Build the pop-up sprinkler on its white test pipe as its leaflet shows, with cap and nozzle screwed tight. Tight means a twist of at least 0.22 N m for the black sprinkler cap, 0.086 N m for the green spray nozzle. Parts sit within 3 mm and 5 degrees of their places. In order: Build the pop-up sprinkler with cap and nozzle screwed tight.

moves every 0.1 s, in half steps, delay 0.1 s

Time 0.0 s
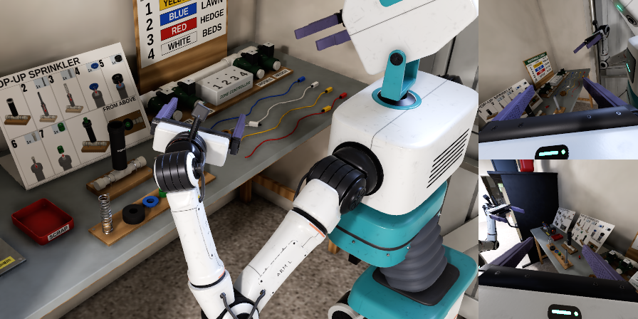C534 R545650600409526467472520594128e619705637 L488651510514514598598514484128e501712432

hold
R500496500 L500496500
R500482500e500482500 L500482500e500482500
R500466500e500466498 L500466500e502466500
R500454500e500454500 L500454500e500454500
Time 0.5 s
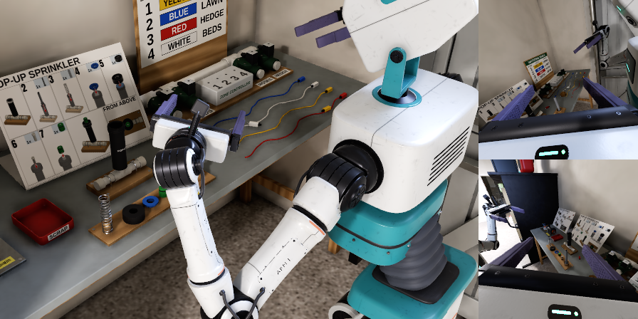C534 R544647601409526467472520594128e619703637 L488648510514514598598514484128e501710432

R500448500e499448504 L500448500e496450499
R500448500e499446504 L500448500e495448497
R500454500e500454502 L500456500e500456498
R500458500e500460500 L500458500e500460500
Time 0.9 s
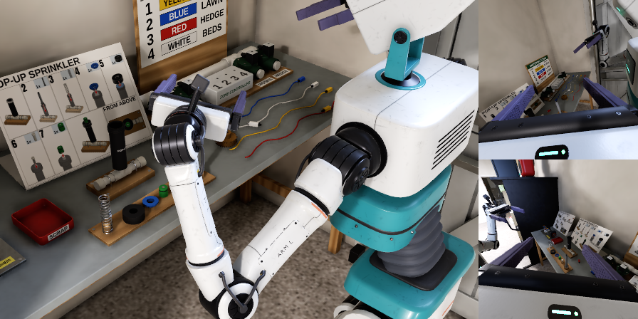C534 R545636600409526467472520594128e619692638 L488637510514514598598515484128e501699432

R500460500e500462498 L500460500e500460502
R500466500e501468496 L500466500e505466503
R500478500e505480493 L500478500e507478505
hold
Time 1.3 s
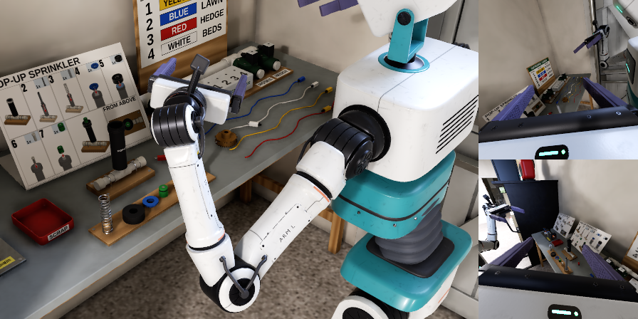C534 R545628600409526467472520594128e619683637 L488629510514514598598514484128e501690432

hold
hold
hold
hold
B500500502
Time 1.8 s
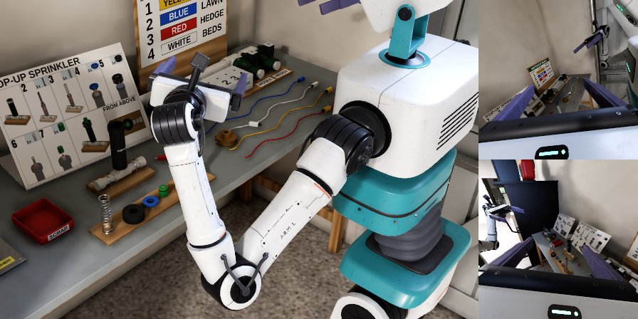C534 R544627600409526467472520594128e619683637 L488629510514514598598514484128e501689433

B501500508
B502500517
B503500528
L500500498 B505500538
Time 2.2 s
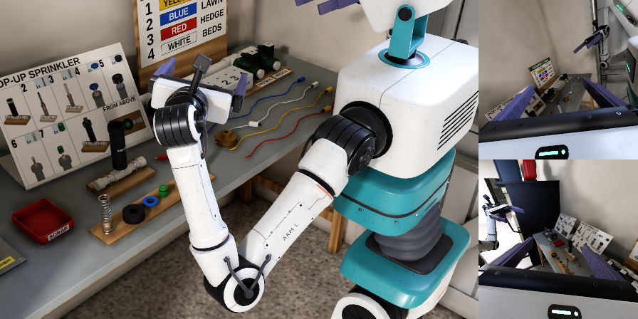C534 R542627599410526465469520593128e616683637 L488629508512514598598514486128e503689430

B506500548
R498500498 B507500556
B507501562
L500500498 B508501568
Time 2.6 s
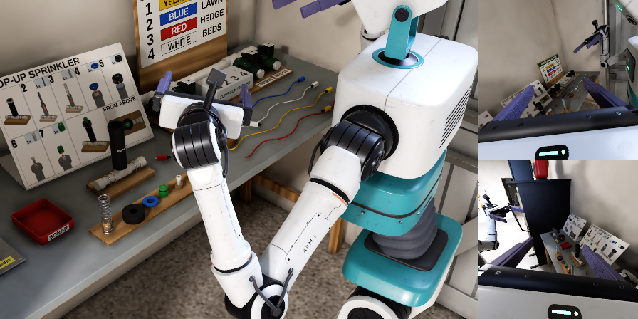C534 R529627592416526452456520588128e596682640 L488629494498514599599515500128e514689419

B508501573
B509500577
R500500500 B509500578
B509501579
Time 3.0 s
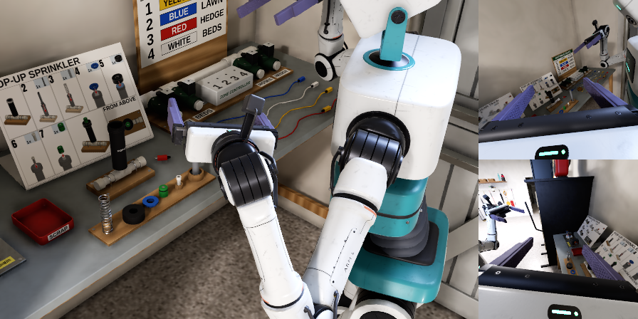C534 R510627577428526435438520576128e566682639 L492629472476514596596514522128e534690405

B509501578
B509501576
B509500571
B508500566
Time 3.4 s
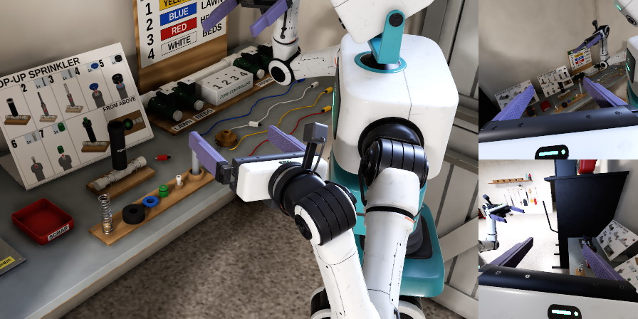C534 R494627556446526420422520559128e534682629 L502629450454514588589514544128e558690395

B507500560
B506501553
B505501545
R500500502 B504500535
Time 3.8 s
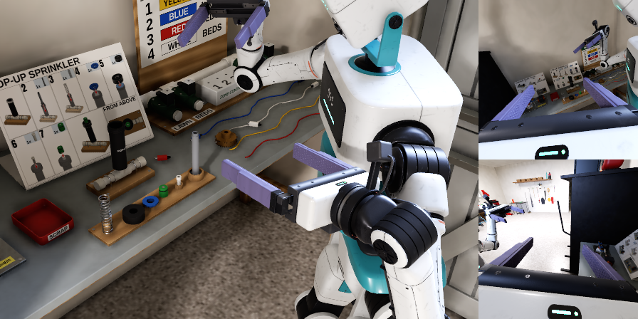C534 R486627538462526411412520544128e511682617 L513629435438514577579514560128e578690392

L500500502 B503500525
L499500504 B502500515
R500500502
hold
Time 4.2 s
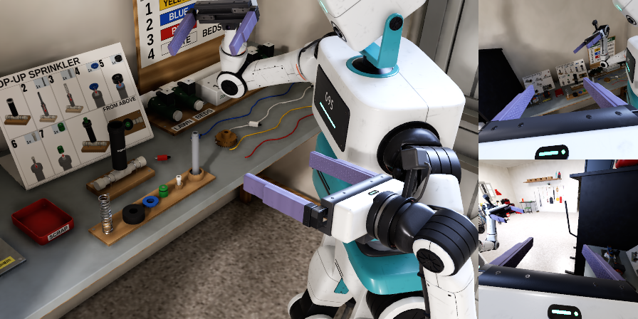C534 R483627529469526408409520536128e501683610 L518629429432514572574515566128e588690391

hold
hold
hold
R500510510502502500500
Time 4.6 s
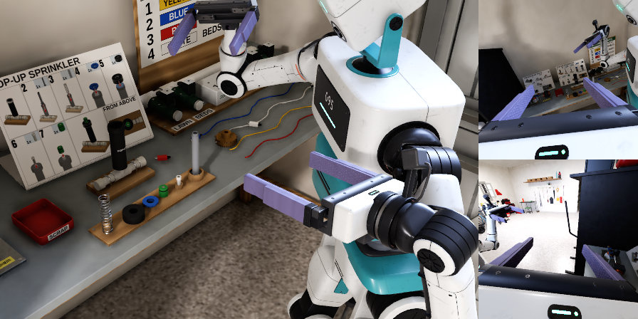C534 R483627530469526408409520536128e502683611 L518629429432514572574514566128e588690391

R498524523506504501460
R493544544510510500460
R493562562516514499460
R491576575520514499500
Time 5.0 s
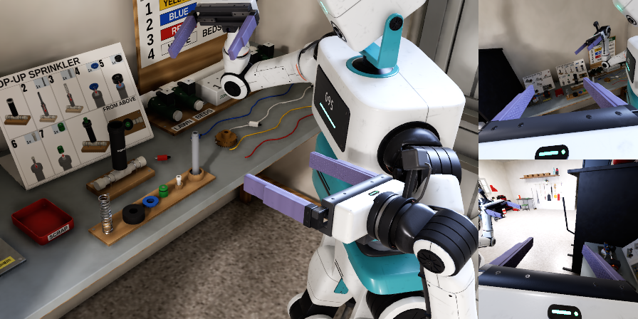C534 R482633535465529411410518541128e506685614 L518629429432514572574514566128e588690391

R490584581522516498460e578536549
R490588583522516496460e595532558
R492590585522516496460e605526555
R492590583521516494460e601522543
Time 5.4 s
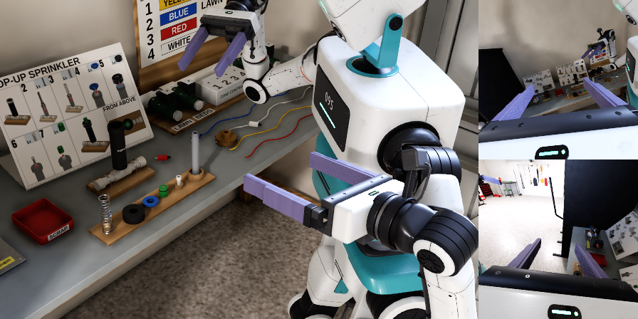C534 R480653554455544422417511554088e529696626 L518629429432514572574514566128e588690391

R492588583521516494461e594520528
R492590583521516492500e593516520
R492590581521516492500e589514511
R492592581521516492500e587510507
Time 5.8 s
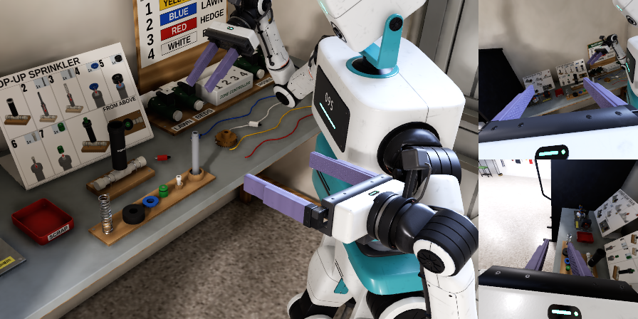C534 R479670570449555434423506564048e545700630 L518629429432514572574514566128e588690391

R493592578519514491500e577512497
R496588570517512491500
R496578558513510494500
R498558537509508494500
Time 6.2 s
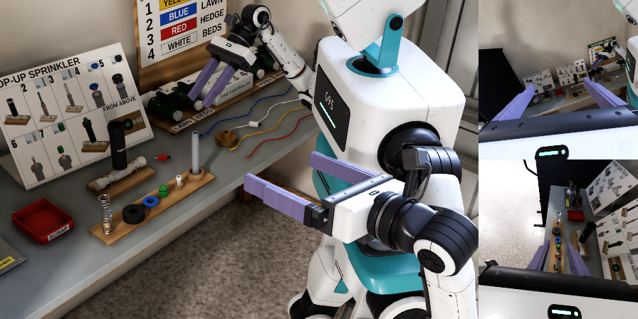C534 R477690587447566447431502572044e561703629 L518629429432514572574514566128e588689391

R499538518506504497500
R499520506
hold
hold
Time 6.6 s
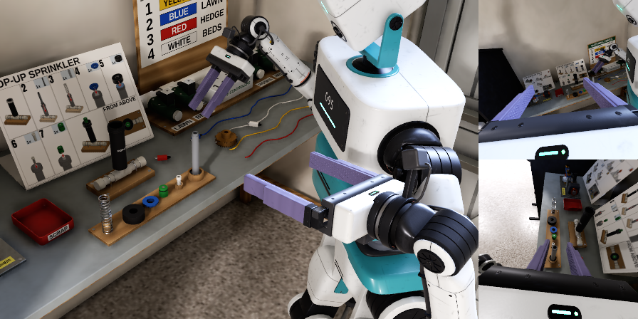C534 R477699592446569452433500574044e566706626 L518629429432514572574514566128e588690391

hold
R497508492
R494518487
R488530478
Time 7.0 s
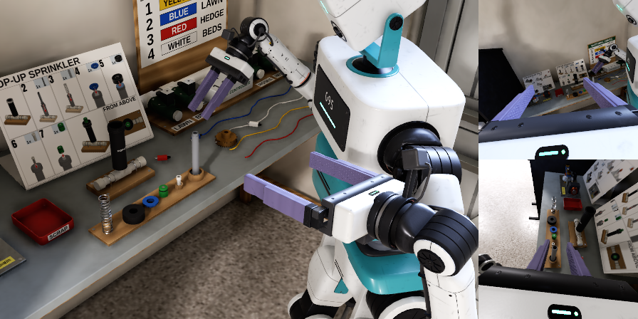C534 R477700591447569452433500574044e566706626 L518629429432514572574514566128e588689391

R483540473
R489546482
R497546494
R500538500
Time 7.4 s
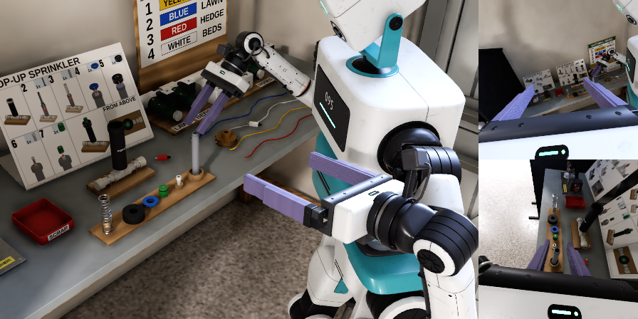C534 R474709587447569452433500574044e569708622 L518629429432514572574514566128e588689391

R500526500
R500516500
hold
hold
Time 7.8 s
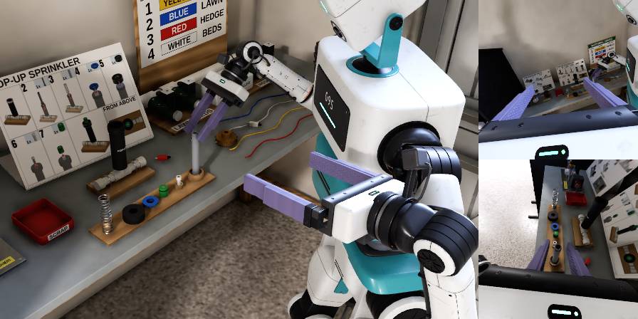C534 R474714587446569452433500574044e572710619 L518629429432514572574514566128e588689391

R500498502500500500467
hold
R500500500
hold
hold
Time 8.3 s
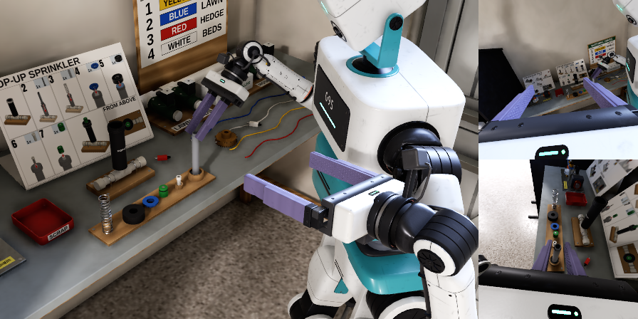C534 R474714587446569452433500574022e572710619 L518629429432514572574514566128e588689391

hold
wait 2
R500484500500500500504
R500466500
R498446500
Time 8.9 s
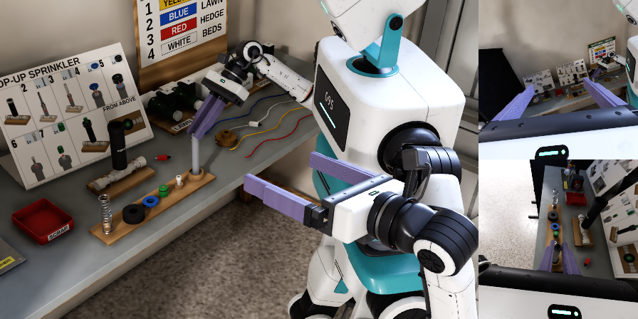C534 R474712587446569452433500574018e570709621 L518629429432514572574514566128e588689391

R494430499500502500500
R477412498500504500500
R459400495500506500500
R440398492500508500500
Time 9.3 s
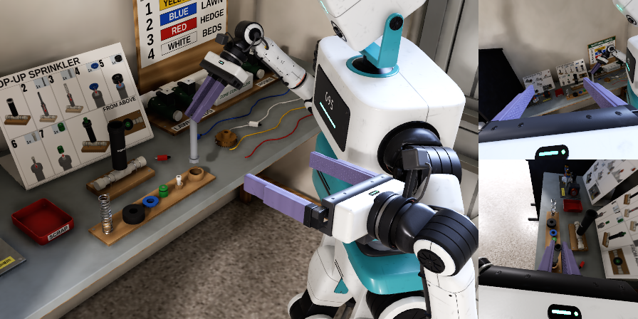C534 R472698587446569453434500575018e561704628 L518629429432514572574515566128e588690391

R423404491500510500500e404410553
R411416489498512502500
R405428488498514502500
R415446490498512502500
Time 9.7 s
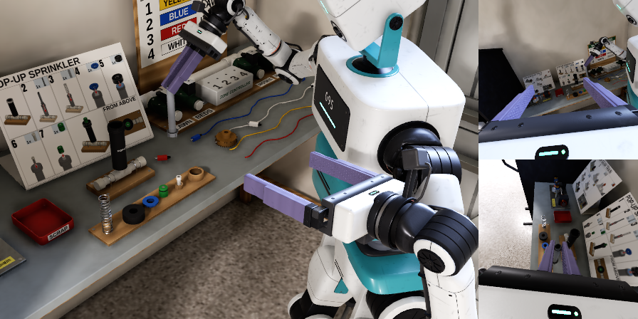C534 R453676585443570458441500581018e537676643 L518629429432514572574515566128e588690391

R428462492499510504500
R434470493499510504500e452468490
R424476493498512502500e427504464
R407484488498512502500e411518444
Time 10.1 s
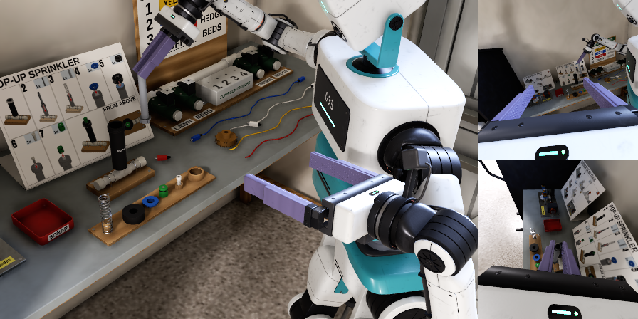C534 R440668584439570463447500585018e530666644 L519629429432514572574515566128e588690391

R416496486500512502500e431508453
R450514491500508502500e467508473
R477518496
hold
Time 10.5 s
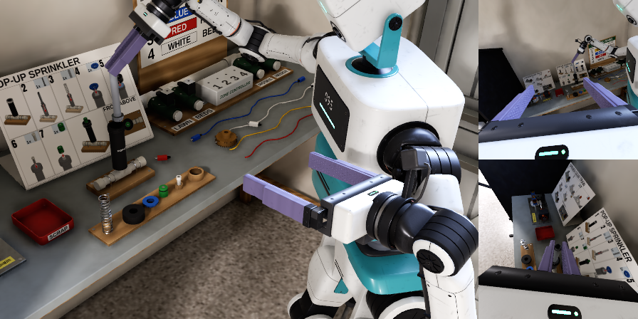C534 R424667582437570467454500589018e516668634 L518629429432514572574514566128e588689391

hold
hold
hold
R500502500
R500504500
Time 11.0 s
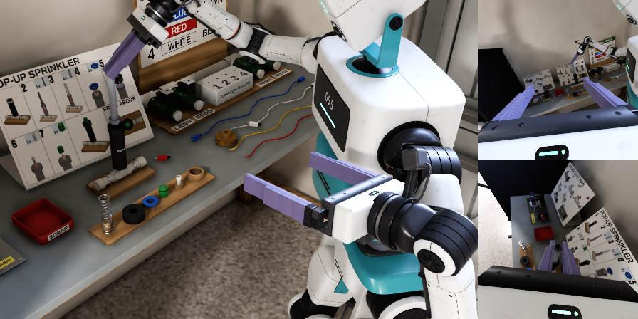C534 R423668582436569467454500589018e516669634 L518629429432514572574514566128e588690391

R500508500
R502510500
R502510502
R500510500
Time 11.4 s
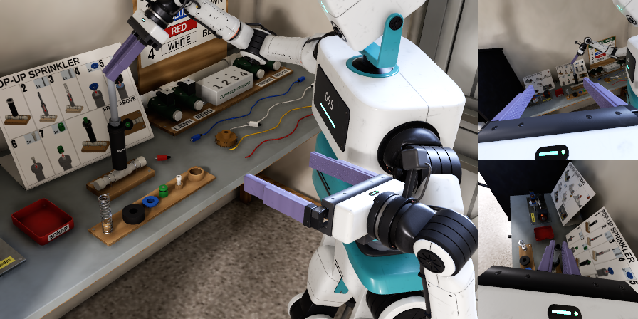C534 R423670582436569467454500589018e516670634 L518629429432514572574514566128e588690391

R500512500
R500512500
R500510500
R500506500
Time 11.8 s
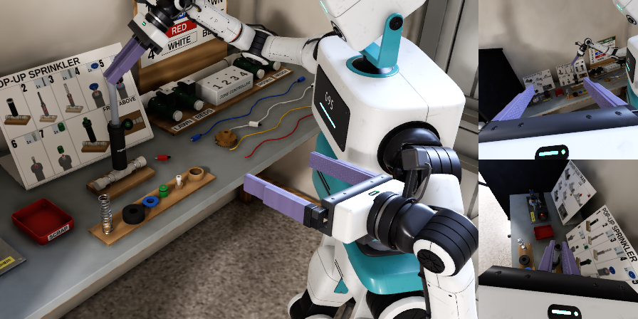C534 R423672582436569467454500589018e518670635 L518629429432514572574514566128e588689391

hold
hold
R500512500
R500526500
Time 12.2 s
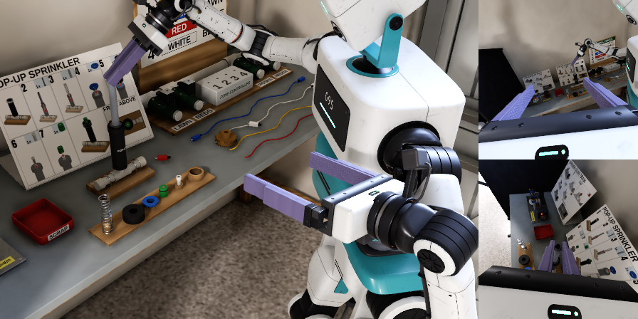C534 R423673582436569467454500589018e518671635 L518629429432514572574514566128e588689391

R500546500
R500564500
R500578500
R500580500
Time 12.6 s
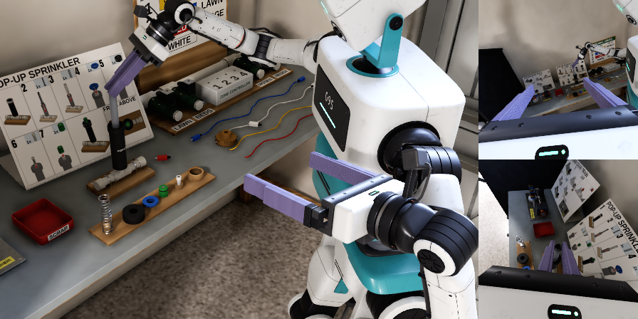C534 R423685582436569467454500589018e524675637 L518629429432514572574514566128e588689391

R500574500
R500560500
R502542500
R502526500
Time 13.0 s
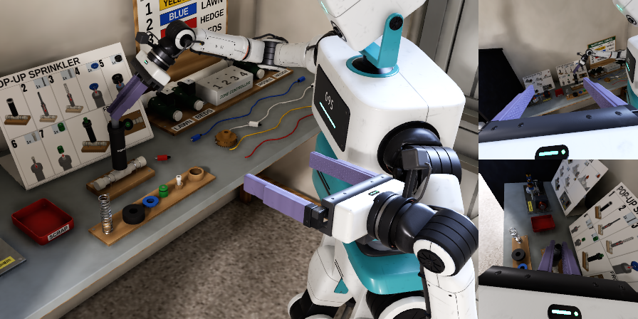C534 R423698582436569467454500589018e528678638 L518629429432514572574514566128e588689391

R500512500
hold
hold
R500502500500502500524
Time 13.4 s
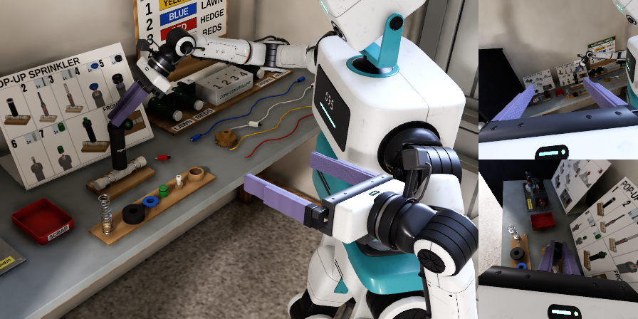C534 R423702582436569467454500589018e529679638 L518629429432514572574515566128e588689391

hold
hold
hold
hold
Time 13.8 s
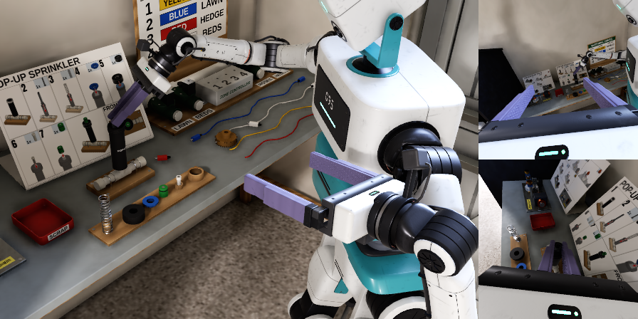C534 R423702582436569468455500589025e529679638 L518629429432514572574514566128e588690391

hold
hold
hold
R500486498500500500510
R501472492500498500500
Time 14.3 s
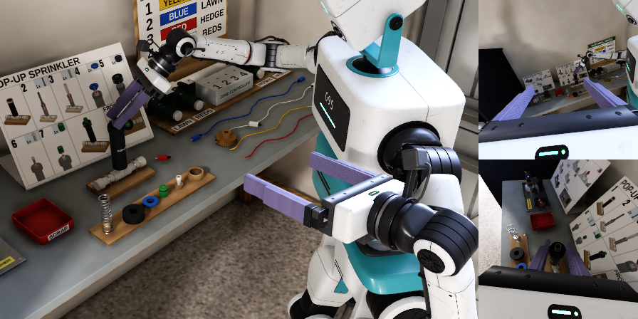C534 R423702582436569468455500589051e529679638 L518629429432514572574514566128e588690391

R501458469500496500500
R502454439498494502500
R501470413497494505500
R502496394497492507500
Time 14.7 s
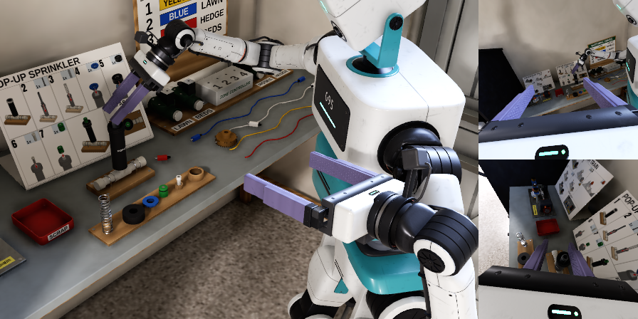C534 R423693572436568465452500588052e524678635 L518629429432514572574514566128e588689391

R501516388497490507500
R501528388497490507500
R504538394495492507500
R505546398495492505500
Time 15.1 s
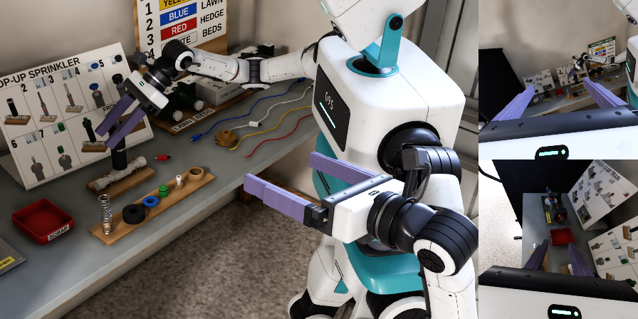C534 R423697548435565459446499584052e515686625 L518629429432514572574514566128e588689391

R503552410497492505500
R502554429497494505500
R502544455498496502500
R501532480
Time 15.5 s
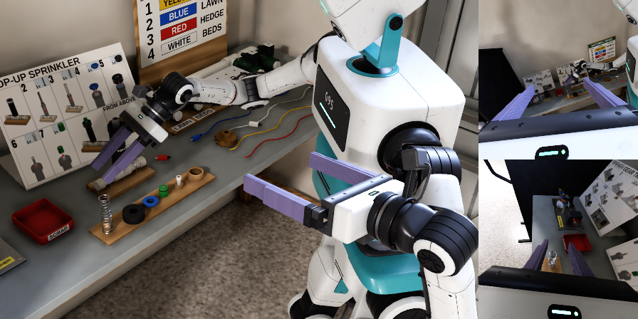C534 R424709530436562455442500582052e513694614 L518629429432514572574514566128e588689391

R501516494498498500500
hold
R500500500
hold
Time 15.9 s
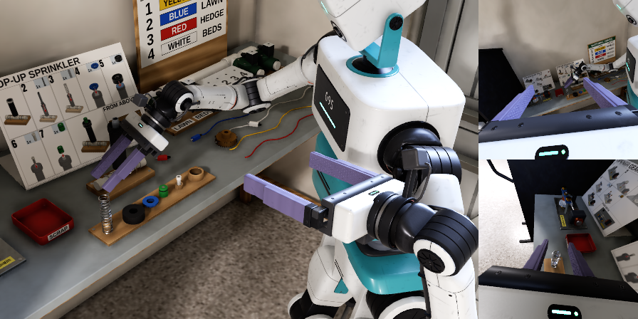C534 R424711529436561453441500581052e514696613 L518629429432514572574514566128e588689391

R500502500
R500510500
R500524502
R500536500
R498544500
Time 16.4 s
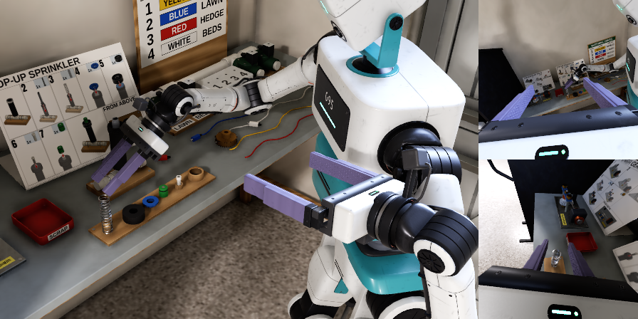C534 R424715529436561453441500581052e515697613 L518629429432514572574514566128e588689391

R500540500
R500528500
R500516500
hold
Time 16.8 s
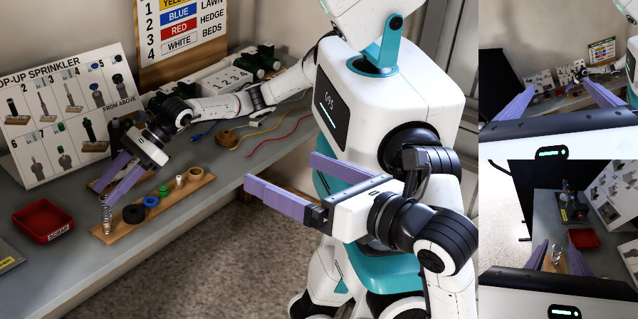C534 R424723529436561453441500581052e518700612 L518629429432514572574514566128e588689391

hold
R500498500500500500466
hold
hold
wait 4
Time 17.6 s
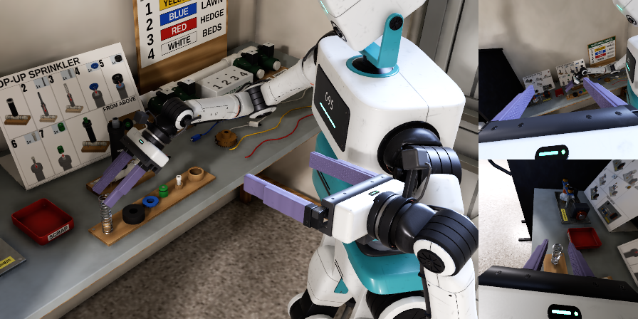C534 R424723529436561453441500581052e518700612 L518629429432514572574514566128e588689391

hold
hold
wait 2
R502500500500500500504
hold
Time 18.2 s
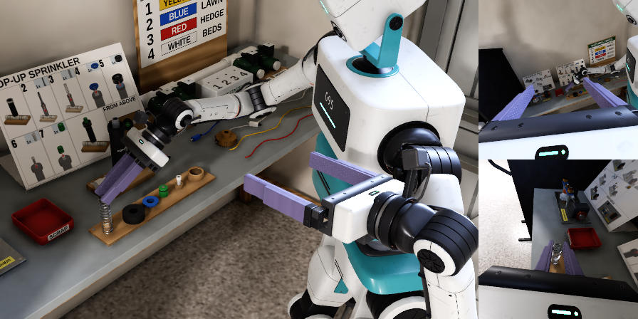C534 R424723529436561453441500581025e518700612 L518629429432514572574514566128e588689391

hold
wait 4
R498488500
R498472500
R500454500
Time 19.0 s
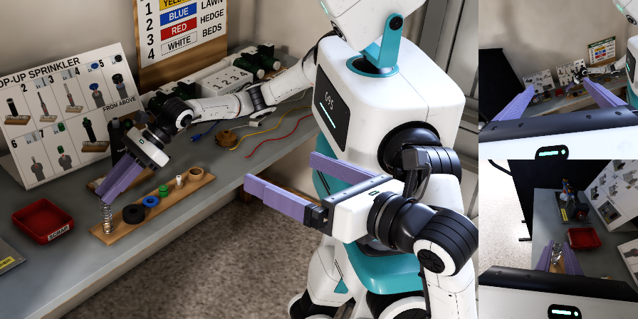C534 R424722529436561453441500581025e518700612 L518629429432514572574514566128e588689391

R500442502
R499422508
R499408520502502500500
R500402536
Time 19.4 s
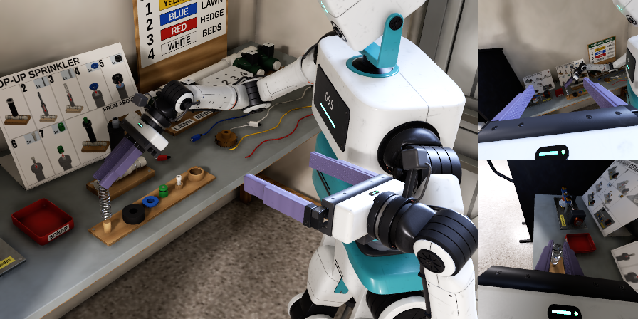C534 R424709529436561453442500581025e514696613 L518629429432514572574514566128e588689391

R499402553500504500500
R498408569
R500416579500504500500e503462538
R499426587500506500500
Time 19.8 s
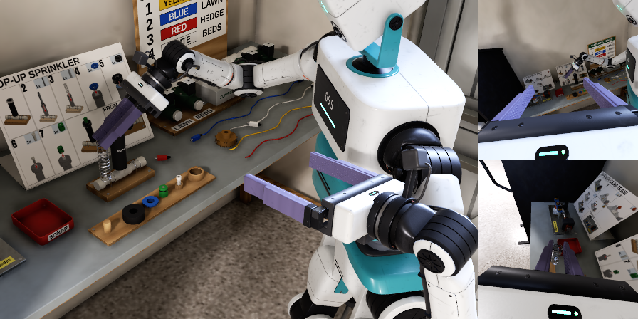C534 R424688541435561456444500583025e510686619 L518629429432514572574514566128e588690391

R498436596500508500500
R497444602500508500500
R498456606500506500500
R497472602500506500500
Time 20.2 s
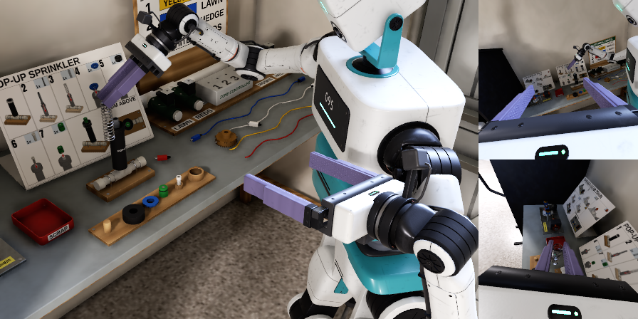C534 R424672564432561459448500586025e516676631 L518629429432514572574514566128e588690391

R498490592500506500500
R499506563
R499516531
R500514510502502500500
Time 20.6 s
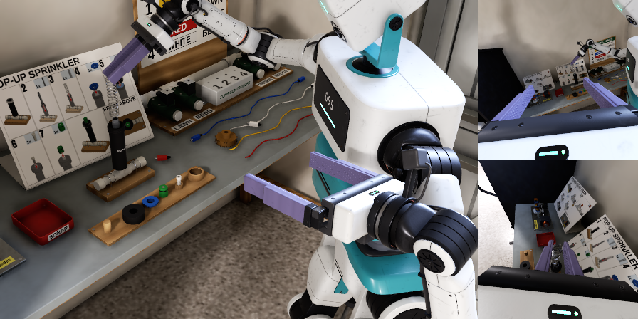C534 R423670580431561461451500587025e522673637 L518629429432514572574515566128e588690391

hold
R500502500
hold
hold
hold
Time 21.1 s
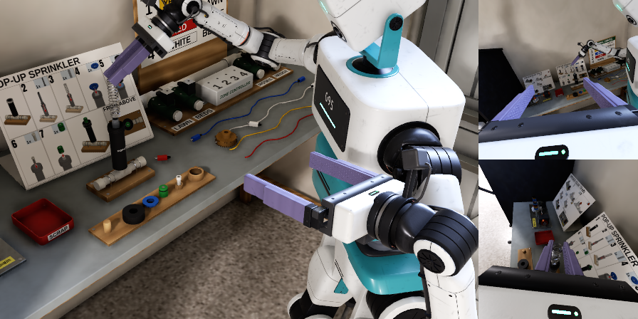C534 R423672582431561462451500587025e524673638 L518629429432514572574514566128e588690391

hold
R500504500
R500508500498500500500
R500508500
R502510500
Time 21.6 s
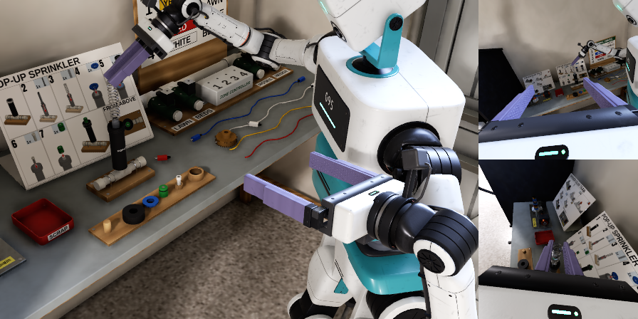C534 R423673582431561461451500587025e524674638 L518629429432514572574514566128e588690391

R500512500
R500512500
R500512500
R500510500
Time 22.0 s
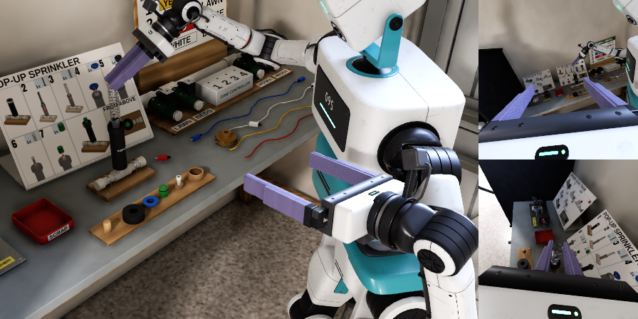C534 R423676582431561461451500587025e526675638 L518629429432514572574514566128e588690391

hold
hold
hold
R500516500e506512497
R500534500
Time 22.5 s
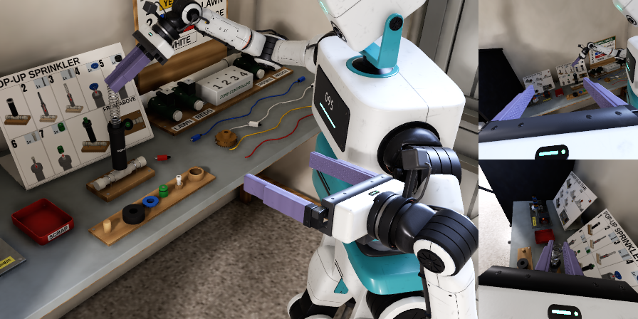C534 R423677582431561461451500587025e527676638 L518629429432514572574514566128e588689391

R500560500
R500578500
R500584500
R500576502
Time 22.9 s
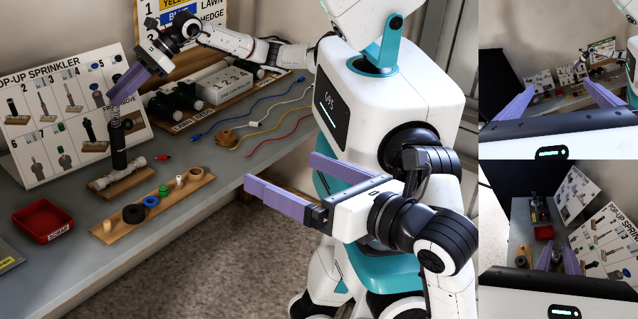C534 R423689582431561461451500587025e531680638 L518629429432514572574514566128e588690391

R500556502
R500532500
R502514500
hold
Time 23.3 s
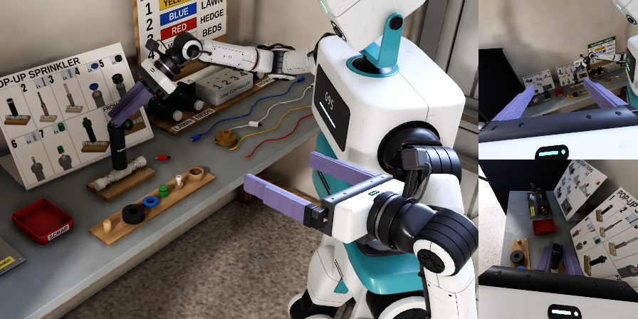C534 R423701582431561461451500587025e535684638 L518629429432514572574514566128e588689391

R500500500
hold
R500500500500500500524
hold
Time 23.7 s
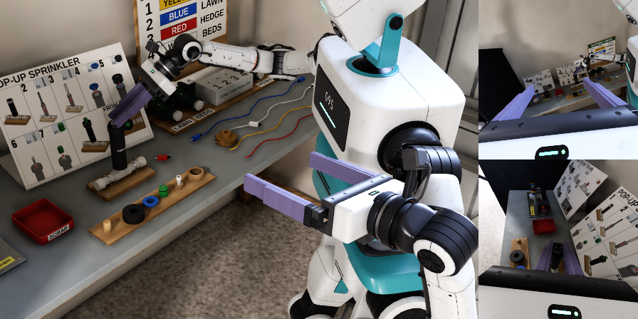C534 R423702582431561461451500587025e535684638 L518629429432514572574514566128e588689391

hold
hold
hold
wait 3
R500488498500500500513
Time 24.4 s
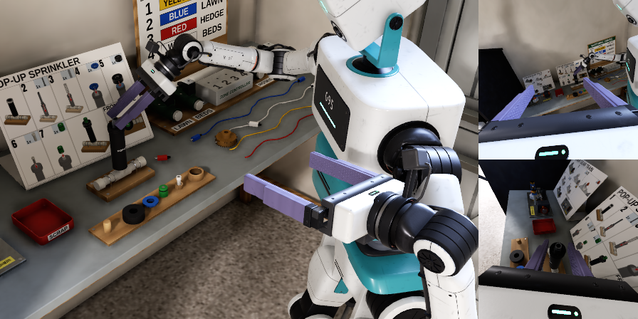C534 R423702582431561461451500587049e535684638 L518629429432514572574514566128e588689391

R505472493
R520458476502498498500
R539460459504496497500
R554494440503494495500
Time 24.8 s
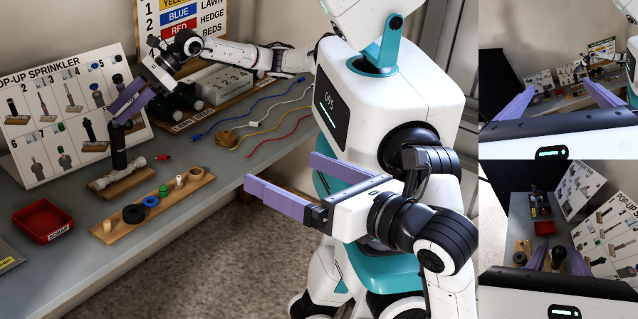C534 R425696579431561461451500587057e533682638 L518629429432514572574514566128e588689391

R563538430501494496500
R560570435501494496500
R553586442501494496500
R542596452501494496500
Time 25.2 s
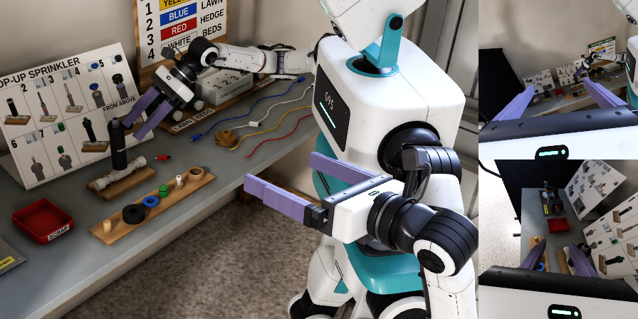C534 R438702566435564460448500585062e536685638 L518629429432514572574514566128e588689391

R534600462502496498500
R524600474502498498500
R516592485
R507566493
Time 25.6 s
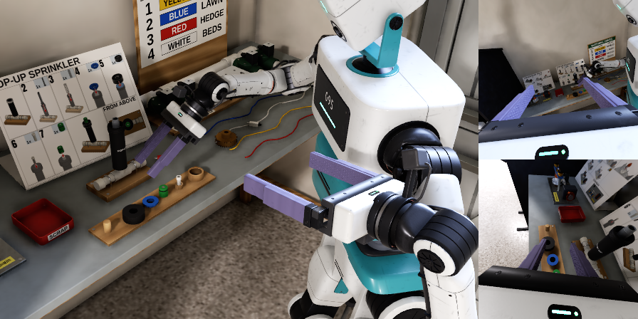C534 R445723557437566459445500584062e543695634 L518629429432514572574514566128e588689391

R504540497
R502518500
R500508500
hold
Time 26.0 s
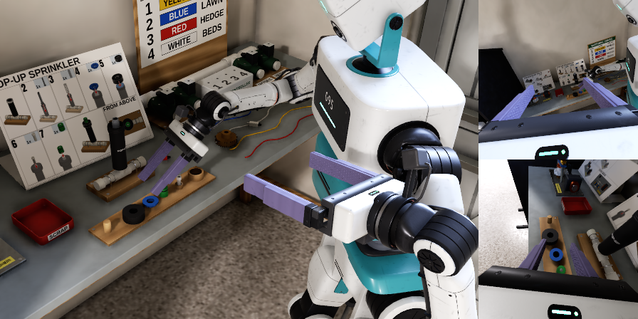C534 R447734556437566459445500584062e546698632 L518629429432514572574514566128e588689391

hold
R500510500500498500500
R500522500
R500536500
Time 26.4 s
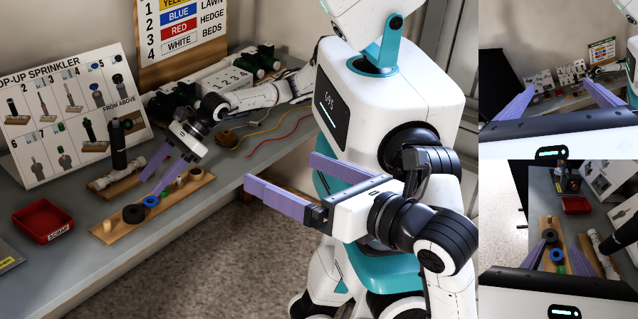C534 R446735556438566459445500583062e546698631 L518629429432514572574514566128e588689391

R500544500
R500538500
R500528500
R500516500
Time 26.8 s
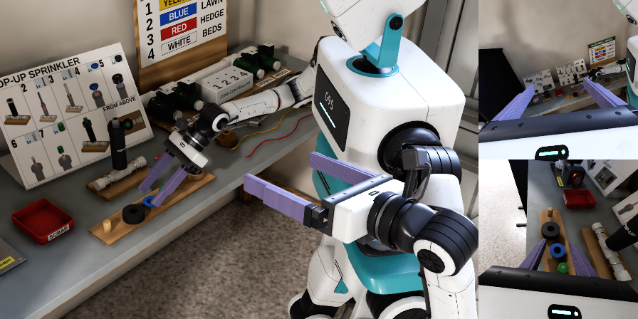C534 R446743556438566458444500583062e548701630 L518629429432514572574514566128e588689391

hold
hold
R500500500500500500473
hold
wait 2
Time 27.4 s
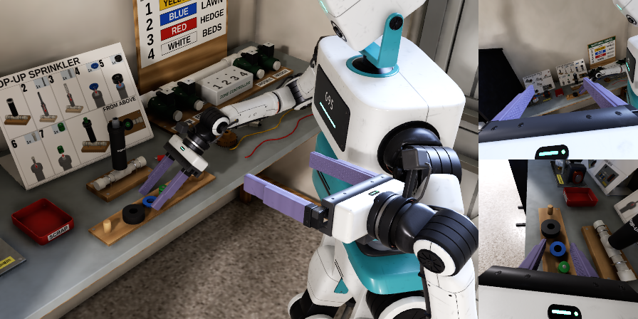C534 R446745556438566458444500583062e549701629 L518629429432514572574514566128e588689391

hold
hold
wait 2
R500486500
R498470500
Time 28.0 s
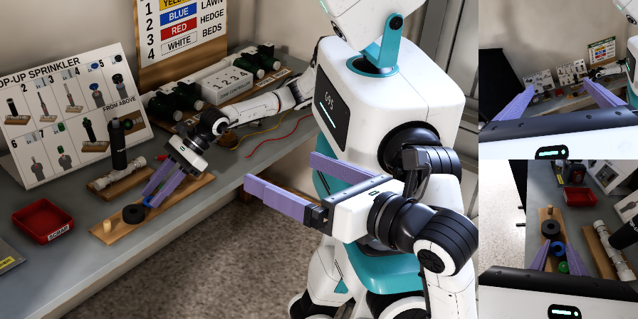C534 R446745556438566458444500583040e549701629 L518629429432514572574514566128e588689391

R496444503
R495422505
R492406510
R486398515500502498500
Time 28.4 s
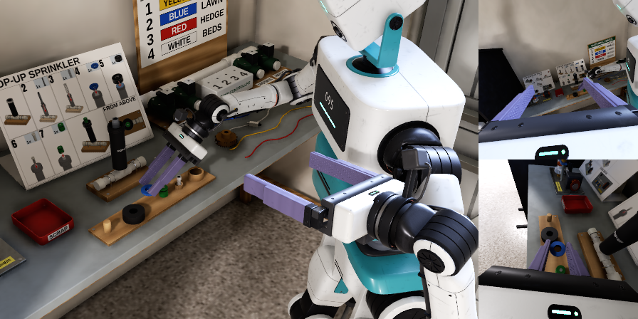C534 R446733557437566458444500583040e546698632 L518629429432514572574514566128e588689391

R479396522
R473398529500502500500
R466402536500502500500
R459410544500504500500
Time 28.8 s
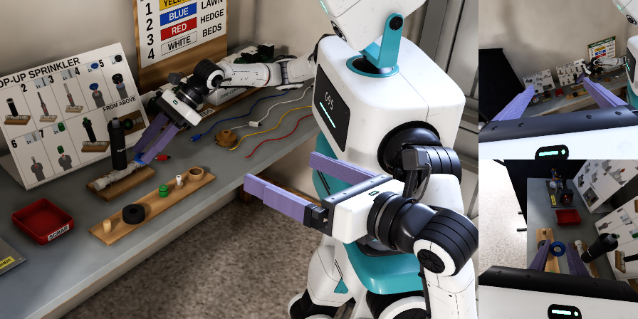C534 R442711561437566459446500584040e538689636 L518629429432514572574514566128e588690391

R450420553500506500500
R444434563500506502500
R442460565500506502500
R446488560500506502500
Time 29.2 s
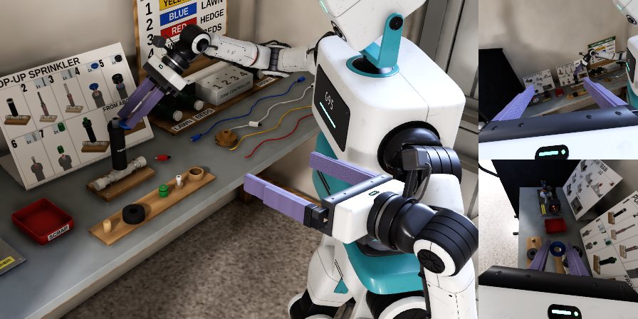C534 R431693573436567462449500586040e530681637 L518629429432514572574514566128e588690391

R464510539
R483520517
R495516505500502500500
R498504502500502500500
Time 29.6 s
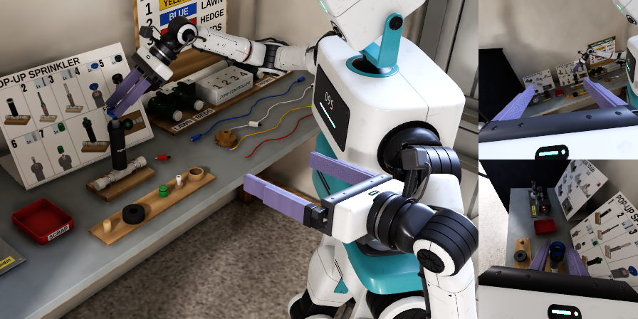C534 R423694582435566463451500587040e528680637 L518629429432514572574514566128e588690391

R500500500
hold
hold
R502502500
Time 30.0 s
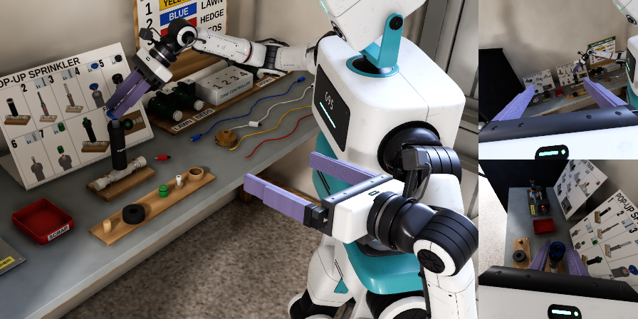C534 R423694582434566464451500587040e528680637 L518629429432514572574514566128e588689391

R502506502
R500508502
R500510500
R500512500
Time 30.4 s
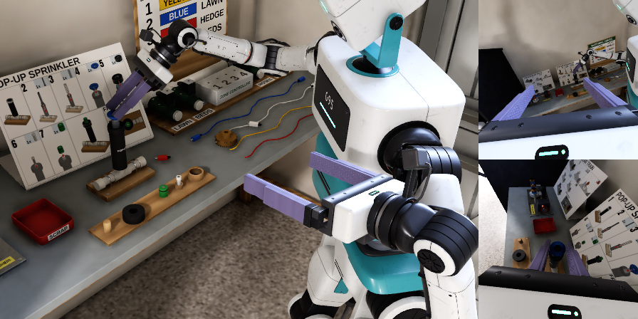C534 R423696582434566464451500587040e529681637 L518629429432514572574514566128e588689391

R500512500
R500512500
R500512500
R500512500
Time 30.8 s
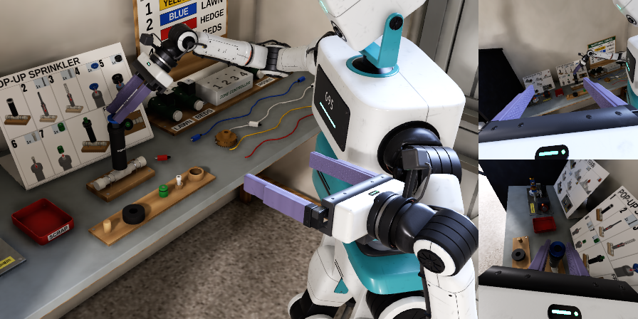C534 R423698582435566464451500587040e530681637 L518629429432514572574514566128e588689391

R500512500
R500512500
R500510500
R500510500
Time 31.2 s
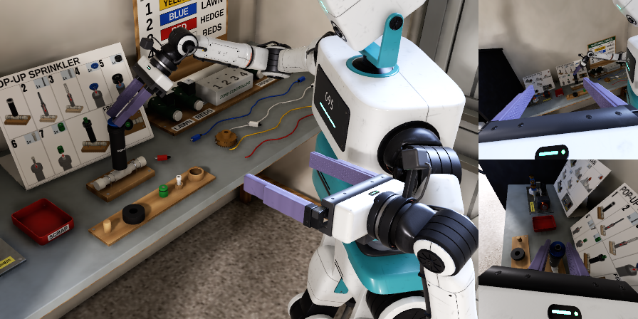C534 R423701582435566464451500587040e531682637 L518629429432514572574514566128e588689391

R500508500
hold
hold
R500500500500500500525
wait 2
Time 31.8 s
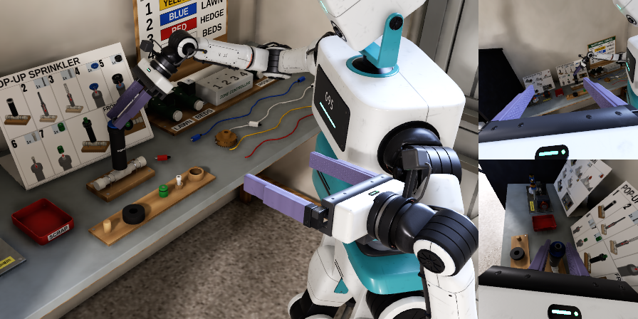C534 R423702582434566464451500587040e531683637 L518629429432514572574514566128e588689391

hold
hold
hold
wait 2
R502486500500500498513
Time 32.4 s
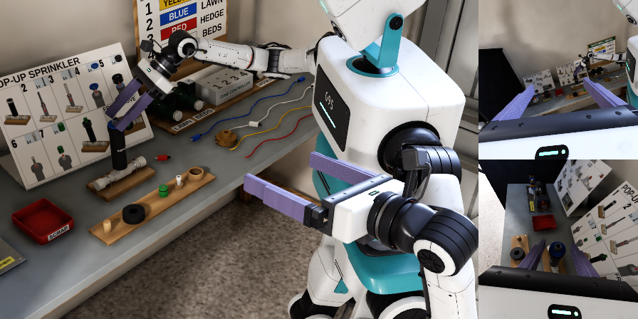C534 R423702582434566464451500587065e531683637 L518629429432514572574514566128e588689391

R503470493501496496500
R510456474508478488500
R518456454515460481500
R526480439522446476500e410478451
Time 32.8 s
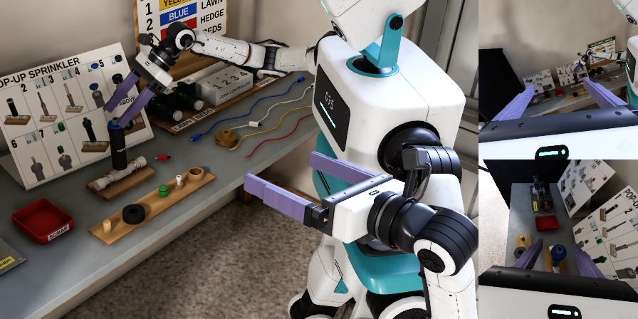C534 R424697579440570461445500584078e526680636 L518629429432514572574515566128e588689391

R532514429530436472500e402484430
R534540427534432474500
R534554429537430477500
R533568433540430485500
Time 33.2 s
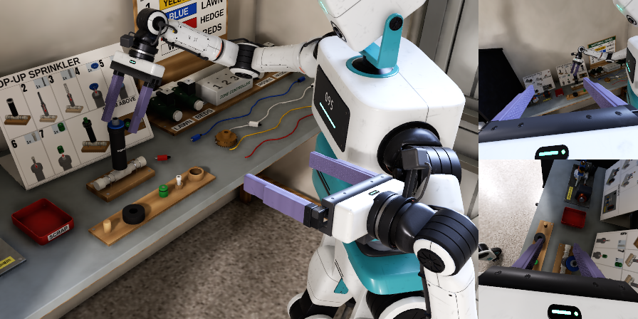C534 R431698565475587458414500551078e507675623 L518629429432514572574514566128e588689391

R527578436543432490500e447482426
R524590441542436495500e457488430
R519596446538440499500
R515596457531450503500
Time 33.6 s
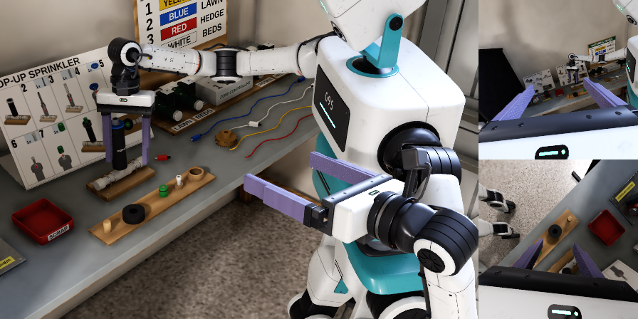C534 R437715551500598482400500501078e494672606 L518629429432514572574515566128e588689391

R511588468521464506500
R507568483511480504500
R503542491504492501500
R498520498
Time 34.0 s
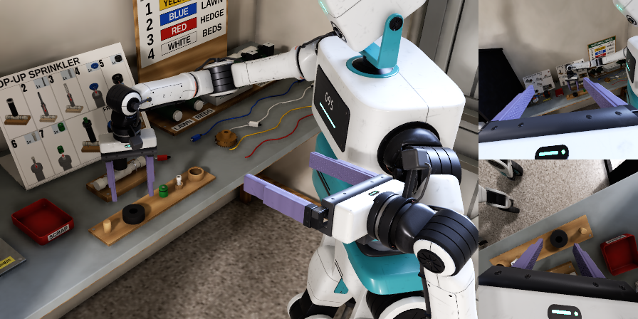C534 R440734543501600500404501472078e492676596 L518629429432514572574514566128e588689391

hold
hold
hold
R500510498
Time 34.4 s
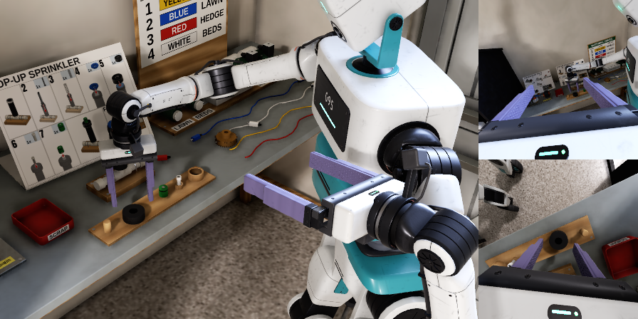C534 R439736543500600500404500471078e492677596 L518629429432514572574515566128e588689391

R500524498500500502500
R500538498
R500544500
R500538500
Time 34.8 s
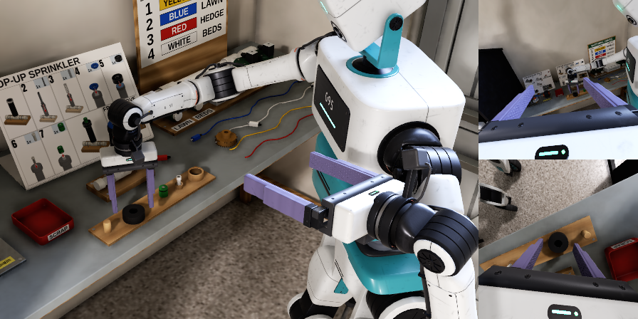C534 R439742543500600500404500471078e493679595 L518629429432514572574514566128e588690391

R500528500
R500514500
hold
hold
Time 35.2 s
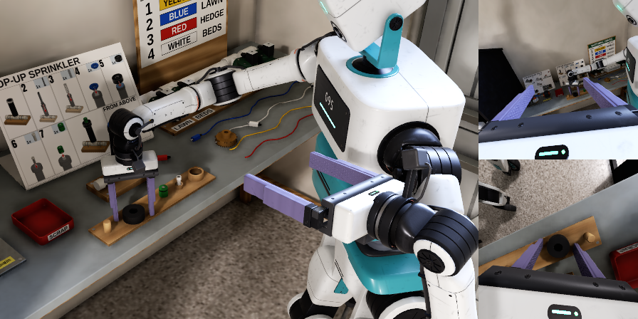C534 R439747543500600500404500471078e494681595 L518629429432514572574514566128e588690391

R500500500500500500467
hold
hold
hold
hold
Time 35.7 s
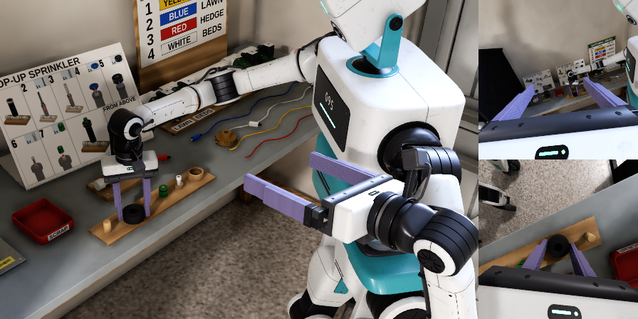C534 R439747543500600500404500471055e494681595 L518629429432514572574514566128e588690391

hold
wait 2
R498488500
R498470502500498500500
R499442506500494500500
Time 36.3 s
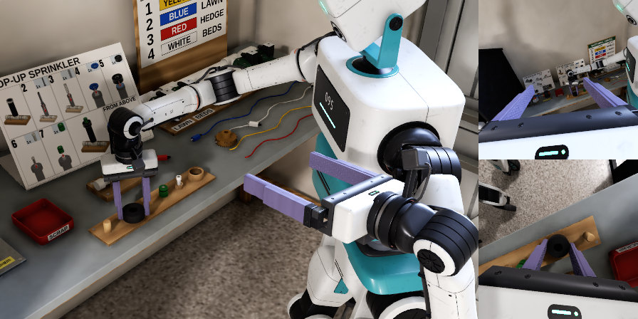C534 R439744543500600500404500471055e493680595 L518629429432514572574514566128e588690391

R496420511500488500500
R492404522500478498500e488462512
R489396530500468498500e488456514
R487398541500456498500e488440522
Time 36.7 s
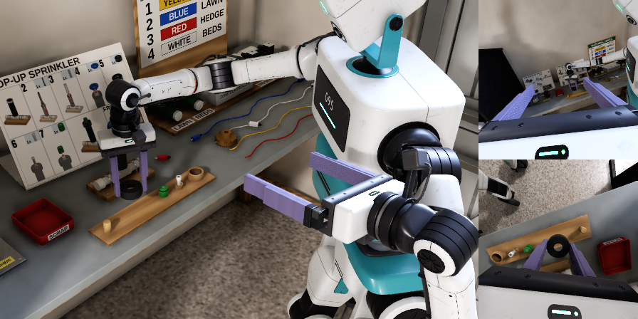C534 R438727547500600500409499459055e492674598 L518629429432514572574514566128e588690391

R483404552502448500500e489418532
R480412558502442500500e495424531
R476418563500436500500e501432528
R477432565500432498500e507440527
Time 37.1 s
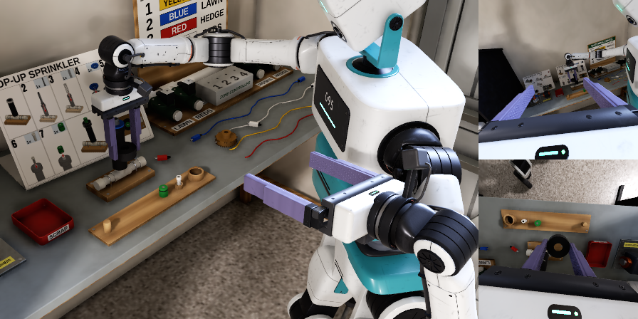C534 R434707558500600500433500426055e490659604 L518629429432514572574514566128e588690391

R477442565500432500500
R476454563500434500500
R477466565502434500500
R476484563502434502500
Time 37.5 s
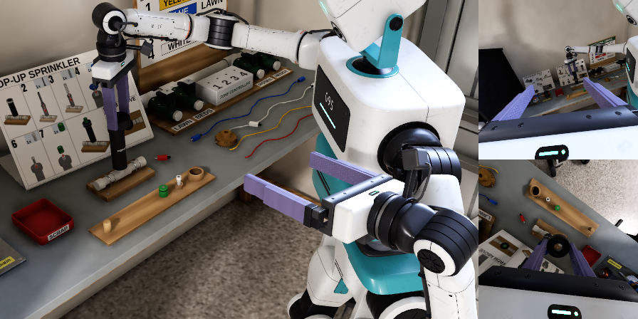C534 R429695572500600499478499403055e491649609 L518629429432514572574514566128e588690391

R477500557500440502500
R486516539500460500500
R493522517502482500500
R497516505502494502500
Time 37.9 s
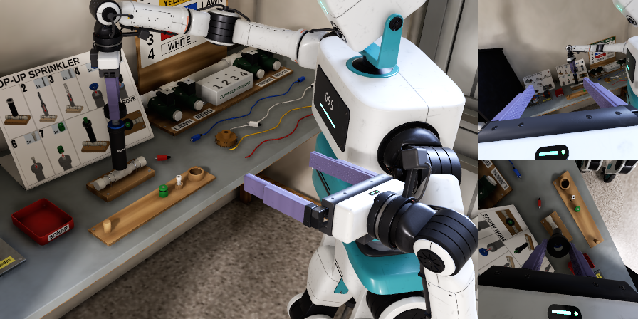C534 R425696583501600499514499401055e492647611 L518629429432514572574515566128e588690391

R500506500
hold
hold
hold
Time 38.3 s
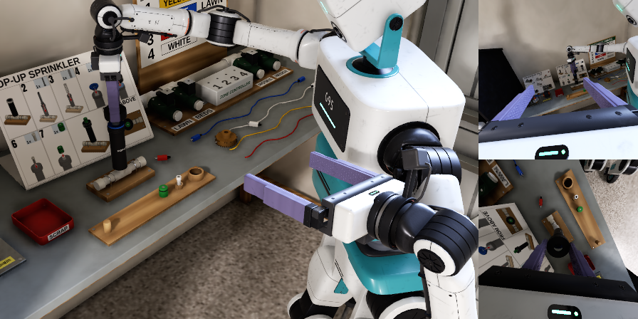C534 R425697583500600500516500401055e492648611 L518629429432514572574514566128e588690391

R500502498
R500506498
R500510498
R500510500
R500510500
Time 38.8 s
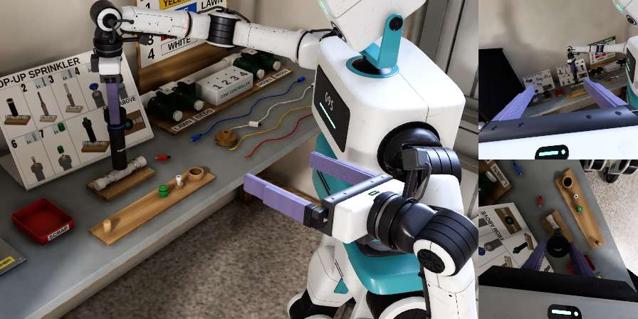C534 R425699583500600500516500401055e492649611 L518629429432514572574514566128e588690391

R500510500
R500512500
R500512500
R500512500
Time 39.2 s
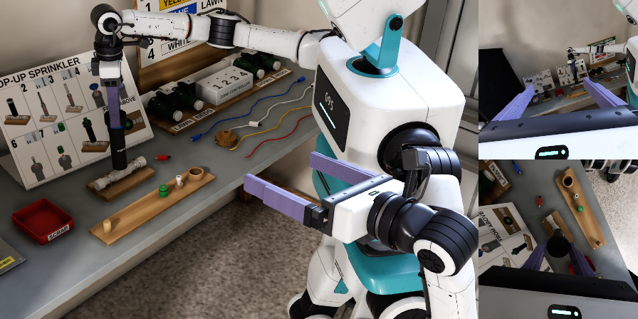C534 R425701583500600500516500401055e492649612 L518629429432514572574514566128e588690391

R500510500
R500510500
R500510500
R500510500
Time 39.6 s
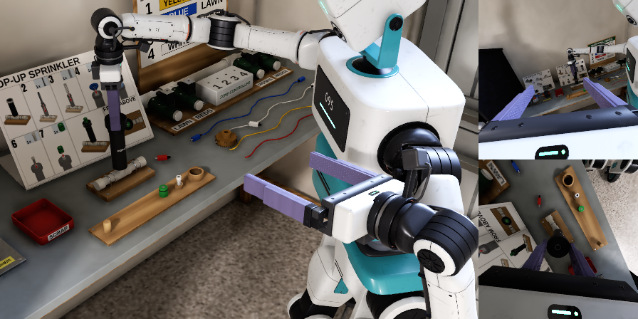C534 R425703583500600500516500401055e493651612 L518629429432514572574514566128e588690391

R500508500
hold
hold
R500502498500544498500
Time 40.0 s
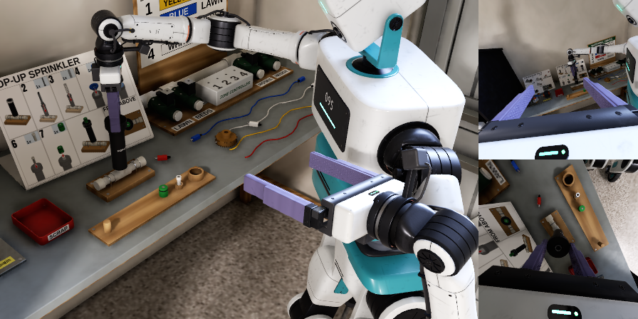C534 R425704583500600500515500401055e493651612 L518629429432514572574514566128e588690391

R500502498500588498500
R500504498500604500500
R500504500500606500500
R502504500500608500500
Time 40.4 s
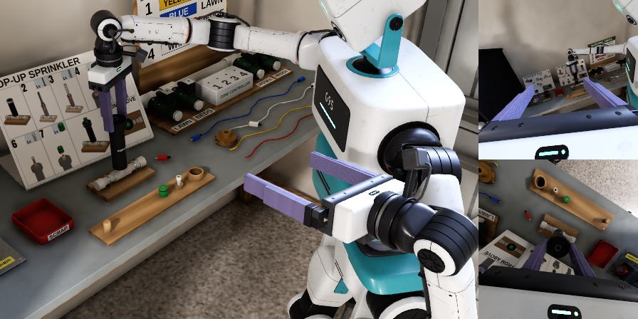C534 R425704583500600500455500411055e492651611 L518629429432514572574515566128e588690391

R502504500500608500500
R502504500500606500500
R502504500500606500500
R502504500500606500500
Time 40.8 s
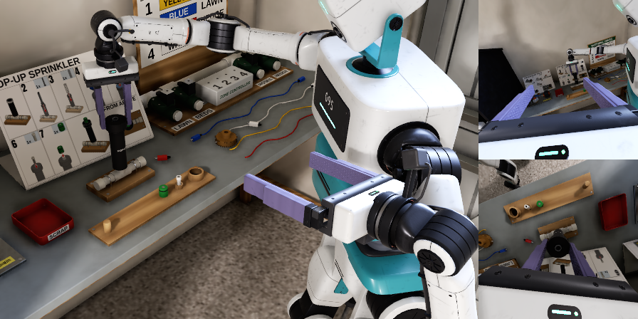C534 R425705583500600500404500472055e492652611 L518629429432514572574514566128e588690391

R502504500500606500500
R502504500500606500500
R502504500500606500500
R502504500500606500500
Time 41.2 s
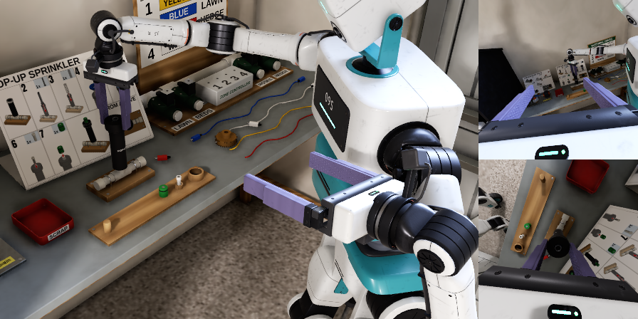C534 R425705583500600500413500549055e492653611 L518629429432514572574514566128e588690391

R502504500500606500500
R502504500500606500500
R502504500500606500500
R502504500500608500500
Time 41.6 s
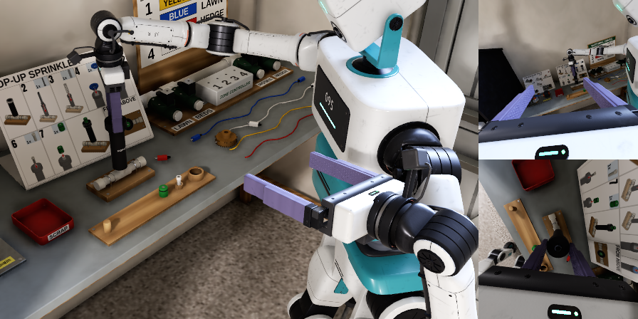C534 R424705583500600500475500597055e492654611 L518629429432514572574514566128e588690391

R502504500500608500500
R502504500500606500500
R502504498500606498500
R502504498500606498500
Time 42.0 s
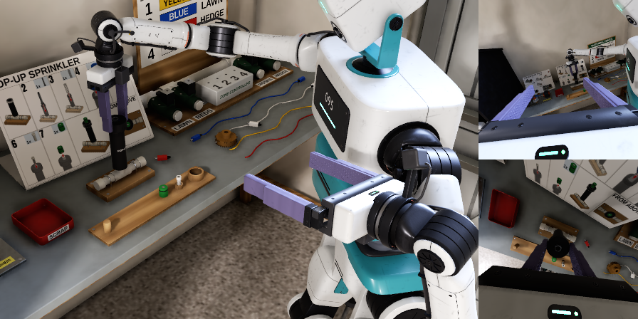C534 R424705583500600500553500585055e492656610 L518629429432514572574514566128e588690391

R502504498500606500500e501516496
R502504498500606500500
R502504498500606498500
R502504498498606500500
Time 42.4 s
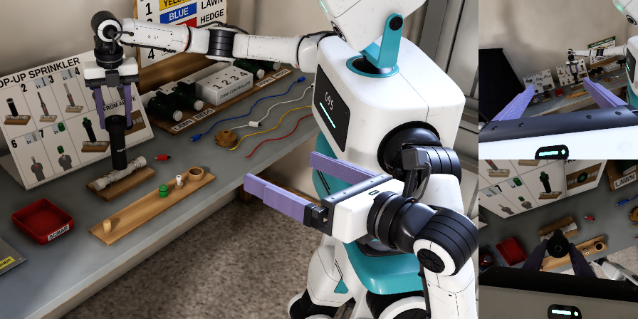C534 R425705583500600500598500520055e492658609 L518629429432514572574515566128e588689391

R502504498500606500500
R502504498500606498500
R502504498500598500510
R502504498500562500500
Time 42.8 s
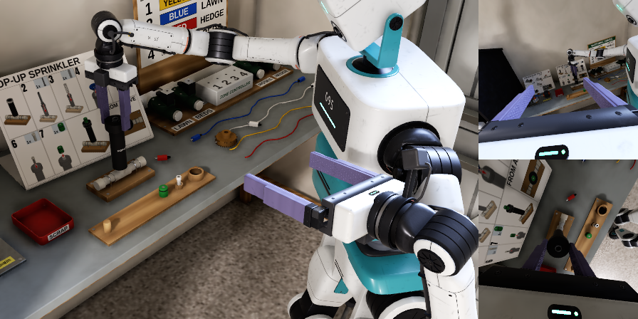C534 R425705583500600501578501437055e492660608 L518629429432514572574514566128e588690391

hold
hold
hold
R500500500498500500500
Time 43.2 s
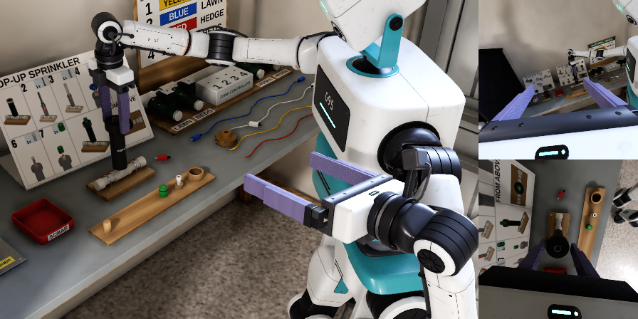C534 R425706582500600500571500430065e492660608 L518629429432514572574514566128e588690391

hold
R500500500500500500500
hold
hold
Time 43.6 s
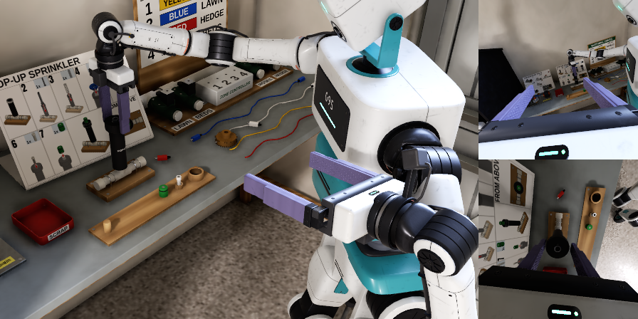C534 R425706582500600500571500430065e492661608 L518629429432514572574514566128e588689391

hold
R498500500500456500500
R498500500500414500500
R500500502500398500500
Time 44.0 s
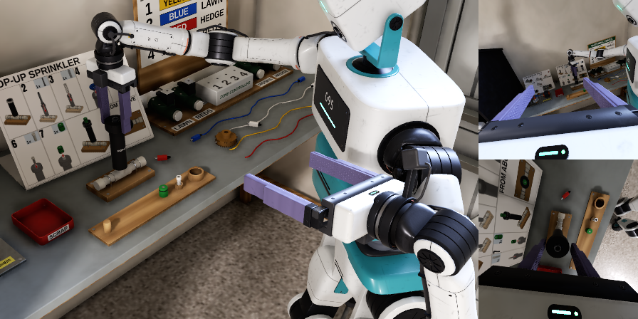C534 R425706582500600500585500447065e492660608 L518629429432514572574514566128e588689391

R502500502500398500500
R500498500500398500500
R498500500500396500500
R500500500500396500500
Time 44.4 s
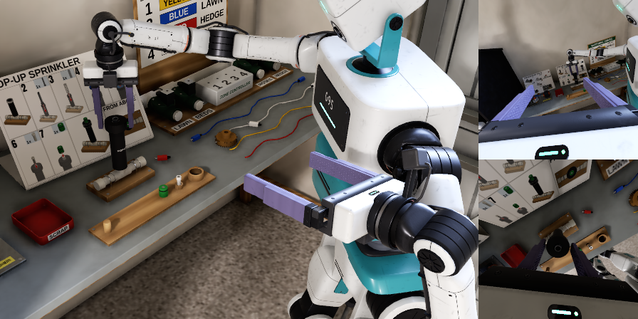C534 R425705583500600500598500522065e492658609 L518629429432514572574514566128e588690391

R500500500500398500500
R500500500500398500500
R500500500500398500500
R500500500500396500500
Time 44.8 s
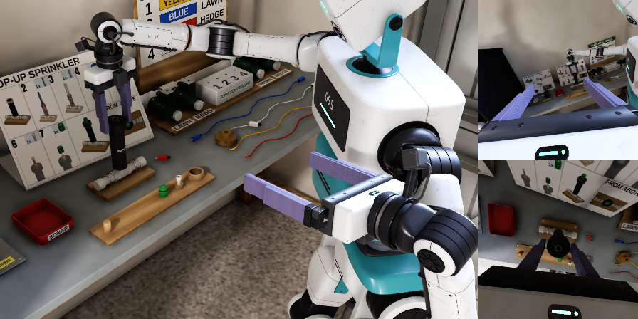C534 R425706583500600500554500584065e492656610 L518629429432514572574514566128e588690391

R500500500498396500500
R500500500498398500500
R500500500500398500500
R500500500500398500500
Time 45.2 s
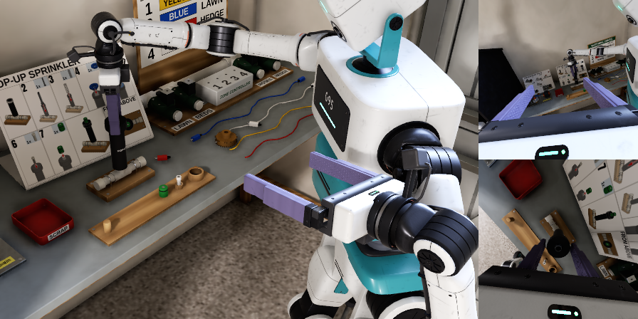C534 R425706583500600500469500595065e492655611 L518629429432514572574514566128e588690391

R500500500500398500500
R500500500500396500500
R500500500500396500500
R500500500500398500500
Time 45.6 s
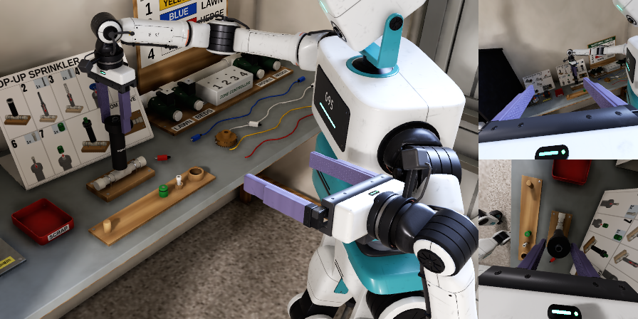C534 R425706582500600500416500554065e492654611 L518629429432514572574514566128e588690391

R500500500500398500500
R500500500500398500500
R500500500500398500500
R500500500500396500500
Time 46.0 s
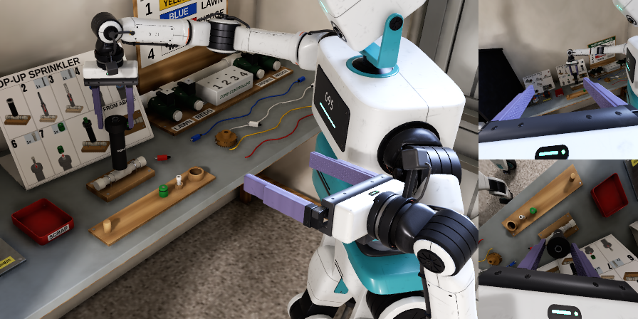C534 R425706583500600500405500470065e493652612 L518629429432514572574514566128e588690391

R500500500500396500500
R500500500500398500500
R500500500500398500500
R500500500500396498500
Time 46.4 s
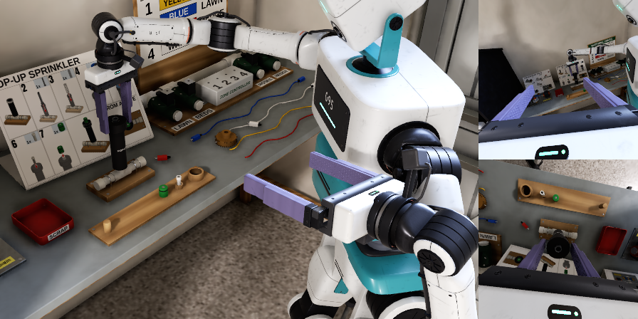C534 R425706583500600500445500416065e493652612 L518629429432514572574514566128e588690391

R500500500500404498500
R500500500500440500500
hold
hold
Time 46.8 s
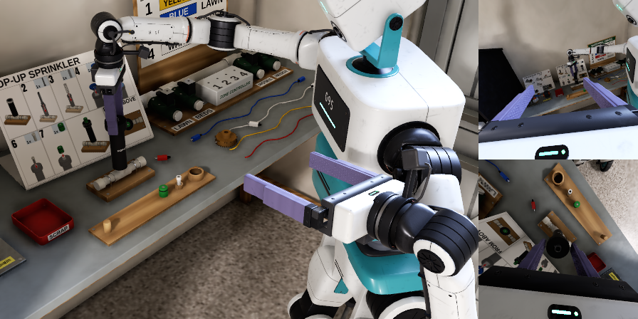C534 R425706583500600500498500400065e493651612 L518629429432514572574514566128e588690391

R500500500500502500480
hold
R500500500500500500500
hold
hold
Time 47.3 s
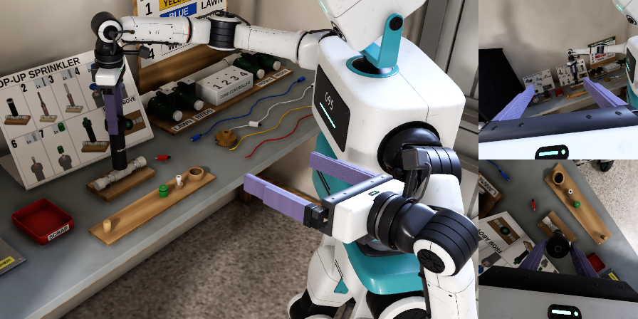C534 R425706583500600500498500400055e493651612 L518629429432514572574514566128e588690391

hold
R500500498500506500500
R500500498500544500500
R500500498500582500500
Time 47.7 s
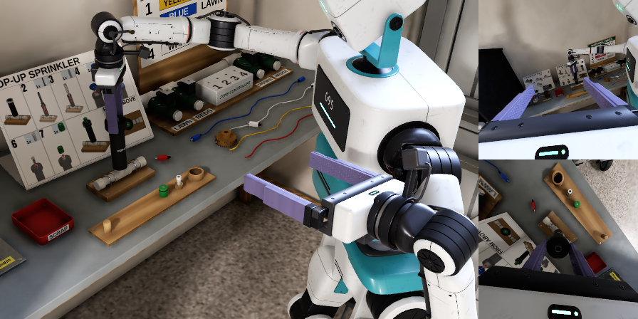C534 R425706583500600500492500400055e493651612 L518629429432514572574514566128e588690391

R500500500500598500500
R500500500500602500500
R500500500500604500500
R500500500500604500500
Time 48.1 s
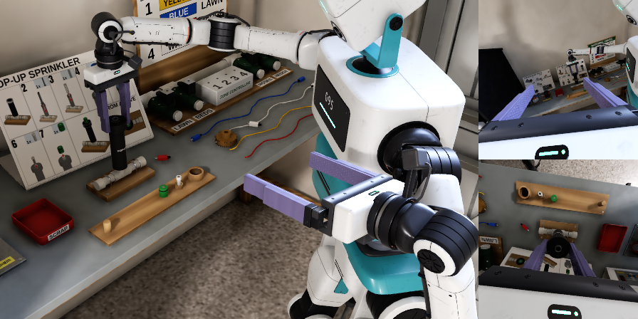C534 R425706583500600500426500432055e493652612 L518629429432514572574514566128e588690391

R500500500500602500500e499514496
R500500500500602500500
R502500500500604500500
R502500500500604500500
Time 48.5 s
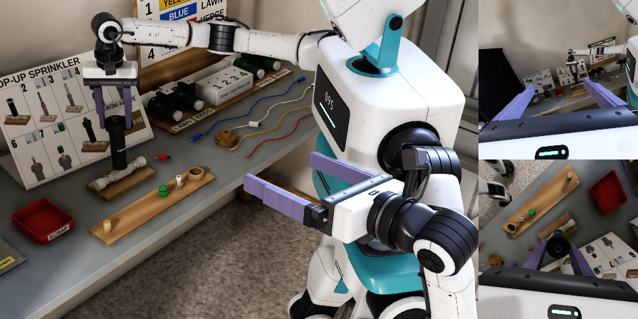C534 R425706582500600500400500504055e493654611 L518629429432514572574514566128e588689391

R502500500500602498500
R502500500500602500500
R502500500500604500500
R502500500500604498500
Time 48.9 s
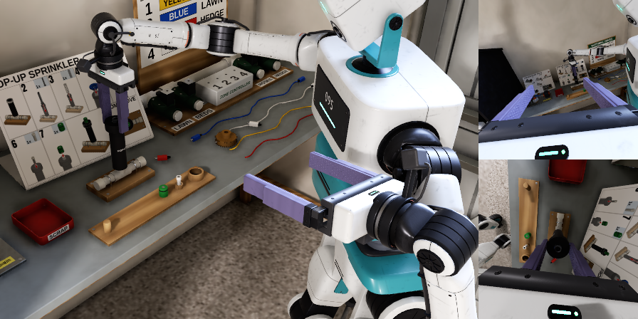C534 R424706583500600500432500573055e492655611 L518629429432514572574514566128e588690391

R504500499500602500500
R504500499500602500500
R504500499500604498500
R504500499500604498500
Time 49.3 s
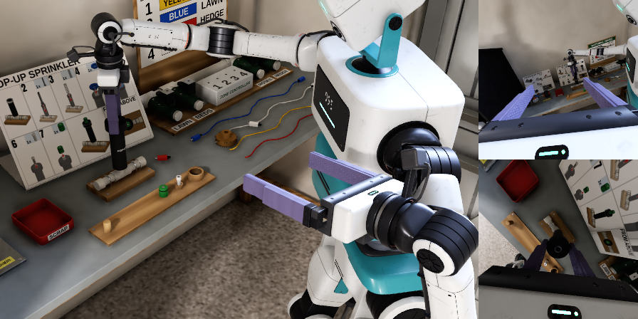C534 R424706583500600500503500600055e492656611 L518629429432514572574514566128e588690391

R504500497500602500500
R504500497500602500500
R504500497498602498500
R504500497498604500500
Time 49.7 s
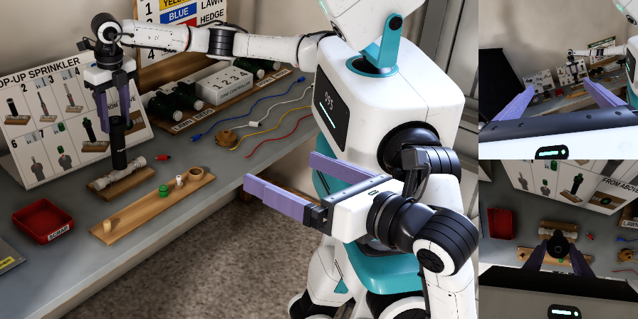C534 R424706583500600500579500561055e492657610 L518629429432514572574514566128e588690391

R504500497498604500500
R502500498498602500500
R502500498498602500500
R502500498500602500500
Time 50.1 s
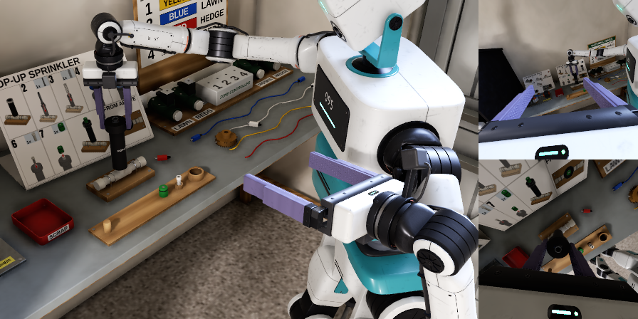C534 R425706583500600500600500497055e492659609 L518629429432514572574514566128e588690391

R502500498500602500500
R502500498500596500510
R502500498500560500500
hold
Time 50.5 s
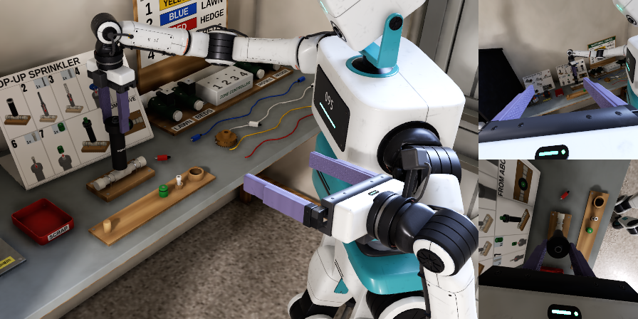C534 R425706583500600500574500432055e492660608 L518629429432514572574514566128e588690391

R500500498500502500500
R500500498500500500500
R500500500
hold
hold
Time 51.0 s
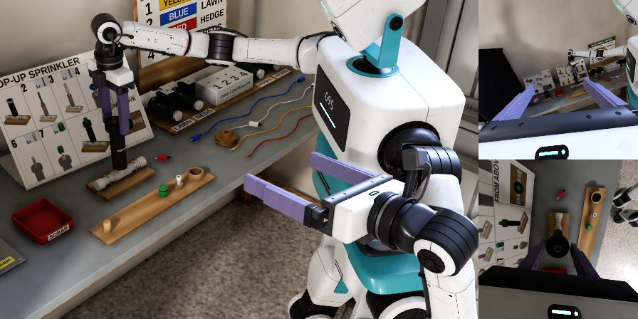C534 R425706583500600500571500430065e492660608 L518629429432514572574514566128e588690391

hold
R500500500500456500500
R500500500500414500500
R500500500500398500500
R500500500500396500500
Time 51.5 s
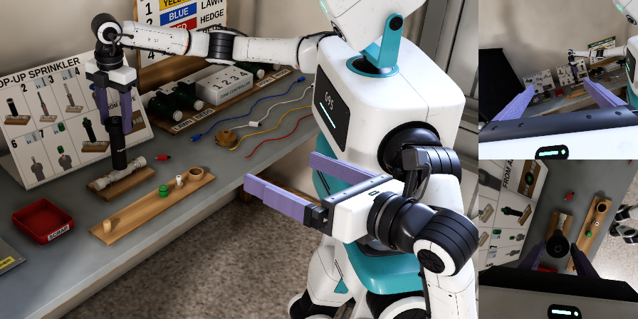C534 R425706583500600500590500455065e492660609 L518629429432514572574514566128e588690391

R500500500500398500500
R500500500498398500500
R500500500498396500500
R500500500500398500500
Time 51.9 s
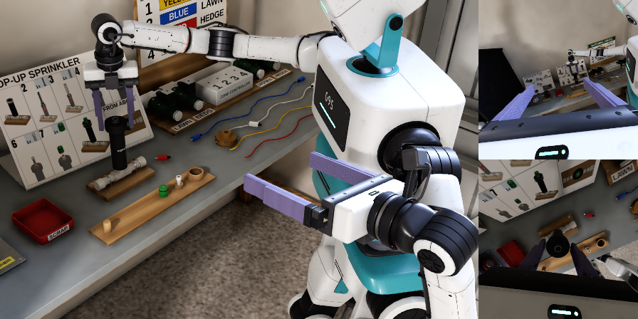C534 R425706582500600500595500532065e492658610 L518629429432514572574514566128e588690391

R500500500500398500500
R498500500500396500500
R498500500500396500500
R500500500500398500500
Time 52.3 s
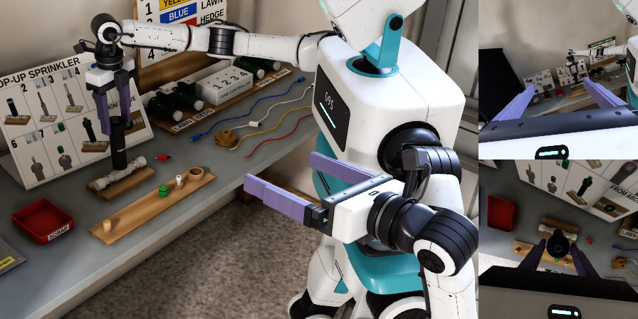C534 R425706583500600500545500589065e492656610 L518629429432514572574514566128e588690391

R500500500500398500500
R500498500498398500500
R500500500498398500500
R500500500500396500500
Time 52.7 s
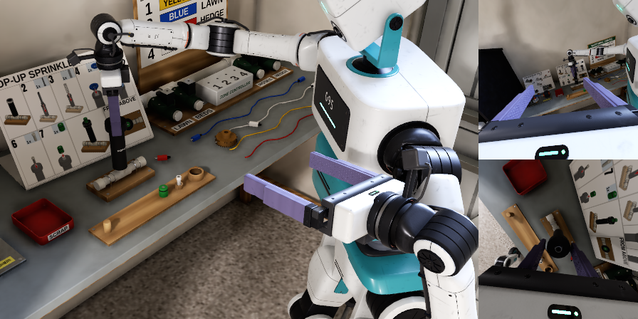C534 R425706583500600500460500592065e492655611 L518629429432514572574514566128e588690391

R500500500500396500500
R500500500500398500500
R500500500500398500500
R500500500500398500500
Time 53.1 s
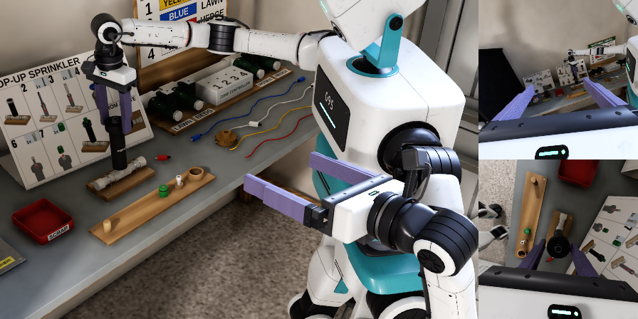C534 R425706583500600500411500546065e493654611 L518629429432514572574514566128e588690391

R500500500500398500500
R500500500500396500500
R500500500500396500500
R500500500500398500500
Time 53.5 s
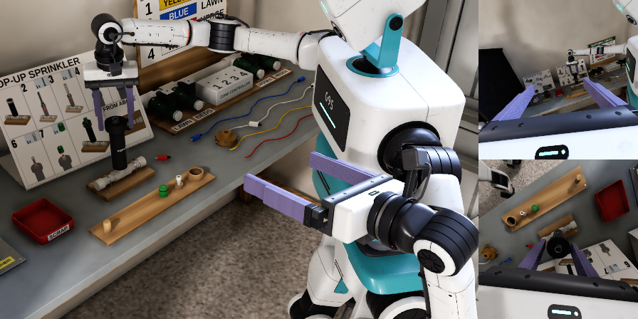C534 R425706583500600500405500470065e493653612 L518629429432514572574514566128e588690391

R500500500500398500500
R500500500500398500500
R500498500500396500500
R500498500500404500500
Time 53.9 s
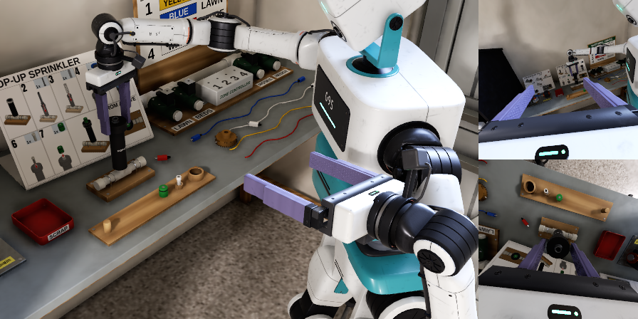C534 R425706583500600500462500407065e493651612 L518629429432514572574514566128e588690391

R500500500500440500500
hold
hold
R500500500500502500480
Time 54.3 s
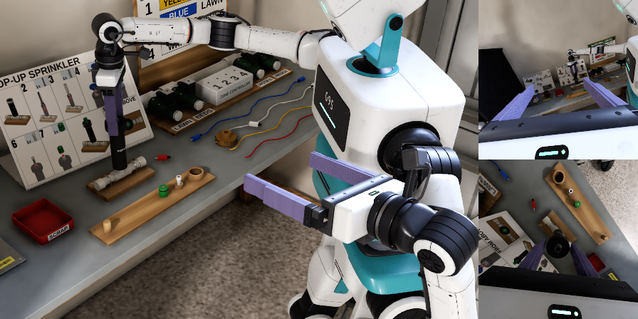C534 R425706583500600500498500400065e493651612 L518629429432514572574514566128e588690391

hold
hold
hold
hold
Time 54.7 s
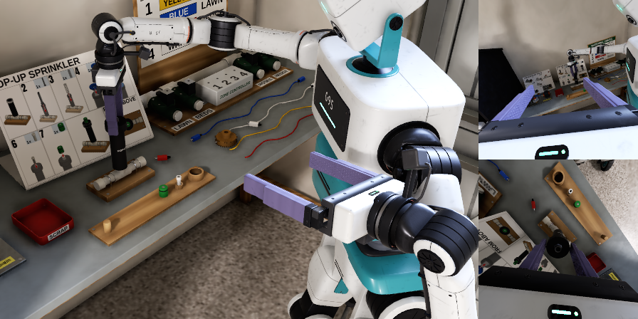C534 R425706583500600500498500400055e493651612 L518629429432514572574514566128e588690391

hold
R500500500500506500500
R500502500500542498500
R500502500500582498500
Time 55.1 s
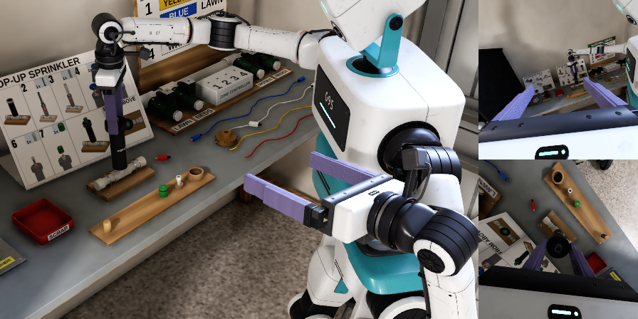C534 R425706583500600500484500401055e493651612 L518629429432514572574515566128e588690391

R500502500500600500500
R500502500500602500500
R500502500500602500500
R500502500500604500500e500510498
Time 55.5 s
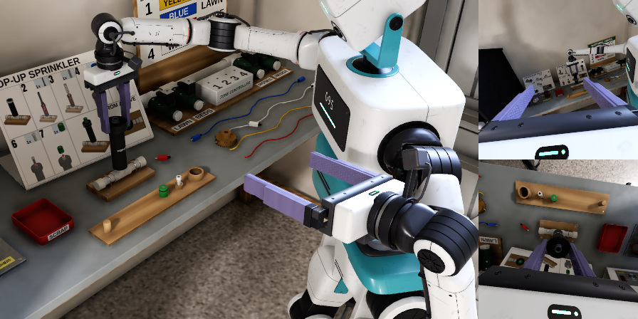C534 R425706583500600500420500440055e493652612 L518629429432514572574514566128e588690391

R502502500500604500500
R502502500500602500500
R502502500500602500500
R502502500500604500500
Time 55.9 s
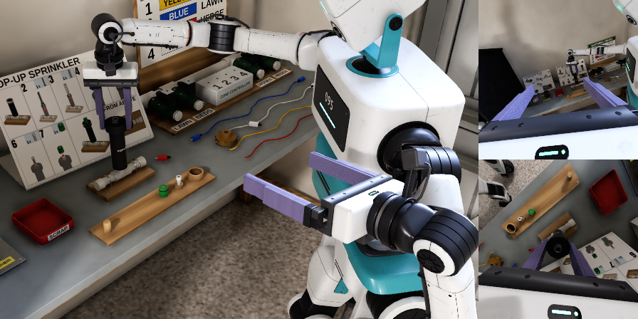C534 R425706583500600500400500504055e493653612 L518629429432514572574514566128e588690391

R502502500500604498500
R502502500500602500500
R502502500500602500500
R502502500500604500500
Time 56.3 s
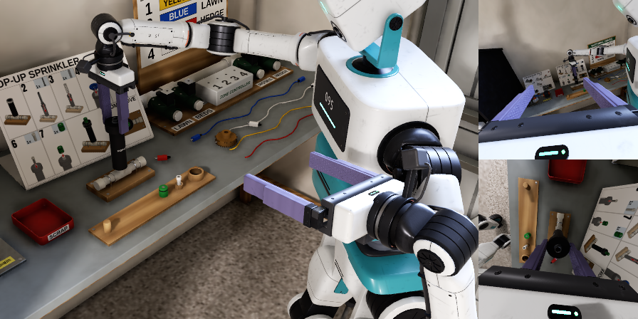C534 R424706583500600500432500573055e493654611 L518629429432514572574514566128e588690391

R502502500500604500500
R502502500500602500500
R504502499500602500500
R504502499500604500500
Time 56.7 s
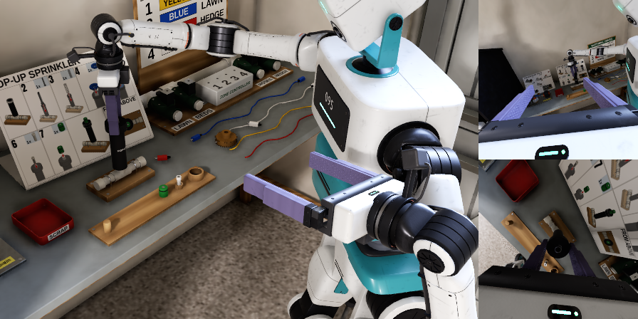C534 R424707583500600500503500600055e492655611 L518629429432514572574514566128e588690391

R504502497500604500500
R504502497498602500500
R504502497498602498500
R504502497498602498500e499514494
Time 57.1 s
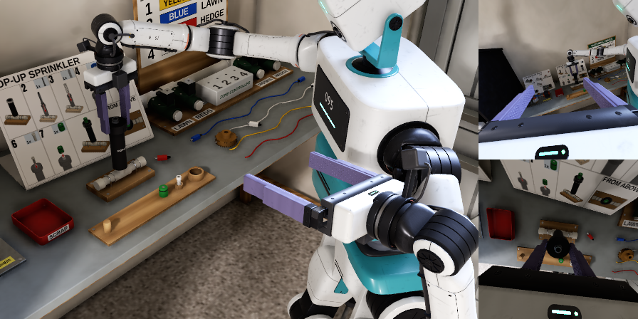C534 R424707583500600501573500569055e492657610 L518629429432514572574514566128e588690391

R502502498498602500500
R502502498500604500500
R502502498500604500500
R502502498500602500500
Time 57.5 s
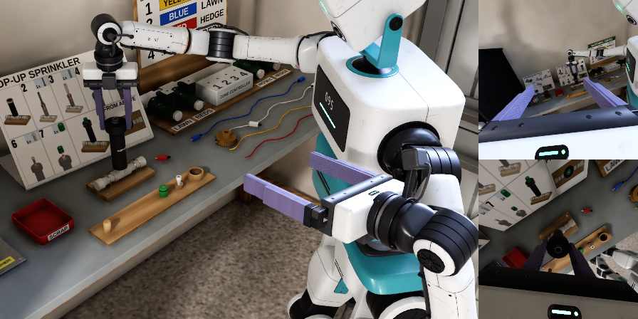C534 R425707583500600500600500497055e492659609 L518629429432514572574514566128e588690391

R502502500500604500500
R503502504500600500500
R505502503500564498500
hold
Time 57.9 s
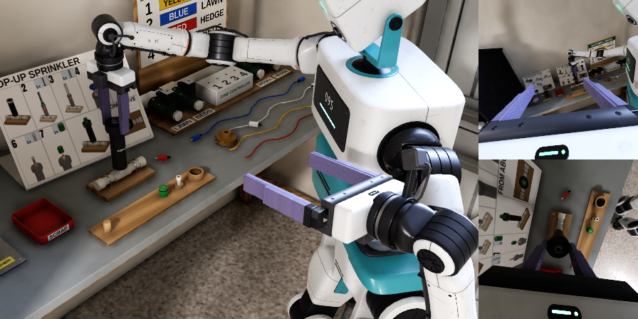C534 R425707583500600500575500434056e492660609 L518629429432514572574515566128e588690391

R502500498500506500500
hold
hold
R502500500500500500516
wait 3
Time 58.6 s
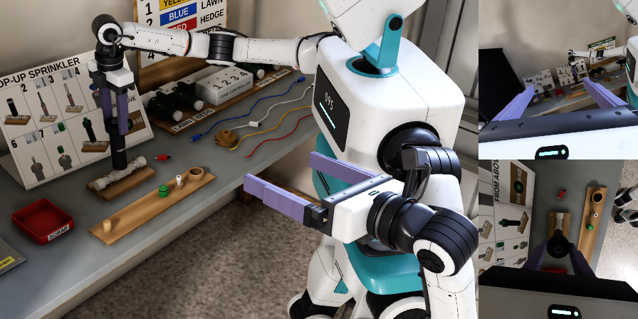C534 R425707583500600500571500430055e492661609 L518629429432514572574514566128e588690391

hold
hold
hold
hold
R500486500
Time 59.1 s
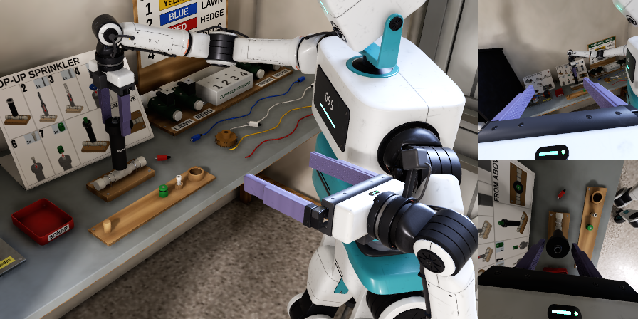C534 R425707583500600500571500430071e492661609 L518629429432514572574514566128e588690391

R502468500500498498500
R508442499504486497500
R516426499507470495500e493452495
R527434501511448492500e497440505
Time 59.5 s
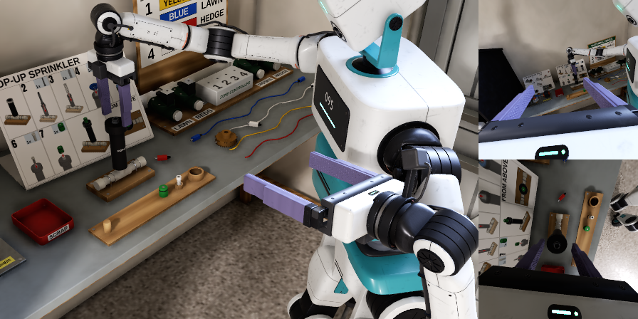C534 R426698582501600502576500436071e491657608 L518629429432514572574514566128e588690391

R535454504515432491467e505436515 Le498500500
R537476504519426493500e515444526
R535492504519426495500e517450527
R535506502520424497500e524454534
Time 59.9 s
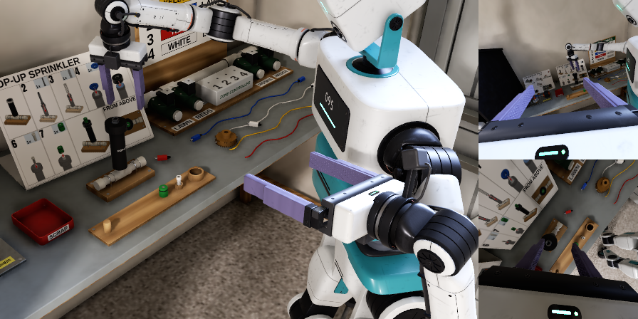C534 R434689583501598518599501488051e493642613 L518629429432514572574515566128e587690391

R533514502520424499500e526456534
R533522502519426503500e529476540
R531526501517426505500
R528528499516426507500
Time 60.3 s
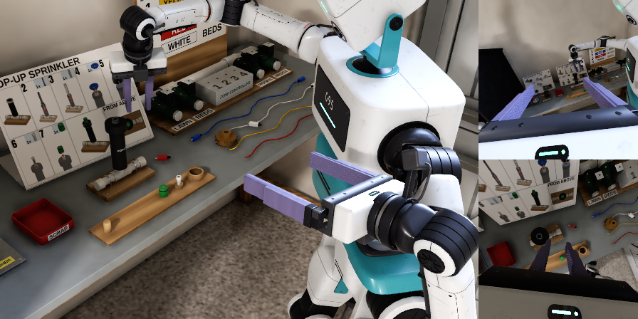C534 R441693583488595528592501538038e498636619 L518629429432514572574514566128e587690391

R528532495516426511500
R527536493515426514500
R527538491511426514500
R527542491509426517500
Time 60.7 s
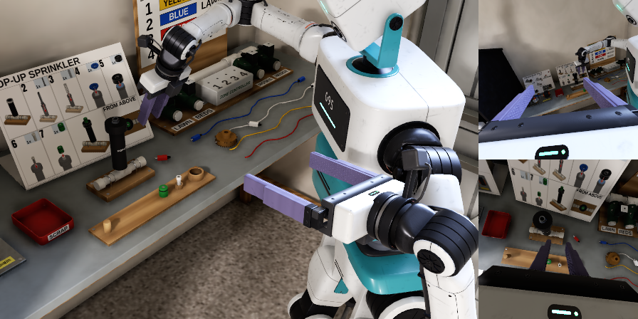C534 R447700582463589525557500582038e506640630 L518629429432514572574514566128e587690391

R529544489507424517500
R530546487503424518500
R532548484501424520500
R535552482498424521500
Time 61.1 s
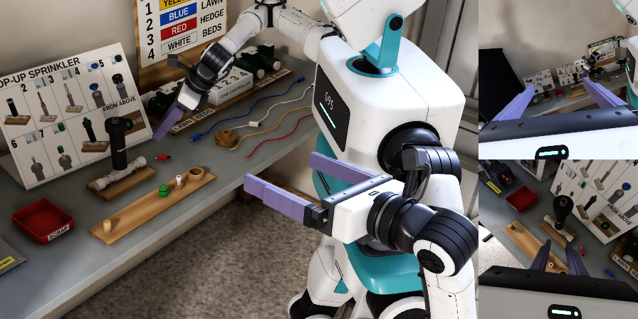C534 R453710580442582502503500600038e524646643 L518629429432514572574514566128e587690391

R537556481495426519500
R536560484493430516500
R532560486490436514500
R521546492492456512500
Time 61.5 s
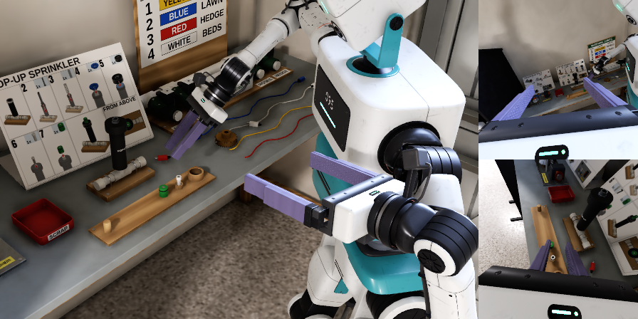C534 R461722576441573466450500587038e547649651 L519629429432514572574515566128e587690391

R510532496495478507500
R504518497
R502506500500498498500
hold
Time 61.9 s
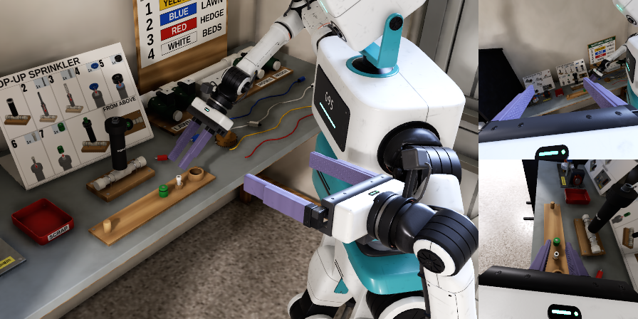C534 R464728575444569454437500578038e550648652 L518629429432514572574514566128e587690391

hold
R498514500
R498526500
R500538500
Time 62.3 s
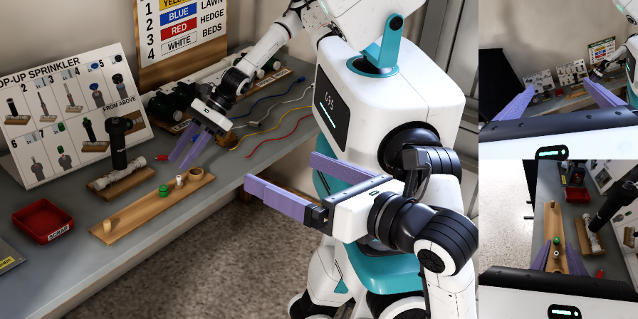C534 R463730575444570455437500578038e550648652 L518629429432514572574515566128e587690391

R500544500
R500538500
R500528500
R502516500
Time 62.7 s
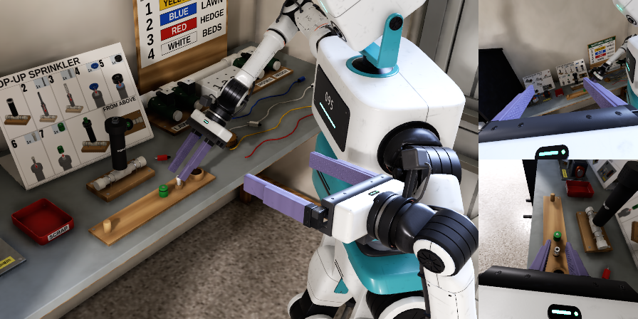C534 R463739575444569454437500578038e545650651 L518629429432514572574514566128e587690391

hold
hold
R500500500500500500471
hold
hold
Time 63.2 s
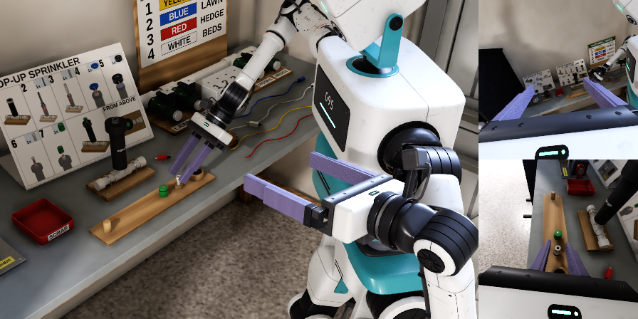C534 R463740575444569454437500578038e544650650 L518629429432514572574514566128e587690391

hold
hold
hold
hold
R500500500500500500496
R500500500500500500504
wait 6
R500486500
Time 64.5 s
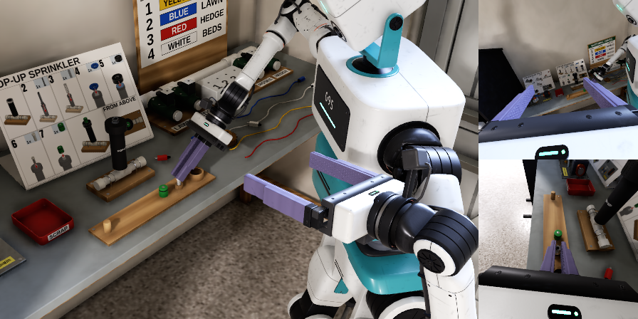C534 R463740575444569454437500578013e544650650 L518629429432514572574514566128e587690391

R498470500
R496446501
R492426501
R484408503500502502500e534492506
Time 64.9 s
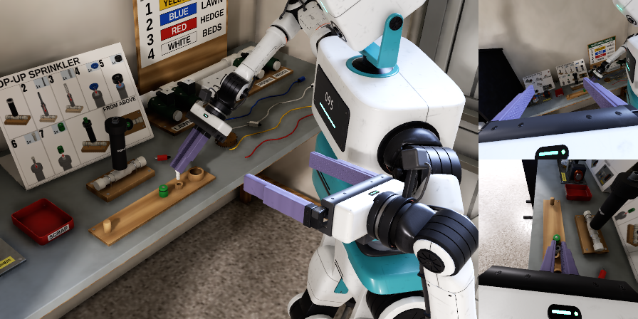C534 R463731575444569455437500578013e547649651 L518629429432514572574514566128e587690391

R472398503500504500500e525498504
R460396505500504500500e504502501
R448402507500506500500
R437410509500508500500
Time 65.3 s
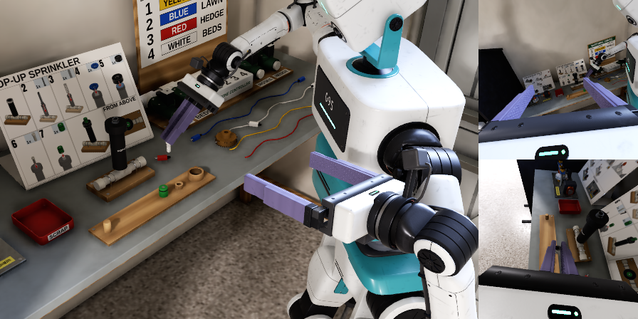C534 R456709576443570457439500579013e552648652 L518629429432514572574514566128e587690391

R427416511500510500500
R415426513500510500500
R409436516500512502500
R409450516500512502500
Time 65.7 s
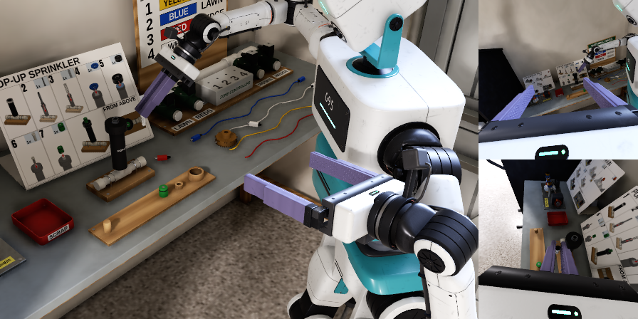C534 R439691579440570460445500583013e542648650 L518629429432514572574515566128e587690391

R417468514500512502500
R441490510500508502500e460492483
R467506506500506502500e480494489
R486508502e495496495
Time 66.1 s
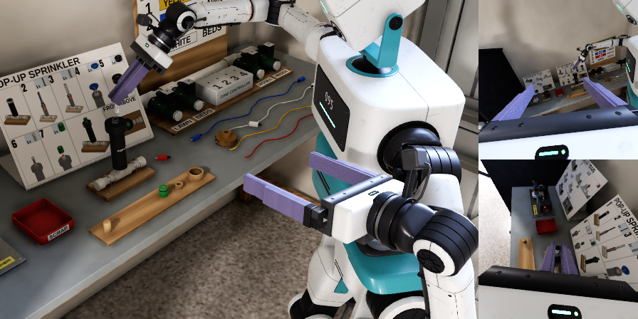C534 R424686581438570465451500587013e529646646 L518629429432514572574514566128e587690391

hold
hold
R502502502
hold
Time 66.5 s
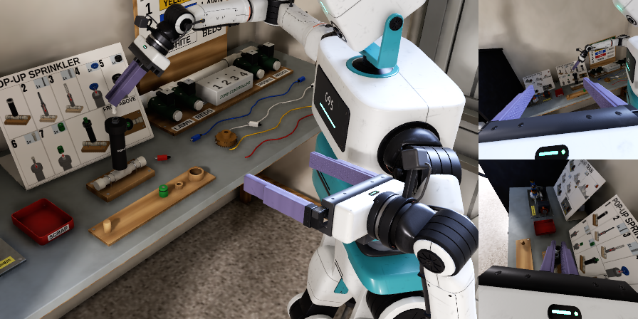C534 R423687582437569465452500587013e529646645 L518629429432514572574514566128e587690391

R500504500
R500506500
R500508500
R502510500
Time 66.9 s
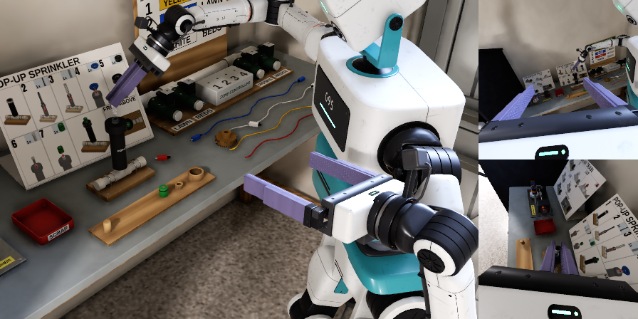C534 R423688582437569465452500587013e529646645 L518629429432514572574514566128e587690391

R502510500
R500510500
R498512500
R500512500
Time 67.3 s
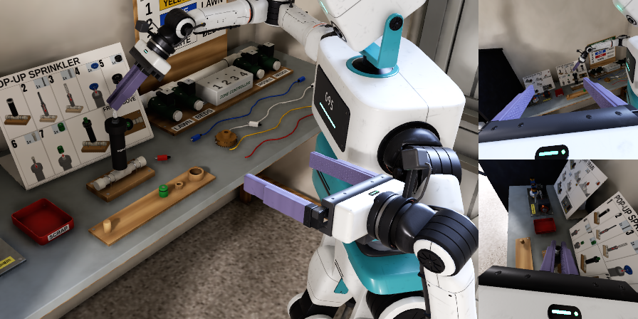C534 R423690581437569465452500587013e529646646 L518629429432514572574514566128e587690391

R500512500
R500512500
R500512500
R500510500
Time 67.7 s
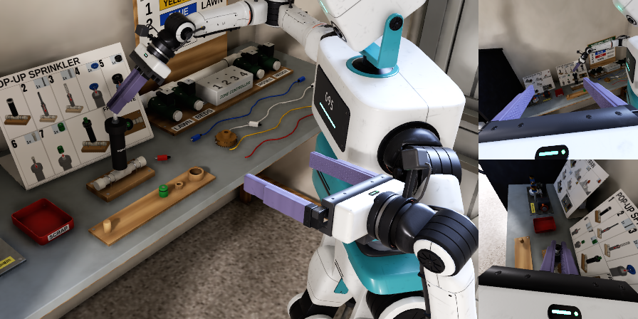C534 R423693581437569465452500587013e529647645 L518629429432514572574514566128e587690391

R500512500
R500512500
R500512500
R500510500
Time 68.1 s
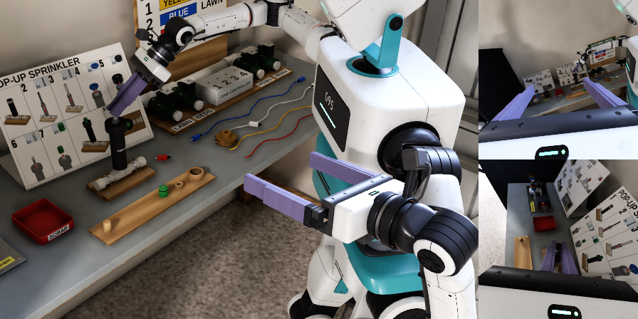C534 R423695581437569465452500587013e529647645 L518629429432514572574514566128e587690391

R500510500
R500510500
hold
hold
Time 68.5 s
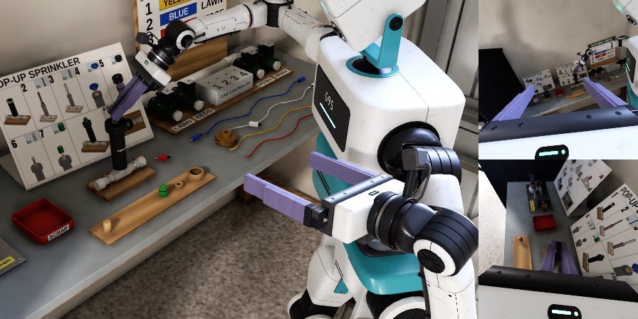C534 R423698581437569465452500587013e529648645 L518629429432514572574514566128e587690391

R500500500500500498524
hold
R500500500
hold
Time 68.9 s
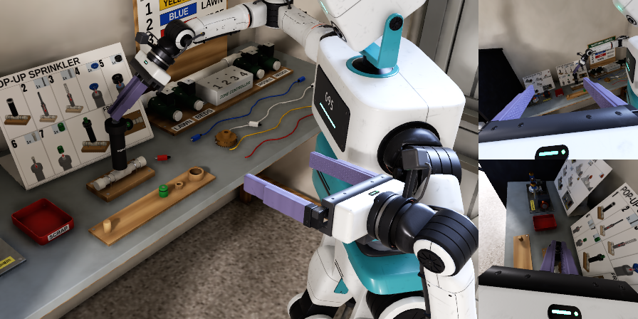C534 R423698581437570465452500587013e529648645 L518629429432514572574514566128e587690391

hold
hold
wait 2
R502488500500498500509
R508476497502492498500
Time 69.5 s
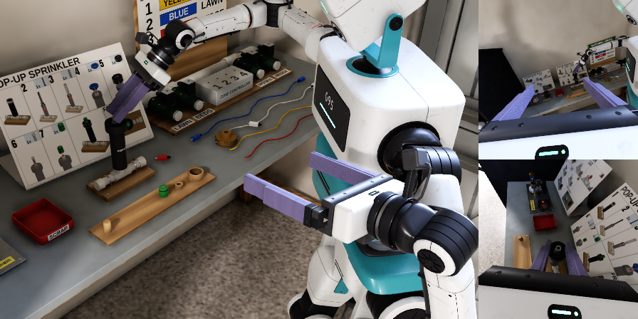C534 R423698581437570465451500587037e529648645 L518629429432514572574514566128e587690391

R526474485510474486500
R544482474520456474500
R557500468525444471500
R565522466531438470500
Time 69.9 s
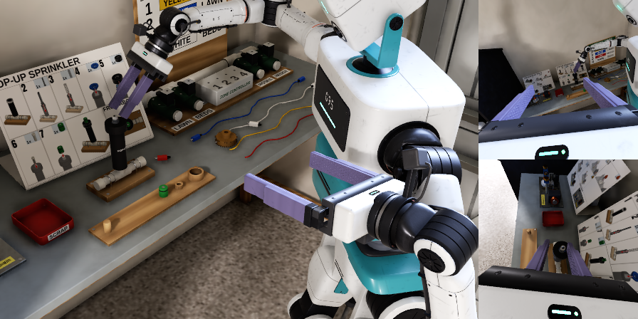C534 R430693578456580460432499574046e523645642 L518629429432514572574515566128e587690391

R566542470536436473500
R562554473539436477500
R561570475540438483500e446492457
R557582478541440489500
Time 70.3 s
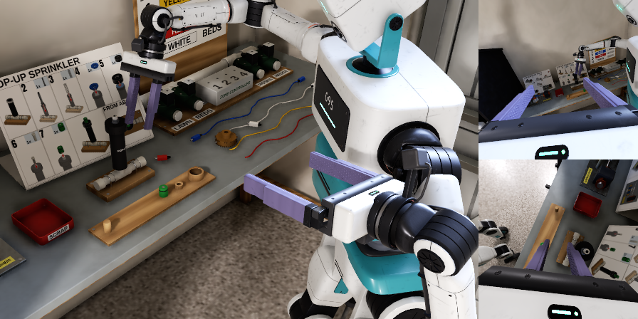C534 R442701572486594468408500539046e513644636 L518629429432514572574514566128e587690391

R550592483537446493500
R540600487532454496500
R527596491522468500500
R515586493512480500500
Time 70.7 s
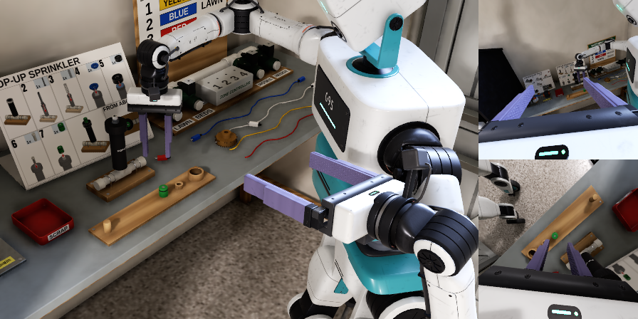C534 R453721568500600494400500498046e504646628 L518629429432514572574514566128e587690391

R508562497506490501500
R502540500
R500518500
hold
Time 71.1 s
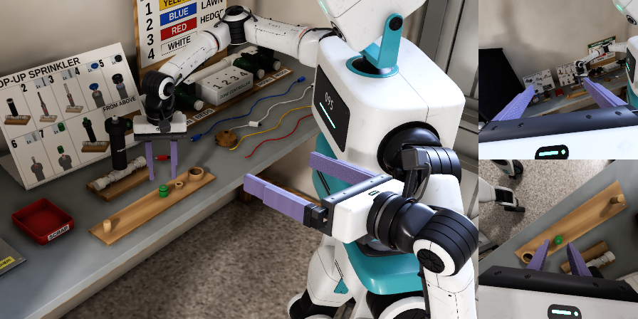C534 R455735567500600500401500488046e501651624 L518629429432514572574514566128e587690391

hold
R502510500
R502522500
R500536500
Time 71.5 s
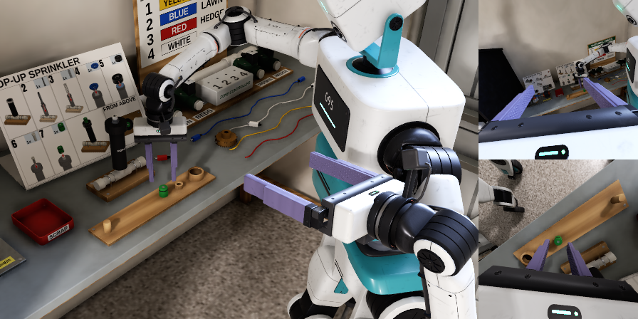C534 R456736567500600500401500489046e501651624 L518629429432514572574514566128e587690391

R498544500e492510489
R500540500
R500528500
R500514500
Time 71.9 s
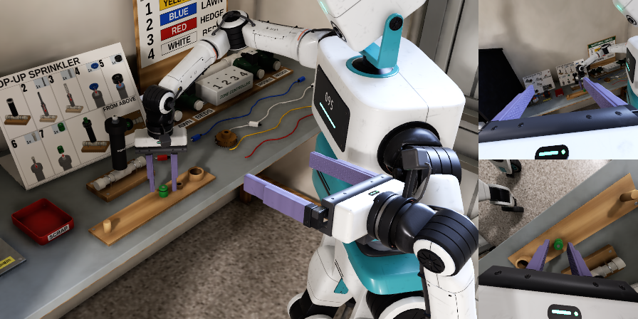C534 R455745567500600500401500489046e500654623 L518629429432514572574514566128e587690391

R500504500
hold
R500500500500500500465
hold
hold
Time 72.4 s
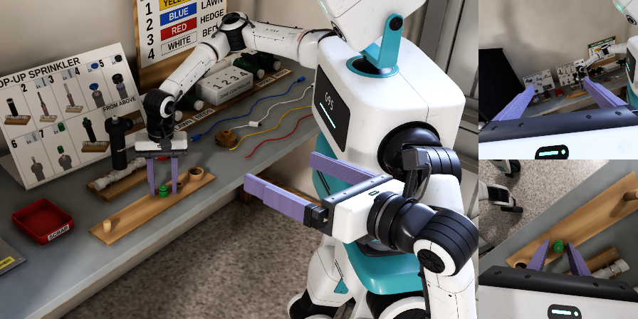C534 R456747567500600500401500489046e500655623 L518629429432514572574514566128e587690391

hold
hold
hold
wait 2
R500486500
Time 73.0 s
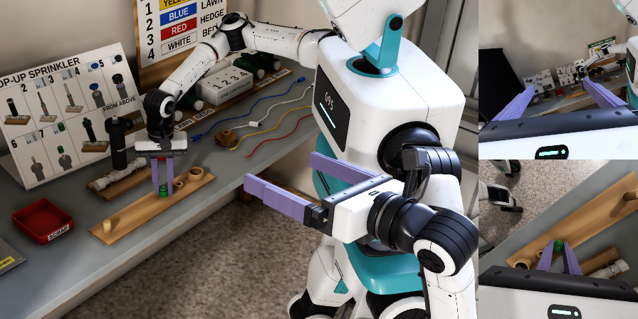C534 R456747567500600500401500489023e500655623 L518629429432514572574514566128e587690391

R498466500
R496438503500494500500
R490414504500486500500
R481398509500474498500
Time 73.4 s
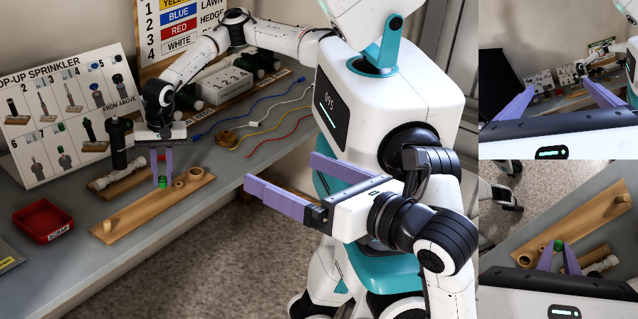C534 R454734568499600500401499484023e501650625 L518629429432514572574514566128e587690391

R474392513502460498500
R465396518502446500500
R459402521500438500500
R455414522500432498500
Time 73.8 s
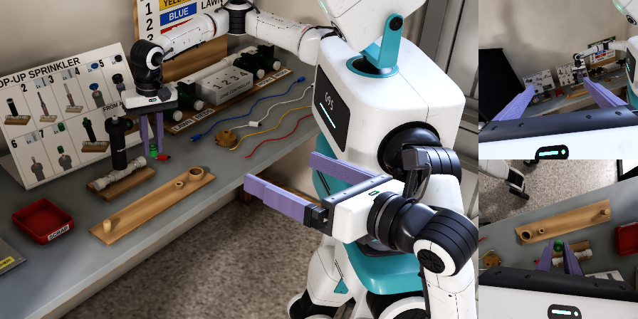C534 R448714571500600500412500453023e501644625 L518629429432514572574514566128e587690391

R453428522502430500500e486470478
R453440522502430502500e488472480
R453448522500430502500
R453456524500430500500
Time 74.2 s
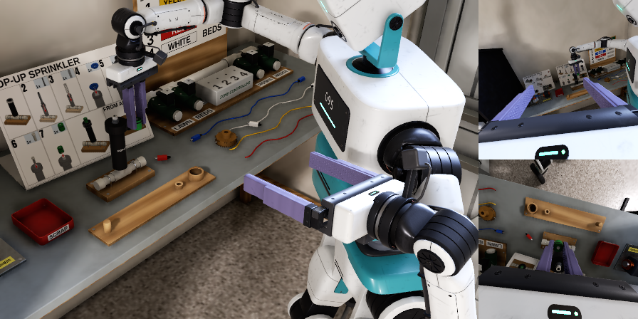C534 R438698576500600500447500415023e499638621 L518629429432514572574514566128e587690391

R453466524502430500500
R453478522500430502500
R455488522500432502500
R469506518500450502500
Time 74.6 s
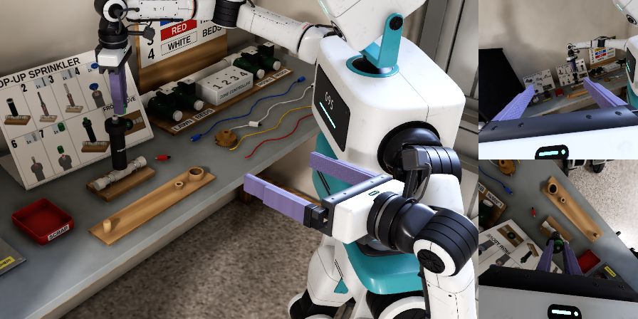C534 R428692581501600499497499400023e495636614 L518629429432514572574514566128e587690391

R483518509502472502500
R492516503502488502500
hold
hold
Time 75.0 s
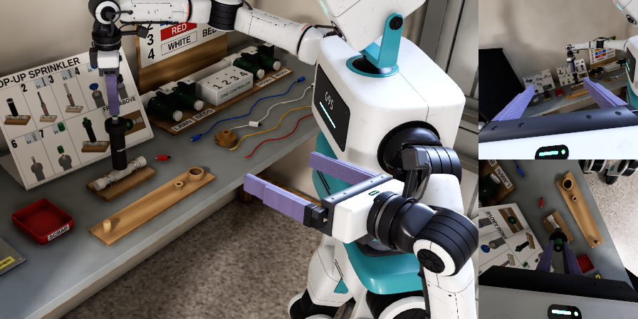C534 R425694583500600500516500401023e493637611 L518629429432514572574514566128e587690391

hold
R500500500
R500504500
R500508500
R500510500
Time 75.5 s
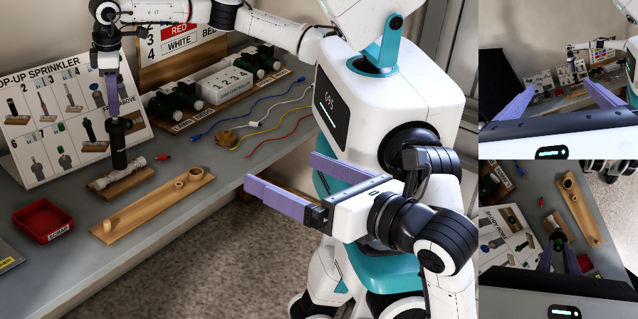C534 R425695583500600500516500401023e493637612 L518629429432514572574514566128e587690391

R500512500
R500512500
R500512500
R500512500498500500500
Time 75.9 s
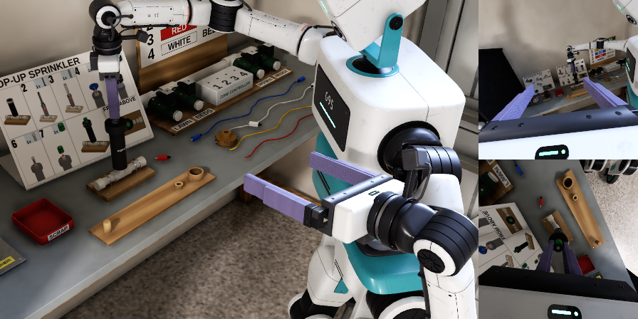C534 R425697583500600500516500401023e493638612 L518629429432514572574514566128e587690391

R500510500
hold
hold
R500502498500546500500
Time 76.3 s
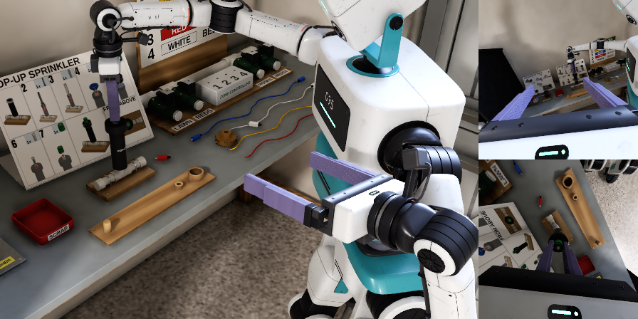C534 R425699583500600500516500401023e493639612 L518629429432514572574515566128e587690391

R500502498500590500500
R500502500500604500500
R500504500500606500500e500492498
R500504500500606500500
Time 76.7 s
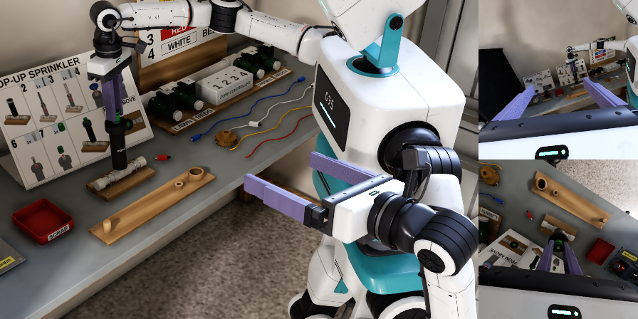C534 R425699583500600500454500411023e493639612 L518629429432514572574515566128e587690391

R500504500500606500500
R500504500498606500500
R500504500498608500500
R500504500500608500500
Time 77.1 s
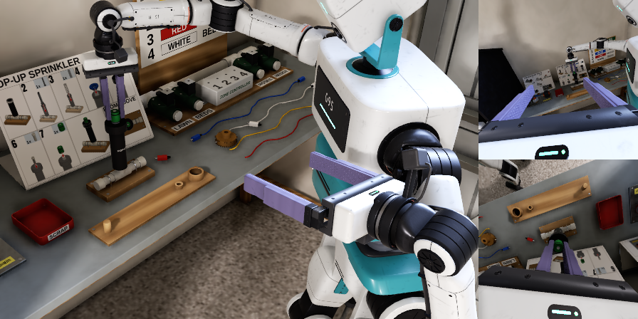C534 R425699583500600500404500472023e494638612 L518629429432514572574515566128e587690391

R500504500500606498500
R500504500500606500500
R500504500500606500500
R500504500498606500500
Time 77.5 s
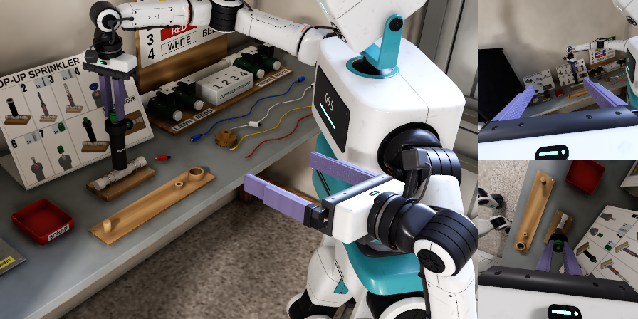C534 R425699583500600500413500550023e494638612 L518629429432514572574515566128e587690391

R500504500498606500500
R500504500500608500500e500494500
R500504500500608498500
R500504500500606498500
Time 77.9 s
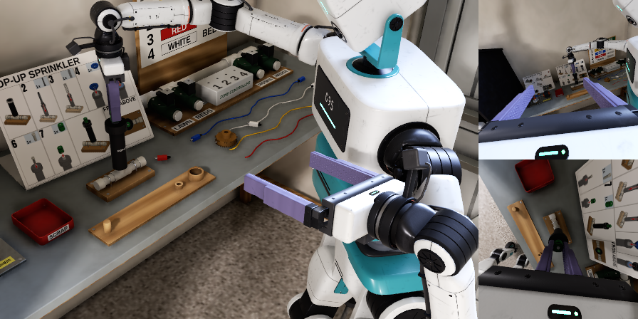C534 R425699583500600500477500597023e494637612 L518629429432514572574514566128e587690391

R500504500500606500500
R500504500500606500500
R500504500500606500500
R500504500500606500500
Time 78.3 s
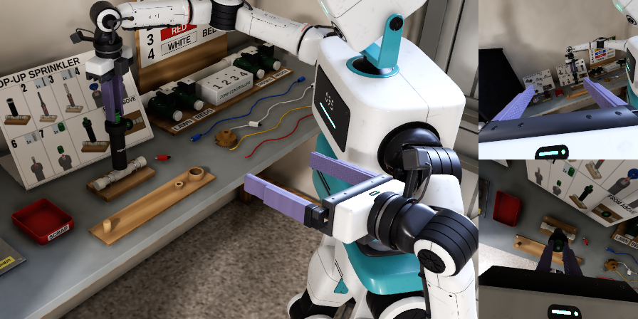C534 R425699583500600500562500578023e494637612 L519629429432514572574514566128e587690391

R500504500500606500500e502490500
R500504500500608500500
R500504500500608500500
R500504500500606500500
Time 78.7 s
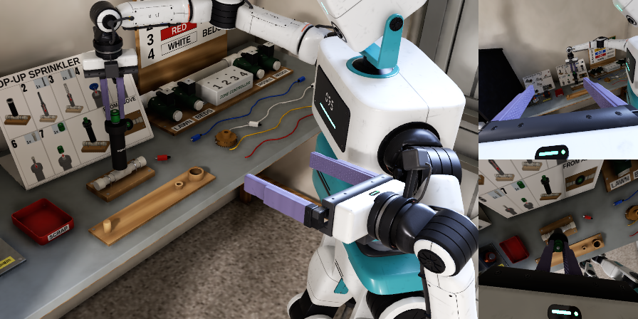C534 R425699583500600500598500519023e494635612 L519629429432514572574515566128e587690391

R500504500498606500500
R500504500498606500500
R500504500500600498510
R500504500500562498500
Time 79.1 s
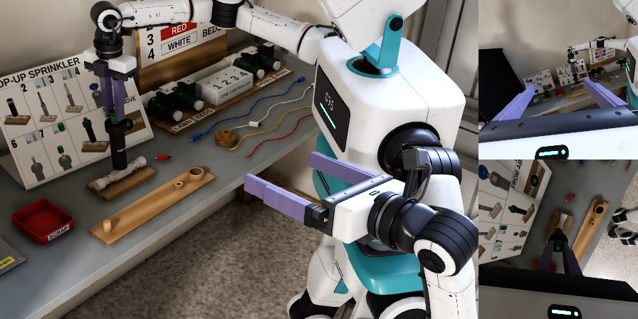C534 R425699583499600500582500443023e494635612 L519629429432514572574515566128e587690391

R500504500
hold
R500500502500500500500
R500500500
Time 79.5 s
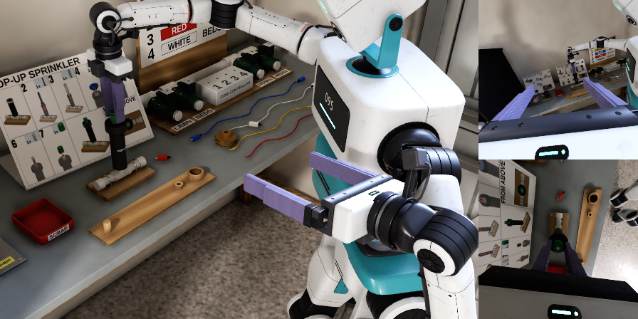C534 R425699583500600500570500429033e494635612 L518629429432514572574514566128e587690391

hold
hold
R500500500500454500500
R500500500500408500500
R500500500500394500500
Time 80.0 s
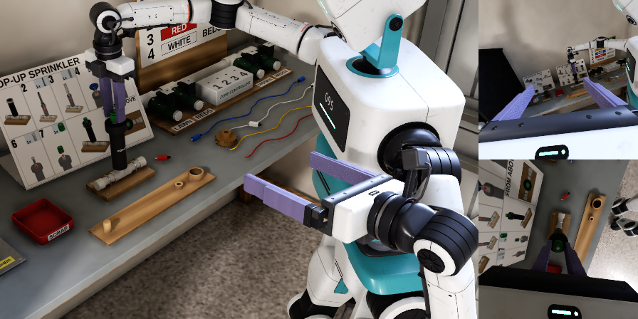C534 R425700583500600500585500448033e494635612 L518629429432514572574514566128e587690391

R500500500500392500500
R500500500500392500500
R500500500500392500500
R500500500500392500500
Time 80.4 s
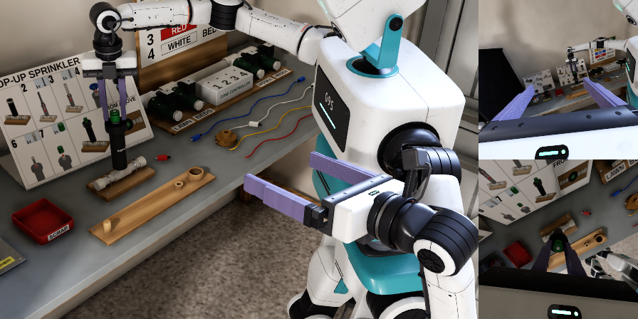C534 R425700582500600500597500526033e494636612 L518629429432514572574514566128e587690391

R500500500500390500500e500496500
R500500500500390500500
R500500500500392500500
R500500500500392500500
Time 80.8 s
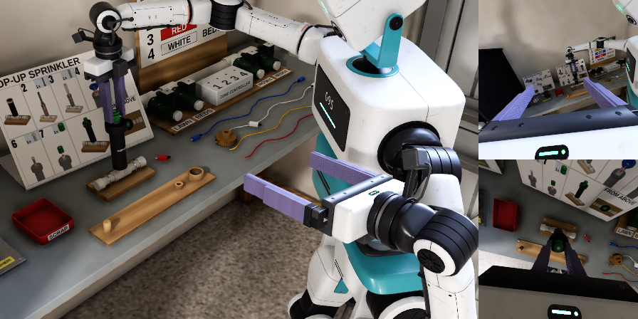C534 R425699583500600500546500589033e494636612 L518629429432514572574514566128e587690391

R500500500498392500500
R500500500498392500500
R500500500500392500500
R500500500500392500500
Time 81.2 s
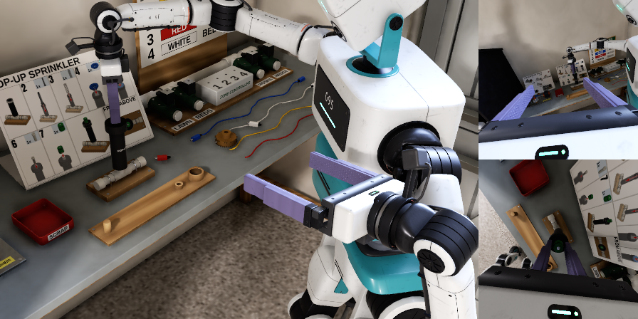C534 R425700583500600500457500590033e494638612 L518629429432514572574514566128e587690391

R500500500500392500500
R500500500500392500500
R500500500500392500500
R500500500500390500500e502494500
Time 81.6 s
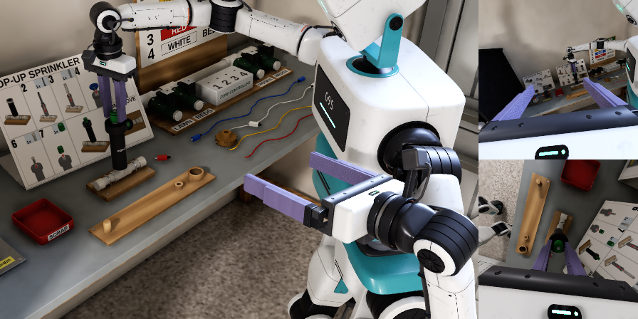C534 R425699583500600500408500540033e493638612 L518629429432514572574514566128e587690391

R500500500500390500500
R500500498500392500500
R500500500500392500500
R500500500500392500500
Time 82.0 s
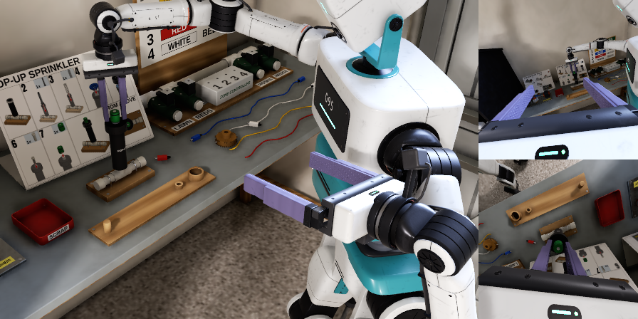C534 R425700583500600500409500459033e493638612 L518629429432514572574514566128e587690391

R500500500500400500500
R500500500500438500500
R500500500500478500500
hold
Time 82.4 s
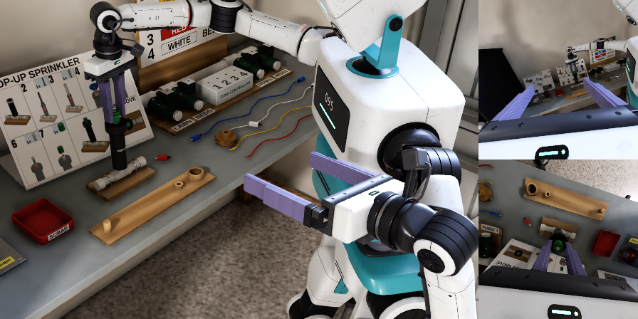C534 R425699583500600500446500416033e493639612 L518629429432514572574514566128e587690391

R500500500500500500478
hold
hold
hold
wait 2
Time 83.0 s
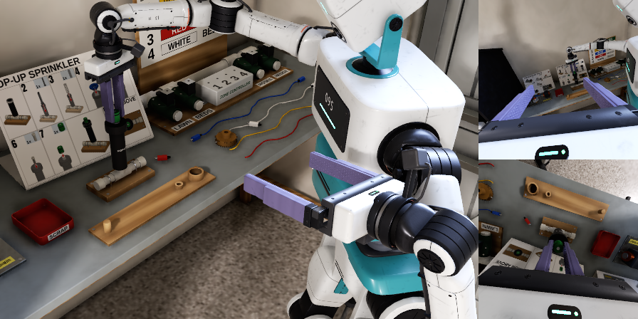C534 R425699583500600500447500415023e493639612 L518629429432514572574514566128e587690391

R500500500500508500500
R500500500500546500500
R500500500500586500500
R500500500500604500500
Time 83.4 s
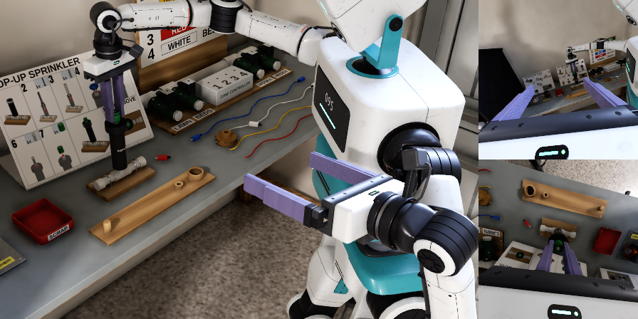C534 R425699583500600500428500431023e493639612 L518629429432514572574514566128e587690391

R500500500500608500500
R500500500500608500500e498494498
R500500500500608500500
R500500500500608500500
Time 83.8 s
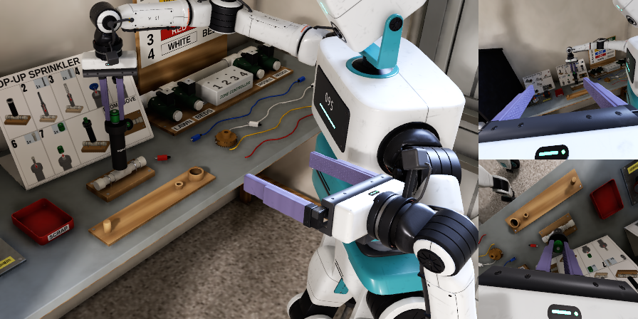C534 R425699583500600500400500495023e493638612 L518629429432514572574514566128e587690391

R500502500500610500500
R500500500500610500500
R502500500500608500500
R502500500500608500500e502490500
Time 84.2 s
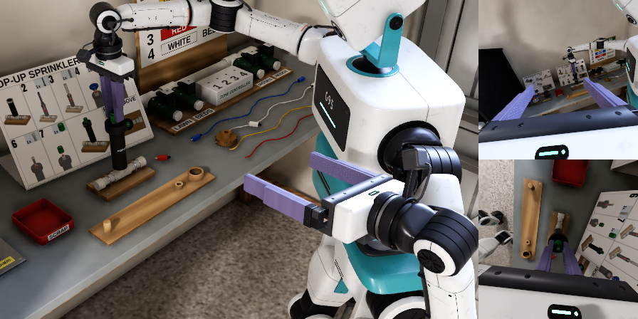C534 R424700583500600500429500570023e493638612 L518629429432514572574514566128e587690391

R500500500498608500500
R500500500498608498500
R500500500500608498500
R500500498500608500500
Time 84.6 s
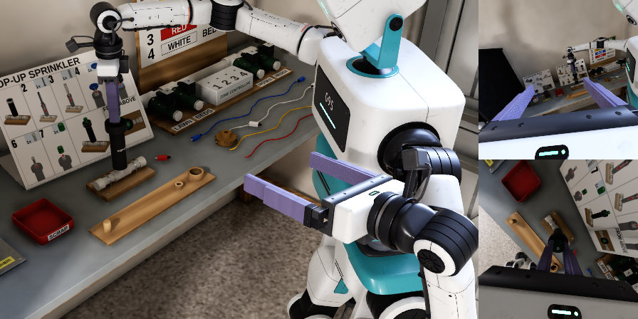C534 R425700583500600500502500600023e494637612 L518629429432514572574514566128e587690391

R500500500500610500500
R500500500500610500500
R500500500500608500500
R500500500500608500500
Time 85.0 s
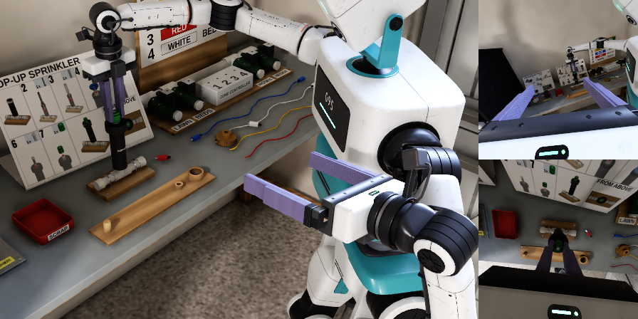C534 R425700583500600500575500566023e493637612 L518629429432514572574515566128e587690391

R500500500500608500500
R500500500500608500500e502490500
R500500500500608500500
R500500500500608500500
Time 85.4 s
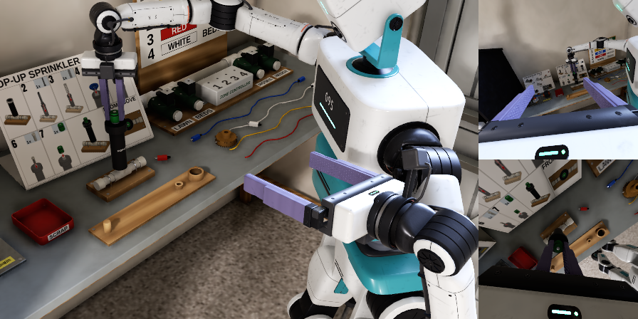C534 R425700583500600500598500480023e494635612 L518629429432514572574514566128e587690391

R500500500500602500510
R500500500500564500500
hold
hold
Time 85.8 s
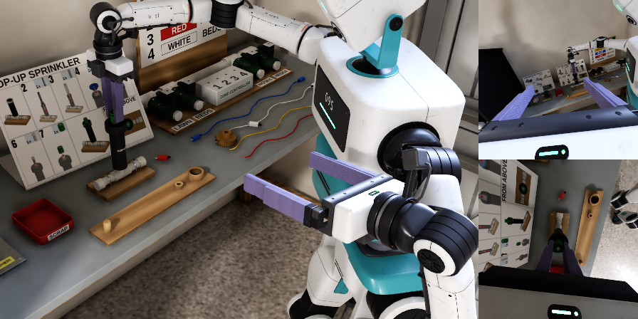C534 R425700583500600500570500429026e494635612 L518629429432514572574514566128e587690391

R500500500500500500500
hold
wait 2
R500500500500454500500
R500500500500408500500
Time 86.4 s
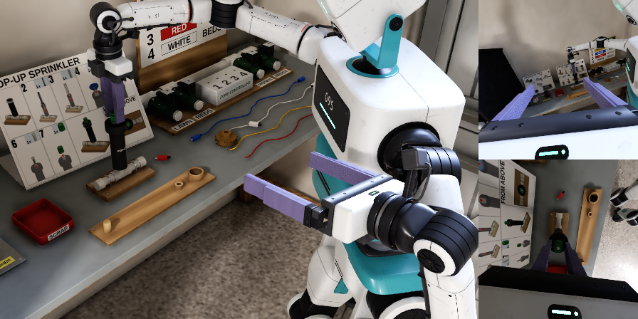C534 R425700583500600500570500429033e494635612 L518629429432514572574514566128e587690391

R500502500500392500500
R500500500500392500500
R500500500500392500500
R500500500500392500500
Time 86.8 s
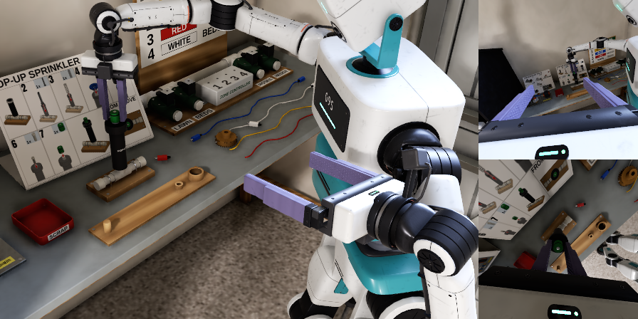C534 R425700583500600500600500496033e494636612 L518629429432514572574514566128e587690391

R500500500500392500500
R500500500500392500500
R500500500500392500500e502498502
R500500500498392500500
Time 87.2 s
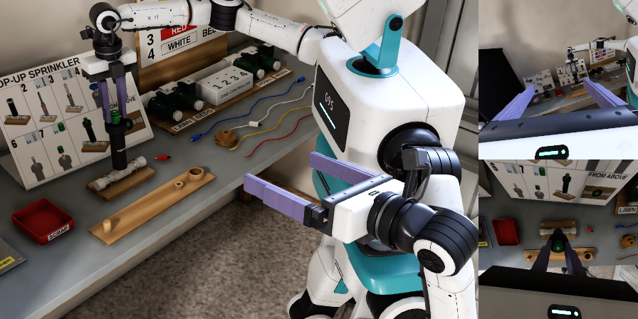C534 R425700583500600500564500577033e493637612 L518629429432514572574514566128e587690391

R500500500498390500500
R500500500500390500500
R500500500500392502500
R500500500500392502500
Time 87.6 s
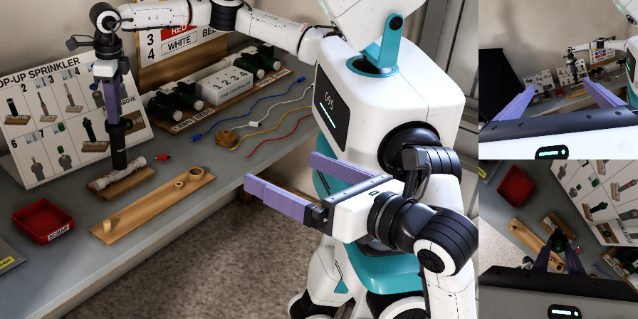C534 R425700583500600500486500599033e494638612 L518629429432514572574514566128e587690391

R500500500500392500500
R500500500500392500500
R500500500500392500500
R500500500500392500500e500494498
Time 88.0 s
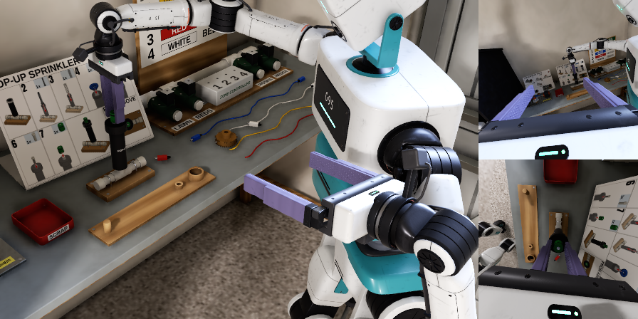C534 R425700583500600500425500566033e494638613 L518629429432514572574514566128e587690391

R500500500500392500500
R500500500500392500500
R500500500500392500500
R498500500500392500500
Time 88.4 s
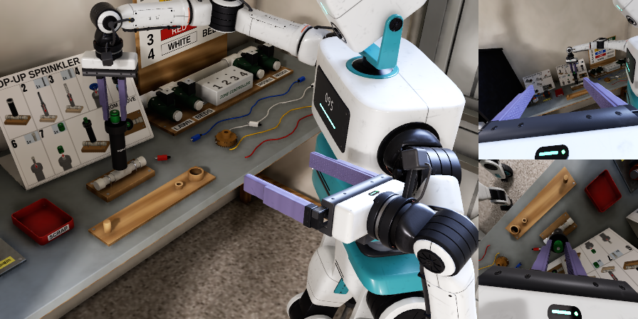C534 R425700583500600500402500479033e494638613 L518629429432514572574514566128e587690391

R500500500500392500500
R500500500500398500500
R500500500500436500500
hold
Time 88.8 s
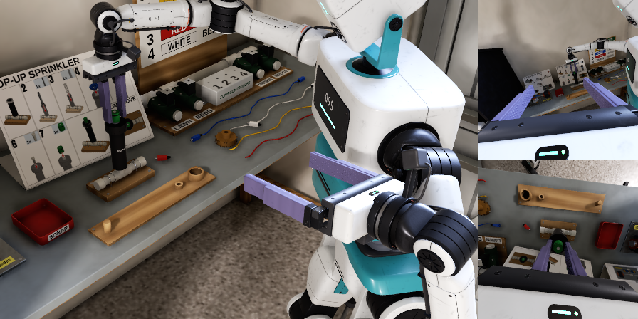C534 R425700583500600499439499421033e494639613 L518629429432514572574514566128e587690391

hold
R500500500502500500478
hold
R500500500500500500500
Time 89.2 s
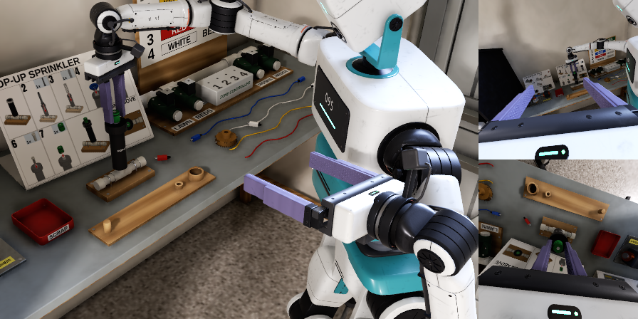C534 R425700583500600500447500416033e493639612 L518629429432514572574514566128e587690391

hold
R500500500500508500500
R500500500500546500500
R500500500500586500500
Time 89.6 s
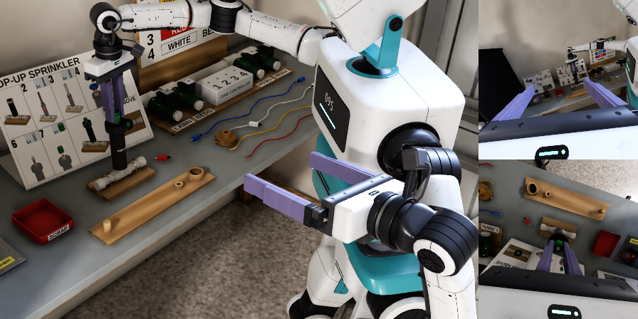C534 R425700583500600500441500419023e493639612 L518629429432514572574514566128e587690391

R500500500500604500500
R500500500500608500500e500494500
R500500500500608500500
R500500500500608500500
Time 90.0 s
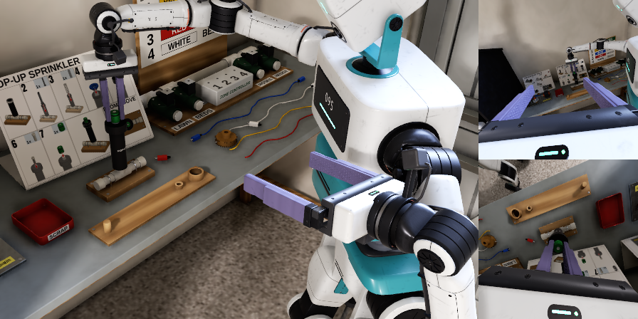C534 R425700583500600500403500474023e493638612 L518629429432514572574514566128e587690391

R500500500500610500500
R500500500500610500500
R500500500500608500500
R500500500500608500500e502492500
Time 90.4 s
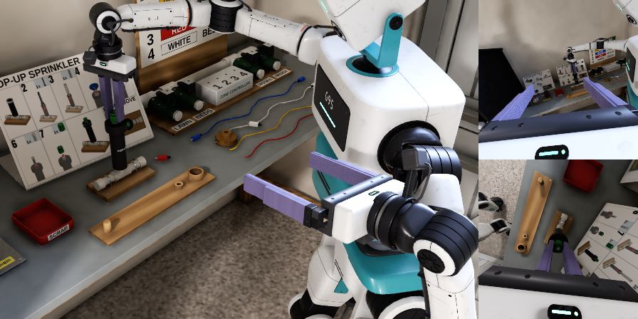C534 R424700583500600500416500554023e493638612 L518629429432514572574514566128e587690391

R500500500500608500500
R500500500500608500500
R500500500500608500500
R500500500500608500500
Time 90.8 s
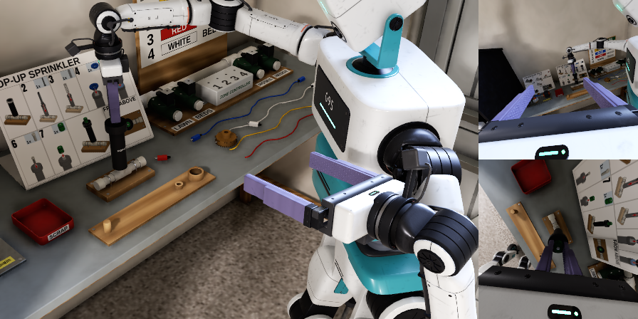C534 R425700583500600500482500598023e493637612 L518629429432514572574514566128e587690391

R500500500500608500500
R500500498500610500500
R500500498500610500500
R500500500500608500500
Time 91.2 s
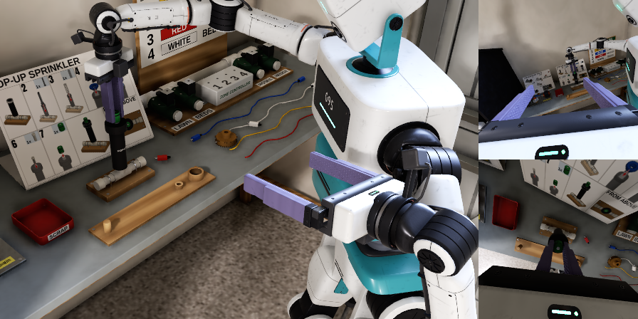C534 R425700583500600500560500580023e493637612 L518629429432514572574514566128e587690391

R500500500500608500500e504490501
R500500500500608500500
R500500500500608500500
R500500500500608500500
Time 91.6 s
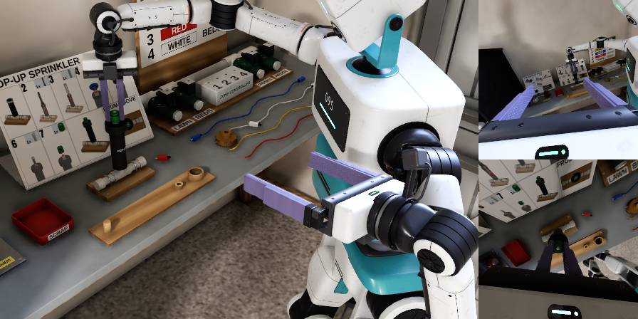C534 R425700583500600500599500511023e494636612 L518629429432514572574514566128e587690391

R500500500500608500500
R500500500500602500510
R500500500500564500500
R500500500500522500500
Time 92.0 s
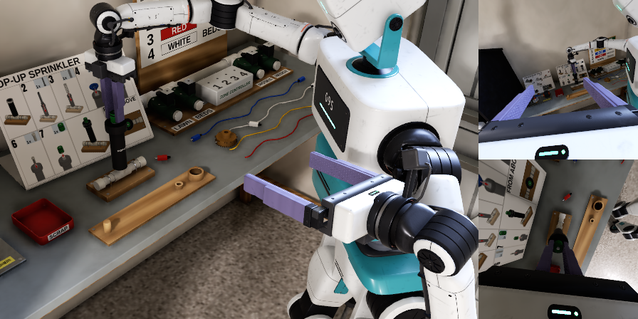C534 R425700583500600500577500436023e494636612 L518629429432514572574514566128e587690391

hold
hold
hold
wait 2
R500500500500454500500
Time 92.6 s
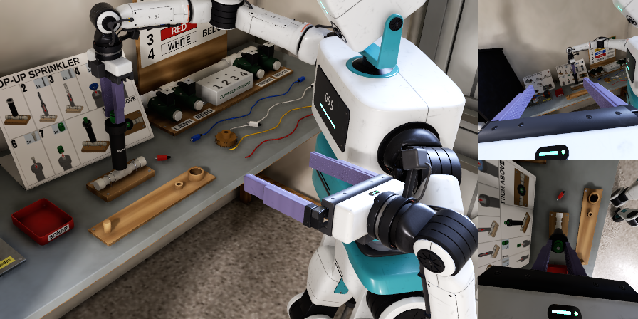C534 R425700583500600500570500429033e494635612 L518629429432514572574514566128e587690391

R500500500500408500500
R500500500500394500500
R500500500500392500500
R500500500500392500500
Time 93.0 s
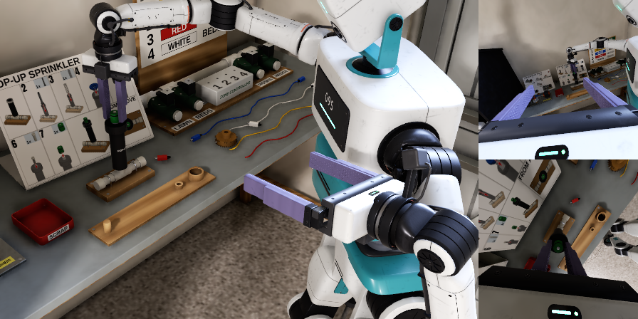C534 R425700583500600500599500485033e494637612 L518629429432514572574514566128e587690391

R500500500500392500500
R500500500500392500500e500498500
R500500500500390500500
R500500500500390500500
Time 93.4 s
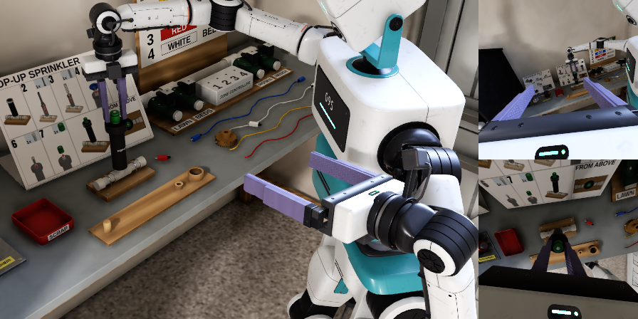C534 R425700583500600500578500562033e493637612 L518629429432514572574514566128e587690391

R500502500500392500500
R500500500498392500500
R500500500498392500500
R500500500500392500500
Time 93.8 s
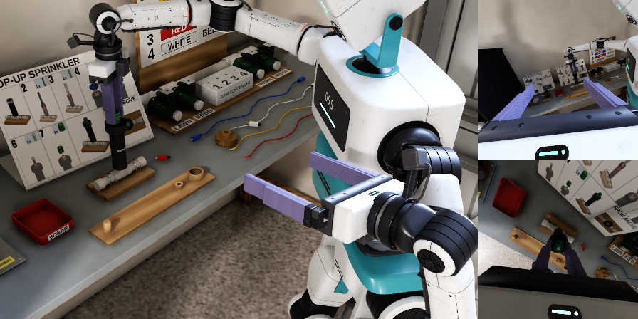C534 R425700583500600500517500599033e493638612 L518629429432514572574514566128e587690391

R500500500500392500500
R500500500500392500500
R500500500500392500500e504494501
R500500500500392500500
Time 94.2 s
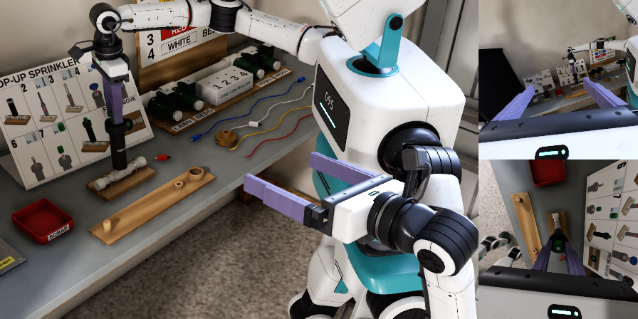C534 R425700583500600500440500580033e493638612 L518629429432514572574514566128e587690391

R500498498500392500500
R500500500498390500500
R500500500500390500500
R500500500500392500500
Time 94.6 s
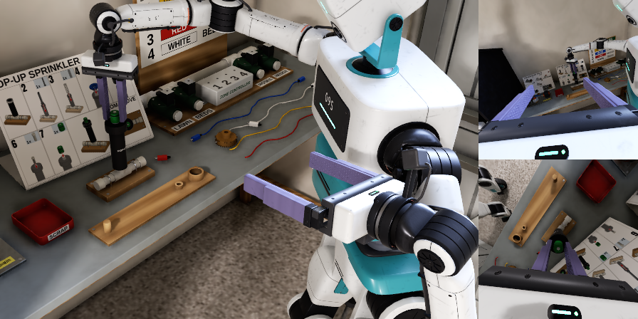C534 R425700583500600500400500499033e494638612 L518629429432514572574514566128e587690391

R500500498500392500500
R500502500500392500500
R500500500500400500500
R500500500500438500500
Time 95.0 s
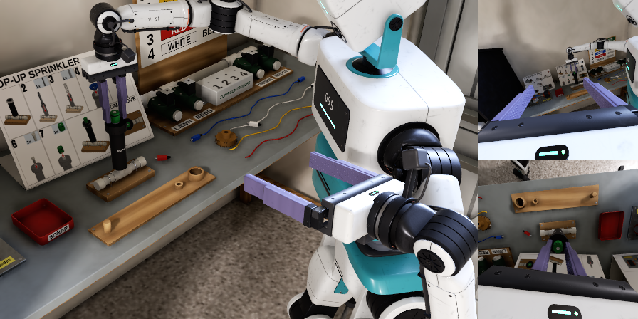C534 R425700582500600500425500434033e493639612 L518629429432514572574514566128e587690391

R500500500500478500500
hold
R500500502500500500478
hold
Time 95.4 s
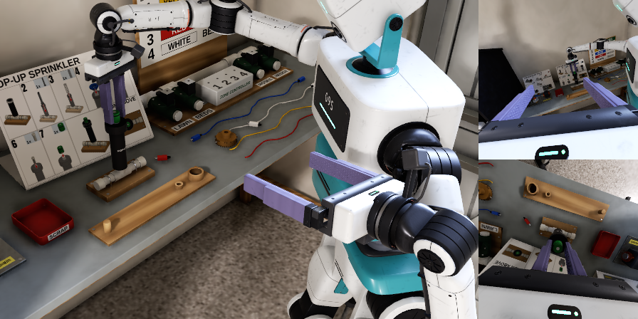C534 R425700582500600500447500415033e493639612 L518629429432514572574514566128e587690391

hold
hold
hold
hold
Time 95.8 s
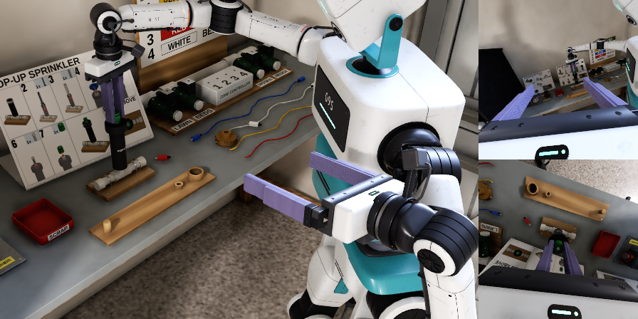C534 R425700583500600500447500415023e494639613 L518629429432514572574514566128e587690391

R500500500500508500500
R500500500500546500500
R500500500500586500500
R500500500500604500500e498494498
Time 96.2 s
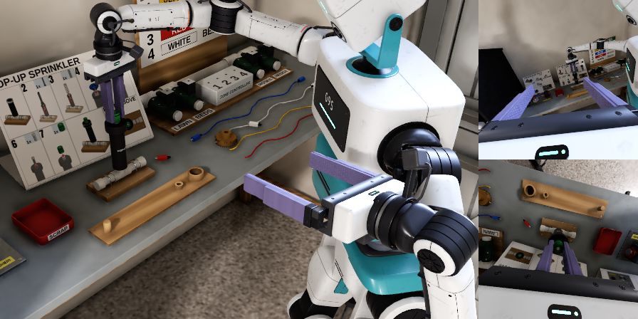C534 R425700583500600500435500424023e494639613 L518629429432514572574514566128e587690391

R500500500500608500500
R500500500500610500500
R500500500500608500500
R500500500500608500500
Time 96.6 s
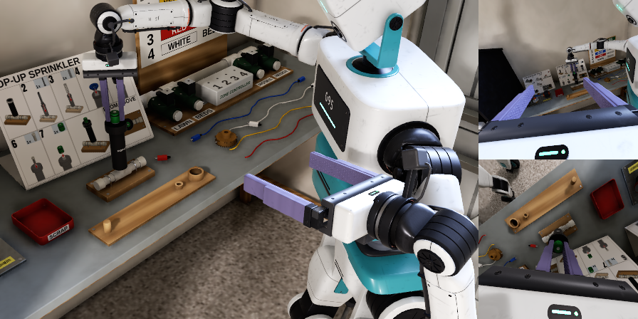C534 R425700583500600500400500495023e494639613 L518629429432514572574514566128e587690391

R500500500500608500500
R500500500500608500500e500490498
R500500500500608498500
R500500500500610498500
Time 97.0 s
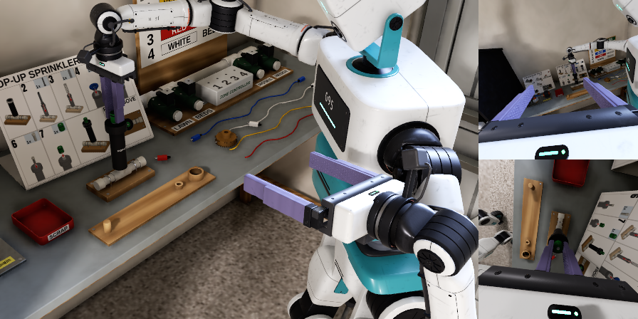C534 R425700583500600500428500569023e494638612 L518629429432514572574515566128e587690391

R502500500500610500500
R502500500500608500500
R500500500500608500500
R500500498500608498500
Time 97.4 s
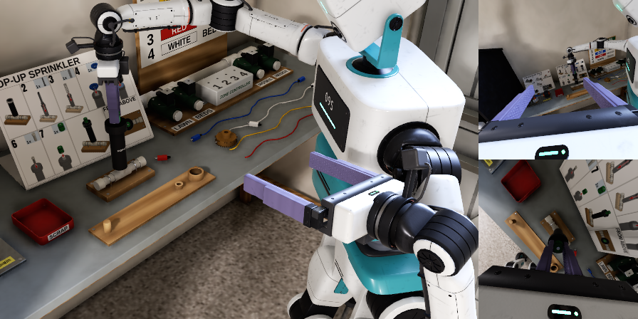C534 R425700583500600500502500600023e494637613 L518629429432514572574514566128e587690391

R500500498500608500500
R502500498500608500500
R500500500500608500500
R500500500498608500500
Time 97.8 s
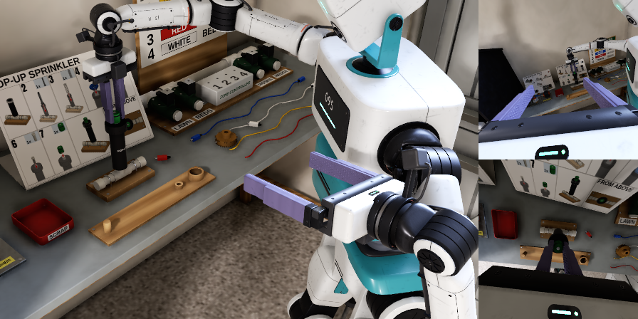C534 R425700583500600500581500558023e494637612 L518629429432514572574515566128e587690391

R500500500500610500500e502492500
R500500500500610500500
R500500500500610500500
R500500500500610500500
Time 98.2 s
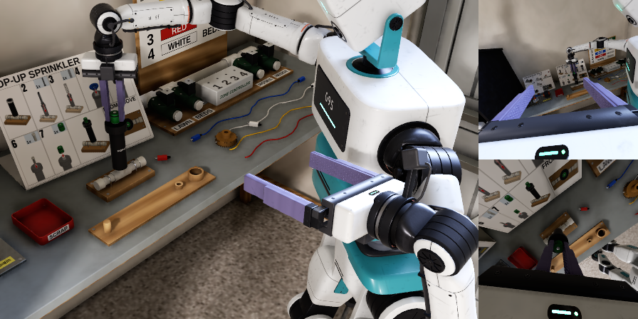C534 R425700582500600500598500481024e494636612 L518629429432514572574514566128e587690391

R500500500500602500500
R500500500500564498500
hold
R500500500500504500500
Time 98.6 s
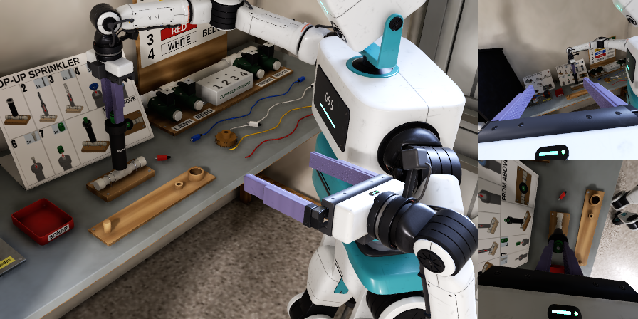C534 R425700583500600500572500430024e494636612 L518629429432514572574514566128e587690391

hold
hold
R500500500500502500516
hold
hold
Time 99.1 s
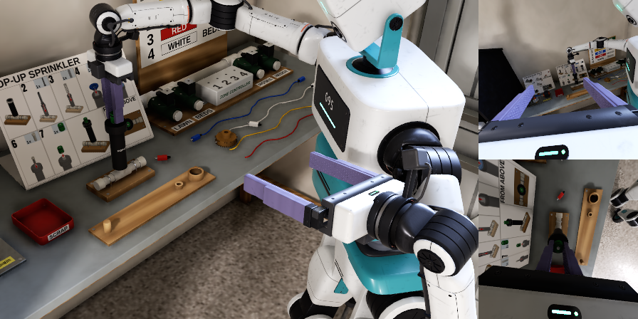C534 R425700583500600500571500429023e494636612 L518629429432514572574514566128e587690391

hold
hold
hold
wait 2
R500486500500500500521
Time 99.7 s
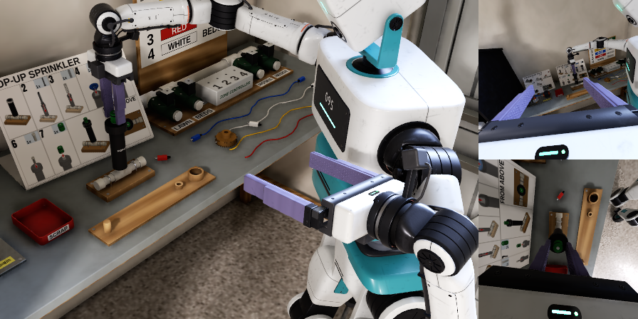C534 R425700582500600500570500429039e494636612 L518629429432514572574514566128e587690391

R502468500498498502500
R508442499497492509500
R518426499497486517500
R530432499495478529500
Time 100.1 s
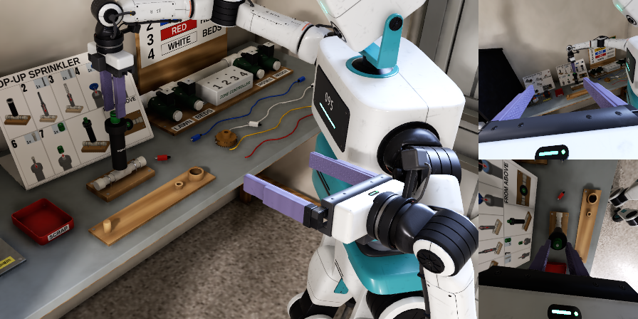C534 R425693582497600499572501431039e495633614 L518629429432514572574514566128e587690391

R540450497495472539500e577494592
R548462496497468543500
R552468493500464549500
R555474490501464553500
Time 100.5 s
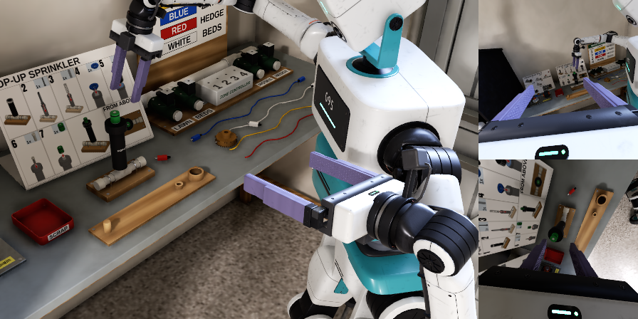C534 R433681582470595494581522446060e511632632 L518629429432514572574514566128e587690391

R557480492506464556500
R553484491509468551500
R541490491507478537500
R525494494504486522500
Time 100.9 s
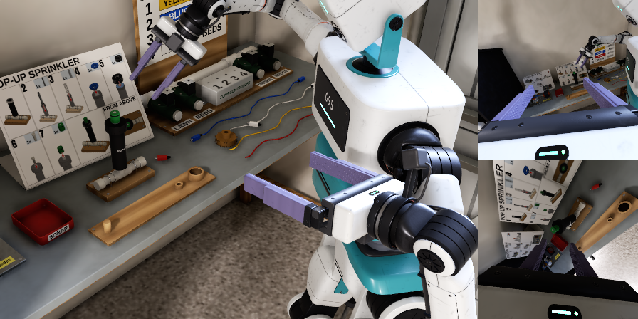C534 R445676580437576486576557468060e533642647 L519629429432514572574515566128e587690391

hold
R502500500500498502500
hold
hold
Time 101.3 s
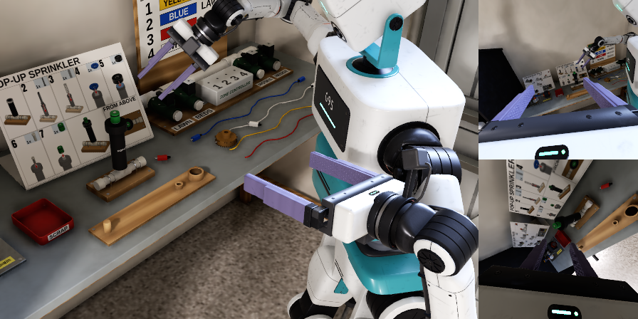C534 R449675580430569483571566474060e540645650 L518629429432514572574514566128e587690391

hold
hold
hold
hold
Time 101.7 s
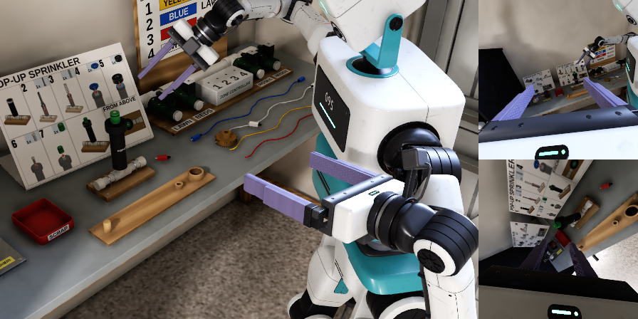C534 R449675580430569483571565474060e540645650 L518629429432514572574514566128e587690391

hold
hold
hold
hold
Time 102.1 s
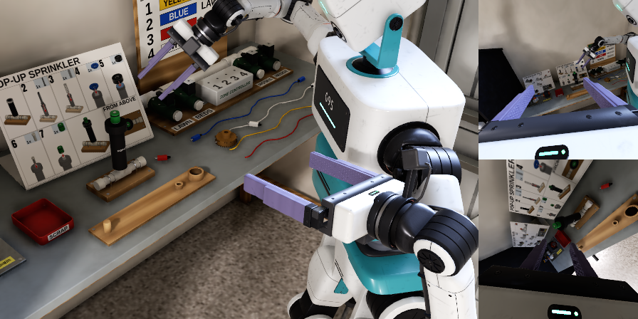C534 R449675580430569483571565474060e540645650 L518629429432514572574514566128e587690391

done
